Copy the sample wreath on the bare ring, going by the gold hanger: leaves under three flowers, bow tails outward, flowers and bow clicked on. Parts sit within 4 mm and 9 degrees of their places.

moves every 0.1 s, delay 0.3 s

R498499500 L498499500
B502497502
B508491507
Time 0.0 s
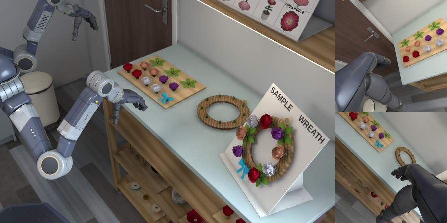C540 R463750544500600500566500575096t515488623i521606624m504606625r487607622l472604602e409751483 L414721643500600500434500424096t515512623i521394624m504394625r487393622l472396602e354733614

B517481515
B525472522
B532465527
B537460531
B541456535
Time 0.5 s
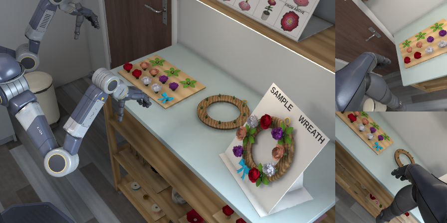C540 R471749550500600500563500578096t515488623i521606624m504606625r487607622l472604602e421751487 L418720647500600500438500422096t515512623i521394624m504394625r487393622l472396602e361733616

B543454537
B543454537
B542455536
B538459533
B533464528
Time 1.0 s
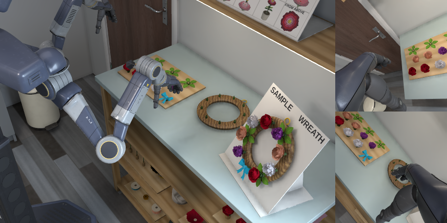C540 R506750576500600500551500586096t515488623i521606624m504606625r487607622l472604602e460751504 L440721665499600500450500414096t515512623i521394624m504394625r487393622l472396602e384733624

B526471523
L495498498 B518480517
B510489509
hold
hold
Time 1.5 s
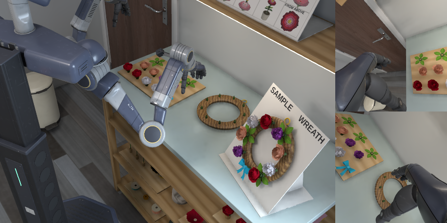C540 R525750595499600500543501590096t515488623i521606624m504606625r487607622l472604602e488751520 L451721677499600500458499409096t515512623i521394624m504394625r487393622l472396602e400733632

hold
hold
hold
hold
hold
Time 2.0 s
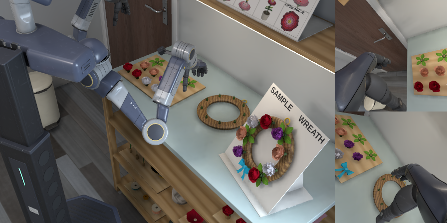C540 R524749594500600500543500590096t515488623i521606624m504606625r487607622l472604602e489751521 L450721676500600500458500409096t515512623i521394624m504394625r487393622l472396602e401733632

hold
hold
Ri499500500m500495500r500499500
Ri497500500m500471496r500482501l500495503
Ri495500500m501446477r501452490l503467506
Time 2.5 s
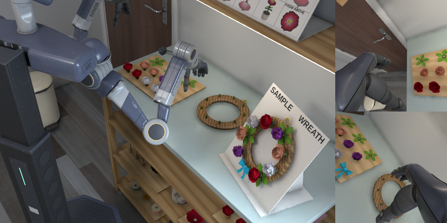C540 R524750595500600500543500591096t515488623i521606624m504606625r487607622l472604602e489751521 L450721676500600500458500409096t515512623i521394624m504394625r487393622l472396602e401733632

Ri495500500m502446460r502437461l507440489
Rm502467455r502454449l507441460
Rm501489470r502480458l502468454
Rm500499488r501497482l501494468
Rm500499496l501501491
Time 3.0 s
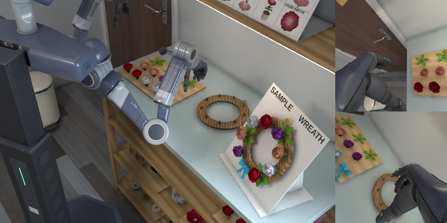C540 R525750595500600500543500590072t515488623i516605624m506546588r489542588l478545593e489751521 L450721677500600500458500409096t515512623i521394624m504394625r487393622l472396602e401733632

Rr500501495l501500496
Rr500501496
Rr500500498
Rr500500499
hold
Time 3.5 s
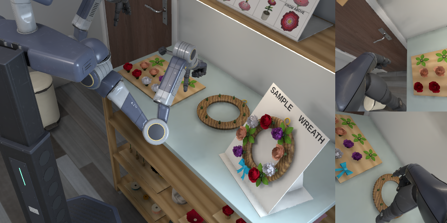C540 R525750595500600500543500590072t515488623i515605624m506543575r490540567l479539561e489751521 L450721677500600500458500409096t515512623i521394624m504394625r487393622l472396602e401733632

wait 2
R499502507t500508502i500486502 L495500502500499500500
R500506516500499500500t500512501i500483498 L490499506500498500500
R500509524500498500500i500484496 L483499511500496500500
R500510530500498500500t500510499i500489488 L477500515500494500500
R500513537500497500500t500509494i500495492 L470500518500493500500
R500516542500497499500t500510491i500497494 L464500520500492500500
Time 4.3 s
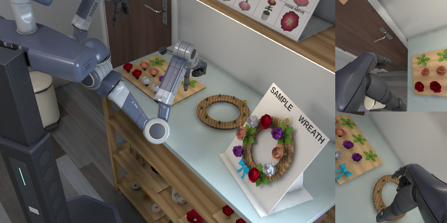C540 R525752599500600500542500591055t515497625i515590624m506543574r490540566l479539560e491751524 L448721678499600500460500409096t515512623i521394624m504394625r487393622l472396602e400734633

R500517545501497499500t500505493e509498525 L460500521500491500500
R500518547501497499500t500504493e510496527 L457499521500490500500e493504506
R501518547501497499500t500502500i500497499m500500499e509496530 L455499519500490500500e499503499
R501518547501497499500t500501498i500500499m500501500e507496532 L454500517500490500500e500502498
R501518547501497499500t500500498i500501500e506495533 L454500515500489500500e499501501
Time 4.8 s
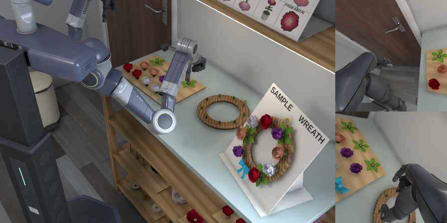C540 R526760622499600500536501593038t515510616i515582614m506543574r490540566l479539560e496750538 L430721690500600500474500403096t515512623i521394624m504394625r487393622l472396602e395736639

R501520546501497499500 L455499514500490501500e498500503
R501523539501497499500 L458499511500491501500e497499504
R500525531501497499500m500499500 L461499508500491501500e497499504
R500525519501497499500 L466500505500492500500e497499504
R500523509 L473499503500494500500e497500503
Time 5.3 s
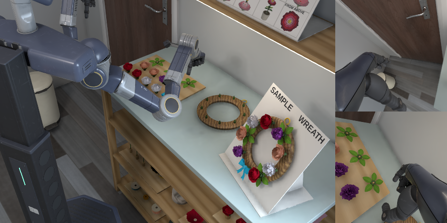C540 R527772647500600499531501595037t516511613i515583614m506544574r490540566l479539560e499748554 L406721699500600499493499400096t515512623i521394624m504394625r487393622l472396602e394737639

R500518503501498500500 L480499502500496501500e499499502
R499513500500498500500 L487500501500497501500e501499500
R499506499 L493499500e501500499
L497499500
hold
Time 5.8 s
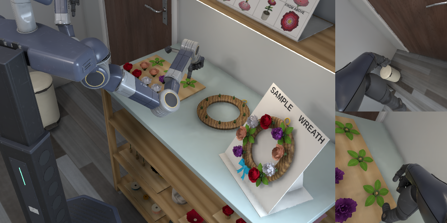C540 R528784655500600500526500597037t516511613i515583614m506543574r490540566l479539560e497750558 L392721702500600499505499400096t515512623i521394624m504394625r487393622l472396602e393737641

hold
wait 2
R498498499 L498499499
R497498499 L497499499
hold
hold
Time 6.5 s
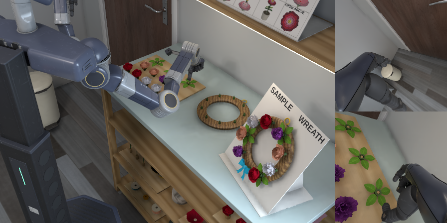C540 R528785655500600500526500597037t516511613i515583614m506543574r490540566l479539560e497750558 L391721702499600499505499400096t515512623i521394624m504394625r487393622l472396602e393736641

hold
R499508500
R498517501
R498520501500499500500
R499517500
R499515499
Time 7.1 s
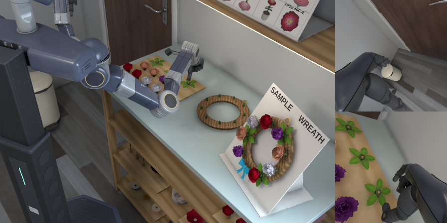C540 R528787655500600500526500597037t516511613i515583614m506543574r490540566l479539560e496752558 L391721702499600499505499400096t515512623i521394624m504394625r487393622l472396602e393736641

R499512499
R498509499
R498508499
R499506499
R499505499
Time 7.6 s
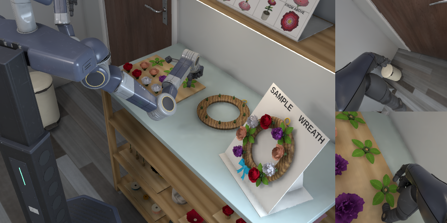C540 R528796655500600500525500597037t516511613i515583614m506543574r490540566l479539560e493755558 L391721702499600499505499400096t515512623i521394624m504394625r487393622l472396602e393736641

Rt499500500
hold
hold
R499506499t501508495i501491495
R499507499t500504499i500498500
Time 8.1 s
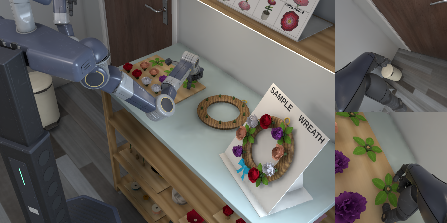C540 R528798655500600500525500597037t515511612i515583613m506543574r490540566l479539560e493755559 L390721702500600499505499400096t515512623i521394624m504394625r487393622l472396602e393736641

Ri500497500m500500498r500500498l500501498
R498503498500500500500t499500500i500500501m500500497r500500497l501500497
R498504498m500500497
Rm500500497r500500497l500500498
R498502499i500500499m500500497l500501498
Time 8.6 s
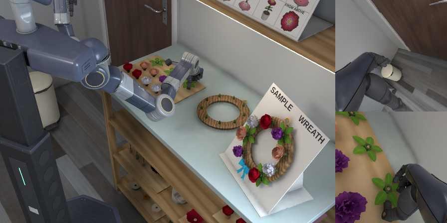C540 R528798655500600500525500597029t516516610i516577611m506543573r490540565l479539559e493756558 L391721702500600499505499400096t515512623i521394624m504394625r487393622l472396602e393736641

hold
Rt501501500r500501498
R498500499t501501500i500499500
R499499499
R499498499m500501499
R499496499
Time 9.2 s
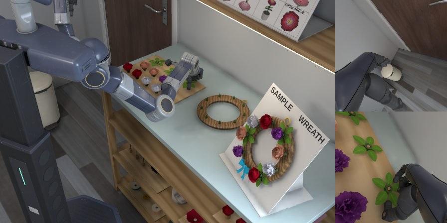C540 R528799655500600500525500597029t515517608i516578609m506543569r490541561l479540555e492756558 L391721702499600499505499400096t515512623i521394624m504394625r487393622l472396602e393736641

R498493499
R498490499
R499489499
R499489499 L498500499
R499487500
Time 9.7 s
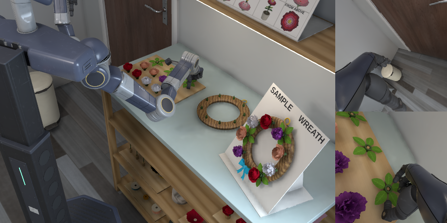C540 R527797655500600500525500597029t516517609i516577609m506544568r490541561l479540555e493755558 L391721702499600499505499400096t515512623i521394624m504394625r487393622l472396602e393736641

R499482500e507491502
R499477499499501500500t501502498i501498498m500499506r500499506l500499504e509488502
R501469496498502500500e510486502
R503464491498501501500e511485501
R510465479498501501500t500502499e511486492
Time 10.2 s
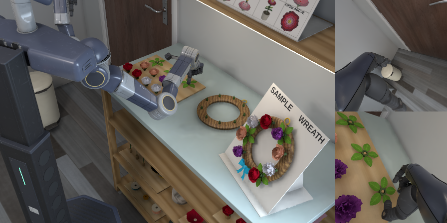C540 R528788655500600499526500597028t516517608i516576609m506544569r490541561l479540556e496752558 L391721702499600499505499400096t515512623i521394624m504394625r487393622l472396602e393736641

R516472468498502501500i500497499m500500499r500501499l500500499
R512484476t500503500i500496500m500500501r500501500l500500501
R504495491t500501500i500498500m500501500r500500499l501500500
Rt500499500m500500501r500500501l500500501
Ri500499500
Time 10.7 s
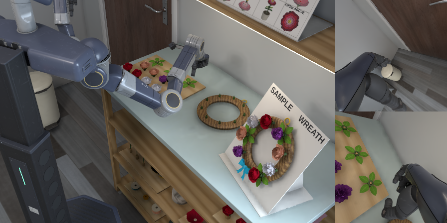C540 R533773644499600497528504596021t516521606i517572607m506543574r490541566l478539559e500746553 L391721701499600499505499400096t515512623i521394624m504394625r487393622l472396602e393736641

R498499500t500501500i500497500m500500498r500500498l500501498
Rt500499500i500501500m501500500r499500500l501500500
Rt500503500i500499500m500500499r500500499l501500499
R496498504t500500501i500501501
R491498512501499500500t499496504i499505504m499500500l500500501
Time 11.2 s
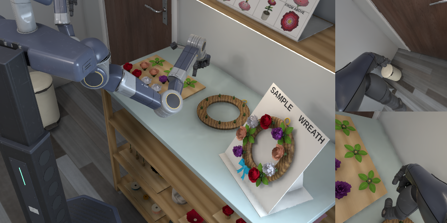C540 R533773644499600496528504596021t516521606i517570607m506544573r490540565l479539558e500746553 L391721702499600499505499400096t515512623i521394624m504394625r487393622l472396602e393736641

R487502520t499491506i498510506m500500501r500500501l500500501
R485509524501499499500t499490505i499510505
R488517518502499499500t499493503
R492522509502499499500t499497501i500503501
R496521502502499499500
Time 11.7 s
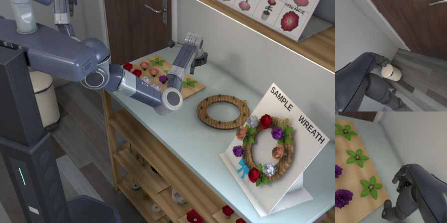C540 R529775652499600497527503596032t515514612i515580613m506543574r490540566l479539560e500746558 L391721702499600499505499400096t515512623i521394624m504394625r487393622l472396602e393736641

R498516500
R499508499t501500500
hold
hold
hold
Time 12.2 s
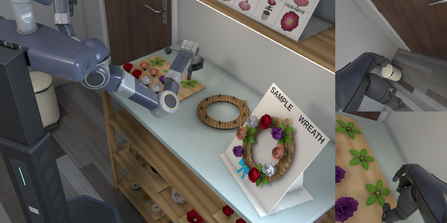C540 R527784655500600500526500597037t515511613i515582614m506543574r490540566l479539560e496751559 L391721701499600499505499400096t515512623i521394624m504394625r487393622l472396602e393736641

R499508499500502500500
R500517499500504500500
R499520500e496505499
R498519500
R499516499
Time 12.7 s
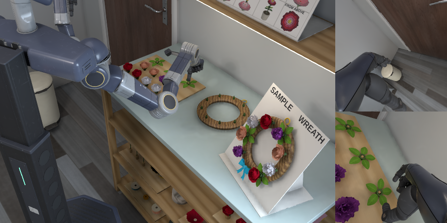C540 R528789655500600500529500596037t515511613i515582614m506543574r490540566l479539560e495753558 L391721702499600499505499400096t515512623i521394624m504394625r487393622l472396602e393736641

R499513499
R499511499
R498508500
R498503500
hold
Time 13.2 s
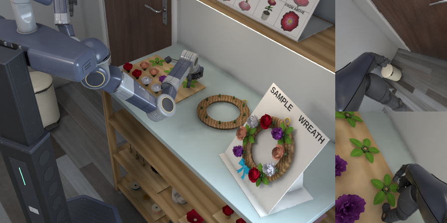C540 R528797655500600500529500596037t515511613i515582614m506543574r490540566l479539560e493755558 L391721702499600499505499400096t515512623i521394624m504394625r487393622l472396602e393736641

R498503500500500500500
hold
R498503499t501504495i501496494
R498506499t502512494i502489494
R499508499t500503500i500497500m500500499r500500499l500500499
Rt500502499i500499499m500500497r500500497l500500498
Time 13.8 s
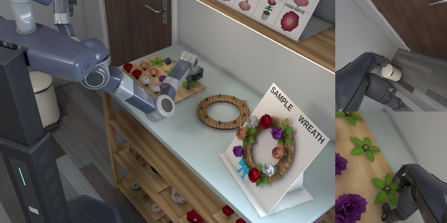C540 R528798655500600500529500596036t515512612i515581613m506543574r490540566l479539560e493756558 L391721702500600499505499400096t515512623i521394624m504394625r487393622l472396602e393736641

Rt500503498i500498498l500500497
Rt501504497i501497497m500500497r500500497
Rm500500497r500500497l501501498
R498501499i500497500
R498500499
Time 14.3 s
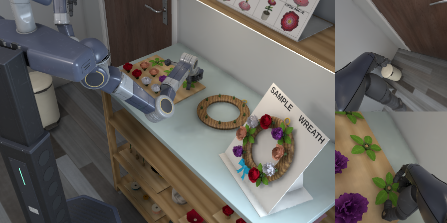C540 R528799655500600500529500596026t516518606i516576607m506543571r490540563l479539557e492756558 L391721702500600499505499400096t515512623i521394624m504394625r487393622l472396602e393736641

hold
R498499499
hold
R498498499
hold
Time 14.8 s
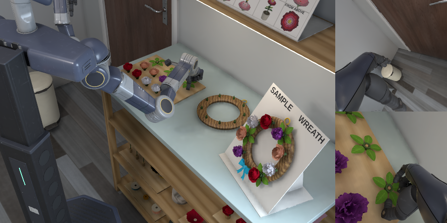C540 R528799655500600500529500596026t517519606i516576607m506543569r490540561l479540556e492756558 L391721702499600499505499400096t515512623i521394624m504394625r487393622l472396602e393736641

hold
R499497500
R499495500
R499494499
R499493499
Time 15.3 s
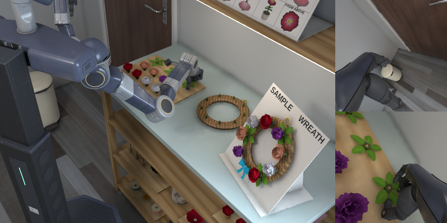C540 R528799655500600500529500596026t517519606i516576608m506543569r490540561l479540556e492756558 L391721702499600499505499400096t515512623i521394624m504394625r487393622l472396602e393736641

R499492499t499502500m500500499r499501499l500500499
R498491500
R499490500t500501500
R499488499i500499500
R499482499
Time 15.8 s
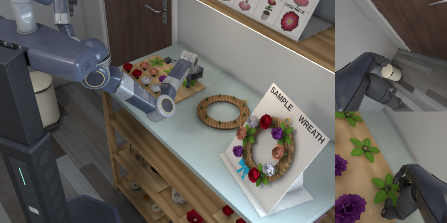C540 R528796655500600500529500596023t516521606i517573607m506543568r490541561l479540555e493755558 L391721702499600499505499400096t515512623i521394624m504394625r487393622l472396602e393736641

R499476499499500500500t500502500i500498500
R500469496498501500500e512485502
R503465491498501501500i500498500e513482499
R511466479498501501500t500502500
R518471467498501501500
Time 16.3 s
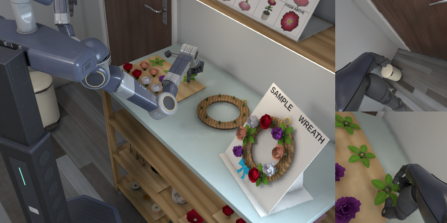C540 R528785654500600499530501596021t516522606i517572607m506543568r490541560l479540555e496751558 L391721702499600499505499400096t515512623i521394624m504394625r487393622l472396602e393736641

R523482458498501501500i500498499
R525492455498501501500t500502499
R525502454497501501500
R524510456e498501477
R519520465497501501500
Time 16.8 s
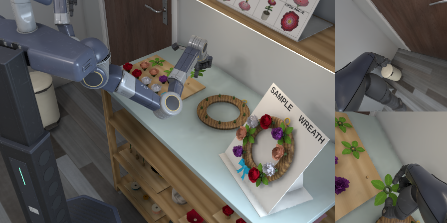C540 R538773636498600495532505595021t516522607i517572607m506543568r490541560l479540555e499747549 L391721701499600499505499400096t515512623i521394624m504394625r487393622l472396602e393736641

R513527475497501501500
R506529486497501500500
R502526494
R499520499498500500500
R498513500
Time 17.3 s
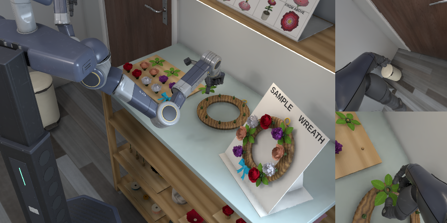C540 R548784619496599490533510594021t516522606i517572607m506543568r490541560l479540555e496750541 L391721702499600499505499400096t515512623i521394624m504394625r487393622l472396602e393736641

R498506500499501500500
hold
R499500499500500500500
hold
hold
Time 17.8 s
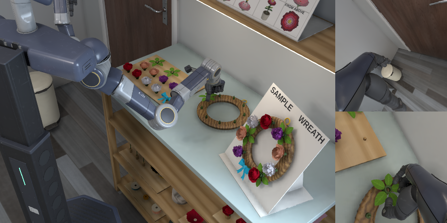C540 R547791619496599488534513593021t517522606i517572607m506543568r490541560l479540555e495752542 L391721702500600499505499400096t515512623i521394624m504394625r487393622l472396602e393736641

R500498500501500504500
R499498501502500508500
R499497502502499510500
R499497503502499509500
R498501501501500506500
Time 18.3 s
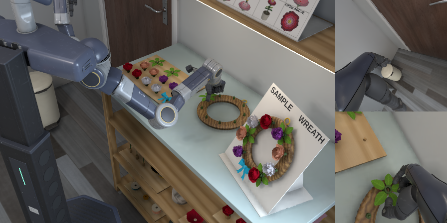C540 R548791619490599490533513594021t517522606i517572607m506543568r490541560l479540555e496751543 L391721702499600499505499400096t515512623i521394624m504394625r487393622l472396602e393736641

R498504500
R498505499
R499504500
R499502500
hold
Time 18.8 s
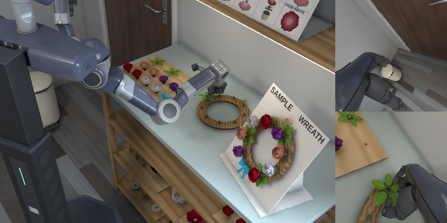C540 R547792620480598491531515594021t517522606i517572607m506543568r490541560l479540555e497750545 L391721702499600499505499400096t515512623i521394624m504394625r487393622l472396602e393736641

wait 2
Rm500500501r500500501
Rt500498501i500502501m500500503r500500502l500500502
Rt499494501i499506501m500500505r500498503
Rt499493501i499507501m500500505r500498503
Rt499494501r500499503l500500502
hold
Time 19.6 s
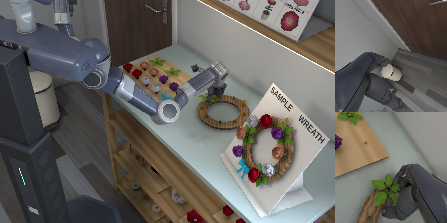C540 R547793620481598491531515594021t517522607i517572607m506543570r490541562l479540556e497750546 L391721702499600499505499400096t515512623i521394624m504394625r487393622l472396602e393736641

Rt500499500
Rr500501501l500500501
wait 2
R498501499500500497500l501499501
R498502498501500493500
R497503497502501490500e492509487
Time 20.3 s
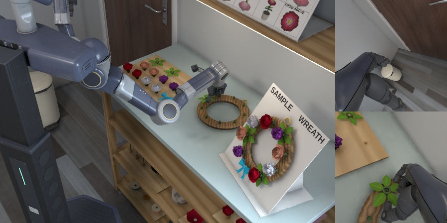C540 R547793620481598491531515594031t516515608i516579608m506543574r490540566l478540559e497750546 L391721702499600499505499400096t515512623i521394624m504394625r487393622l472396602e393736641

R497504497502501488500
R497504496503501490500
R497503496506500494500
R497503496506500497500
R497502497
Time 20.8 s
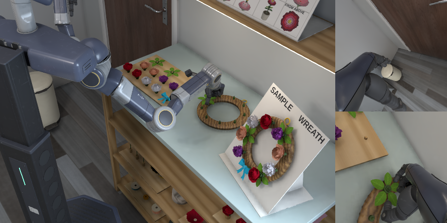C540 R547795619497600495534506594031t516515608i516579608m506543574r490540566l479539560e492756539 L391721702499600499505499400096t515512623i521394624m504394625r487393622l472396602e393736641

R498500498
R499498500i500499500
R500495501
R501491502
R501491502
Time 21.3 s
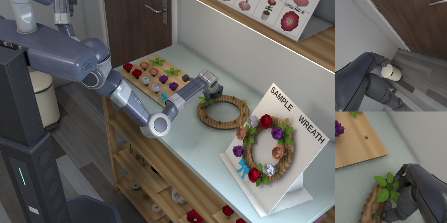C540 R547796619500600500534500594032t516515608i516579608m506543574r490540566l479539560e489759537 L391721702499600499505499400096t515512623i521394624m504394625r487393622l472396602e393736641

hold
hold
hold
R498491499t499497503i499504505
R498483499
R499475500t499497503
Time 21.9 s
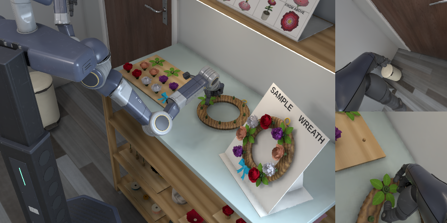C540 R548793619500600500534500594031t516515607i516579608m506543574r490540566l479539560e490757538 L391721702499600499505499400096t515512623i521394624m504394625r487393622l472396602e393736641

R497470502500499500500t500498503i500500501
R492466509
R487466518500499500500e514485509
R480474529500498500500e512487514
R474485537e509492521
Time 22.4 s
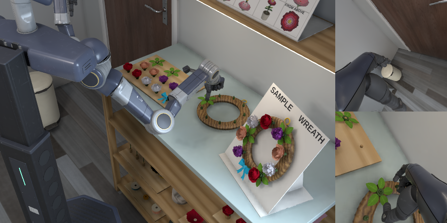C540 R547782620500600500534500594037t515511612i515583613m506543574r490540566l479539560e494753539 L391721702499600499505499400096t515512623i521394624m504394625r487393622l472396602e393736641

R471493541500499500500e506495525
R471497542500499500500e504496526
R471499542501498500500e503496528
R471500541e502495529
R472499541500498499500
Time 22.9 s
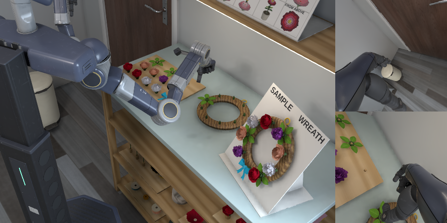C540 R534773641500600500531500595037t515511613i515582613m506543574r490540566l479539560e498749549 L391721702499600499505499400096t515512623i521394624m504394625r487393622l472396602e393736641

R472498541500498499500
R471500541
R471502540501499500500
R474507536501498500500
R479513530500498500500
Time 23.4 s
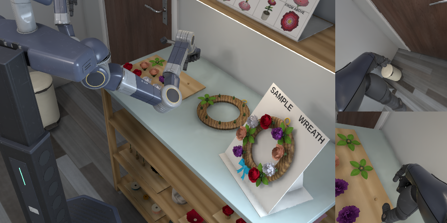C540 R520773662500600499528501596037t515511613i515582613m506543574r490540566l479539560e499745566 L391721702499600499505499400096t515512623i521394624m504394625r487393622l472396602e393736641

R486519519
R492521509501499499500e495504506
R496518502
R499511499501499500500
R499506499
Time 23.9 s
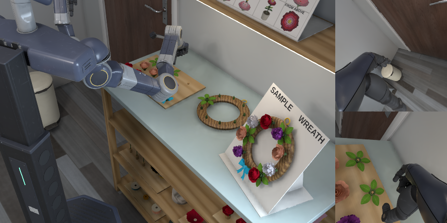C540 R510780678500600499526501597037t515511613i515582613m506543574r490540566l479539560e495745577 L391721702499600499505499400096t515512623i521394624m504394625r487393622l472396602e393736641

hold
hold
hold
R497507498
R496516498500501500500
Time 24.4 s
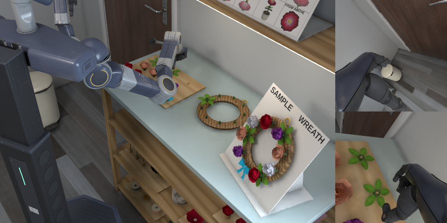C540 R510785679500600500524500597037t515511613i515582613m506543574r490540566l479539560e494747576 L391721702499600499505499400096t515512623i521394624m504394625r487393622l472396602e393736641

R496519498
R498518499
R499516499
R499513499
R498511499
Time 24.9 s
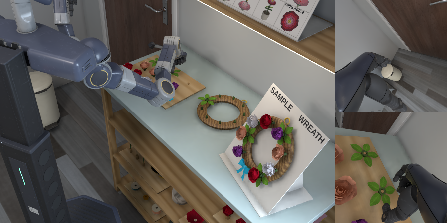C540 R509793678500600500525500597037t515511613i515582613m506543574r490540566l479539560e492750576 L391721702499600499505499400096t515512623i521394624m504394625r487393622l472396602e393736641

R498508500
hold
R499502499t500501500
hold
hold
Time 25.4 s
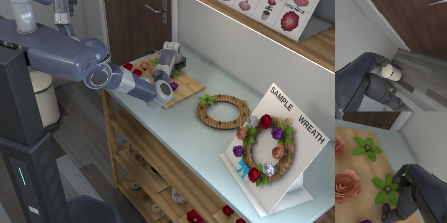C540 R508798678500600500525500597037t515511612i515582613m506543574r490540566l479539560e491752576 L391721701500600499505499400096t515512623i521394624m504394625r487393622l472396602e393736641

R500505499t502509494i502492494
R500508499t501504499i501498500
R500508499i500498500m500500498r500500498l500500498
Rt500501499i500500499m500500497r500500497
R499505498t500501499m500500497l501500497
Rm500500497r500500497
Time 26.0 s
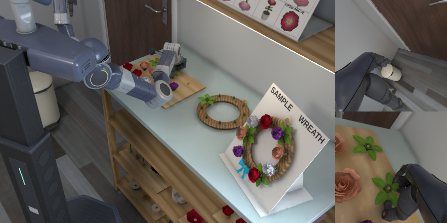C540 R509798678500600501525499597028t516516609i516576611m506543573r490540565l479539559e490752576 L391721701500600499505499400096t515512623i521394624m504394625r487393622l472396602e393736641

R499503499t500501500i500499500m500500497r500501498l500501498
R499502499t500503499i500497499r500501498
hold
R499501499
R499500498t500503499l501500499
R499499498
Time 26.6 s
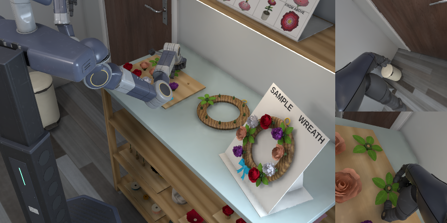C540 R509799678500600500525500597028t516517607i516576608m506543568r490541561l478540556e490752576 L391721702500600499505499400096t515512623i521394624m504394625r487393622l472396602e393736641

R499496499
R499493499
R499490499
R499489499
R499488499e505493502
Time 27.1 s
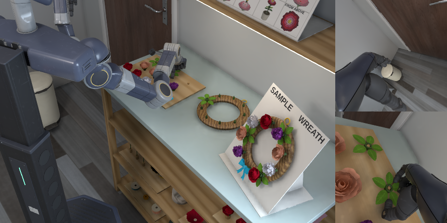C540 R509798678500600500525500597026t516519606i516576608m506543568r490541561l479540555e490752575 L391721702499600499505499400096t515512623i521394624m504394625r487393622l472396602e393736641

R499487500
R499482500500502500500
R499476499499505500500
R502468496499508501500
R507463492500510501500
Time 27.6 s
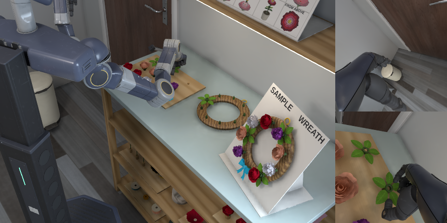C540 R509793678500600500526500597026t516519606i516576608m506543568r490541561l479540555e493750576 L391721702499600499505499400096t515512623i521394624m504394625r487393622l472396602e393736641

R518465482499512501500
R528472472499513501500e512490487
R535483465499513501500e511494480
R539493462499514501500t501501500i501497499e508499478
R540498462499515501500e505501479
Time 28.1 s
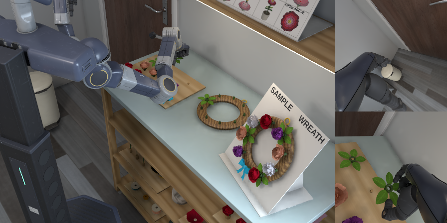C540 R515776673498600499543502590026t516519606i516576608m506543568r490541561l479540555e497745573 L391721702500600499505499400096t515512623i521394624m504394625r487393622l472396602e393736641

R539499462499516501500e504501481
R539500462498516501500e503500483
R539500462498516501500e503499485
R539499462499516501500e504497486
R539499461499517501500e504496487
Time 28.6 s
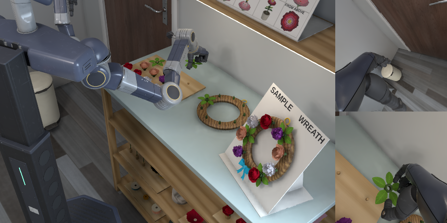C540 R536773652496600499566504575026t517518606i517576607m506543568r490541561l479540555e500745560 L391721702499600499505499400096t515512623i521394624m504394625r487393622l472396602e393736641

R540499461499517501500e504494489
R540498462499516501500e505492491
R539498463499516501500e506490493
R538500462499516501500
R538503462498516500500
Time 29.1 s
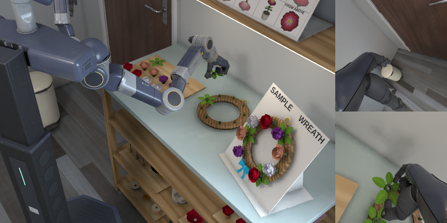C540 R558773631492600498586507551026t517518607i517576607m506543568r490541561l479540555e502743553 L391721702499600499505499400096t515512623i521394624m504394625r487393622l472396602e393736641

R537508463498515500500
R530517471499514501500
R521527479499514501500
R511530489499513500500
R503527495499512500500
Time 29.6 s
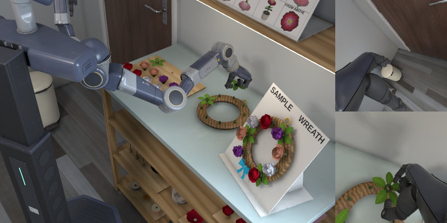C540 R580776611490599499597510523026t517518607i517576607m506543568r490541561l479540555e504739551 L391721702499600499505499400096t515512623i521394624m504394625r487393622l472396602e393736641

R499520499499511500500
R498513500499509500500
R498506500500505500500
R498501499500502499500
hold
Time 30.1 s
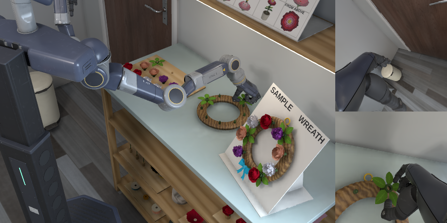C540 R584790606487599500599513500026t517518607i517576607m506543568r490541561l479540555e503740556 L391721702499600499505499400096t515512623i521394624m504394625r487393622l472396602e393736641

hold
R499502500501499499500
R499505500502498499500
R499505500
R499503500
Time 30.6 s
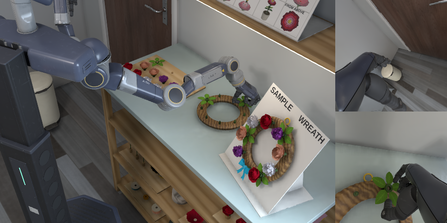C540 R584791607488599500599512497026t517518607i517576607m506543568r490541561l479540555e503741556 L391721702499600499505499400096t515512623i521394624m504394625r487393622l472396602e393736641

R498501500
R498500499
hold
hold
Rt499501500
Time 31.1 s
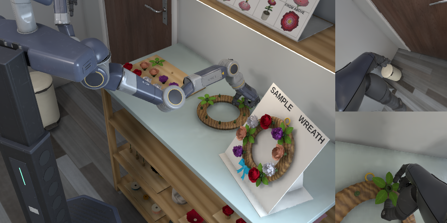C540 R584794607489599502599511499026t517518607i517576607m506543568r490541561l479540555e502742556 L391721702499600499505499400096t515512623i521394624m504394625r487393622l472396602e393736641

Rt500501500i500499500
Rt500499500i500501500
Rt500498500i500502500
Ri500502501
Rt500498500
hold
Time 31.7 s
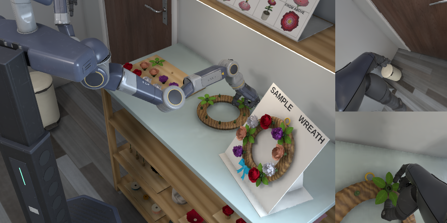C540 R584794607489599502599511499027t517518607i517577607m506543568r490541561l479540555e502742556 L391721702499600499505499400096t515512623i521394624m504394625r487393622l472396602e393736641

R498501500499501497500i500501500e500500499
R496503501498502495500
R495504500499502493500
R494503500500501492500i499500500
R494502500500500495500
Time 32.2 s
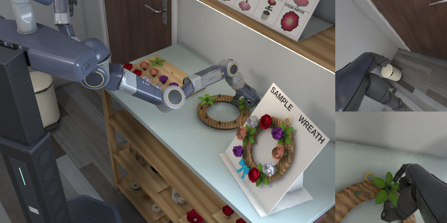C540 R584794607491600501600509498030t517516607i517579608m506543568r490541561l479540555e502743555 L391721702499600499505499400096t515512623i521394624m504394625r487393622l472396602e393736641

R495501501
R498499500
R500497500
R501493499
R501490498i501499500
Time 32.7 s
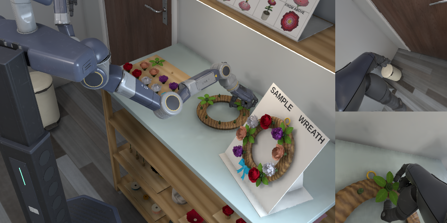C540 R583796607500600500600500497031t517516607i516580608m506543568r490541561l479540555e500747552 L391721702499600499505499400096t515512623i521394624m504394625r487393622l472396602e393736641

R501492498t500499501
Rm500500503r500500502l500500502
Rt499499501m500500504r500499503
Rt499500500i499500500m500500505r500499504l500500503
R498497500t499497504i499504505r500500502
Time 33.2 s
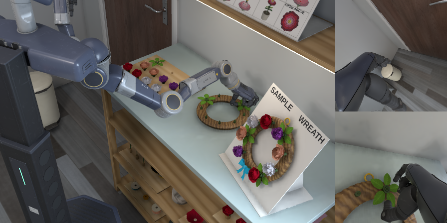C540 R584793607500600500600500497031t517515607i516579608m506543568r490541561l479540555e500746552 L391721702499600499505499400096t515512623i521394624m504394625r487393622l472396602e393736641

R498491499r500500502l500500502
R499483499t499497504i499503504
R499475499500498499500l500499501
R496469501500496500500r500500501
R489465509500494500500e506489497
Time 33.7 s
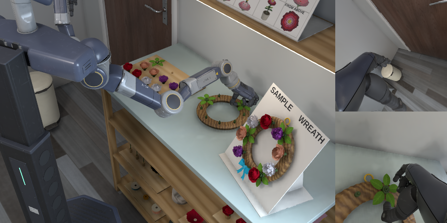C540 R584791607500600500600500497036t515512611i515582613m506543574r490540565l479540558e501745552 L391721702499600499505499400096t515512623i521394624m504394625r487393622l472396602e393736641

R481466518500491500500m500500501
R471475527500490500500
R465486533500489500500
R462494536500489500500
R461498537500488501500e498503511
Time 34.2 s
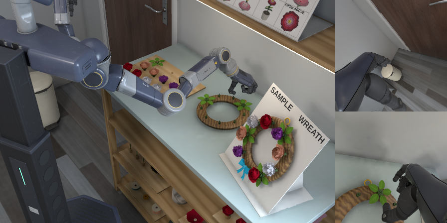C540 R579775612500600500600500508036t515511612i515583613m506543574r490540566l478539559e503742550 L391721702499600499505499400096t515512623i521394624m504394625r487393622l472396602e393736641

R461500537500487501500e499501512
R462499537500487500500e498502514
R461499536500487500500e497502516
R461499536500486500500e497501517
R461499537500486500500e497499519
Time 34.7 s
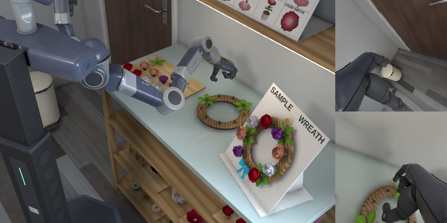C540 R559773633500600500595500530036t515511612i515583613m506543575r490540566l478539559e501744556 L391721702499600499505499400096t515512623i521394624m504394625r487393622l472396602e393736641

R462499537500486500500e497499520
R462498537501485500500e497498521
R461498536501485501500e496497522
R462498536500486500500e495495524
R462499536500486500500e495494525
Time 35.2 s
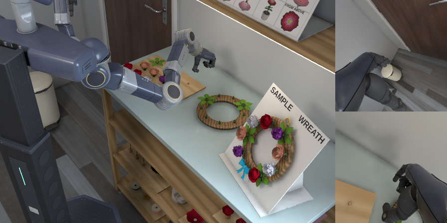C540 R538773653500600500584500554036t515511612i515583613m506543575r490540566l478539559e500744566 L391721702499600499505499400096t515512623i521394624m504394625r487393622l472396602e393737641

R461499537500486500500
R461499536501486500500
R462498537501486500500
R462499536500486500500
R462500536500487500500e487489530
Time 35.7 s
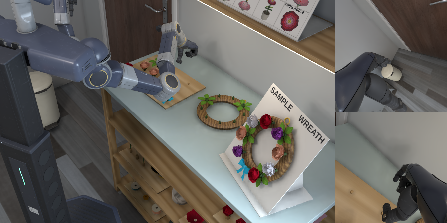C540 R518773674500600499566500575036t515511612i515583613m506543575r490540566l478539559e496741579 L391721702499600499505499400096t515512623i521394624m504394625r487393622l472396602e393736641

R462502535501488500500e486489529
R466506532501488500500
R471512526501488500500
R481518517501489500500
R489521509501490500500
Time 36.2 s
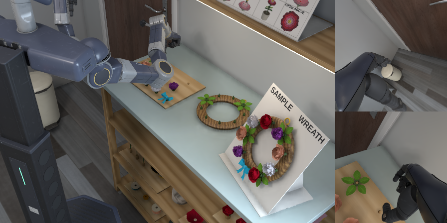C540 R498774694500600499546500589036t515511612i515583613m506543575r490540566l478539559e489737595 L391721702499600499505499400096t515512623i521394624m504394625r487393622l472396602e393736641

R496518503501491500500
R499513499501493500500
R500506498500496500500
hold
hold
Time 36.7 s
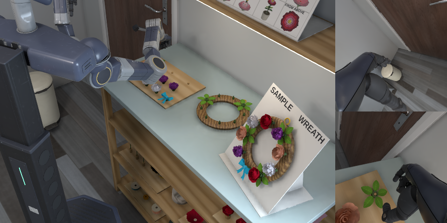C540 R491783702500600500527500596036t515511612i515583613m506543575r490540566l478539559e485739598 L391721702500600499505499400096t515512623i521394624m504394625r487393622l472396602e393736641

R499499499
R499501499
R497508498
R495516498
R495520498
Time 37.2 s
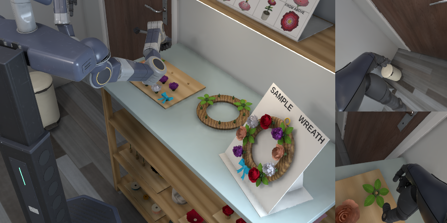C540 R491785702500600500525500597036t515511612i515583613m506543575r490540566l478539559e485739598 L391721702500600499505499400096t515512623i521394624m504394625r487393622l472396602e393736641

R497519499
R499516499
R499513499
R499511499
R499508499
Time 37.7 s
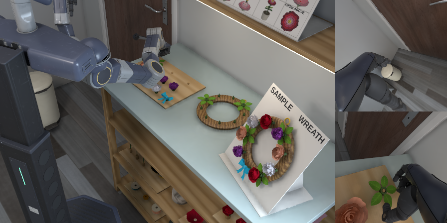C540 R490794702500600500525500597036t515511612i515583613m506543575r490540566l478539559e482743597 L391721702500600499505499400096t515512623i521394624m504394625r487393622l472396602e393736641

hold
R499502498
hold
hold
R500505498t502507494i502492494
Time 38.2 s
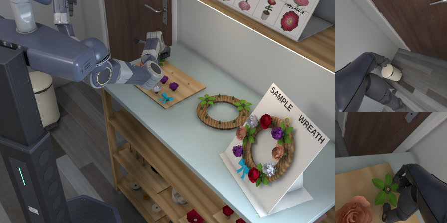C540 R489798702500600500525500597036t515512612i515582613m506543575r490540566l478539559e481744597 L391721702500600499505499400096t515512623i521394624m504394625r487393622l472396602e393736641

R500508498t501503499i501498500
R500508498t500503500i500497500m500500497r500500498l501500499
Rt500501499i500499499r500500497l501500498
Rm500500497l501500497
R499505498m500500497r500500497
hold
R499502498t500503499i500498499m500500497r500501498l500501499
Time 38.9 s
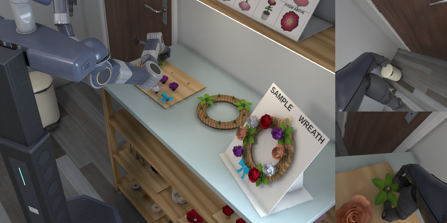C540 R490799702500600501525499597029t515516609i516577610m506543572r490540564l479539558e481745597 L390721701500600499505499400096t515512623i521394624m504394625r487393622l472396602e393736641

R499501498t501504499i501497499l500501499e501497501
hold
R499500498
R499498498
R499496498
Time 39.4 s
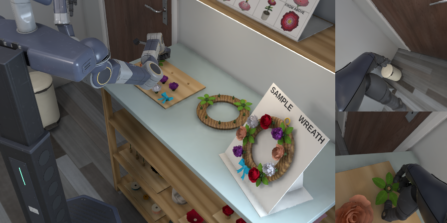C540 R490799702500600500525500597027t516518607i516576607m506543568r490541561l479540555e482744597 L391721702500600499505499400096t515512623i521394624m504394625r487393622l472396602e393736641

R499493499
R499490499
R499489499
R499488499
R499487499
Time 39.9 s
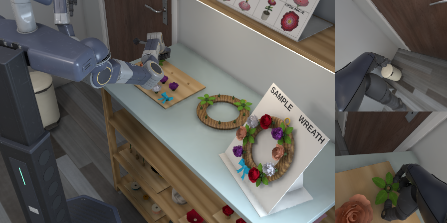C540 R490798701500600500525500597027t516518607i517576607m506543568r490541561l479540555e482744597 L391721702500600499505499400096t515512623i521394624m504394625r487393622l472396602e393736641

R499482499500501500500
R499479499500502500500
R499485499500502500500
hold
hold
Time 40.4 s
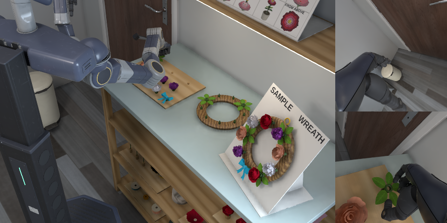C540 R490789701500600500527500596027t516518607i517576607m506543568r490541561l479540555e484741597 L391721702500600499505499400096t515512623i521394624m504394625r487393622l472396602e393736641

hold
hold
R501483495500504500500
R504467489499507501500e510489497
R511464476499509501500e517491487
R518471464499510501500
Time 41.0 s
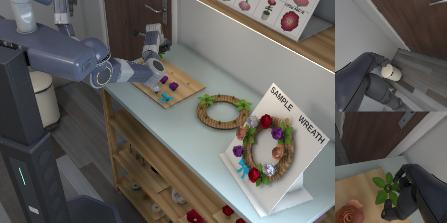C540 R490787701500600500528500596027t516518607i517576607m506543568r490541561l479540555e485741597 L391721702499600499505499400096t515512623i521394624m504394625r487393622l472396602e393736641

R523483456499510501500
R525493452499511501500
R526499450499511501500
R526500450498512501500e510512463
R525500451498512501500e508510465
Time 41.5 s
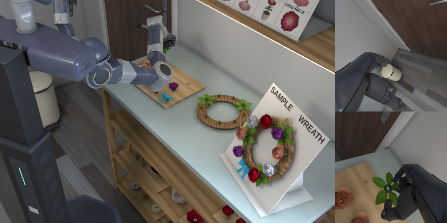C540 R499773684498600500545501589027t516518607i517576607m506543568r490541561l479540555e494742583 L391721702500600499505499400096t515512623i521394624m504394625r487393622l472396602e393736641

R525500451499512501500e505511465
R525500450499513501500e502511466
R525500450498513501500e499510468
R525500451498513501500e497509469
R525500451498513501500e496508470
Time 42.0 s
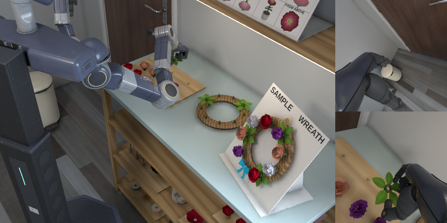C540 R514772655496600499566503575027t516518607i517576607m506543568r490541561l479540555e497749562 L391721702500600499505499400096t515512623i521394624m504394625r487393622l472396602e393736641

R525500451498514501500e495507471
R525499451499514502500e494506473
R525499452499513501500e494505474
R525499452499513501500e493504475
R525499451499513501500e493503477
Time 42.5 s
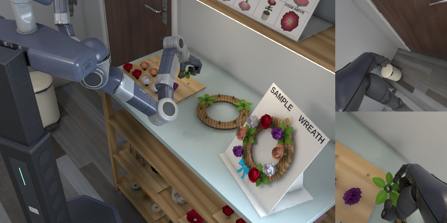C540 R527773631494600498582506557027t516518607i517576607m506543568r490541561l479540555e494754545 L391721702499600499505499400096t515512623i521394624m504394625r487393622l472396602e393736641

R525499451498513501500e493502479
R524499451498513501500e493501480
R525500451499512501500e493500481
R525504452499512501500e492501482
R523509454499511501500e491502485
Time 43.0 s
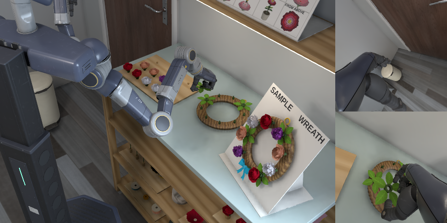C540 R541773604491600499593509535027t516518607i517576607m506543568r490541561l479540555e490756532 L391721702499600499505499400096t515512623i521394624m504394625r487393622l472396602e393736641

R519518463499511500500e489506489
R513526473499511500500
R506529485499510500500
R502527494499509500500
R499520499499508500500
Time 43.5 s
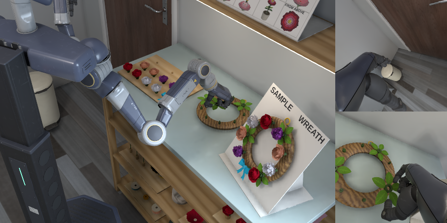C540 R553779581489599500598511514027t516518607i517576607m506543568r490541561l479540555e484759525 L391721701499600499505499400096t515512623i521394624m504394625r487393622l472396602e393736641

R499513500499507500500
R499506499
R498501499500502500500
hold
R499499500
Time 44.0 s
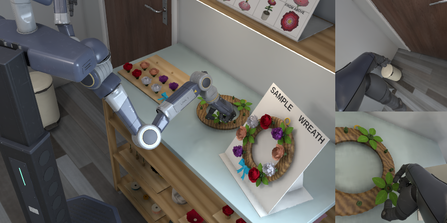C540 R555791578488599500599512499027t516518607i517576607m506543568r490541561l479540555e480762527 L391721702499600499505499400096t515512623i521394624m504394625r487393622l472396602e393736641

hold
R500502500
R500505499
R499506499
R499505499
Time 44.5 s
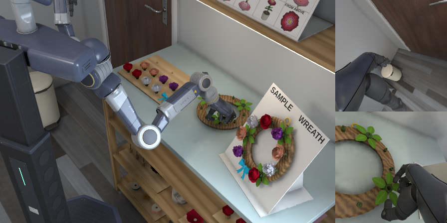C540 R555791578488599500599512498027t516518607i517576607m506543568r490541561l479540555e480763527 L391721702499600499505499400096t515512623i521394624m504394625r487393622l472396602e393736641

hold
hold
hold
Rt500501500i500499500
Rt500501500i500499500
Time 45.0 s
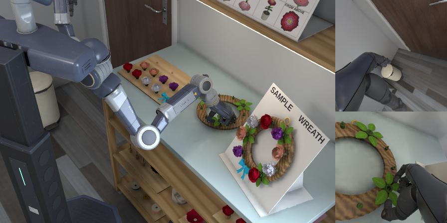C540 R555794578488599500599512498027t516518607i517576608m506543568r490541561l479540555e479763527 L391721702499600499505499400096t515512623i521394624m504394625r487393622l472396602e393736641

Rt500498500i500502500
Rt500497501i500503501
hold
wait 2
Ri500500499
R498501500500501498500
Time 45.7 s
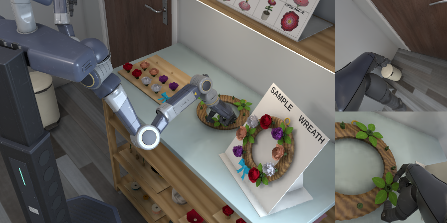C540 R555794578488599500599512498031t516515608i517579609m506543568r490541561l479540555e479763527 L391721702499600499505499400096t515512623i521394624m504394625r487393622l472396602e393736641

R496503500500501496500
R495504500500500493500i499500500
R494504500500500491500e485508497
R495502501500500493500e488506497
R495501501
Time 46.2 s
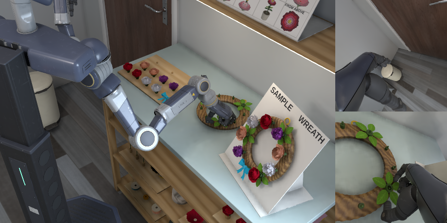C540 R554795578494600500600506497031t516515608i516579608m506543568r490541561l479540555e476766527 L391721702499600499505499400096t515512623i521394624m504394625r487393622l472396602e393736641

hold
R500498499
R502495498i501499500
R502491498
R501491499m500500503r500500502l500500502
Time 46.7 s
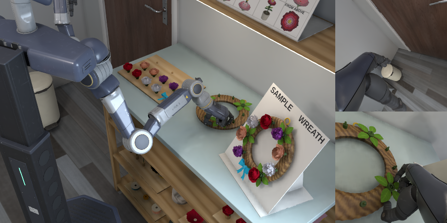C540 R553796579500600500600500497031t516515608i516579608m506543568r490541561l479540555e473768526 L391721702499600499505499400096t515512623i521394624m504394625r487393622l472396602e393736641

Ri499500500m500500504l500499502
Ri499500500m500500505l500499503
Rr500500502
Rm500500502l500500502
R499495499r500500502
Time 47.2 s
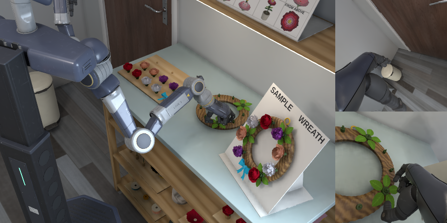C540 R554793578500600500600500497031t516515608i516579608m506543572r490541563l479539557e474766526 L391721702499600499505499400096t515512623i521394624m504394625r487393622l472396602e393736641

R499487499
R499481499
R499478499
R498476500
R498475500e513490498
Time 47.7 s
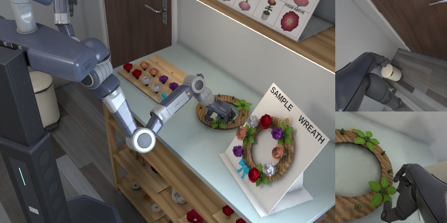C540 R554789578500600500600500497031t516515608i516579608m506543574r490541565l478539559e476765526 L391721702499600499505499400096t515512623i521394624m504394625r487393622l472396602e393736641

R499476499e513489497
R499476499e513489499
R499481500e510492500
R499490500
hold
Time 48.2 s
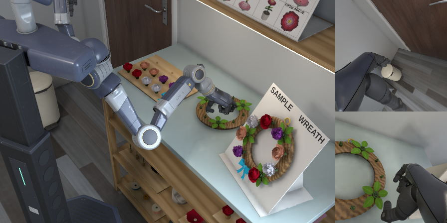C540 R554776578500600500600500497031t516515608i516579608m506543574r490541565l478539559e482760525 L391721702499600499505499400096t515512623i521394624m504394625r487393622l472396602e393736641

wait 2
Rt500500501i500501502m500500501
Rt501496508i501507510m499501512
Rt501487514i502517516m498515535
Rt498478514i505523513m499537547
Rt499478508i505516507m501558538
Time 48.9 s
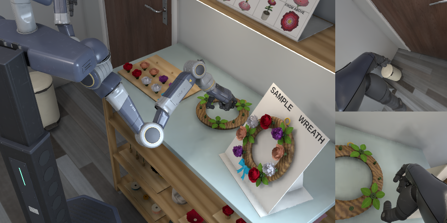C540 R554774578500600500600500497033t516514610i516581611m506543576r490541565l478539559e483759525 L391721702499600499505499400096t515512623i521394624m504394625r487393622l472396602e393736641

Ri506506502m502544519
Rt500494500i504503500m502528503
Rt499498499m501512499
Rm500507499
R495498502500499500500t499509502i500491501m500491500
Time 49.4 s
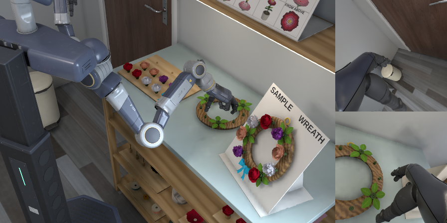C540 R554774578500600500600500497096t516488623i523604625m506601626r490541565l478539559e483759525 L391721702499600499505499400096t515512623i521394624m504394625r487393622l472396602e393736641

R490496507500497500500t500515502i500488501
R483496513500494500500i500487500m500489499
R476497518499491501500t500509500i500490499m500489499
R470498524499489502500i500489500m500488500e500502505
R464498529500489502500i500487500m500488500e500502507
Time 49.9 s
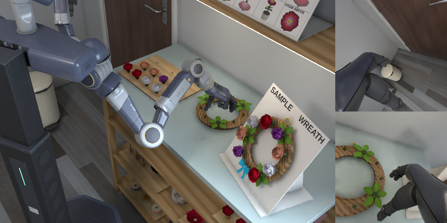C540 R551773581500600500600500502079t515499625i523593626m507594625r490541565l478539559e483760526 L391721702499600499505499400096t515512623i521394624m504394625r487393622l472396602e393736641

R461499532500488501500t500501498i500487500m500488500e500504510
R458499534499487502500t500508499i500488500m500488500e502504512
R458499534499487502500t500511500i500495500m500490500e504502514
R458499535500487502500t500512500i500495500m500495500e505501516
R458500535500487502500t500512500m500497500e507500518
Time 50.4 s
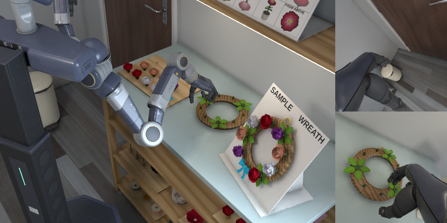C540 R532773598497600498597504524054t515506624i523575625m506576625r490541565l478539559e483762530 L391721702499600499505499400096t515512623i521394624m504394625r487393622l472396602e393736641

R457500534499486502500t500501500i500499500m500499500e508499521
R460501533499486502500t500504499i500496499m500496499e506499521
R464504530500487502500t500504500i500499500m500499500e504499519
R470509524500488502500t500506500i500498500m500498500
R479515516500489502500t500502501i500501501m500502501
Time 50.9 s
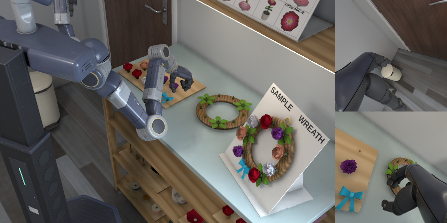C540 R510773617494600495588507548037t515518624i523570625m506570625r490541565l478539559e486762540 L391721702499600499505499400096t515512623i521394624m504394625r487393622l472396602e393736641

R488517509500490502500t500503500i500499500m500499500
R495514503500491501500t500501500i500501500m500501500
R498509500500494501500m500501500
hold
R499500499
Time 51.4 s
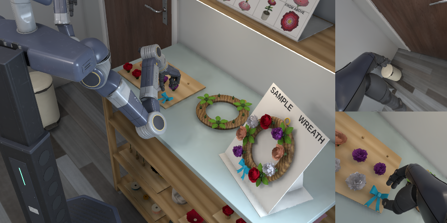C540 R500781625492599493575510565030t515524624i524569625m506569625r490541565l478539559e484764542 L391721702499600499505499400096t515512623i521394624m504394625r487393622l472396602e393736641

hold
hold
R498506499500502500500
R496512499500504500500
R496514499500504500500
R498513499
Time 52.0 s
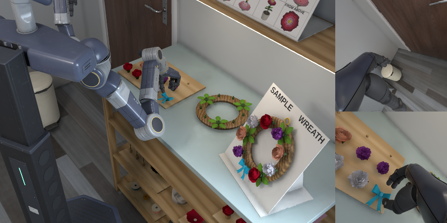C540 R500782625492599493575511565031t515524624i524570625m506570625r490541565l478539559e482765541 L391721702499600499505499400096t515512623i521394624m504394625r487393622l472396602e393736641

R499511499e496502496
R499509499
R499507500
R499505500
R499502499
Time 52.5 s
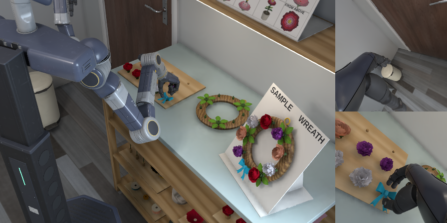C540 R499789625491599493578511562031t515524624i524570625m506570625r490541565l478539559e478768540 L391721702499600499505499400096t515512623i521394624m504394625r487393622l472396602e393736641

hold
hold
Rt500504500i500496500m500496500
Rt500511500i500489500m500489500
Rt500505499i500498499m500498499
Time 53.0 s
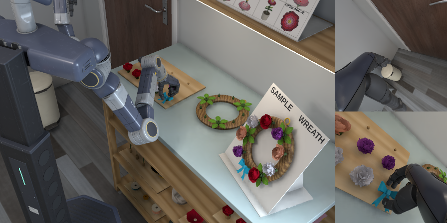C540 R499791625491599493578511562031t515524624i524570625m506570625r490541565l478539559e477768539 L391721702499600499505499400096t515512623i521394624m504394625r487393622l472396602e393736641

Rt500502500i500498500m500498500
Rt500499500i500499500m500499500
Rt500504499i500496500m500496500r500500499l500500499
Rt500502500i500498500m500497500r500500501l501500500
Rt500501500m500499500
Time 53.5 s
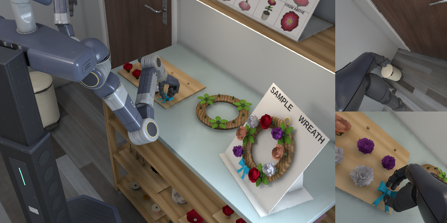C540 R499791625491599494578511562019t515530624i524564625m507564625r490541565l478539559e477768539 L391721702499600499505499400096t515512623i521394624m504394625r487393622l472396602e393736641

Rt500502500i500499500m500499500r500500499l500500499
Rt500503499r499500497l500500498
Ri500498499m500498499
Rt500503499r500500497l500500498
Rl500501498
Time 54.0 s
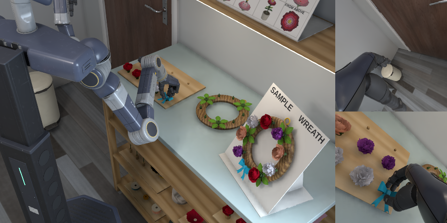C540 R499791625491599494578511562014t515533624i524562625m507561625r490541564l479539558e477768539 L391721702499600499505499400096t515512623i521394624m504394625r487393622l472396602e393736641

R499497499r500501498
R499494499
R499491500
R499488500
R499483499
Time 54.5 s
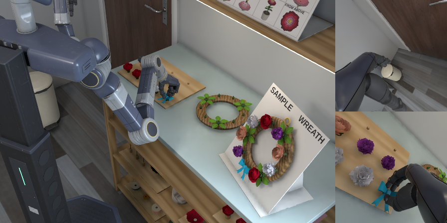C540 R499790625491599494578511562013t515533624i524561625m507561625r490541561l478540555e478768540 L391721702499600499505499400096t515512623i521394624m504394625r487393622l472396602e393736641

R500477498
R506472493500501500500i500499500
R514471487500502500500e517486499
R526477478e512488489
R536485471500501500500e505492481
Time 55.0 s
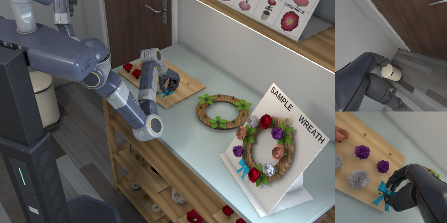C540 R501780624491599494578511562013t515533624i524561625m507561625r490541561l478540555e483765542 L391721702499600499505499400096t515512623i521394624m504394625r487393622l472396602e393736641

R540492467500502500500e499495477
R541496466500502500500e497496478
R541499466500502500500e497496480
R540500467500502499500e498496482
R537502469500502499500e498496485
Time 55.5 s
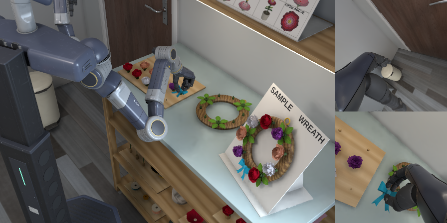C540 R520773609491599494580511559013t515533624i524561625m507561625r490541561l478540555e485760532 L391721702499600499505499400096t515512623i521394624m504394625r487393622l472396602e393736641

R532504472500502500500e498497488
R525508478500502500500e497499492
R517512485500502499500e495502495
R508513492
R501511497500501499500i499498500
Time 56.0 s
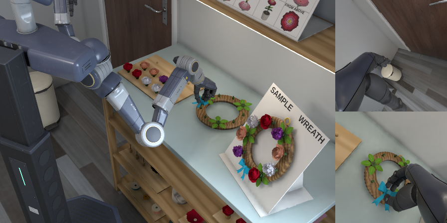C540 R539775593491599494582511556012t515533624i524561625m507561625r490541561l478540555e484759524 L391721702499600499505499400096t515512623i521394624m504394625r487393622l472396602e393736641

R498506499
R499501500
hold
R499499499
R499500499
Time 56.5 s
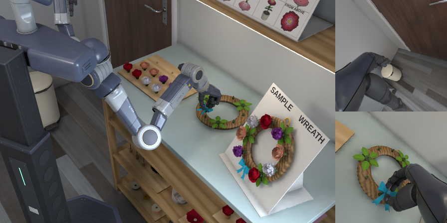C540 R541780591491599494583510555012t515533624i523561625m507561625r490541561l478540555e481761524 L391721702499600499505499400096t515512623i521394624m504394625r487393622l472396602e393736641

R498504499
R498508499
R498508499
R498506499
R498505499
R499504500
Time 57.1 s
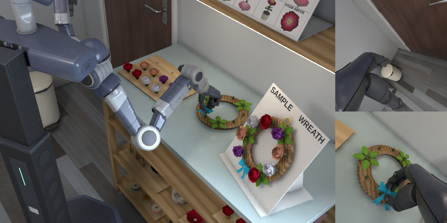C540 R541783591491599495583510555012t515533624i523560625m507561625r490541561l478540555e479762524 L391721702499600499505499400096t515512623i521394624m504394625r487393622l472396602e393736641

R499504500
R498504500
R498503499
R499500499
hold
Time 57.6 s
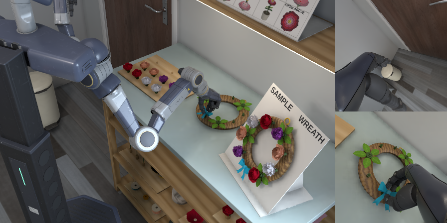C540 R541786591491599494583510555012t515533624i523560625m507561625r490541561l478540555e478763524 L391721702499600499505499400096t515512623i521394624m504394625r487393622l472396602e393736641

hold
R499503499
R499506499
R499509499
R499512500
R499511500
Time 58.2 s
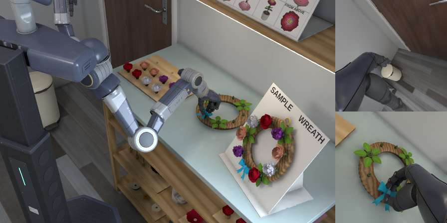C540 R541786591492600495583510555012t515533623i523560625m507560624r490541561l478540555e477764524 L391721702500600499505499400096t515512623i521394624m504394625r487393622l472396602e393736641

hold
R500507499
R499502499
R499499499
R499496499
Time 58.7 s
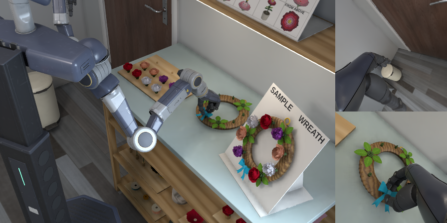C540 R541787591492600494583510555012t514533623i523560625m507560624r490541561l478540555e477764525 L390721702500600499505499400096t515512623i521394624m504394625r487393622l472396602e393737641

R499494499
R498493499
R498494500e504495498
hold
hold
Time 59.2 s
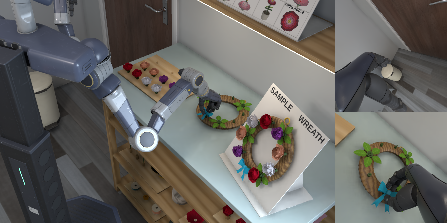C540 R541785591491599494583510555013t515533624i523560625m507561625r490541561l478540555e478764525 L391721702499600499505499400096t515512623i521394624m504394625r487393622l472396602e393736641

hold
R498501499t500501500i500499500m500499500
R498503499t500501500i500501500m500501500
Rt500498500i500502500m500502500
Rt500497500i500503500m500503500
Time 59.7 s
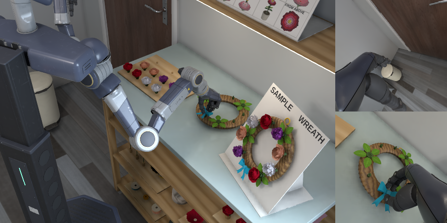C540 R541785591491599494583510555013t515533624i523561625m507561625r490541561l478540555e478763524 L391721702499600499505499400096t515512623i521394624m504394625r487393622l472396602e393736641

R499498500t500495500i500504500m500504500
R499494500t500495500i500505500m500505500r500500501l500500501
R499487500r500500502l500500502
R499481499t500497500
R498476499i501501500r500500502l500500502
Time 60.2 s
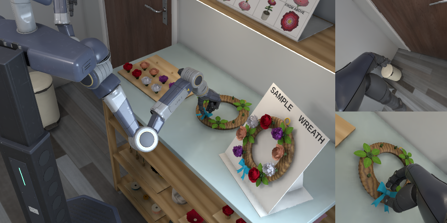C540 R541785591491599494583510555021t515529624i523565625m507565625r490541561l478540556e478763524 L391721702499600499505499400096t515512623i521394624m504394625r487393622l472396602e393736641

R498474500r500500502
R499483500
Rr500500502
Rr500499501l501499501
Rr500499501
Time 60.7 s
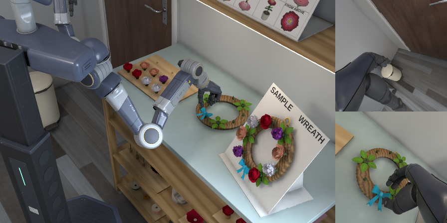C540 R541774591492600495583510555026t515526624i524567625m507568625r490541564l478540558e483759524 L391721702499600499505499400096t515512623i521394624m504394625r487393622l472396602e393736641

Ri500501500
Rt500496502i499506502m499497498
Rt500484503i497518503m498484486
Rt500472501i495529500m499477469
Rt501468498i496531497m500481458
Rt501476497i494521496m501492465
Rm501498483
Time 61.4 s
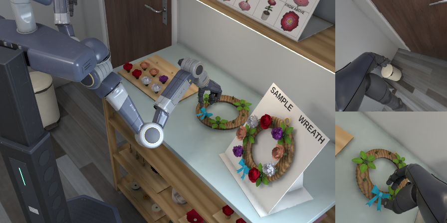C540 R541774591491599494583510555036t514517626i522579628m505557617r490540566l479539559e483759524 L391721702499600499505499400096t515512623i521394624m504394625r487393622l472396602e393736641

Rm501499494
Rm500500497
R498498500t499508501i499496501
R493497505t499516501i499489501
R487495511499499499500i500489501
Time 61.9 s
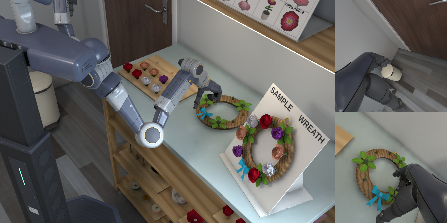C540 R541774591491599494583510555070t515489623i516605624m506543577r490540566l479539559e483759524 L391721702499600499505499400096t515512623i521394624m504394625r487393622l472396602e393736641

R480496518499498498500t500512500i500487500e504500506
R474497524499498497500t500512500i500488500e504501508
R468498529498498496500t500507500i500487500e504502514
R464499534498498496500t500507500i500494500e505502519
R461499537499498497500i500495500e507501524
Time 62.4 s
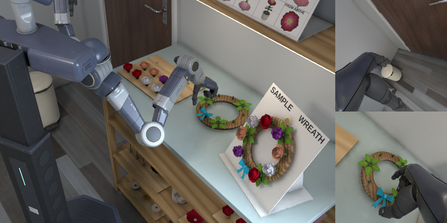C540 R535773597494600493582509556046t515506624i515590625m506544575r490540566l479539559e485759527 L391721702499600499505499400096t515512623i521394624m504394625r487393622l472396602e393736641

R459499539499498497500t500503500i500497500m500500499e509500528
R459500539498497496500t500501500e511498532
R459499538498497495500t500503500i500496500e511496536
R459499538498497496500t501509499i501490499m500500498r500500498l500500498e509495540
R459499538498497496500t501500500i500501500m500500501r500500501l500500501e507493544
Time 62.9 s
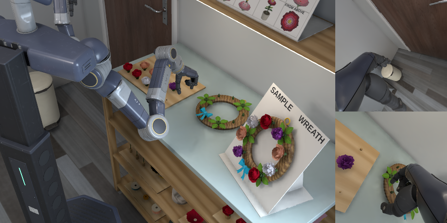C540 R516773617501599490580505559032t515514624i515579625m506544574r490540566l479539559e489759540 L391721702499600499505499400096t515512623i521394624m504394625r487393622l472396602e393736641

R460499538499498495500t500498500i500503500r500500501l500500501e504491547
R459500539499498495500r500500501e501490549
R459500539498497496500
R459499538498497496500
R459499538499497496500
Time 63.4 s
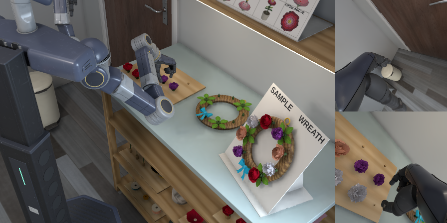C540 R494773638510599487578500563029t515516624i515578625m506544574r490540566l479539560e492755564 L391721702499600499505499400096t515512623i521394624m504394625r487393622l472396602e393737641

R460500538499497496500e483486547
R463502535499497496500e482486542
R467505530499497496500e480490535
R475511522499498497500e482495524
R483515515499498497500
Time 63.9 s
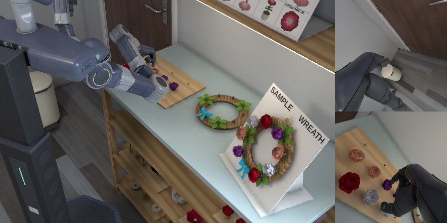C540 R473773660519597484574497567031t515515624i515578625m506544575r490540566l478539560e484748590 L391721702499600499505499400096t515512623i521394624m504394625r487393622l472396602e393736641

R491514507499498497500
R497512501500498498500
R500507499
hold
R499499499500500500500
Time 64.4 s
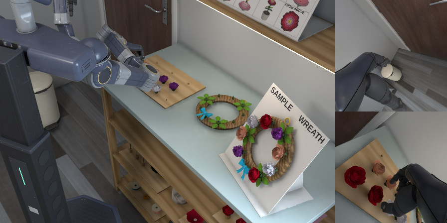C540 R464780669525595482571495570031t515515624i515578625m506544575r490540566l478539560e478748598 L390721702500600499505499400096t515512623i521394624m504394625r487393622l472396602e393736641

R499499499
R499501499
R499507497
R498513495
R498516496
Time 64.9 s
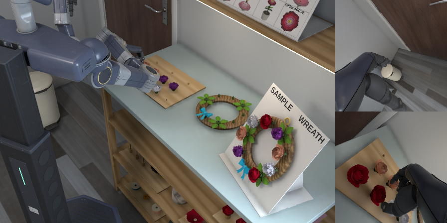C540 R464781669526595482571494570031t515515624i515578625m506544575r490540566l478539560e478748597 L391721702500600499505499400096t515512623i521394624m504394625r487393622l472396602e393736641

R499517497
R499515499
R499512499
R499508499
R500506499
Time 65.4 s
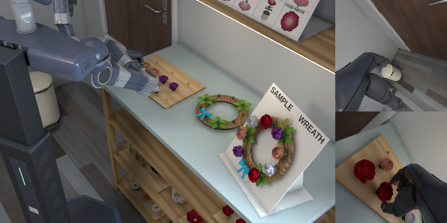C540 R463789668526595482571494570031t515515624i515578625m506544575r490540566l478539560e477752594 L391721702500600499505499400096t515512623i521394624m504394625r487393622l472396602e393736641

hold
hold
hold
hold
hold
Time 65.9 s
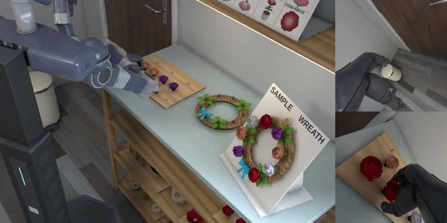C540 R463792668526595482571494570031t515515624i515578625m506544575r490540566l478539560e476753594 L391721702500600499505499400096t515512623i521394624m504394625r487393622l472396602e393736641

R500500499
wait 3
Rt500509500i500492500
Rt500513500i500488500
Rt500512500i500488500
Rt500502500i500498500m500500499
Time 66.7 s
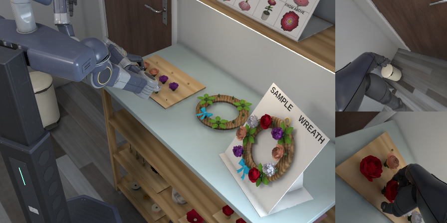C540 R464793668526595482571494570029t515516624i515577625m506544575r490540566l478539560e476754594 L391721702500600499505499400096t515512623i521394624m504394625r487393622l472396602e393736641

Rt500500499i500499499m500500498r500500498l500500498
Rm500500497r500500497
R499498499t500504499i500496499l501500498
R499496499m500500498
R499492499t500503500i500497500r500501499l501500499
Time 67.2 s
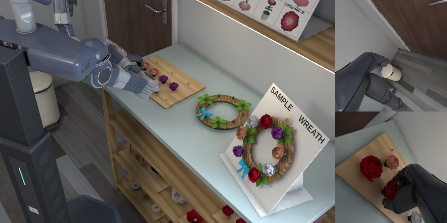C540 R464793668526595482571494570018t515524624i515570625m506544573r490540565l478539558e476754594 L391721702500600499505499400096t515512623i521394624m504394625r487393622l472396602e393736641

R500490499
R500485499e504492505
R500479499
R503473496
R508469491
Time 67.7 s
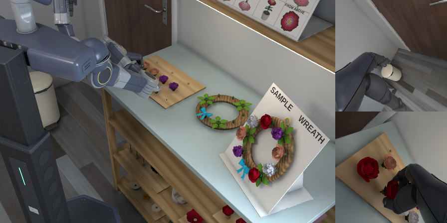C540 R463788668526595482571494570016t515526624i515569625m506544571r490541563l479539557e477752595 L391721702500600499505499400096t515512623i521394624m504394625r487393622l472396602e393736641

R518471482
R529478471500501500500e523498477
R537487464e526502466
R540494462e523506459
R540499462e519507455
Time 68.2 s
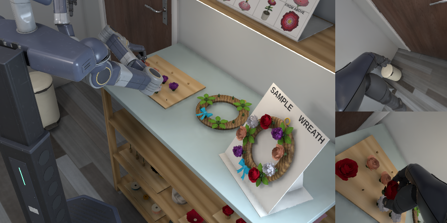C540 R471774660525595482571494570016t515526624i515569625m506544571r490541563l479539557e484749590 L390721702500600499505499400096t515512623i521394624m504394625r487393622l472396602e393736641

R539500462e515507453
R538499462499501500500e511506452
R538499462e508504451
R539499462500501499500e504503450
R539500461e500503451
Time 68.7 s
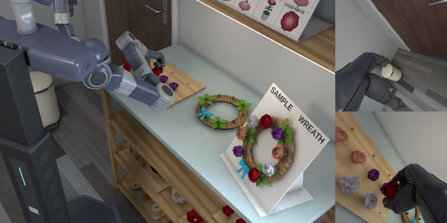C540 R493773639525595482572494570015t515526624i515569625m506544571r490541563l479539557e494753564 L391721702500600499505499400096t515512623i521394624m504394625r487393622l472396602e393736641

R539500462500501500500e497502453
R539499462e494500455
R539499462e491498457
R539499462e489498461
R539499462500501500500e488497465
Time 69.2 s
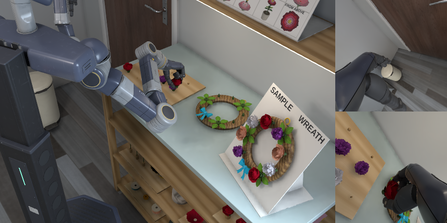C540 R515773619525595482573494569015t515526624i515569625m506544571r490541563l479539557e493754537 L391721702499600499505499400096t515512623i521394624m504394625r487393622l472396602e393736641

R539499462e488496469
R538499462500501499500e489495472
R538499462e490494475
R537501464e491494480
R533504467500501500500e491496485
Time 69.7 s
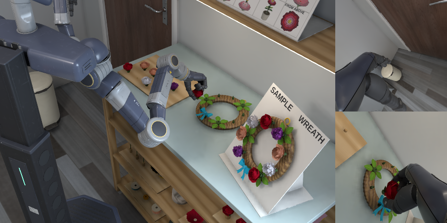C540 R537773598525595481573494568015t515526624i515569625m506544571r490541563l479539557e486752518 L391721702500600499505499400096t515512623i521394624m504394625r487393622l472396602e393737641

R526509473e492499490
R518515482e492503494
R509517490e493505497
R502514495
R499509499
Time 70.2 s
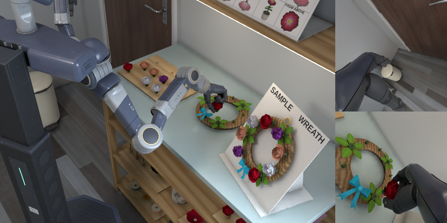C540 R553777582525595481574494567015t515526624i515568625m506544571r490541563l479539557e481751510 L391721702499600499505499400096t515512623i521394624m504394625r487393622l472396602e393736641

hold
hold
hold
hold
hold
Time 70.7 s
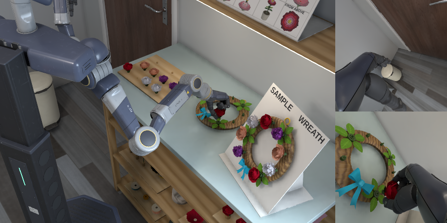C540 R554782581525595481574494567015t515526624i515568625m506544571r490541563l479539557e480752510 L391721702499600499505499400096t515512623i521394624m504394625r487393622l472396602e393736641

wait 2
R498503499
R497507498
R497508498
R498506498
R499505499
R499505499
R498506499
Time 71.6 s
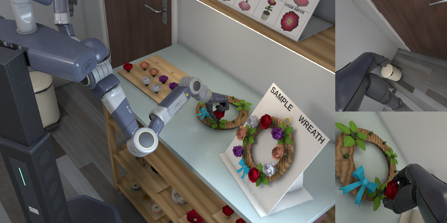C540 R554786580525595481574494567015t515526624i515568625m506544571r490541563l479539557e478754510 L391721702499600499505499400096t515512623i521394624m504394625r487393622l472396602e393736641

R497508498
R497510498
R497512497
R497513497m500499500
R498511497
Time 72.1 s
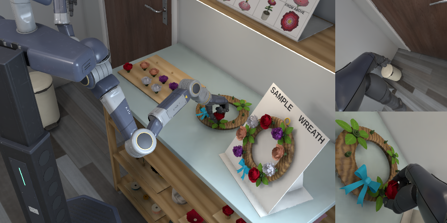C540 R554787581526595481574493567015t515527624i515569625m506544570r490541563l479539557e476756510 L391721702500600499505499400096t515512623i521394624m504394625r487393622l472396602e393736641

hold
hold
R498505498
R498500499
R499496500
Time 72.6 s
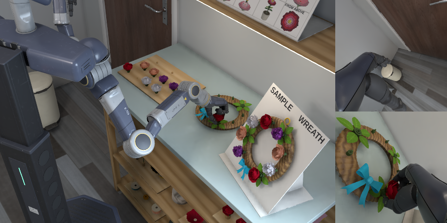C540 R554789580527595482574492567015t515527624i515568625m506544569r490541563l479539557e475757511 L390721702500600499505499400096t515512623i521394624m504394625r487393622l472396602e393736641

R499492500
R499492500
hold
hold
hold
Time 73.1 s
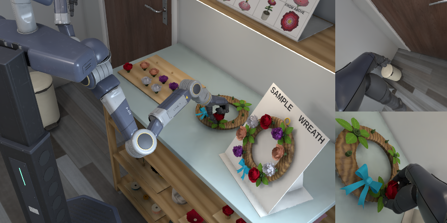C540 R554787580525595481574494567014t515526624i515568625m506543570r490541563l479539557e477756511 L391721702499600499505499400096t515512623i521394624m504394625r487393622l472396602e393736641

R499501499
R499503500t500501500i500499500
R499502500t500499500i500501500
R498500500t500498500i500503500
Rt500496500i500504500
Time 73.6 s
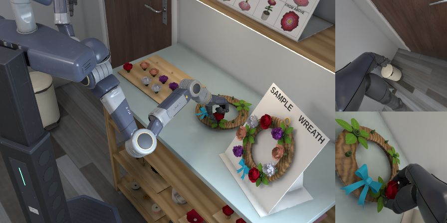C540 R554788580525595481574494567014t515526624i516568625m506543570r490541563l479539557e476756511 L391721702499600499505499400096t515512623i521394624m504394625r487393622l472396602e393736641

Rt500495500i500505500
Rt500491500i500508500m500500502r500500502l500500501
Rl500500502
Rm500500503
Rm500500503r500500502l500500502
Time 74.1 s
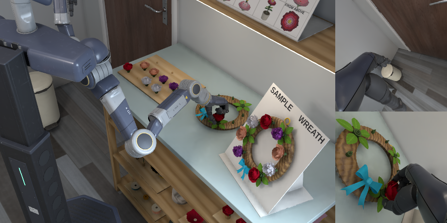C540 R554788581525595481574494567023t515520624i516574625m506543570r490541563l479539557e476756511 L391721702499600499505499400096t515512623i521394624m504394625r487393622l472396602e393736641

R499499500m500501504
R499495500m500501504e504496498
R499490499i499501500e506493498
R499483499m500500501e507492498
R498478500m500500499e509491499
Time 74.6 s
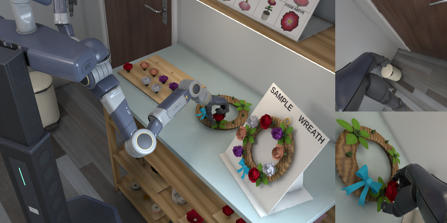C540 R554787581525595481574494567031t515515624i516578625m506544575r490541566l479539560e477755510 L391721702499600499505499400096t515512623i521394624m504394625r487393622l472396602e393736641

R494474504e511490500
R488474509500499500500
R477480518500498500500
R467488528500497500500
R461494534500497500500e509504516
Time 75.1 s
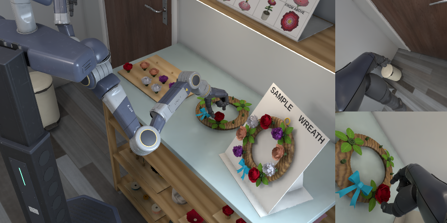C540 R551776583525595481574494567031t515515624i515579625m506544575r490541566l479539560e481751510 L391721702499600499505499400096t515512623i521394624m504394625r487393622l472396602e393736641

R458498536500497500500e510504519
R457499536500497500500e511505523
R457499535500497500500e512505527
R457499535500497500500e513504530
R457499536500496500500e513503534
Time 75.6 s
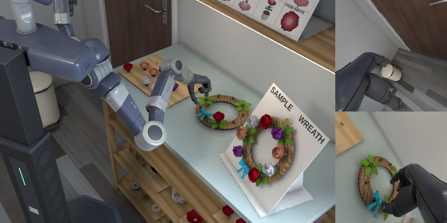C540 R531773601526595483570494572031t515515624i515579625m506544575r490541566l479539560e486753519 L391721702499600499505499400096t515512623i521394624m504394625r487393622l472396602e393736641

R457499536500496500500e513502538
R457500536500497500500e512501542
R457500536500497500500e509500545
R458500536500496500500e505500547
R461502532500496500500e502500543
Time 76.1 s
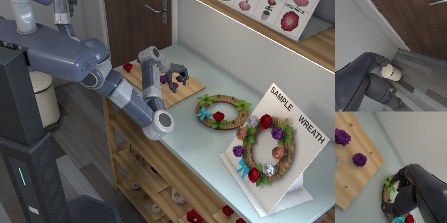C540 R509773621528595484565494576031t515515624i515579625m506544575r490541566l479539560e493754537 L391721702499600499505499400096t515512623i521394624m504394625r487393622l472396602e393736641

R466506528500497501500e498501536
R475512521500497500500e495503524
R482516513500497500500e495505511
R491516506501497500500
R497512501
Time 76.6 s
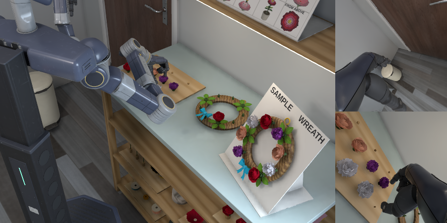C540 R490776638528595486560494580031t515515624i515579625m506544575r490541566l479539560e493755558 L391721702499600499505499400096t515512623i521394624m504394625r487393622l472396602e393736641

R499506499500499500500
hold
hold
hold
R499507499
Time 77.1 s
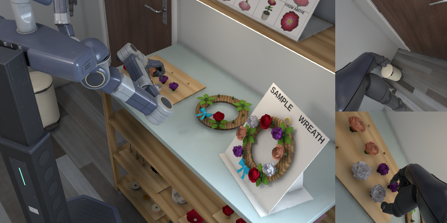C540 R488781640529595487558494581031t515515624i515579625m506544575r490541566l479539560e492757557 L391721702499600499505499400096t515512623i521394624m504394625r487393622l472396602e393736641

R498515498
R498517498
R499516498
R499514499
R499512499
R499509500
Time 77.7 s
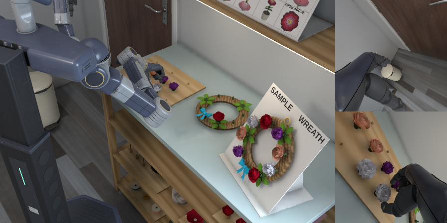C540 R488788639529595487558494582031t515515624i515579625m506544575r490541566l479539560e489760555 L391721702499600499505499400096t515512623i521394624m504394625r487393622l472396602e393736641

R499506499e501499499
hold
R499500499
hold
hold
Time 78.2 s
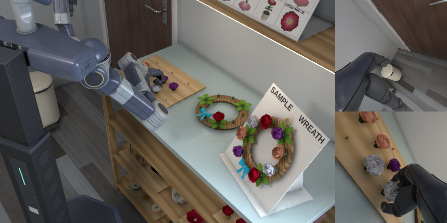C540 R488793639529595487558494582031t515515624i515579625m506544574r490541566l479539560e489760553 L391721702499600499505499400096t515512623i521394624m504394625r487393622l472396602e393736641

Rt500509500i500492500
Rt500512500i500488500
Rt500512500i501488500
Rt500501500i501498500
Rt500500499i501500500m500500498r500500498l500500498
Rt500502499i500497499m500500497
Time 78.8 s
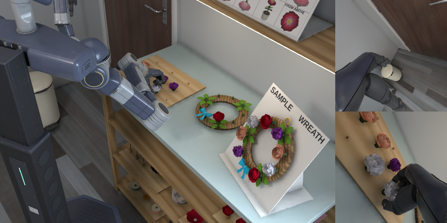C540 R488793639529595487558494582017t515524624i515570625m506544574r490541566l479539560e489760553 L391721702499600499505499400096t515512623i521394624m504394625r487393622l472396602e393736641

R499498500r500500497l500500498
R499496500m500500498l500500498
R499493499t500502500
R499490499m500500499
R499485499
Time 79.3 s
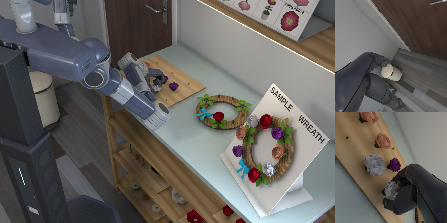C540 R488792639529595487558494581016t515525624i515568625m506544571r490541563l478539557e489760553 L391721702499600499505499400096t515512623i521394624m504394625r487393622l472396602e393736641

R499479499
R502473497
R509468494500501500500
R519470486e512488492
R532477477500501500500e511489475
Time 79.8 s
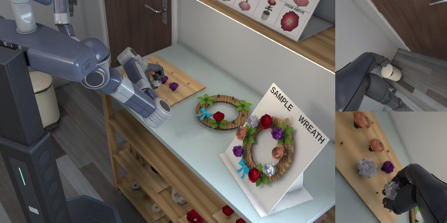C540 R488783639529595487558494581016t515525624i515568625m506544570r490541563l478539556e491758556 L391721702499600499505499400096t515512623i521394624m504394625r487393622l472396602e393736641

R541486471500502500500e506493463
R544493468e499497459
R544497468500501500500e496498459
R544499469500502500500i500499500e494497462
R544500469e493496466
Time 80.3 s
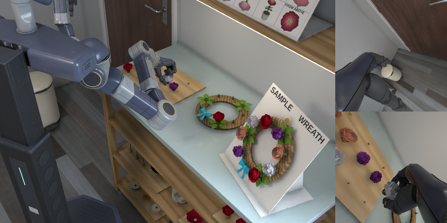C540 R508773625528595486560494580016t515525624i515568625m506544570r490541563l478539556e494754541 L391721702500600499505499400096t515512623i521394624m504394625r487393622l472396602e393736641

R544500469500502499500e492495469
R544499468e493494473
R544498468500501500500e494493477
R544499469500502500500e495494481
R544499469e497492484
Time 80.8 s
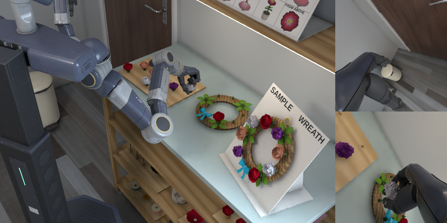C540 R531773609528595485562494578016t515525624i515568625m506544570r490541563l478539556e490751523 L391721702499600499505499400096t515512623i521394624m504394625r487393622l472396602e393736641

R543499469500502500500e499491486
R544499469e501490489
R541501470501501499500e501491492
R537504473501502499500
R529510479t499501500
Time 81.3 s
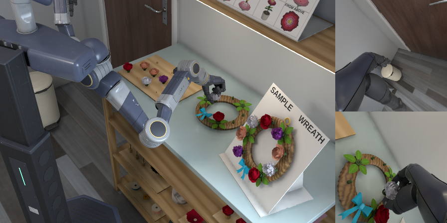C540 R555773592527595484564495577016t515525624i515568625m506544570r490541563l478539556e489746514 L391721702499600499505499400096t515512623i521394624m504394625r487393622l472396602e393736641

R520516485500501499500
R511517491
R503514496500501500500t500502500
R499509499
Ri500498500
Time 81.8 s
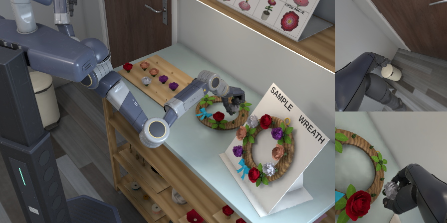C540 R570780582527595484566494575016t514525624i515568625m506544570r490541563l478539556e488746514 L391721702499600499505499400096t515512623i521394624m504394625r487393622l472396602e393736641

hold
hold
Rt500502500i500497500
R498502499
R498506498
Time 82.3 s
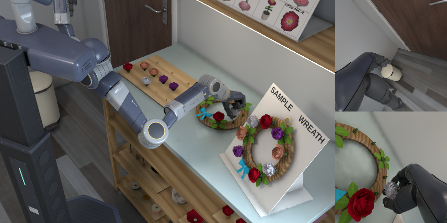C540 R570782582527595484566494575015t514526624i515568625m506544570r490541563l478539556e487748514 L391721702499600499505499400096t515512623i521394624m504394625r487393622l472396602e393736641

R498508498t501504499
R499508499i501496499
R499506499
R498505499e500500500
R498505499e500500499
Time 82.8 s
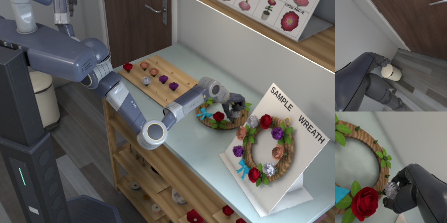C540 R570786581526595484566494575014t515527624i515568626m506544570r490541563l478539556e486749514 L391721702499600499505499400096t515512623i521394624m504394625r487393622l472396602e393736641

R498507498t500502500i500498500
R498509498
R498511497
R497513497
R497513497
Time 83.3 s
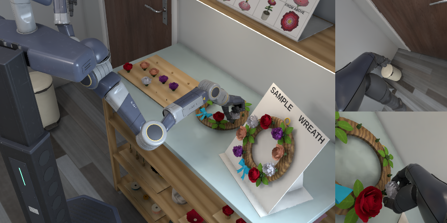C540 R570788581527595485566493575014t515527624i516568626m506544570r490541563l478539556e486750514 L390721702500600499505499400096t515512623i521394624m504394625r487393622l472396602e393736641

R497511497
hold
R498508498
R498503498
R498498499
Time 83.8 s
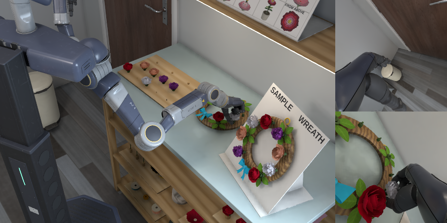C540 R570789581528595485566492575014t515528624i516568626m506545569r490541563l478539556e485751514 L390721702500600499505499400096t515512623i521394624m504394625r487393622l472396602e393736641

R499494499
R499492500
R498493500
hold
hold
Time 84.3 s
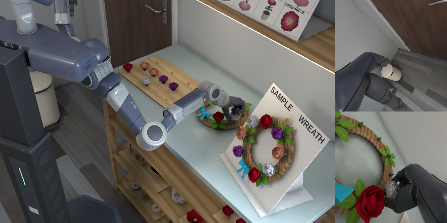C540 R570788581526595484566494575014t515527624i516568626m506544570r490541563l478539556e486750514 L391721702499600499505499400096t515512623i521394624m504394625r487393622l472396602e393736641

hold
R499501500t500501500i500499500
R499503500t501500500i500501500
R498502500t500498500i500502500
Rt500497500i500503500
Rt500496500i500504500
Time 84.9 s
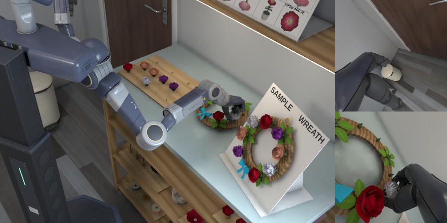C540 R570789581526595484566494575014t515527624i516567626m506544570r490541563l478539556e485750514 L391721702499600499505499400096t515512623i521394624m504394625r487393622l472396602e393736641

Rt500492500i500508500m500500501r500500501l500500501
Rt500491500i500509500m500500502r500500502l500500502
Rm500500503
Rr500500502
R499500499i499501500m500500504l501500501
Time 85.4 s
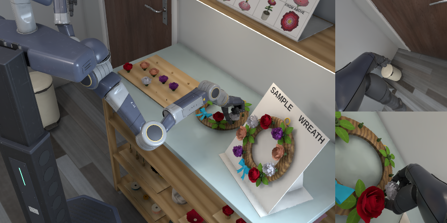C540 R570789581527595484566494575023t515521624i516574626m506544570r490541563l478539557e485750514 L391721702499600499505499400096t515512623i521394624m504394625r487393622l472396602e393736641

Ri499500500
R499500499m500500504
R499496500m499501504l500500501
R499491500
R499484500
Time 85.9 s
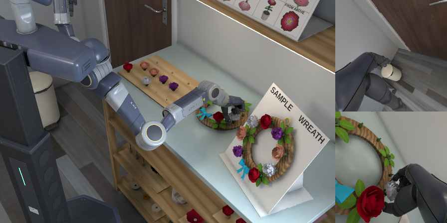C540 R570788581527595484566494575031t515515624i515579626m506543573r490541565l479539559e485750514 L391721702500600499505499400096t515512623i521394624m504394625r487393622l472396602e393736641

R498477500m500500499e507488497
R495473503500501500500m501500498e509487498
R490472509500502500500e509490501
R479478521500503500500e508496507
R470486531500504500500e507501513
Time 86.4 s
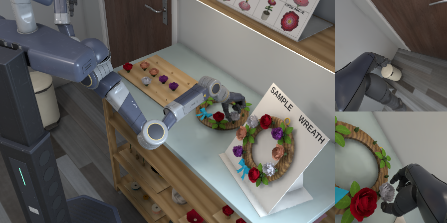C540 R570781582527595484567494574031t515515624i515579626m506544576r490541566l479539560e488746513 L391721702499600499505499400096t515512623i521394624m504394625r487393622l472396602e393736641

R464494537500504500500e508504518
R461497540500505500500e509505523
R460499540499505500500e510506528
R460499540499505500500e511505532
R460499540500506500500e512503536
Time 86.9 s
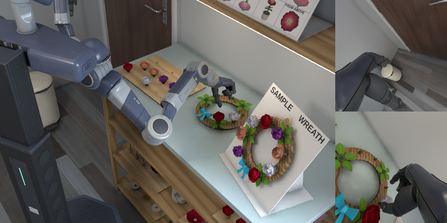C540 R556773597526595482571494570031t515515624i515579626m507544574r490541566l479539560e492747520 L391721702499600499505499400096t515512623i521394624m504394625r487393622l472396602e393736641

R461499540500506500500e512501540
R461499540500506500500e510499544
R460499540500506500500e508498547
R460499540500506500500e505497550
R461499540500506500500e501496553
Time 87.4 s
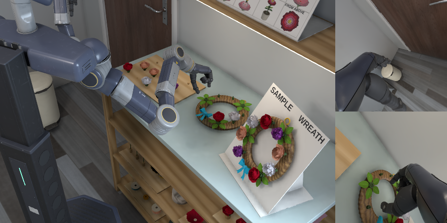C540 R535773619523595479578494562031t515515624i515579626m507544574r490541566l479539560e498748540 L391721702499600499505499400096t515512623i521394624m504394625r487393622l472396602e393736641

R461499540500506500500e497495554
R461499540500506500500e492494555
R461499540500506500500e487493555
R460499540500505500500e483491554
R460500540500505500500e479490552
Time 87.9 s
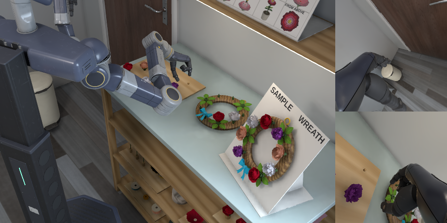C540 R514773641521595477585494552031t515515624i515579626m507544574r490541566l479539560e498746568 L391721702499600499505499400096t515512623i521394624m504394625r487393622l472396602e393736641

R461500539500505500500e475489550
R464502536500505500500e472490544
R469506531500505500500e472491537
R477511523501505500500
R484516515501504500500
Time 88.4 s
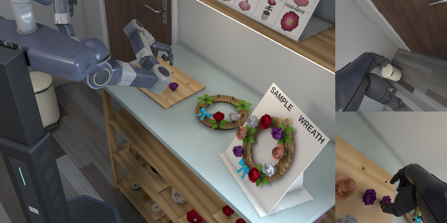C540 R493773663518595474590494543031t515515624i515579626m507544574r490541566l479539560e486741595 L391721702499600499505499400096t515512623i521394624m504394625r487393622l472396602e393736641

R492516507501503500500
R498513501500503499500
R500507499500502500500
hold
hold
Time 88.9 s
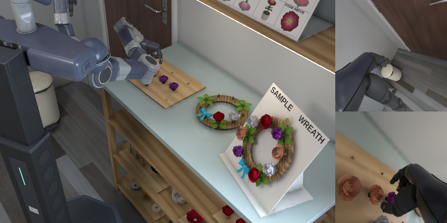C540 R484781673516595473594494535031t515515624i515579626m507544574r490541566l479539560e477741604 L391721702500600499505499400096t515512623i521394624m504394625r487393622l472396602e393736641

hold
hold
hold
R500499498
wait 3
R497506498
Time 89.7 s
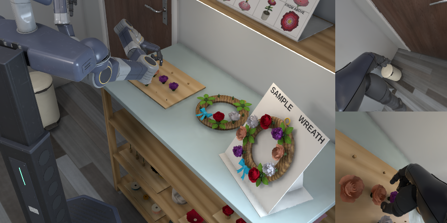C540 R485782673516595473594494534031t515515624i515579626m507544574r490541566l479539560e477741603 L391721702500600499505499400096t515512623i521394624m504394625r487393622l472396602e393736641

R495514497
R496517498
R499516499
R500514499
R499512498
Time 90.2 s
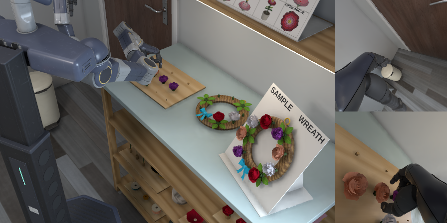C540 R483787672515595472594495534031t515515624i515579626m507544574r490541566l479539560e476743603 L391721702500600499505499400096t515512623i521394624m504394625r487393622l472396602e393736641

R499509499
R499506499
hold
hold
hold
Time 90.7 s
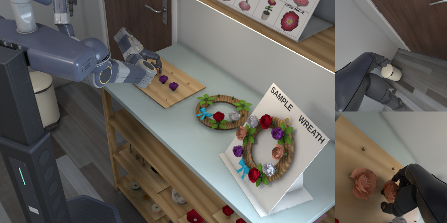C540 R484793672516595473594494534031t515515624i515579626m507544574r490541566l479539560e475746602 L391721702500600499505499400096t515512623i521394624m504394625r487393622l472396602e393736641

Rt500508500i500491500
Rt500512500i500488500
Rt500512500i500487500
Rt500504500i500493500
R500500499i501496499
Rt500501499m500500498r500500499l500500498
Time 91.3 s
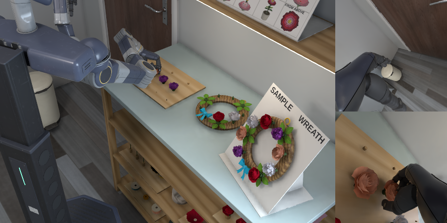C540 R483793672516595473594494534018t515524625i515570626m507544574r490541566l479539560e474746602 L391721702500600499505499400096t515512623i521394624m504394625r487393622l472396602e393736641

R500498499t500503499m500500497r500500498
R499496499l500500498
R499492499m500500498r500500498l501500498
R499489499
R500485499
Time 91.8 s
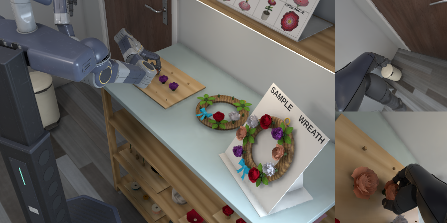C540 R484792672516595473594494534017t515523624i516568625m507544572r490541564l478539558e475746602 L391721702500600499505499400096t515512623i521394624m504394625r487393622l472396602e393736641

R500480499e504490504
R502475497e507488503
R507470493500501500500
R516470486
R527475477500501500500
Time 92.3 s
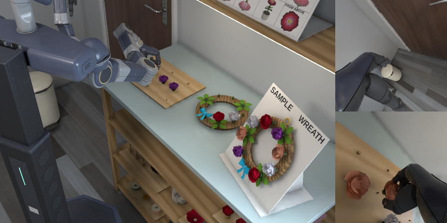C540 R484783672516595473594494534017t515524624i516568625m507544571r491540563l479539557e477742603 L391721702500600499505499400096t515512623i521394624m504394625r487393622l472396602e393736641

R536484470
R539493467500501500500e526503469
R540498467
R539500467500501500500
R539500468499502500500
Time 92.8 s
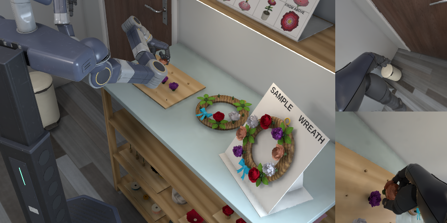C540 R499773660515595473594494532017t515524624i516567625m507544571r491540563l479539557e489742591 L391721702500600499505499400096t515512623i521394624m504394625r487393622l472396602e393736641

R539499468e515502467
R539499467500501499500t501502500m500500499e514501466
R539499467e511502466
R539499467500501500500e508501468
R539499467500502500500e507500470
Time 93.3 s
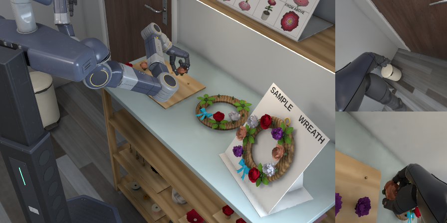C540 R521773642515595472595494530017t515524624i516567625m507544571r491540563l479539557e498744572 L391721702500600499505499400096t515512623i521394624m504394625r487393622l472396602e393736641

R539499467i500497500e505500471
R539499468e504499473
R539499468500501499500e503498475
R538499467500502499500t501503499e502498477
R538499467e501497479
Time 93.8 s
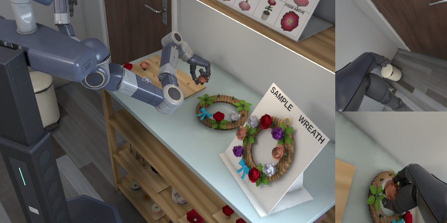C540 R545773622514595472596494528016t516524624i515567626m507544570r491540563l479539557e501744555 L391721702499600499505499400096t515512623i521394624m504394625r487393622l472396602e393736641

R539499468500501500500e501496481
R539499468e502495484
R538499468500501499500e502494485
R536501469
R533505472501501500500
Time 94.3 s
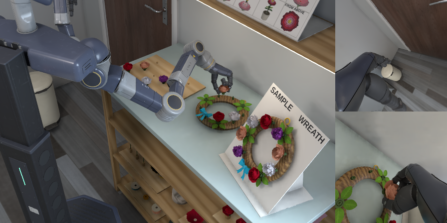C540 R567773604513595471596495526015t517525624i515567626m507544570r491540563l479539557e502743543 L391721702500600499505499400096t515512623i521394624m504394625r487393622l472396602e393737641

R525511478
R516516486500501499500t499502500i500496499
R508517492
R502513497
R499508499
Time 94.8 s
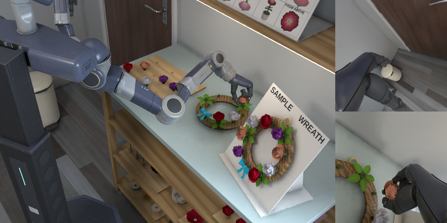C540 R581778593512595471597495524015t517525624i515567626m507544570r491540563l479539557e502742539 L391721702499600499505499400096t515512623i521394624m504394625r487393622l472396602e393736641

R498503499
hold
hold
hold
hold
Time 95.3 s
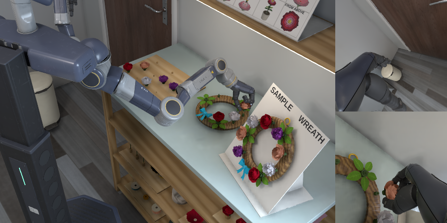C540 R582783592513595471597494524014t516525624i515566625m507544570r491540563l479539557e501744539 L391721702499600499505499400096t515512623i521394624m504394625r487393622l472396602e393736641

hold
R498498501
hold
R498498500
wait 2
R498504499
R498509499
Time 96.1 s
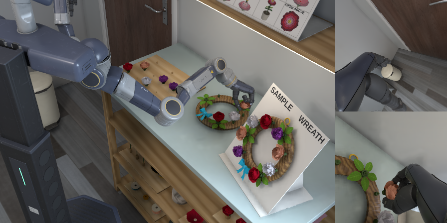C540 R582782593513595471597494524014t516525624i515565625m507544570r491540563l479539557e501744539 L391721702499600499505499400096t515512623i521394624m504394625r487393622l472396602e393736641

R498509499e500500501
R498507499
R499505499
R499505499
R498506499
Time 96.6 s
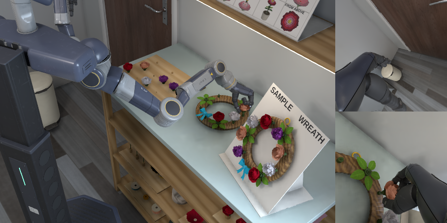C540 R582786592513595471597494524014t516525624i515565625m507544570r491540563l479539557e500744539 L391721702499600499505499400096t515512623i521394624m504394625r487393622l472396602e393736641

R497508499
R496510498
R496512498500501501500
R496513498
R496511498
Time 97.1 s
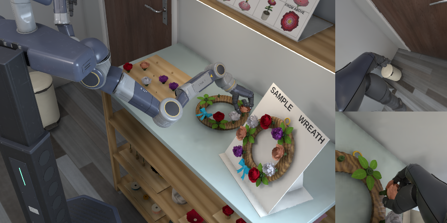C540 R582788592514595471597493524014t516526624i515566625m507544569r491540563l479539557e499745539 L391721702500600499505499400096t515512623i521394624m504394625r487393622l472396602e393736641

R496511498
R496510498
R497506498
R497501498
R498496499
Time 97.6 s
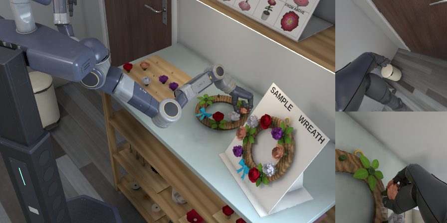C540 R582790592515595472597492524014t516526624i515566625m507545568r491540563l479539557e499746539 L390721702500600499505499400096t515512623i521394624m504394625r487393622l472396602e393736641

R499493499
R498493500
R498494500
hold
hold
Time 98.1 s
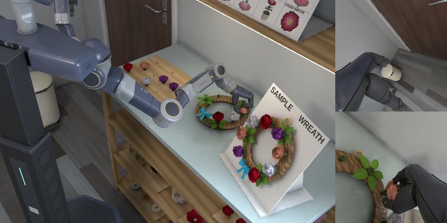C540 R582788592513595471597494523014t516525624i515565625m507544569r491540563l479539557e499746539 L391721702499600499505499400096t515512623i521394624m504394625r487393622l472396602e393736641

R499501500i500499500
R499503500t500501500
Rt500499500i500501500
Rt500498500i500502500
R498499499t500496500i500504500
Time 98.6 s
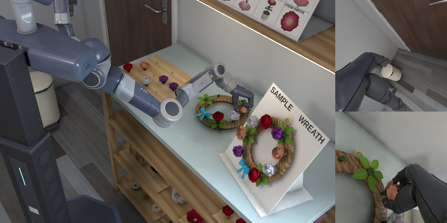C540 R582789592513595471597494523014t516525624i515565625m507544570r491540563l479539557e499746540 L391721702499600499505499400096t515512623i521394624m504394625r487393622l472396602e393736641

Rt500495500i500505500
Rt500491500i500511500m500500502r500500502l500500501
Rt500493500l500500502
Rm499499504
Rm499500504r500500502l500500502
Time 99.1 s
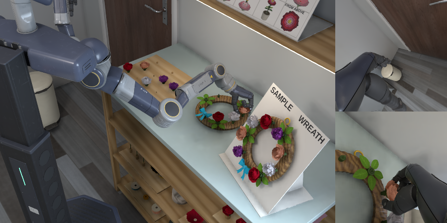C540 R582789592513595471597494524023t516520624i515572625m507544570r491540563l479539557e499746540 L391721702499600499505499400096t515512623i521394624m504394625r487393622l472396602e393736641

Rm499500504
R499496499t499500500m500501504
R499490499m500501504
R499483499
R498477500m500500499e506489498
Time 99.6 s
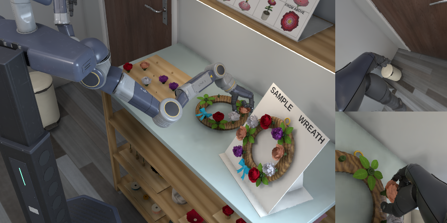C540 R582788592513595471597494524031t516515624i515578625m506543574r491540566l479539559e499746540 L391721702499600499505499400096t515512623i521394624m504394625r487393622l472396602e393736641

R495474502500499500500
R490473505500497500500
R479478513500496500500
R468485521500496500500
R460492526500495500500e499504505
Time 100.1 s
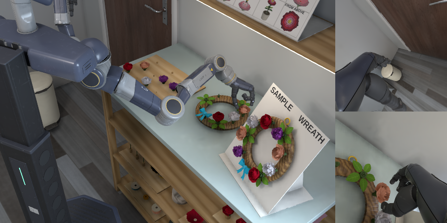C540 R580777594513595472596494526031t515515624i515578625m506544575r491540566l479539559e502742538 L391721702499600499505499400096t515512623i521394624m504394625r487393622l472396602e393736641

R457496527500495500500e498505506
R457498527500495500500e498506509
R457499528500494501500e498506512
R457500528500493501500e498506514
R457499528500494500500e499505516
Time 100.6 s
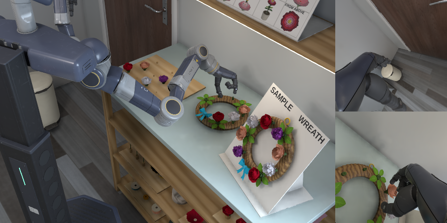C540 R560772607517595473594493534031t515515624i515578625m506544575r491540566l479539559e500744540 L391721702499600499505499400096t515512623i521394624m504394625r487393622l472396602e393736641

R456499528500494500500e500503518
R457499528500493500500
R457499527500493501500
R457500527499493501500
R457500528500494500500e499500526
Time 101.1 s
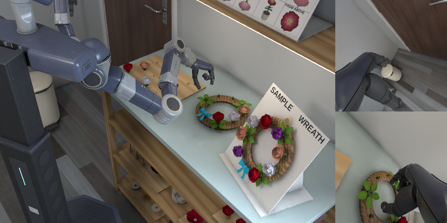C540 R537772623520595476589493546031t515515624i515578625m506544575r491540566l479539559e499747548 L391721702499600499505499400096t515512623i521394624m504394625r487393622l472396602e393736641

R457501528500494500500e498499527
R461503525500494500500e496500525
R466508521500494500500e494503521
R475513515500495500500e494505512
R484516509500495500500
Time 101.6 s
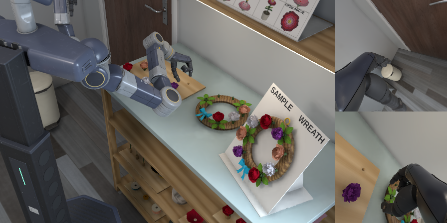C540 R515773639522595478582494556031t515515624i515578625m506544575r491540566l479539559e498748561 L391721702499600499505499400096t515512623i521394624m504394625r487393622l472396602e393736641

R493515503500495500500
R497512500500496501500
R499506499
hold
hold
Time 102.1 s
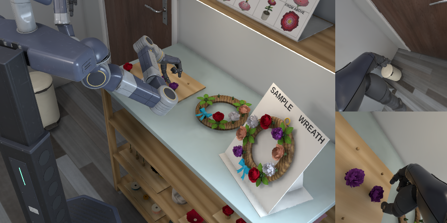C540 R508781644524595479577494563031t515515624i515578625m506544575r491540566l479539559e495751563 L391721702499600499505499400096t515512623i521394624m504394625r487393622l472396602e393736641

hold
R498506499
R498514499
R498517500
R499516500
R499514499
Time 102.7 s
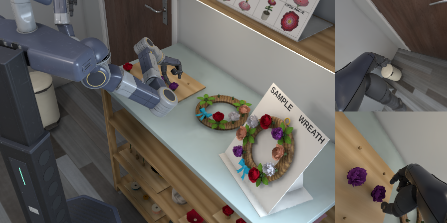C540 R508784644524595479577495564031t515515624i515578625m506544575r491540566l479539559e494753562 L391721702499600499505499400096t515512623i521394624m504394625r487393622l472396602e393736641

R499512499
R499509499e500501499
R499506499
hold
hold
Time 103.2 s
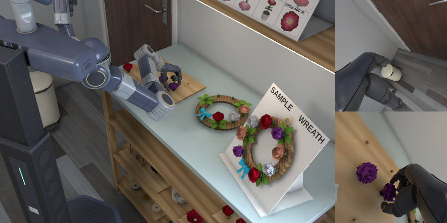C540 R507792644524595480577495564031t515515624i515578625m506544575r491540566l479539559e492755561 L391721702499600499505499400096t515512623i521394624m504394625r487393622l472396602e393736641

hold
Rt500508500i499492500
Rt500512500i499488500
Ri500488500
Rt500501500i500498500
Rt500501500i500498500m500500498r499500498l500500499
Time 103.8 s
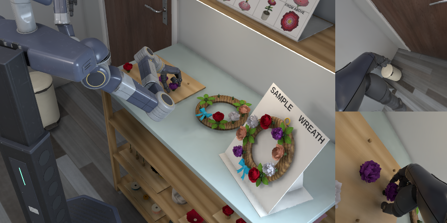C540 R507793644524595480577495564026t515518624i515575625m506544574r491540566l479539559e492755561 L391721702499600499505499400096t515512623i521394624m504394625r487393622l472396602e393736641

Rt500502499i500497499m500500497l500500498
R499498499r500500497
R499496499t500503500m500500498l500500498
R499493500
R499490500m500500499
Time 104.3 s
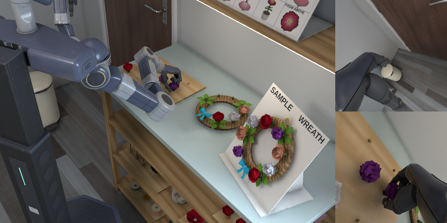C540 R507793644524595480577495564015t515525624i515567625m506544572r490540564l479539558e492755561 L391721702499600499505499400096t515512623i521394624m504394625r487393622l472396602e393736641

R499485499i500498500
R499480499
R502474498
R508468496500501499500t500503499i500497499e510486503
R518469490500502500500e512485497
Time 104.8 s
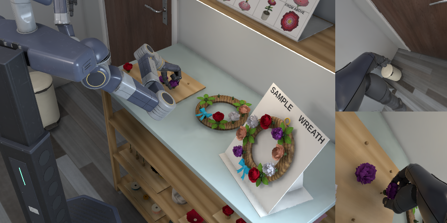C540 R508788644524595480577495564014t515526624i515567625m506544571r490540563l478539557e494754562 L391721702499600499505499400096t515512623i521394624m504394625r487393622l472396602e393736641

R532475484500502500500e511488487
R542484480500502500500e509491480
R546492478500502500500e507493476
R547497477500502500500e504496477
R547498478500502500500e503496480
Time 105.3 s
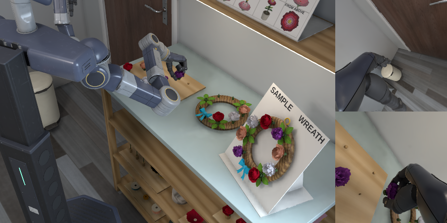C540 R518774639524595479578494562013t515527624i515566625m506544570r490540563l478539557e499747557 L391721702500600499505499400096t515512623i521394624m504394625r487393622l472396602e393736641

R547499478500502499500e503495482
R546499478501502499500e503494484
R546499478501502500500e503493487
R547499477500502500500e504492491
R547499477500502499500e504492494
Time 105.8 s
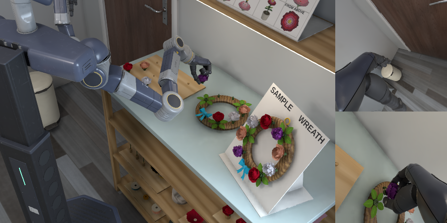C540 R545773627523595478581494559013t515527624i515566625m506544570r490540563l478539557e501744546 L391721702499600499505499400096t515512623i521394624m504394625r487393622l472396602e393736641

R546499478500502499500e504491497
R543502479500502499500e504491499
R539506481501502499500e504493502
R530511485501502499500
R519516490500502499500
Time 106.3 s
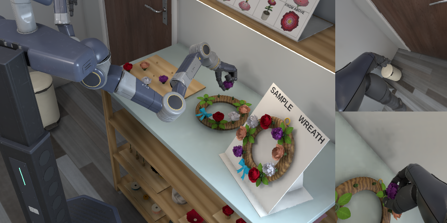C540 R571773614521595477583495556013t515527624i515566625m506544570r490540563l478539557e503740542 L391721702499600499505499400096t515512623i521394624m504394625r487393622l472396602e393736641

R509517495
R502514498500501499500
R499509500
hold
hold
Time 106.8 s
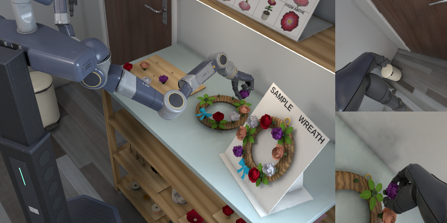C540 R584781608521595476585494553013t515527624i515566625m506544570r490540563l478539557e503740544 L391721702499600499505499400096t515512623i521394624m504394625r487393622l472396602e393736641

hold
R497504500
R497509500
R497509500
R498507500
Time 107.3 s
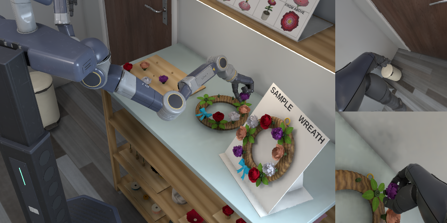C540 R584783609521595477585494553013t515527624i515566625m506544570r490540563l478539557e502741544 L391721702499600499505499400096t515512623i521394624m504394625r487393622l472396602e393736641

R498506500
R498505499i500498500
R498506498
R498508498
R497511497500501501500
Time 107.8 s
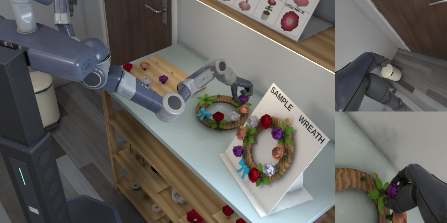C540 R583787609522595477585494553012t515527624i515565625m506544570r490540563l478539557e501743544 L391721702499600499505499400096t515512623i521394624m504394625r487393622l472396602e393736641

R497513497
R497514496
R497511497
R496511496
hold
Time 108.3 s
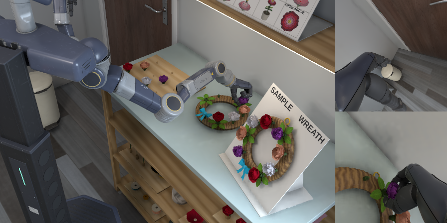C540 R583790609522595477585493552012t515528624i515566625m506544569r490540563l478539557e501744545 L391721702500600499505499400096t515512623i521394624m504394625r487393622l472396602e393736641

R497506497
R497501497e503496500
R498497498
R499494499
R498493499
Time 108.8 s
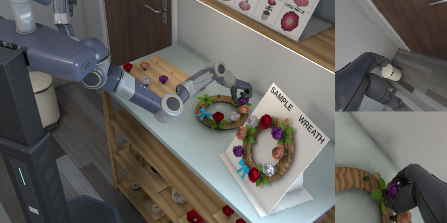C540 R583790609522595477585493552012t515528624i515566625m506545570r490540563l478539557e501744544 L391721702500600499505499400096t515512623i521394624m504394625r487393622l472396602e393737641

Rt500501500
hold
hold
R499501500
R499503500t500501500i500499500
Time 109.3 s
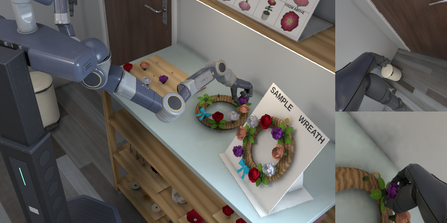C540 R583788609521595477585494552012t515527624i515565625m506544570r490540563l478539557e502743544 L391721702499600499505499400096t515512623i521394624m504394625r487393622l472396602e393736641

Rt500499500i500501500
Rt500498500i500503500
Rt500496500i500504500
Rt500495500i500505500
Rt500491500i500511500m500500502r500500502l500500501
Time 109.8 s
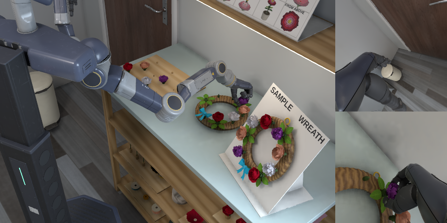C540 R583789609521595477585494552014t515526624i515566625m506544570r490540563l478539557e501743544 L391721702499600499505499400096t515512623i521394624m504394625r487393622l472396602e393736641

Rt500492500m500500503l500500502
hold
Rm500500504r500500502
Rm500500504l501500501
R499496499m500500505
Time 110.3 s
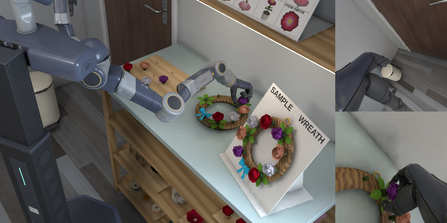C540 R583789609521595477585494552029t515517624i515577625m506544571r490540564l478539558e501743544 L391721702499600499505499400096t515512623i521394624m504394625r487393622l472396602e393736641

R499491499
R500483499
R498477500m500500499
R494473502500499500500m500500498
R489472505
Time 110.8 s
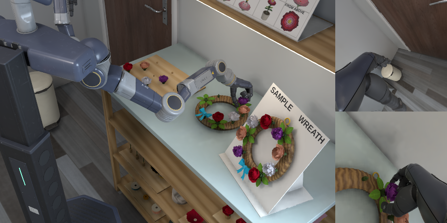C540 R583787609521595477585494552031t515515624i515579625m506543577r491540566l479539559e502742544 L391721702499600499505499400096t515512623i521394624m504394625r487393622l472396602e393736641

R478477511500498500500e503494499
R465485518500497500500e501499500
R457491522500497500500e498505503
R454496524500496500500e497507507
R453499525500496500500e497507509
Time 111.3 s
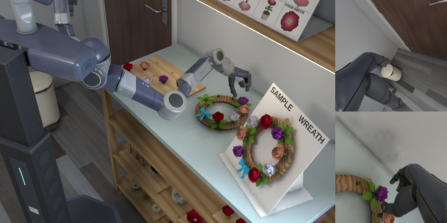C540 R576774613522595477584494554031t515515624i515579625m506543575r491540566l479539559e503740543 L391721702499600499505499400096t515512623i521394624m504394625r487393622l472396602e393736641

R453499525500496500500e498506512
R453499525500496501500e498506515
R454499525500496501500e498505517
R453500525499495500500e498503519
R453499525499495500500e498503521
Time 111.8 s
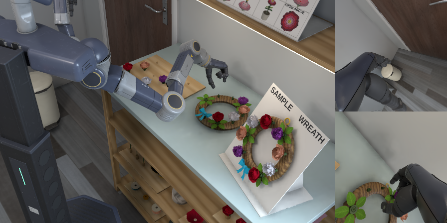C540 R552773626524595479580493560031t515515624i515579625m506543575r491540566l479539559e502744547 L391721702499600499505499400096t515512623i521394624m504394625r487393622l472396602e393736641

R453499525500495500500e498502523
R454499525500495500500e497502525
R454499524500495500500e496500527
R453499524500495501500e495499529
R453499525500495501500e493499531
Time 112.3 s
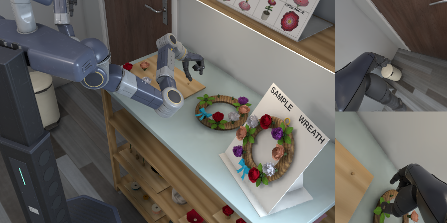C540 R525773642526595481573494568031t515515624i515579625m506543575r491540566l479539559e500745558 L391721702499600499505499400096t515512623i521394624m504394625r487393622l472396602e393736641

R453499525500495500500e491499532
R453499525500495500500e490498533
R453500524500495500500e488497534
R454499524500495500500e486497534
R454499525500495500500e484496534
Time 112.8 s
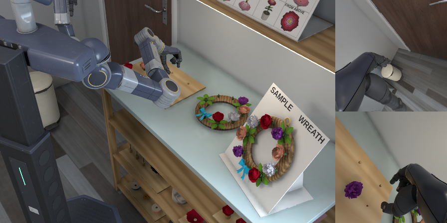C540 R502773655527595483567494574031t515515624i515579625m506543575r491540566l479539559e496745574 L391721702499600499505499400096t515512623i521394624m504394625r487393622l472396602e393736641

R454499525500496500500e481495535
R454499524500496500500e479494534
R454499524500495500500e477494532
R454500524501495500500e475494530
R458503522501496500500e475495526
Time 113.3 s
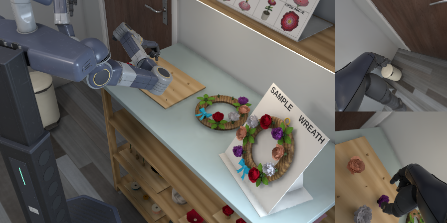C540 R477773669528595485561494579031t515515624i515579625m506543575r491540566l479539559e487743593 L391721702499600499505499400096t515512623i521394624m504394625r487393622l472396602e393736641

R464506519500496500500e476497521
R473511514500496500500e482500513
R481515508501497500500e488503506
R491515503501497501500
R497511500500497501500
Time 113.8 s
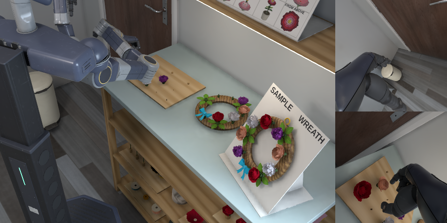C540 R454776682530595488553494584031t515515624i515579625m506543575r491540566l479539559e475740606 L390721702500600499505499400096t515512623i521394624m504394625r487393622l472396602e393736641

R500506499500498500500
R500502499
hold
hold
hold
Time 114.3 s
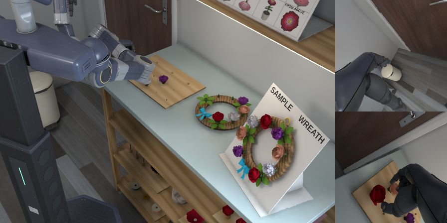C540 R452781684530595489550494586031t515515624i515579625m506543575r491540566l479539559e473742605 L391721702500600499505499400096t515512623i521394624m504394625r487393622l472396602e393736641

hold
R501499498
R501500498
hold
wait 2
R498506498
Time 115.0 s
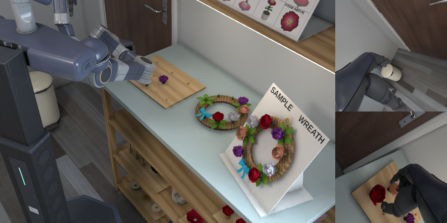C540 R452781683530595489550494586031t515515624i515579625m506543575r491540566l479539559e474743605 L391721702500600499505499400096t515512623i521394624m504394625r487393622l472396602e393736641

R496513496
R497517497
R499516498
R499514499
R499513499
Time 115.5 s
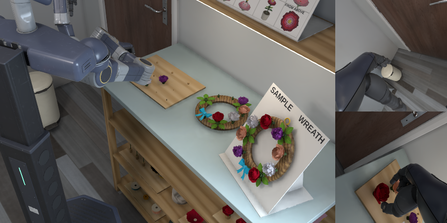C540 R451786683530595489550494586031t515515624i515579625m506543575r491540566l479539559e473745604 L391721702500600499505499400096t515512623i521394624m504394625r487393622l472396602e393736641

R500509499
R500505499
R500502499
hold
hold
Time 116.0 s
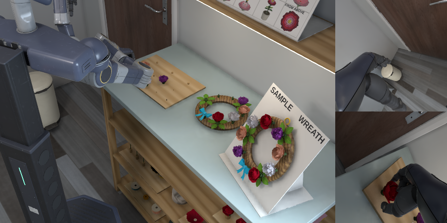C540 R451792683530595489550494586031t515515624i515579625m506543575r491540566l479539559e472747603 L391721702500600499505499400096t515512623i521394624m504394625r487393622l472396602e393736641

Rt500508500i500492500
Rt500512500i500488500
Ri500489500
Rt500501500i500499500m500500499
Rt501500500i500499500m500500498r500500498l500500499
Rt500502499i500497499m500500497l500500498
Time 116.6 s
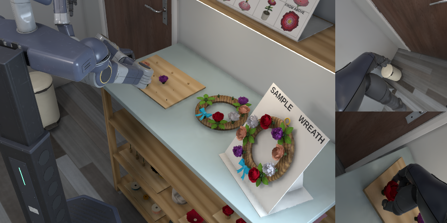C540 R451792683530595489550494586018t515524624i515570625m506543575r491540566l479539559e472748603 L391721702500600499505499400096t515512623i521394624m504394625r487393622l472396602e393736641

Rm500500497r500500497
R499496499t500503500
R499492499
R500489499m500500499l500500499e503494503
R500485499e503492504
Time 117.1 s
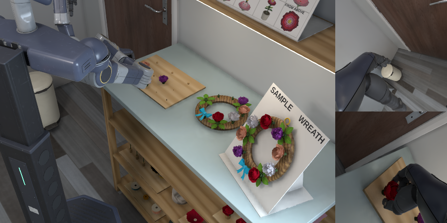C540 R451792683530595489550494586018t515524624i515569625m506543571r491540563l479539557e472747603 L391721702500600499505499400096t515512623i521394624m504394625r487393622l472396602e393736641

R500480499e503491505
R504474497
R511468494
R522471488500501500500
R536478481
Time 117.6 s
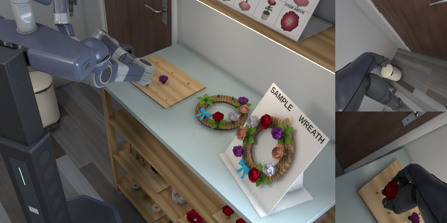C540 R452783682530595490550494586017t515524624i515569625m506543570r491540563l479539556e474744604 L391721702500600499505499400096t515512623i521394624m504394625r487393622l472396602e393737641

R546487477e530500472
R549495475e530501467
R549499475e526504464
R548500476500501500500e522505463
R548499476e519504463
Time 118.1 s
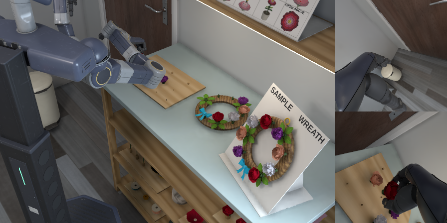C540 R472773673530595490551494586017t515524624i515569625m506543570r491540563l479539556e488743592 L391721702500600499505499400096t515512623i521394624m504394625r487393622l472396602e393736641

R548499476e516503463
R549499476499501500500e514502464
R549499476e511502465
R549499476500501500500e509501466
R548499475e507499467
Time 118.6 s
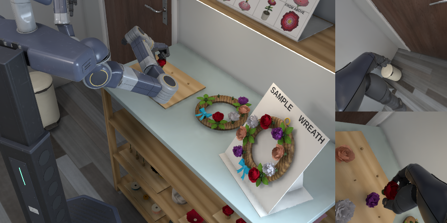C540 R499773659529595489552494585017t515524624i515569625m506543570r491540563l479539556e498745571 L391721702500600499505499400096t515512623i521394624m504394625r487393622l472396602e393736641

R548499475500501499500e506498470
R548499476e504498473
R548499476e503497476
R548499476501501500500e503495478
R547499476e503494481
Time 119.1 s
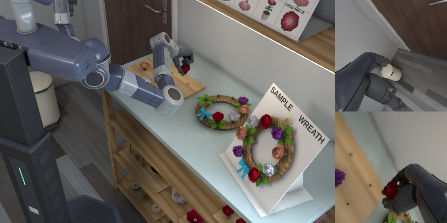C540 R529773645529595488553494585017t515524624i515569625m506543570r491540563l479539556e501745553 L391721702500600499505499400096t515512623i521394624m504394625r487393622l472396602e393736641

R547499476
R548499476
R548499476
R545501477500501499500e504491495
R541504479e504491497
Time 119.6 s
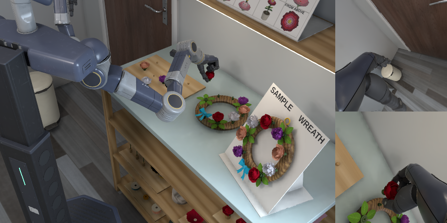C540 R553773633529595488554494584017t515524624i515569625m506543570r491540563l479539556e502742543 L391721702499600499505499400096t515512623i521394624m504394625r487393622l472396602e393736641

R532509483
R521515488
R511517493500501500500
R504514497
R499508499
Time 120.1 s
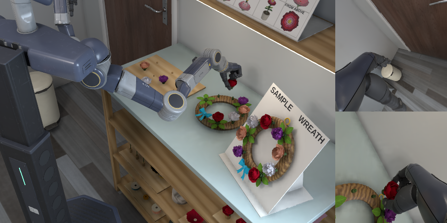C540 R574779622529595488554494584017t515525624i515569625m506543570r491540563l479539556e503739541 L391721702499600499505499400096t515512623i521394624m504394625r487393622l472396602e393736641

R498503500
hold
hold
Rt500502499
hold
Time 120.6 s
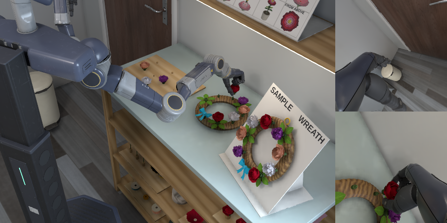C540 R575782622529595488555494583017t515525624i515569625m506543570r491540563l479539556e502741542 L391721702499600499505499400096t515512623i521394624m504394625r487393622l472396602e393736641

R498498500
R497498500
hold
hold
hold
R499503498
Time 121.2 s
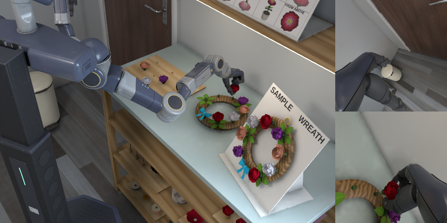C540 R574782622529595488555494583016t515525624i515569625m506543570r491540563l479539556e502741542 L391721702499600499505499400096t515512623i521394624m504394625r487393622l472396602e393736641

R499508497
R498509498
R498507499
R498505499
R499504499t500501500i500498500
R499506499
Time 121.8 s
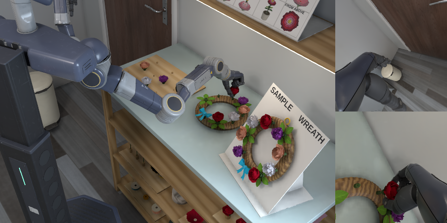C540 R574785622529595488555494583016t515525624i515569625m506543570r491540563l479539556e501743542 L391721702499600499505499400096t515512623i521394624m504394625r487393622l472396602e393736641

R498509498
R498512497
R498515497 L500500500
R498517496
R498519495
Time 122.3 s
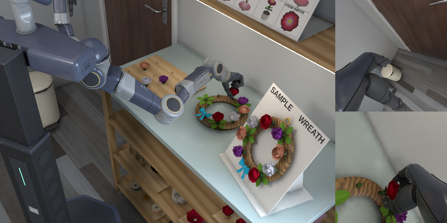C540 R574787622530595489555493583015t515526624i515567625m507544568r491540563l479539556e501744542 L390721702500600499505499400096t515512623i521394624m504394625r487393622l472396602e393736641

hold
hold
R499513495
R499508496
R499504497e502496500
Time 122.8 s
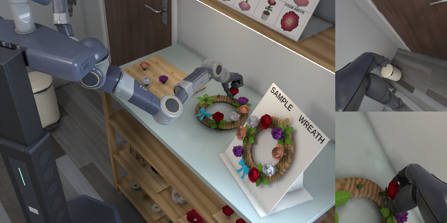C540 R574787622531594490554491584015t515525624i515567625m507545567r491540563l479539556e500744542 L390721702500600499505499400096t515512623i521394624m504394625r487393622l472396602e393737641

R499501498
R499500498
hold
hold
R498498499
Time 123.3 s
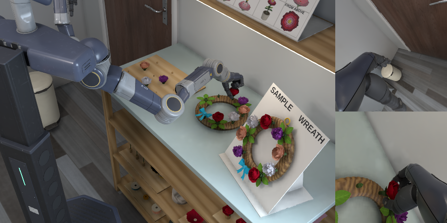C540 R574787622529595488555494583015t515525624i515567625m507544568r491540563l479539556e501743542 L391721702499600499505499400096t515512623i521394624m504394625r487393622l472396602e393736641

R498497499
R499497499
hold
hold
hold
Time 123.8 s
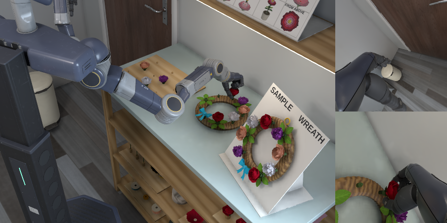C540 R574787622529595488555494583015t515526624i515567625m507543569r491540563l479539556e501743542 L391721702499600499505499400096t515512623i521394624m504394625r487393622l472396602e393736641

R498496500
R499493500
R499492499
R498492499
R498492499
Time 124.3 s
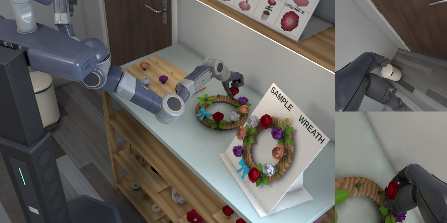C540 R574785622529595488555494583015t515526624i515567625m507543569r491540563l479539556e502742542 L391721702499600499505499400096t515512623i521394624m504394625r487393622l472396602e393736641

R499493500
R499496500
hold
hold
R498504500
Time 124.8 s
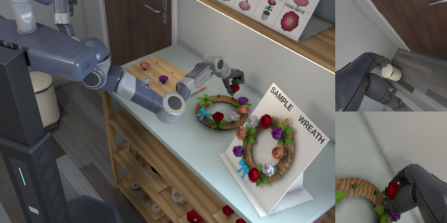C540 R574782622529595488555494583015t515526624i515567625m507543569r491540563l479539556e502741541 L391721702499600499505499400096t515512623i521394624m504394625r487393622l472396602e393736641

R497509501
R498509501
R499507501
R499505500
R498505499
R498505498
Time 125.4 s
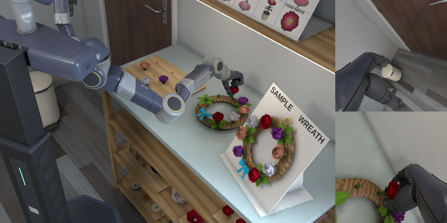C540 R574785622529595488555494583015t515526624i515567625m507543569r491540563l479539556e501743542 L391721702499600499505499400096t515512623i521394624m504394625r487393622l472396602e393736641

R498507498
R498510497
R498513496
R499516495
R499519494
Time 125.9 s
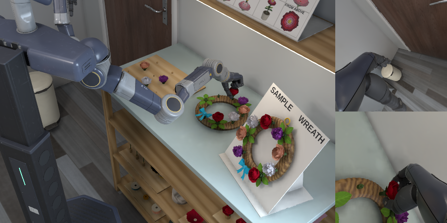C540 R574787623530595488555493583015t515526624i515567625m507544569r491540563l479539556e501744542 L390721702500600499505499400096t515512623i521394624m504394625r487393622l472396602e393736641

hold
R499515494t500501500r499501499
R499506496
R499500497
R499496498e504494500
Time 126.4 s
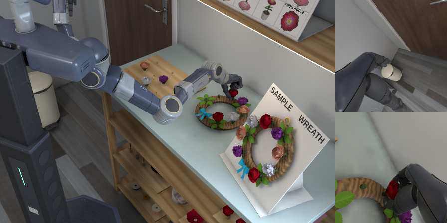C540 R574789623530595489554492584015t515526624i515568625m507544568r491540563l479539556e500745542 L390721702500600499505499400096t515512623i521394624m504394625r487393622l472396602e393736641

R499493499
R499493499
R498494500t500501500i500498500
hold
Rt500502500
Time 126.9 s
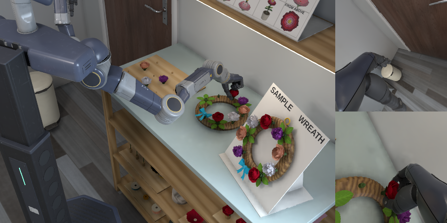C540 R574788622529595488555494583014t515526624i515568625m507543570r490541562l479539556e501743542 L391721702499600499505499400096t515512623i521394624m504394625r487393622l472396602e393736641

hold
hold
R499501500t500501500i500499500
R499503500t500499500i500501500
R498502500t500497500i500503500
Rt500496500i500504500
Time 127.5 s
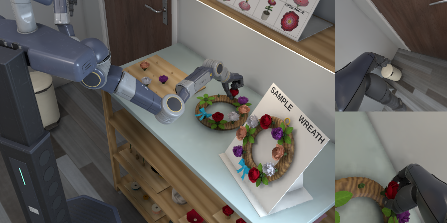C540 R574788622529595488555494583015t516526624i515567625m507543570r490541562l479539556e501743542 L391721702499600499505499400096t515512623i521394624m504394625r487393622l472396602e393736641

Rt500495500i500505500
Rt500492500i500509500m500500502r500500502l500500501
Rm500500503l500500502
Rm500500504
Rr500500502l500500502
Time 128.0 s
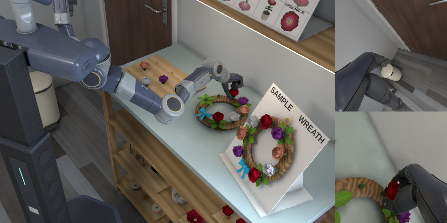C540 R574788622529595488555494583022t515521624i515572625m506543570r490541562l479539556e501744542 L391721702500600499505499400096t515512623i521394624m504394625r487393622l472396602e393736641

Rm499501505
R499500499m499501505l501500501
R499497499m499501506r500499501
R499492499m500501505
R499484499
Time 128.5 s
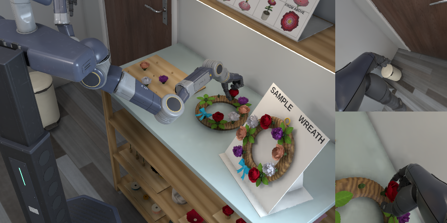C540 R574788622529595488555494583031t515515624i515579625m506543572r490541565l478539559e501743542 L391721702500600499505499400096t515512623i521394624m504394625r487393622l472396602e393736641

R498477500m501500499
R494473501
R487473503m500499497
R475479507m500500498e502495497
R462487511e499501497
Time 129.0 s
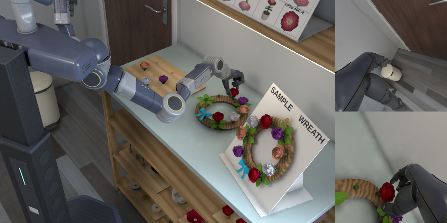C540 R574781622529595488555494583031t515515624i515579625m506544577r490540566l479539559e503741542 L391721702499600499505499400096t515512623i521394624m504394625r487393622l472396602e393736641

R454493513e497506499
R451497514e496509503
R450498514e496509506
R449499515500501500500e496508509
R450499515e497507512
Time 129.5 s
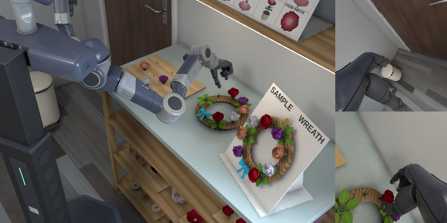C540 R556773628529595488555494583031t515515624i515579625m506544574r490540566l479539559e502742540 L391721702499600499505499400096t515512623i521394624m504394625r487393622l472396602e393736641

R450500515e498507515
R450500515e498506518
R450499515e498505522
R450499514e497504525
R449499514e497504527
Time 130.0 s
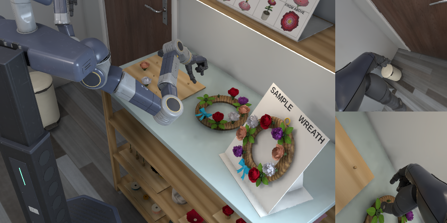C540 R529773637529595488556493583031t515515624i515579625m506544574r490540566l479539559e500747546 L391721702499600499505499400096t515512623i521394624m504394625r487393622l472396602e393736641

R450499515500501501500e496503531
R450499515e494502534
R450500515e492501535
R451501514e490501536
R455503512e488501534
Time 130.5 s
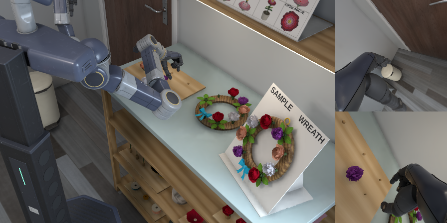C540 R503773645528595488557494582031t515515624i515579625m506544574r490540566l479539559e498749560 L391721702499600499505499400096t515512623i521394624m504394625r487393622l472396602e393736641

R460507511e487502529
R471512508500501500500
R481516505
R490515502
R496512500
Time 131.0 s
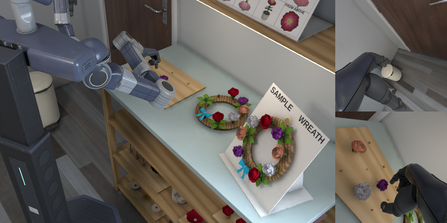C540 R479775653528595487557494582031t515515624i515579625m506544574r490540566l479539559e492750576 L391721702499600499505499400096t515512623i521394624m504394625r487393622l472396602e393736641

R499506499
hold
hold
hold
hold
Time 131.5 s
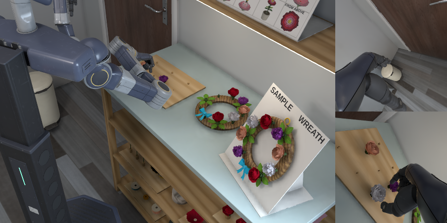C540 R476781654528595487558494582031t515515624i515579625m506544574r490540566l479539559e490753576 L391721702499600499505499400096t515512623i521394624m504394625r487393622l472396602e393736641

R500499499
hold
R500500499
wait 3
R499507500
R499515500
R499517500
R499516499
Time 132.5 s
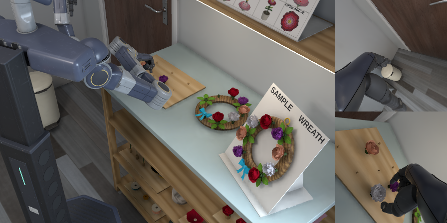C540 R476782654528595487557494582031t515515624i515579625m506544574r490540566l479539559e490753575 L391721702500600499505499400096t515512623i521394624m504394625r487393622l472396602e393736641

R499515499e499502498
R499512499
R499508499
R500505499
R500503499
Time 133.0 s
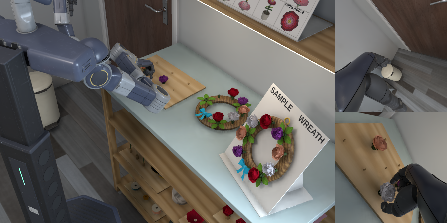C540 R476791654528595487558494582031t515515624i515579625m506544574r490540566l479539559e488756573 L391721702500600499505499400096t515512623i521394624m504394625r487393622l472396602e393736641

hold
hold
Rt500504500i500496500
Rt500512500i500488500
Ri500488500
Rt500504500i500495500
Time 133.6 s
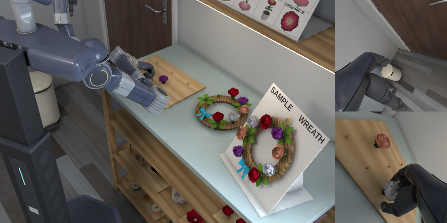C540 R476793654528595487557494582031t515515624i515579625m506544574r490540566l479539559e488757572 L391721702500600499505499400096t515512623i521394624m504394625r487393622l472396602e393736641

Rt500501499i500499499m500500499r500500499l500500499
R499499500m500500498r500501498l500500498
Rt500503499i500497499m500500497
R499497499i500497500r500501498l500500498
R499494499t500503500r500500498
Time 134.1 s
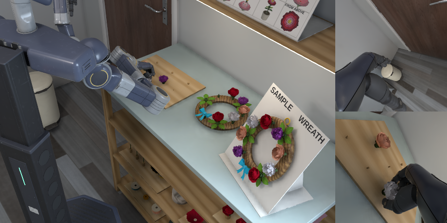C540 R476793654528595487557494582018t515524624i515569625m506544573r490540566l479539559e488757572 L391721702500600499505499400096t515512623i521394624m504394625r487393622l472396602e393736641

R499491499
R499488499m500500499
R499482499
R500476499
R507471497499501500500
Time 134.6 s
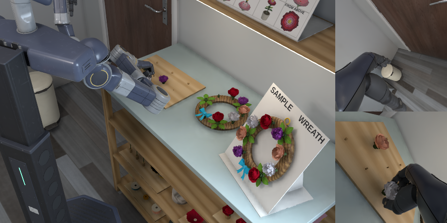C540 R476791654528595487557494582016t515525624i515568625m506544571r490541563l478539557e488756573 L391721702500600499505499400096t515512623i521394624m504394625r487393622l472396602e393736641

R515468495499502500500e511485503
R529472490e515486490
R542481486500501500500e516491476
R550490483500502500500e514496469
R551496482e511497467
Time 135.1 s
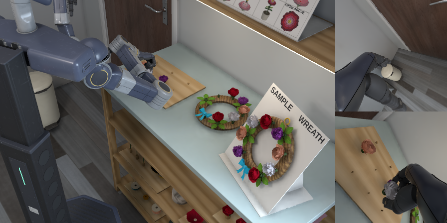C540 R481776652528595486559494581015t515525624i515568625m507544570r490540563l478539557e493750573 L391721702500600499505499400096t515512623i521394624m504394625r487393622l472396602e393736641

R551499483500502499500e508498468
R551499483e506497471
R551499483501502500500e505496473
R551499483501502500500e504495477
R550499483500502499500e503495481
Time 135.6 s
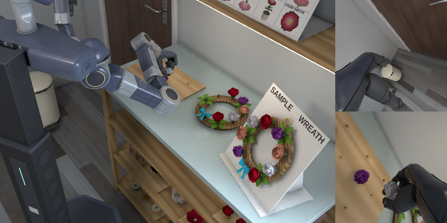C540 R508773643528595485561494579015t515525624i515568625m507544570r490540563l478539557e499748556 L391721702500600499505499400096t515512623i521394624m504394625r487393622l472396602e393736641

R550499483500502499500e503494484
R551499483500502500500e504493487
R550500483500502500500e504493490
R545503485e503494493
R539507486501502499500e501497495
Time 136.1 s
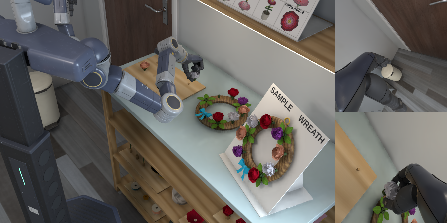C540 R537773634527595484564494577015t515525624i515568625m507544570r490540563l478539557e501745545 L391721702499600499505499400096t515512623i521394624m504394625r487393622l472396602e393736641

R528513490e499501498
R517517493
R506516497500501500500
R500512499
R498506500500501499500
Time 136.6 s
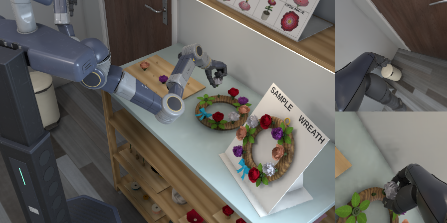C540 R558778627527595484566494575015t515526624i515568625m507544570r490540563l478539557e501744542 L391721702499600499505499400096t515512623i521394624m504394625r487393622l472396602e393736641

hold
hold
hold
hold
hold
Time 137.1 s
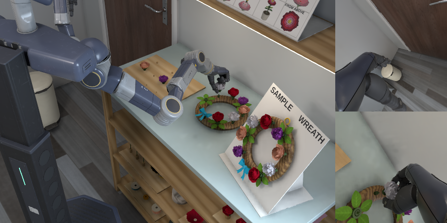C540 R559782626527595483567494574015t515526624i515568625m507544570r490540563l478539557e500746543 L391721702499600499505499400096t515512623i521394624m504394625r487393622l472396602e393736641

R498499500
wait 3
R499503499
R498508499
R498509499
R499506499
R499505500
R498505500
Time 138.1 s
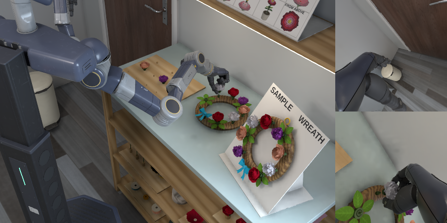C540 R559785626527595483567494574015t515526624i515568625m507544570r490540563l478539557e499747543 L391721702499600499505499400096t515512623i521394624m504394625r487393622l472396602e393736641

R498506499
R498508498
R498510497
R498512496
R498513496
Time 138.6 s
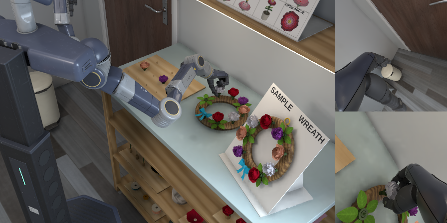C540 R559788627528595484567493574015t515526624i515567625m507544569r490540563l478539557e498748543 L391721702500600499505499400096t515512623i521394624m504394625r487393622l472396602e393736641

R498511497
R497511497
R497510497
R497506497
R498501498e503496500
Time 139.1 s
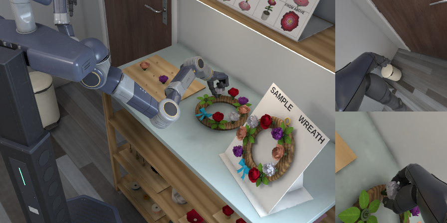C540 R559789627528595484567492574015t515526624i515568625m507545569r490540563l478539557e497749543 L390721702500600499505499400096t515512623i521394624m504394625r487393622l472396602e393736641

R498497499
R499493499
hold
hold
R498497499
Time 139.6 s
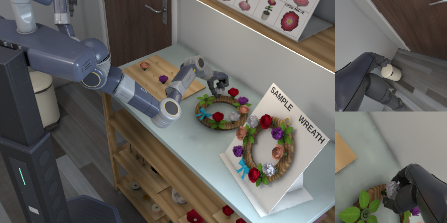C540 R559789626527595483567494574015t516526624i515568625m507544570r490540563l478539557e498748543 L391721702499600499505499400096t515512623i521394624m504394625r487393622l472396602e393736641

hold
hold
R499501500
R499503500i500499500
R498502500t500499500i500501500
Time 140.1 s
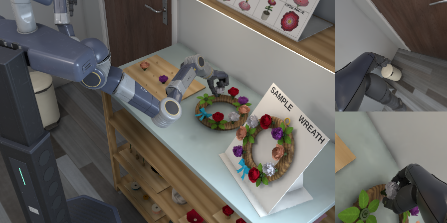C540 R559788626527595483567494574015t516526624i515567625m507544570r490540563l478539557e498748542 L391721702499600499505499400096t515512623i521394624m504394625r487393622l472396602e393736641

Rt500497500i500503500
Rt500496500i500504500
Rt500495500i500505500
Rt500492500i500508500m500500502r500500502l500500501
Rm500500503l500500502
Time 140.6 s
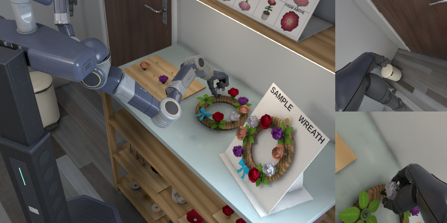C540 R559789627527595483567494574018t516524624i515570625m507544570r490540563l478539557e498748543 L391721702499600499505499400096t515512623i521394624m504394625r487393622l472396602e393736641

Ri500505500r500500502
Rm499500504r500500502l501500502
Rt500499500m499500505
hold
Rm500501505
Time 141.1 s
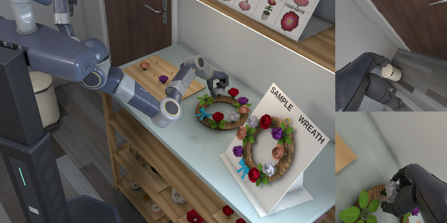C540 R559789627527595483567494574030t515516624i515578625m506544572r490540565l478539559e498748543 L391721702500600499505499400096t515512623i521394624m504394625r487393622l472396602e393736641

hold
hold
R499497499
R499491499
R500484499
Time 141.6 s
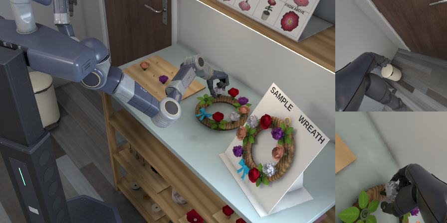C540 R559788627527595483567494574030t515515624i515578625m506543574r490540566l479539559e498748543 L391721702500600499505499400096t515512623i521394624m504394625r487393622l472396602e393736641

R498478500m500500498
R494473502500499500500
R489472506m500499497e508487504
R477478514500499500500e507490509
R466486522500498500500e503496515
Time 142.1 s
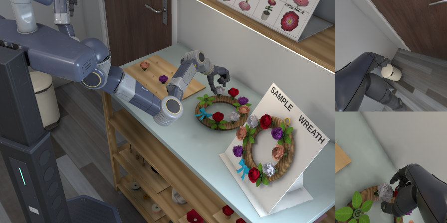C540 R558780627527595483567494574031t515515624i515578625m506544576r490540566l479539559e500745543 L391721702499600499505499400096t515512623i521394624m504394625r487393622l472396602e393736641

R459493528500498500500e501500520
R456497529500498500500e500501524
R455499529500498500500e499501526
R456499529500497500500
R456499529500497500500
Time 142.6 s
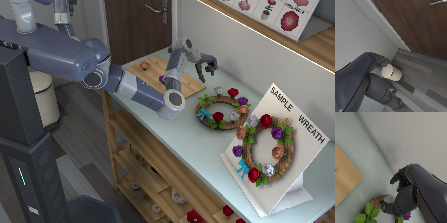C540 R541773639527595485565494576030t515515624i515578625m506543574r490540566l479539559e502743550 L391721702499600499505499400096t515512623i521394624m504394625r487393622l472396602e393737641

R455499529500497500500
R455499530500497500500e495497533
R455499530500497500500e494494535
R456499529500497500500e491495535
R456499529500497500500e488496536
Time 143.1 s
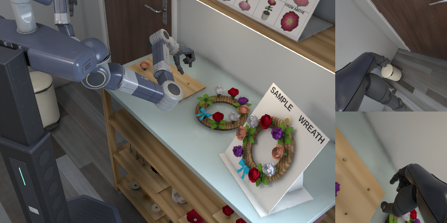C540 R517773656528595486560494579030t515515624i515578625m506543574r490540566l479539559e500743566 L391721702499600499505499400096t515512623i521394624m504394625r487393622l472396602e393736641

R456499529500497500500e486495537
R456499529500497500500e484494537
R456499529e481494536
R456500528500498500500e478494535
R459503525500497500500e478495530
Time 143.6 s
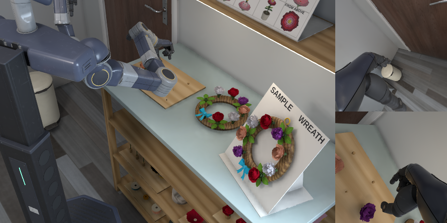C540 R494773673529595487556494583030t515515624i515578625m506543574r490540566l479539559e494741585 L391721702499600499505499400096t515512623i521394624m504394625r487393622l472396602e393737641

R465506522501497500500e479497524
R475512516501497500500
R484516510
R492516504500498500500
R497512500500498500500
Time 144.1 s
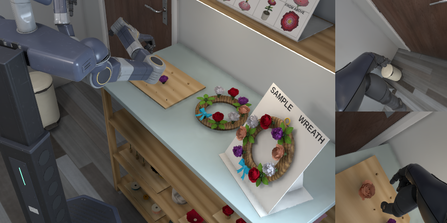C540 R474776686530595489552494585030t515515624i515578625m506543574r490540566l479539559e483739600 L390721702500600499505499400096t515512623i521394624m504394625r487393622l472396602e393736641

R499506499
R500501499
hold
hold
hold
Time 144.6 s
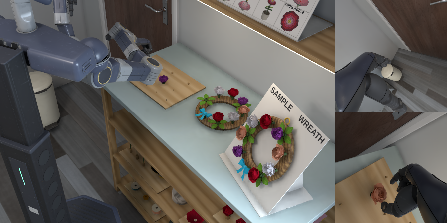C540 R472782688530595489550494586030t515515624i515578625m506543574r490540566l479539559e481741600 L391721702500600499505499400096t515512623i521394624m504394625r487393622l472396602e393736641

hold
R500500499
hold
R500499498
hold
R500499499
R499501499
R498507499
R498513498
R498516498
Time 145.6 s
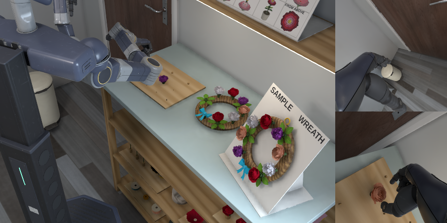C540 R472782687530595489550494586030t515515624i515578625m506543574r490540566l479539559e481741600 L391721702500600499505499400096t515512623i521394624m504394625r487393622l472396602e393736641

R499516498
R499514499
R499513499
R500509499e500501500
R500505499e501499500
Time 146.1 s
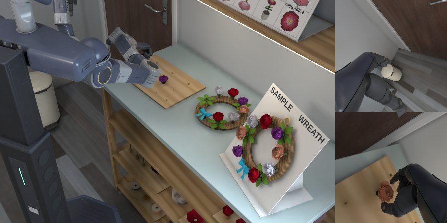C540 R472789687530595489550494586030t515515624i515578625m506543574r490540566l479539559e479745599 L391721702500600499505499400096t515512623i521394624m504394625r487393622l472396602e393736641

R500502499
hold
hold
hold
Rt500508500i500492500
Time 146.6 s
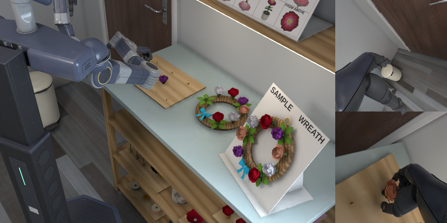C540 R472793687530595489550494586030t515515624i515578625m506543574r490540566l479539559e479745599 L391721702500600499505499400096t515512623i521394624m504394625r487393622l472396602e393736641

Rt500512500i500488500
Ri500489500
Rt500501500i500499500
Rt500499500i500500499m500500499r500500499l500500499
Rt500502499i500497499m500500498r500500498l500500498
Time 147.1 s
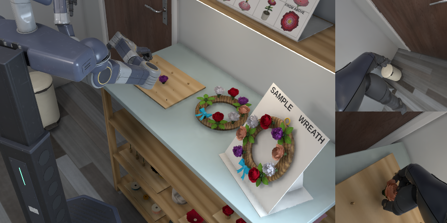C540 R472793687530595489550494586017t515524624i515569626m506543574r490540566l479539559e479745599 L391721702500600499505499400096t515512623i521394624m504394625r487393622l472396602e393736641

R500498499t500503500m500500497r500500497
R500495499
R499492499l500500499
R499490499
R499485499
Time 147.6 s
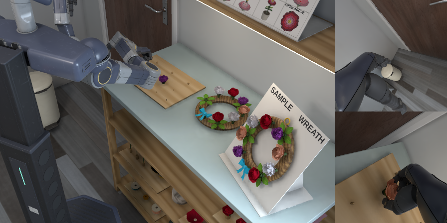C540 R472793687530595489550494586017t515524624i515568625m506543571r490540563l479539557e479745599 L391721702500600499505499400096t515512623i521394624m504394625r487393622l472396602e393736641

R500479499
R503474497
R507469492500501500500
R516469483e517490491
R528476473500502500500e524494479
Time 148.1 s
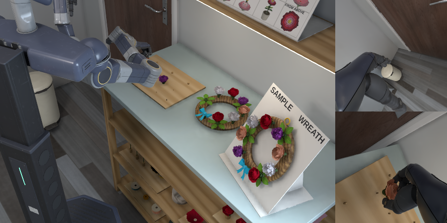C540 R472783687530595489550494586016t515524624i515568625m506543571r490540563l478539557e481742599 L391721702500600499505499400096t515512623i521394624m504394625r487393622l472396602e393736641

R537485466e525501469
R539494463e523507463
R539498463500502500500e520508461
R539499464e516507460
R539500464499502500500e513507459
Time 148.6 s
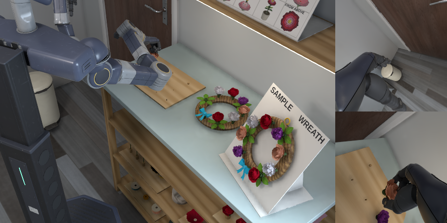C540 R488773672529595489552494585016t515524624i515568625m506543571r490540563l478539557e493741586 L391721702500600499505499400096t515512623i521394624m504394625r487393622l472396602e393736641

R539500463e511506459
R539499463500502500500e508505459
R539499463500502500500e505503460
R539499463e503502461
R538500463499502500500e501502463
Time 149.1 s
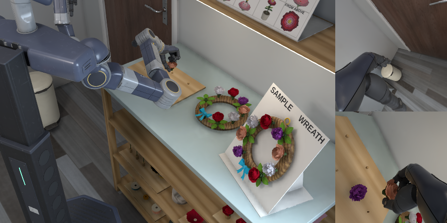C540 R510773652529595488555494583016t515525624i515568625m506543571r490540563l478539557e500745562 L391721702500600499505499400096t515512623i521394624m504394625r487393622l472396602e393736641

R538499463e499501465
R539499464500502500500e497500466
R537502465t500502499e495501470
R533506468500502499500e494502474
R525511475
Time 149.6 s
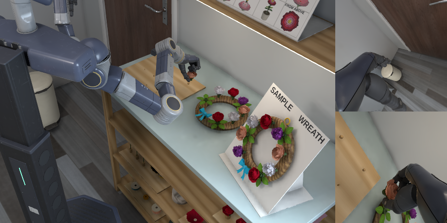C540 R532773632528595487558494582016t515525624i515568625m506543571r490540563l478539557e499746541 L391721702499600499505499400096t515512623i521394624m504394625r487393622l472396602e393736641

R517516484500501500500
R508517491500501500500i500498500
R502514496
R499509499500501499500
hold
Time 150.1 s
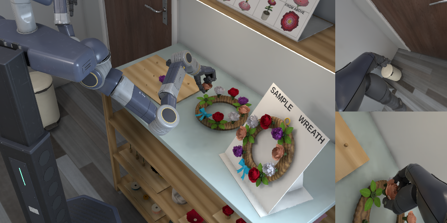C540 R544781620528595486560494580015t515525624i515568625m506543571r490540563l478539557e495749532 L391721702499600499505499400096t515512623i521394624m504394625r487393622l472396602e393736641

hold
hold
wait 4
R498503500
R498508499
R498509499
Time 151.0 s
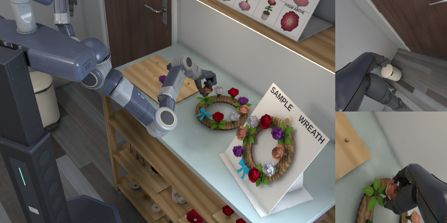C540 R544783620528595486560494580015t515525624i515568625m506543571r490540563l478539557e494750532 L391721702499600499505499400096t515512623i521394624m504394625r487393622l472396602e393736641

R498507499
R499505500t499501500
R499504499
R498506499t500501500
R498508498
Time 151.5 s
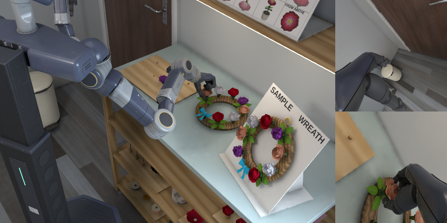C540 R544787620528595486560494580014t515526624i516567625m506543570r490540563l478539557e493752532 L391721702499600499505499400096t515512623i521394624m504394625r487393622l472396602e393736641

R498510498e499501499
R498512497
R498513496
R497511497
R497511497m500500501
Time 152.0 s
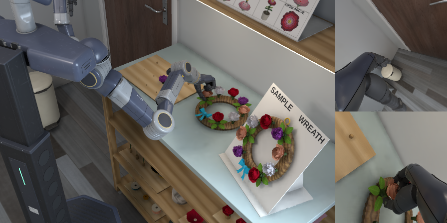C540 R544789620529595487560493580015t515526624i515568625m506544569r490540563l478539557e492753531 L390721702500600499505499400096t515512623i521394624m504394625r487393622l472396602e393736641

hold
R498506497
R498501498
R499497499
R499494499
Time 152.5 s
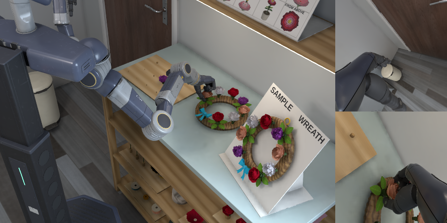C540 R544789620529595487560493580015t515526624i515568625m506545569r490540563l478539557e492753531 L390721702500600499505499400096t515512623i521394624m504394625r487393622l472396602e393737641

R499493499
hold
R498497500
hold
Ri500499500
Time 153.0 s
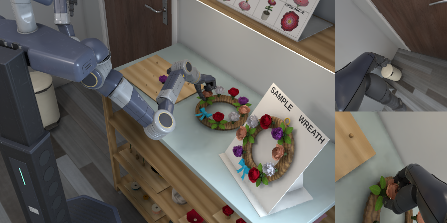C540 R544788620528595486560494579015t516526624i515568625m506544570r490540563l478539557e492753531 L391721702499600499505499400096t515512623i521394624m504394625r487393622l472396602e393736641

R499501500
R498503500t500499500i500501500
R498503500t500498500i500502500
R499500499t500496500i500504500
Rt500495500i500505500
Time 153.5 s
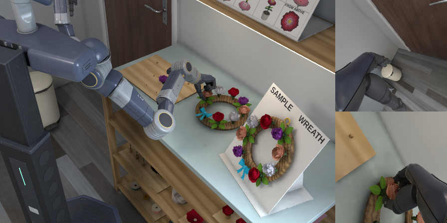C540 R544789620528595486560494580015t516526624i516568625m506544570r490540563l478539557e492753532 L391721702499600499505499400096t515512623i521394624m504394625r487393622l472396602e393736641

Rt500492500i500508500m500500502r500500501l500500501
Rt500493500i500507500m500500503r500500502l500500502
Rm500500503
Rm500500504r500500502
Rm500501504l501500501
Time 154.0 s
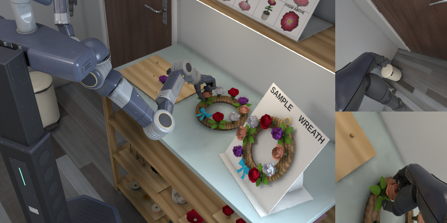C540 R544789620528595486560494580029t515517624i516577625m506544571r490540564l478539558e492753532 L391721702499600499505499400096t515512623i521394624m504394625r487393622l472396602e393736641

Rm500501505
hold
Rm500500504
hold
R499501500
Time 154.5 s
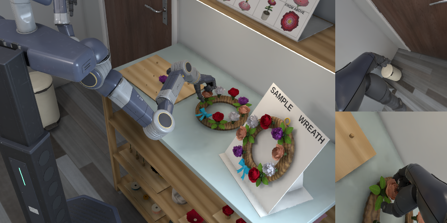C540 R544788620529595486560494580031t515515624i516578625m506544574r490540566l479539559e492753532 L391721702500600499505499400096t515512623i521394624m504394625r487393622l472396602e393736641

R499497500
R499492500
R499484499
R498477499m500500498e509488501
R494473502500501500500m500500497e511487505
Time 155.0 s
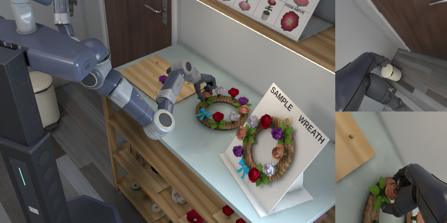C540 R544787620528595486560494580031t515515624i516578625m506544577r490540566l479539559e493752532 L391721702499600499505499400096t515512623i521394624m504394625r487393622l472396602e393736641

R489472507500503500500e511489511
R477478517500504500500e511492520
R467485525500504500500
R460493530500505500500
R457497533500506500500
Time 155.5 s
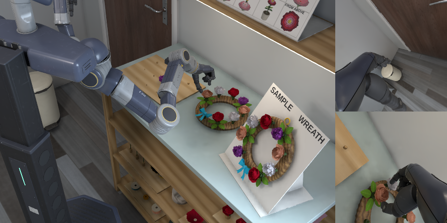C540 R539774624528595485563494577031t515515624i516578625m506544574r490540566l479539559e498747536 L391721702499600499505499400096t515512623i521394624m504394625r487393622l472396602e393736641

R456499533500506500500e502498545
R456499532500506500500e500495546
R456499532500506500500e496495549
R457500532500506500500e492496550
R460503530500506500500e488497547
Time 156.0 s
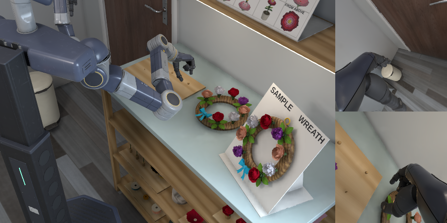C540 R517773642526595482571494570031t515515624i516578625m506544574r490540566l479539559e499747557 L391721702499600499505499400096t515512623i521394624m504394625r487393622l472396602e393736641

R465507526500506500500e485499540
R474513518500506500500e486502529
R483518511500505500500
R492517505500504500500
R498512501500503500500
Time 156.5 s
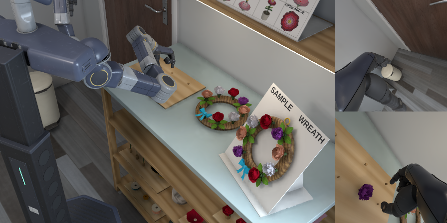C540 R498776657523595479579494561031t515515624i516578625m506544574r490540566l479539559e493746579 L391721702500600499505499400096t515512623i521394624m504394625r487393622l472396602e393737641

R500506499500502500500
hold
hold
hold
R498507499
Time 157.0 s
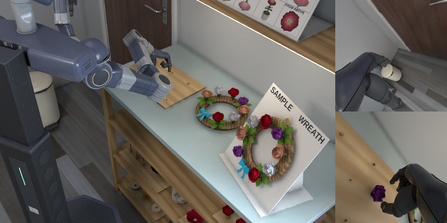C540 R496782658522595478582494557031t515515624i516578625m506544574r490540566l479539559e491748582 L391721702499600499505499400096t515512623i521394624m504394625r487393622l472396602e393736641

R498515500
R499517500
R499516499
R499514499
R500512499
R499509499
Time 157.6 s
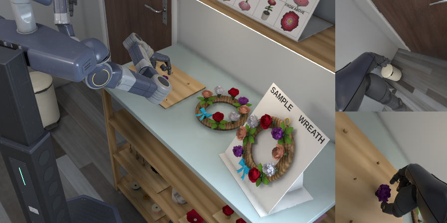C540 R496788658522595478582494557031t515515624i516578625m506544574r490540566l479539559e489751580 L391721702499600499505499400096t515512623i521394624m504394625r487393622l472396602e393736641

R499506499
Re501497501
hold
hold
hold
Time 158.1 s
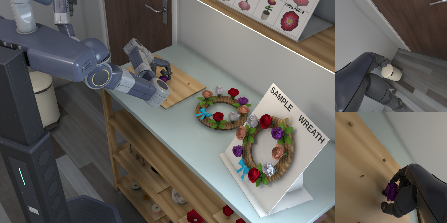C540 R496794658522595478582494557031t515515624i516578625m506544574r490540566l479539559e488752580 L391721702499600499505499400096t515512623i521394624m504394625r487393622l472396602e393736641

Rt500504500i500496500
Rt500512500i500488500
hold
Rt500507500i500493500
Rt500501500m500500499r500500499l500500499
Rm500500498r500500498l500500498
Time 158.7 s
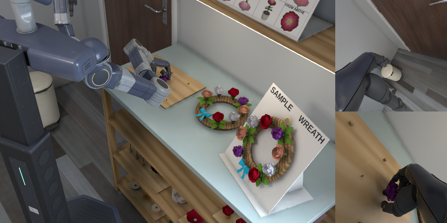C540 R496794658522595478582494557021t515522624i516571625m506544574r490540566l479539559e488752580 L391721702500600499505499400096t515512623i521394624m504394625r487393622l472396602e393736641

Rt500502500i500498500m500500497
R499497499r500500498
R499494499m500500498
R499491500t500503499i500497499l500501499
R499488500
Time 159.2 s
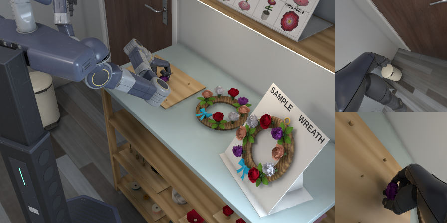C540 R496793658522595478582494557016t515525624i516567626m506544571r490540564l479539557e489752580 L391721702500600499505499400096t515512623i521394624m504394625r487393622l472396602e393736641

R499483499r500501499
R500478498500501500500t500503500
R503472495500502500500
R506469490500502500500
R515471480500502500500e513491489
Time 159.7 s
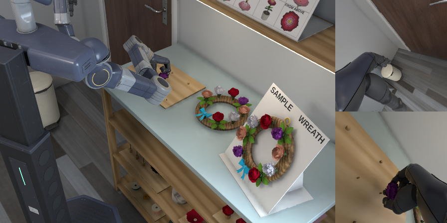C540 R496786658522595478582494557014t515526624i516566625m506544570r490541562l478540557e490750581 L391721702500600499505499400096t515512623i521394624m504394625r487393622l472396602e393736641

R523477469500502500500e516494477
R528487463500502500500e514500467
R530495461499503500500e510504463
R530498460499503500500e507505461
R530499461500503500500e504505460
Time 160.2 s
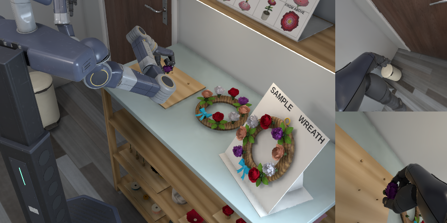C540 R504773648521595478584494554014t515526624i516567625m506544570r490541562l478540556e496747571 L391721702500600499505499400096t515512623i521394624m504394625r487393622l472396602e393736641

R529500461500503500500e502504460
R529500461e500503461
R529500461499502499500e497503462
R529501461499503499500e494504465
R527504464500503500500e492504468
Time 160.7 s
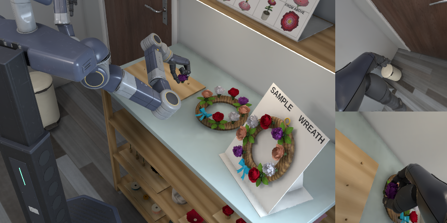C540 R520773626520595476587494550014t515526624i516567625m506544570r490541562l478540556e498749549 L391721702500600499505499400096t515512623i521394624m504394625r487393622l472396602e393736641

R522509470500503500500e492504473
R515514479
R509517487500502500500
R503515494
R500512498500502499500
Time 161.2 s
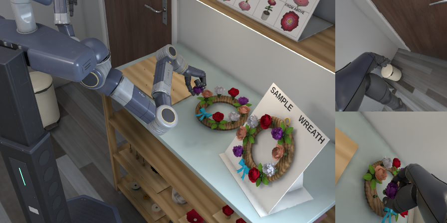C540 R535776608519595475589494546013t515527624i516566625m506544570r490541562l478540556e493752533 L391721702499600499505499400096t515512623i521394624m504394625r487393622l472396602e393736641

hold
R498501500
hold
hold
R498504500
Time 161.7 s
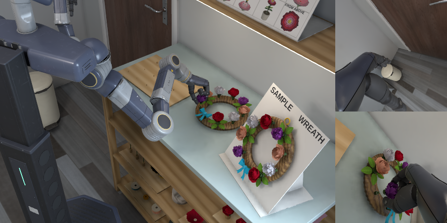C540 R537783605519595474590494543013t515527624i516566625m506544570r490541562l478540556e491754531 L391721702499600499505499400096t515512623i521394624m504394625r487393622l472396602e393736641

R498509500
R498509500
R498507499
R498505499
R499505499
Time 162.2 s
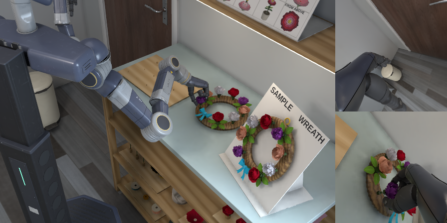C540 R536786606519595474590494543013t515527624i516566625m506544570r490541562l478540556e490756531 L391721702499600499505499400096t515512623i521394624m504394625r487393622l472396602e393736641

R498506499
R497509499
R497511498500500501500
R497514497
R496517497e497502498
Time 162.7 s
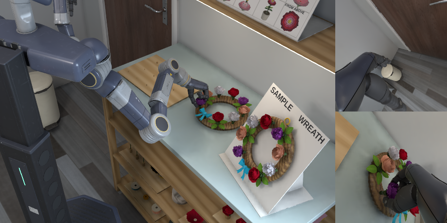C540 R536788606520595475590492543012t515527624i516565625m506544569r490541562l478540556e488757531 L390721702500600499505499400096t515512623i521394624m504394625r487393622l472396602e393736641

R496518498
R496518497
R496517497i500499500
R496513498
R497508498
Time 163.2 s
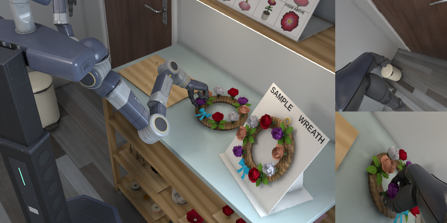C540 R537788606521595476590491543013t515527624i516565625m506546567r490541562l478540556e488757530 L390721702500600499505499400096t515512623i521394624m504394625r487393622l472396602e393737641

R498503498
R498500499
R498499499
hold
hold
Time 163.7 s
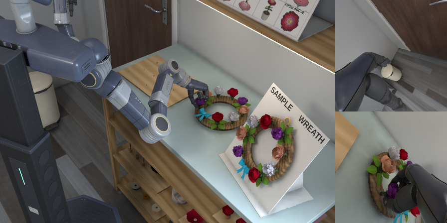C540 R536788606519595475590493543013t516527624i516564625m506544568r490541562l478540556e489757531 L391721702499600499505499400096t515512623i521394624m504394625r487393622l472396602e393737641

hold
R499498500
R499496500
Ri500499500
hold
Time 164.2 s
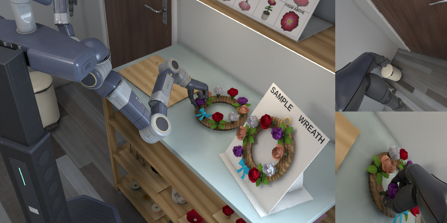C540 R536788606519595475590494543012t516527624i516564625m506544569r490541562l478540556e489756531 L391721702499600499505499400096t515512623i521394624m504394625r487393622l472396602e393736641

hold
R499496499
R499494499
R499492500
R499492500
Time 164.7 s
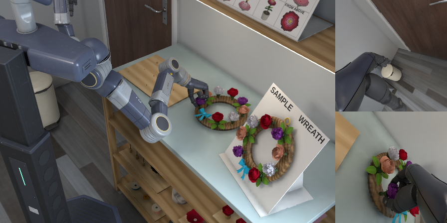C540 R536787605519595475590494543012t516527624i516564625m506544570r490541562l478540556e489756531 L391721702499600499505499400096t515512623i521394624m504394625r487393622l472396602e393736641

R499492500
R498493499
hold
hold
R499499500
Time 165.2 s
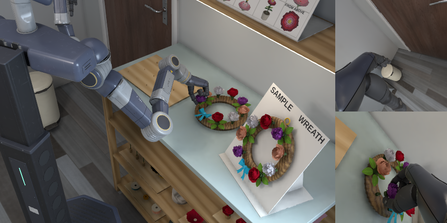C540 R536783606519595475590494543012t516527624i516564625m506544570r490541562l478540556e490755531 L391721702499600499505499400096t515512623i521394624m504394625r487393622l472396602e393736641

hold
R499500500
R499505501
R498510502i500498500
R498510501
R498507500
R499505499t500503500e501499499
R499505499
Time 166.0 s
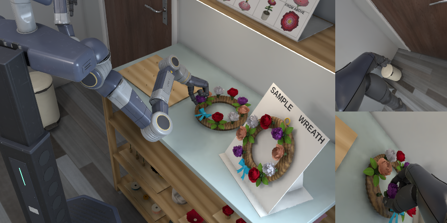C540 R536786606519595474590494543012t516527624i516564625m506544570r490541562l478540556e489756532 L391721702499600499505499400096t515512623i521394624m504394625r487393622l472396602e393736641

R498506498
R498508498i500498499
R498510498
R498513498t499503499
R497516497
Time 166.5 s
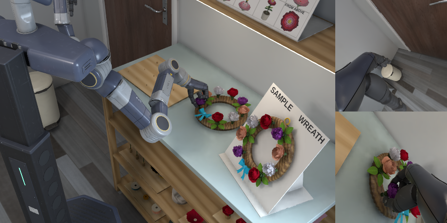C540 R536788606519595475590493543011t516528625i516564625m506544568r490541562l478540556e489757531 L391721702500600499505499400096t515512623i521394624m504394625r487393622l472396602e393736641

R497518496
R497518495
hold
R499505496
R499500497
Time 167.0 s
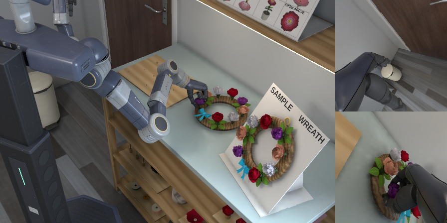C540 R536790607521595475590492544010t514529624i516563624m506545567r490541562l478540556e488758531 L390721702500600499505499400096t515512623i521394624m504394625r487393622l472396602e393737641

R499496498
R500492499
hold
hold
hold
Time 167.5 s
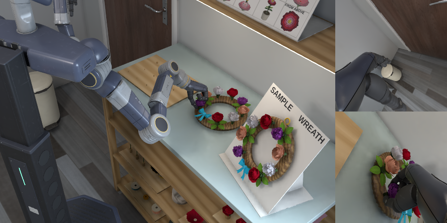C540 R536790606519595474590494543009t516529624i516563625m506544569r490541562l478540556e488757531 L391721702499600499505499400096t515512623i521394624m504394625r487393622l472396602e393736641

R498498500
Rt500501500
R499501500i500499500
R499503499t500499500i500501500m500500499
R499502499t500498500i500503500m500500499
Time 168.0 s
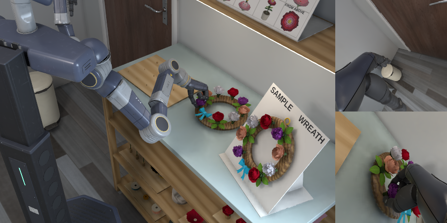C540 R536789606519595475590494543010t516529624i516563625m506544570r490541562l478540556e489757531 L391721702499600499505499400096t515512623i521394624m504394625r487393622l472396602e393736641

Rt500497500i500504500
Rt500496500i500505500
Rt499489500i499511501m500500503r500500502l500500501
R499495500i499511501m500499504l500500502
R498489500t499492500m500499505
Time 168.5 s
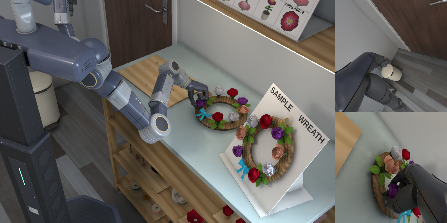C540 R536790606519595475590494543014t516526624i516566625m506544569r490541562l478540556e488757531 L391721702499600499505499400096t515512623i521394624m504394625r487393622l472396602e393736641

R498483499m500500504r500500502e508492502
R499478499m500501502l500499501e510490501
R499473497502500501500i500501500r500499501e509490501
R499470492503500503500r500499501
R501468481504501504500l501500501
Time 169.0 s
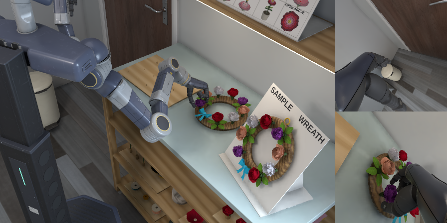C540 R536784606519595475590494543030t515515624i515578626m506543574r490541565l478540558e491755532 L391721702499600499505499400096t515512623i521394624m504394625r487393622l472396602e393736641

R502467471506501504500
R503468462507501504500
R503472457507501505500e489495470
R503476458506501505500
R503480462506501505500
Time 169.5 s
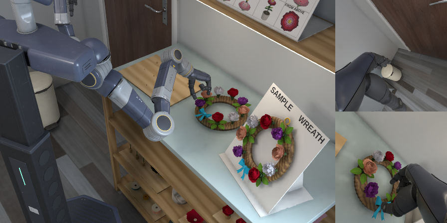C540 R537768597513598482591495542031t515515624i515579626m506544575r490540566l479539560e490752523 L391721702499600499505499400096t515512623i521394624m504394625r487393622l472396602e393736641

R503489468506501505500e483508488
R502497474506501504500e482515497
R501504484506501504500e485517503
R500507493505501504500e490514506
R499505498
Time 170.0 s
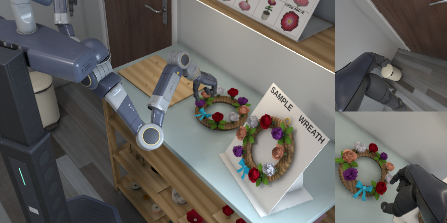C540 R539759577504600494592499540031t515515624i515579626m506544575r490540566l479539560e481754514 L391721702499600499505499400096t515512623i521394624m504394625r487393622l472396602e393736641

hold
hold
hold
hold
hold
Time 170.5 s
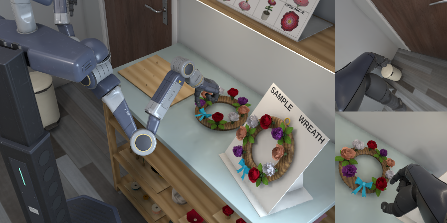C540 R539761575500600500592500539031t515515624i515579626m506544575r490540566l479539560e478758515 L391721702499600499505499400096t515512623i521394624m504394625r487393622l472396602e393736641

hold
hold
hold
hold
hold
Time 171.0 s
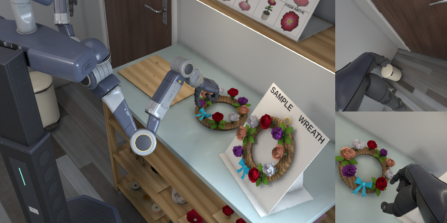C540 R539761575500600500592500539031t515515624i515579626m506544575r490540566l479539560e478758515 L391721702499600499505499400096t515512623i521394624m504394625r487393622l472396602e393736641

hold
hold
hold
hold
hold
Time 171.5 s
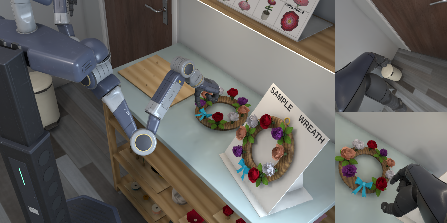C540 R539761575500600500592500539031t515515624i515579626m506544575r490540566l479539560e478758515 L391721702499600499505499400096t515512623i521394624m504394625r487393622l472396602e393736641

done
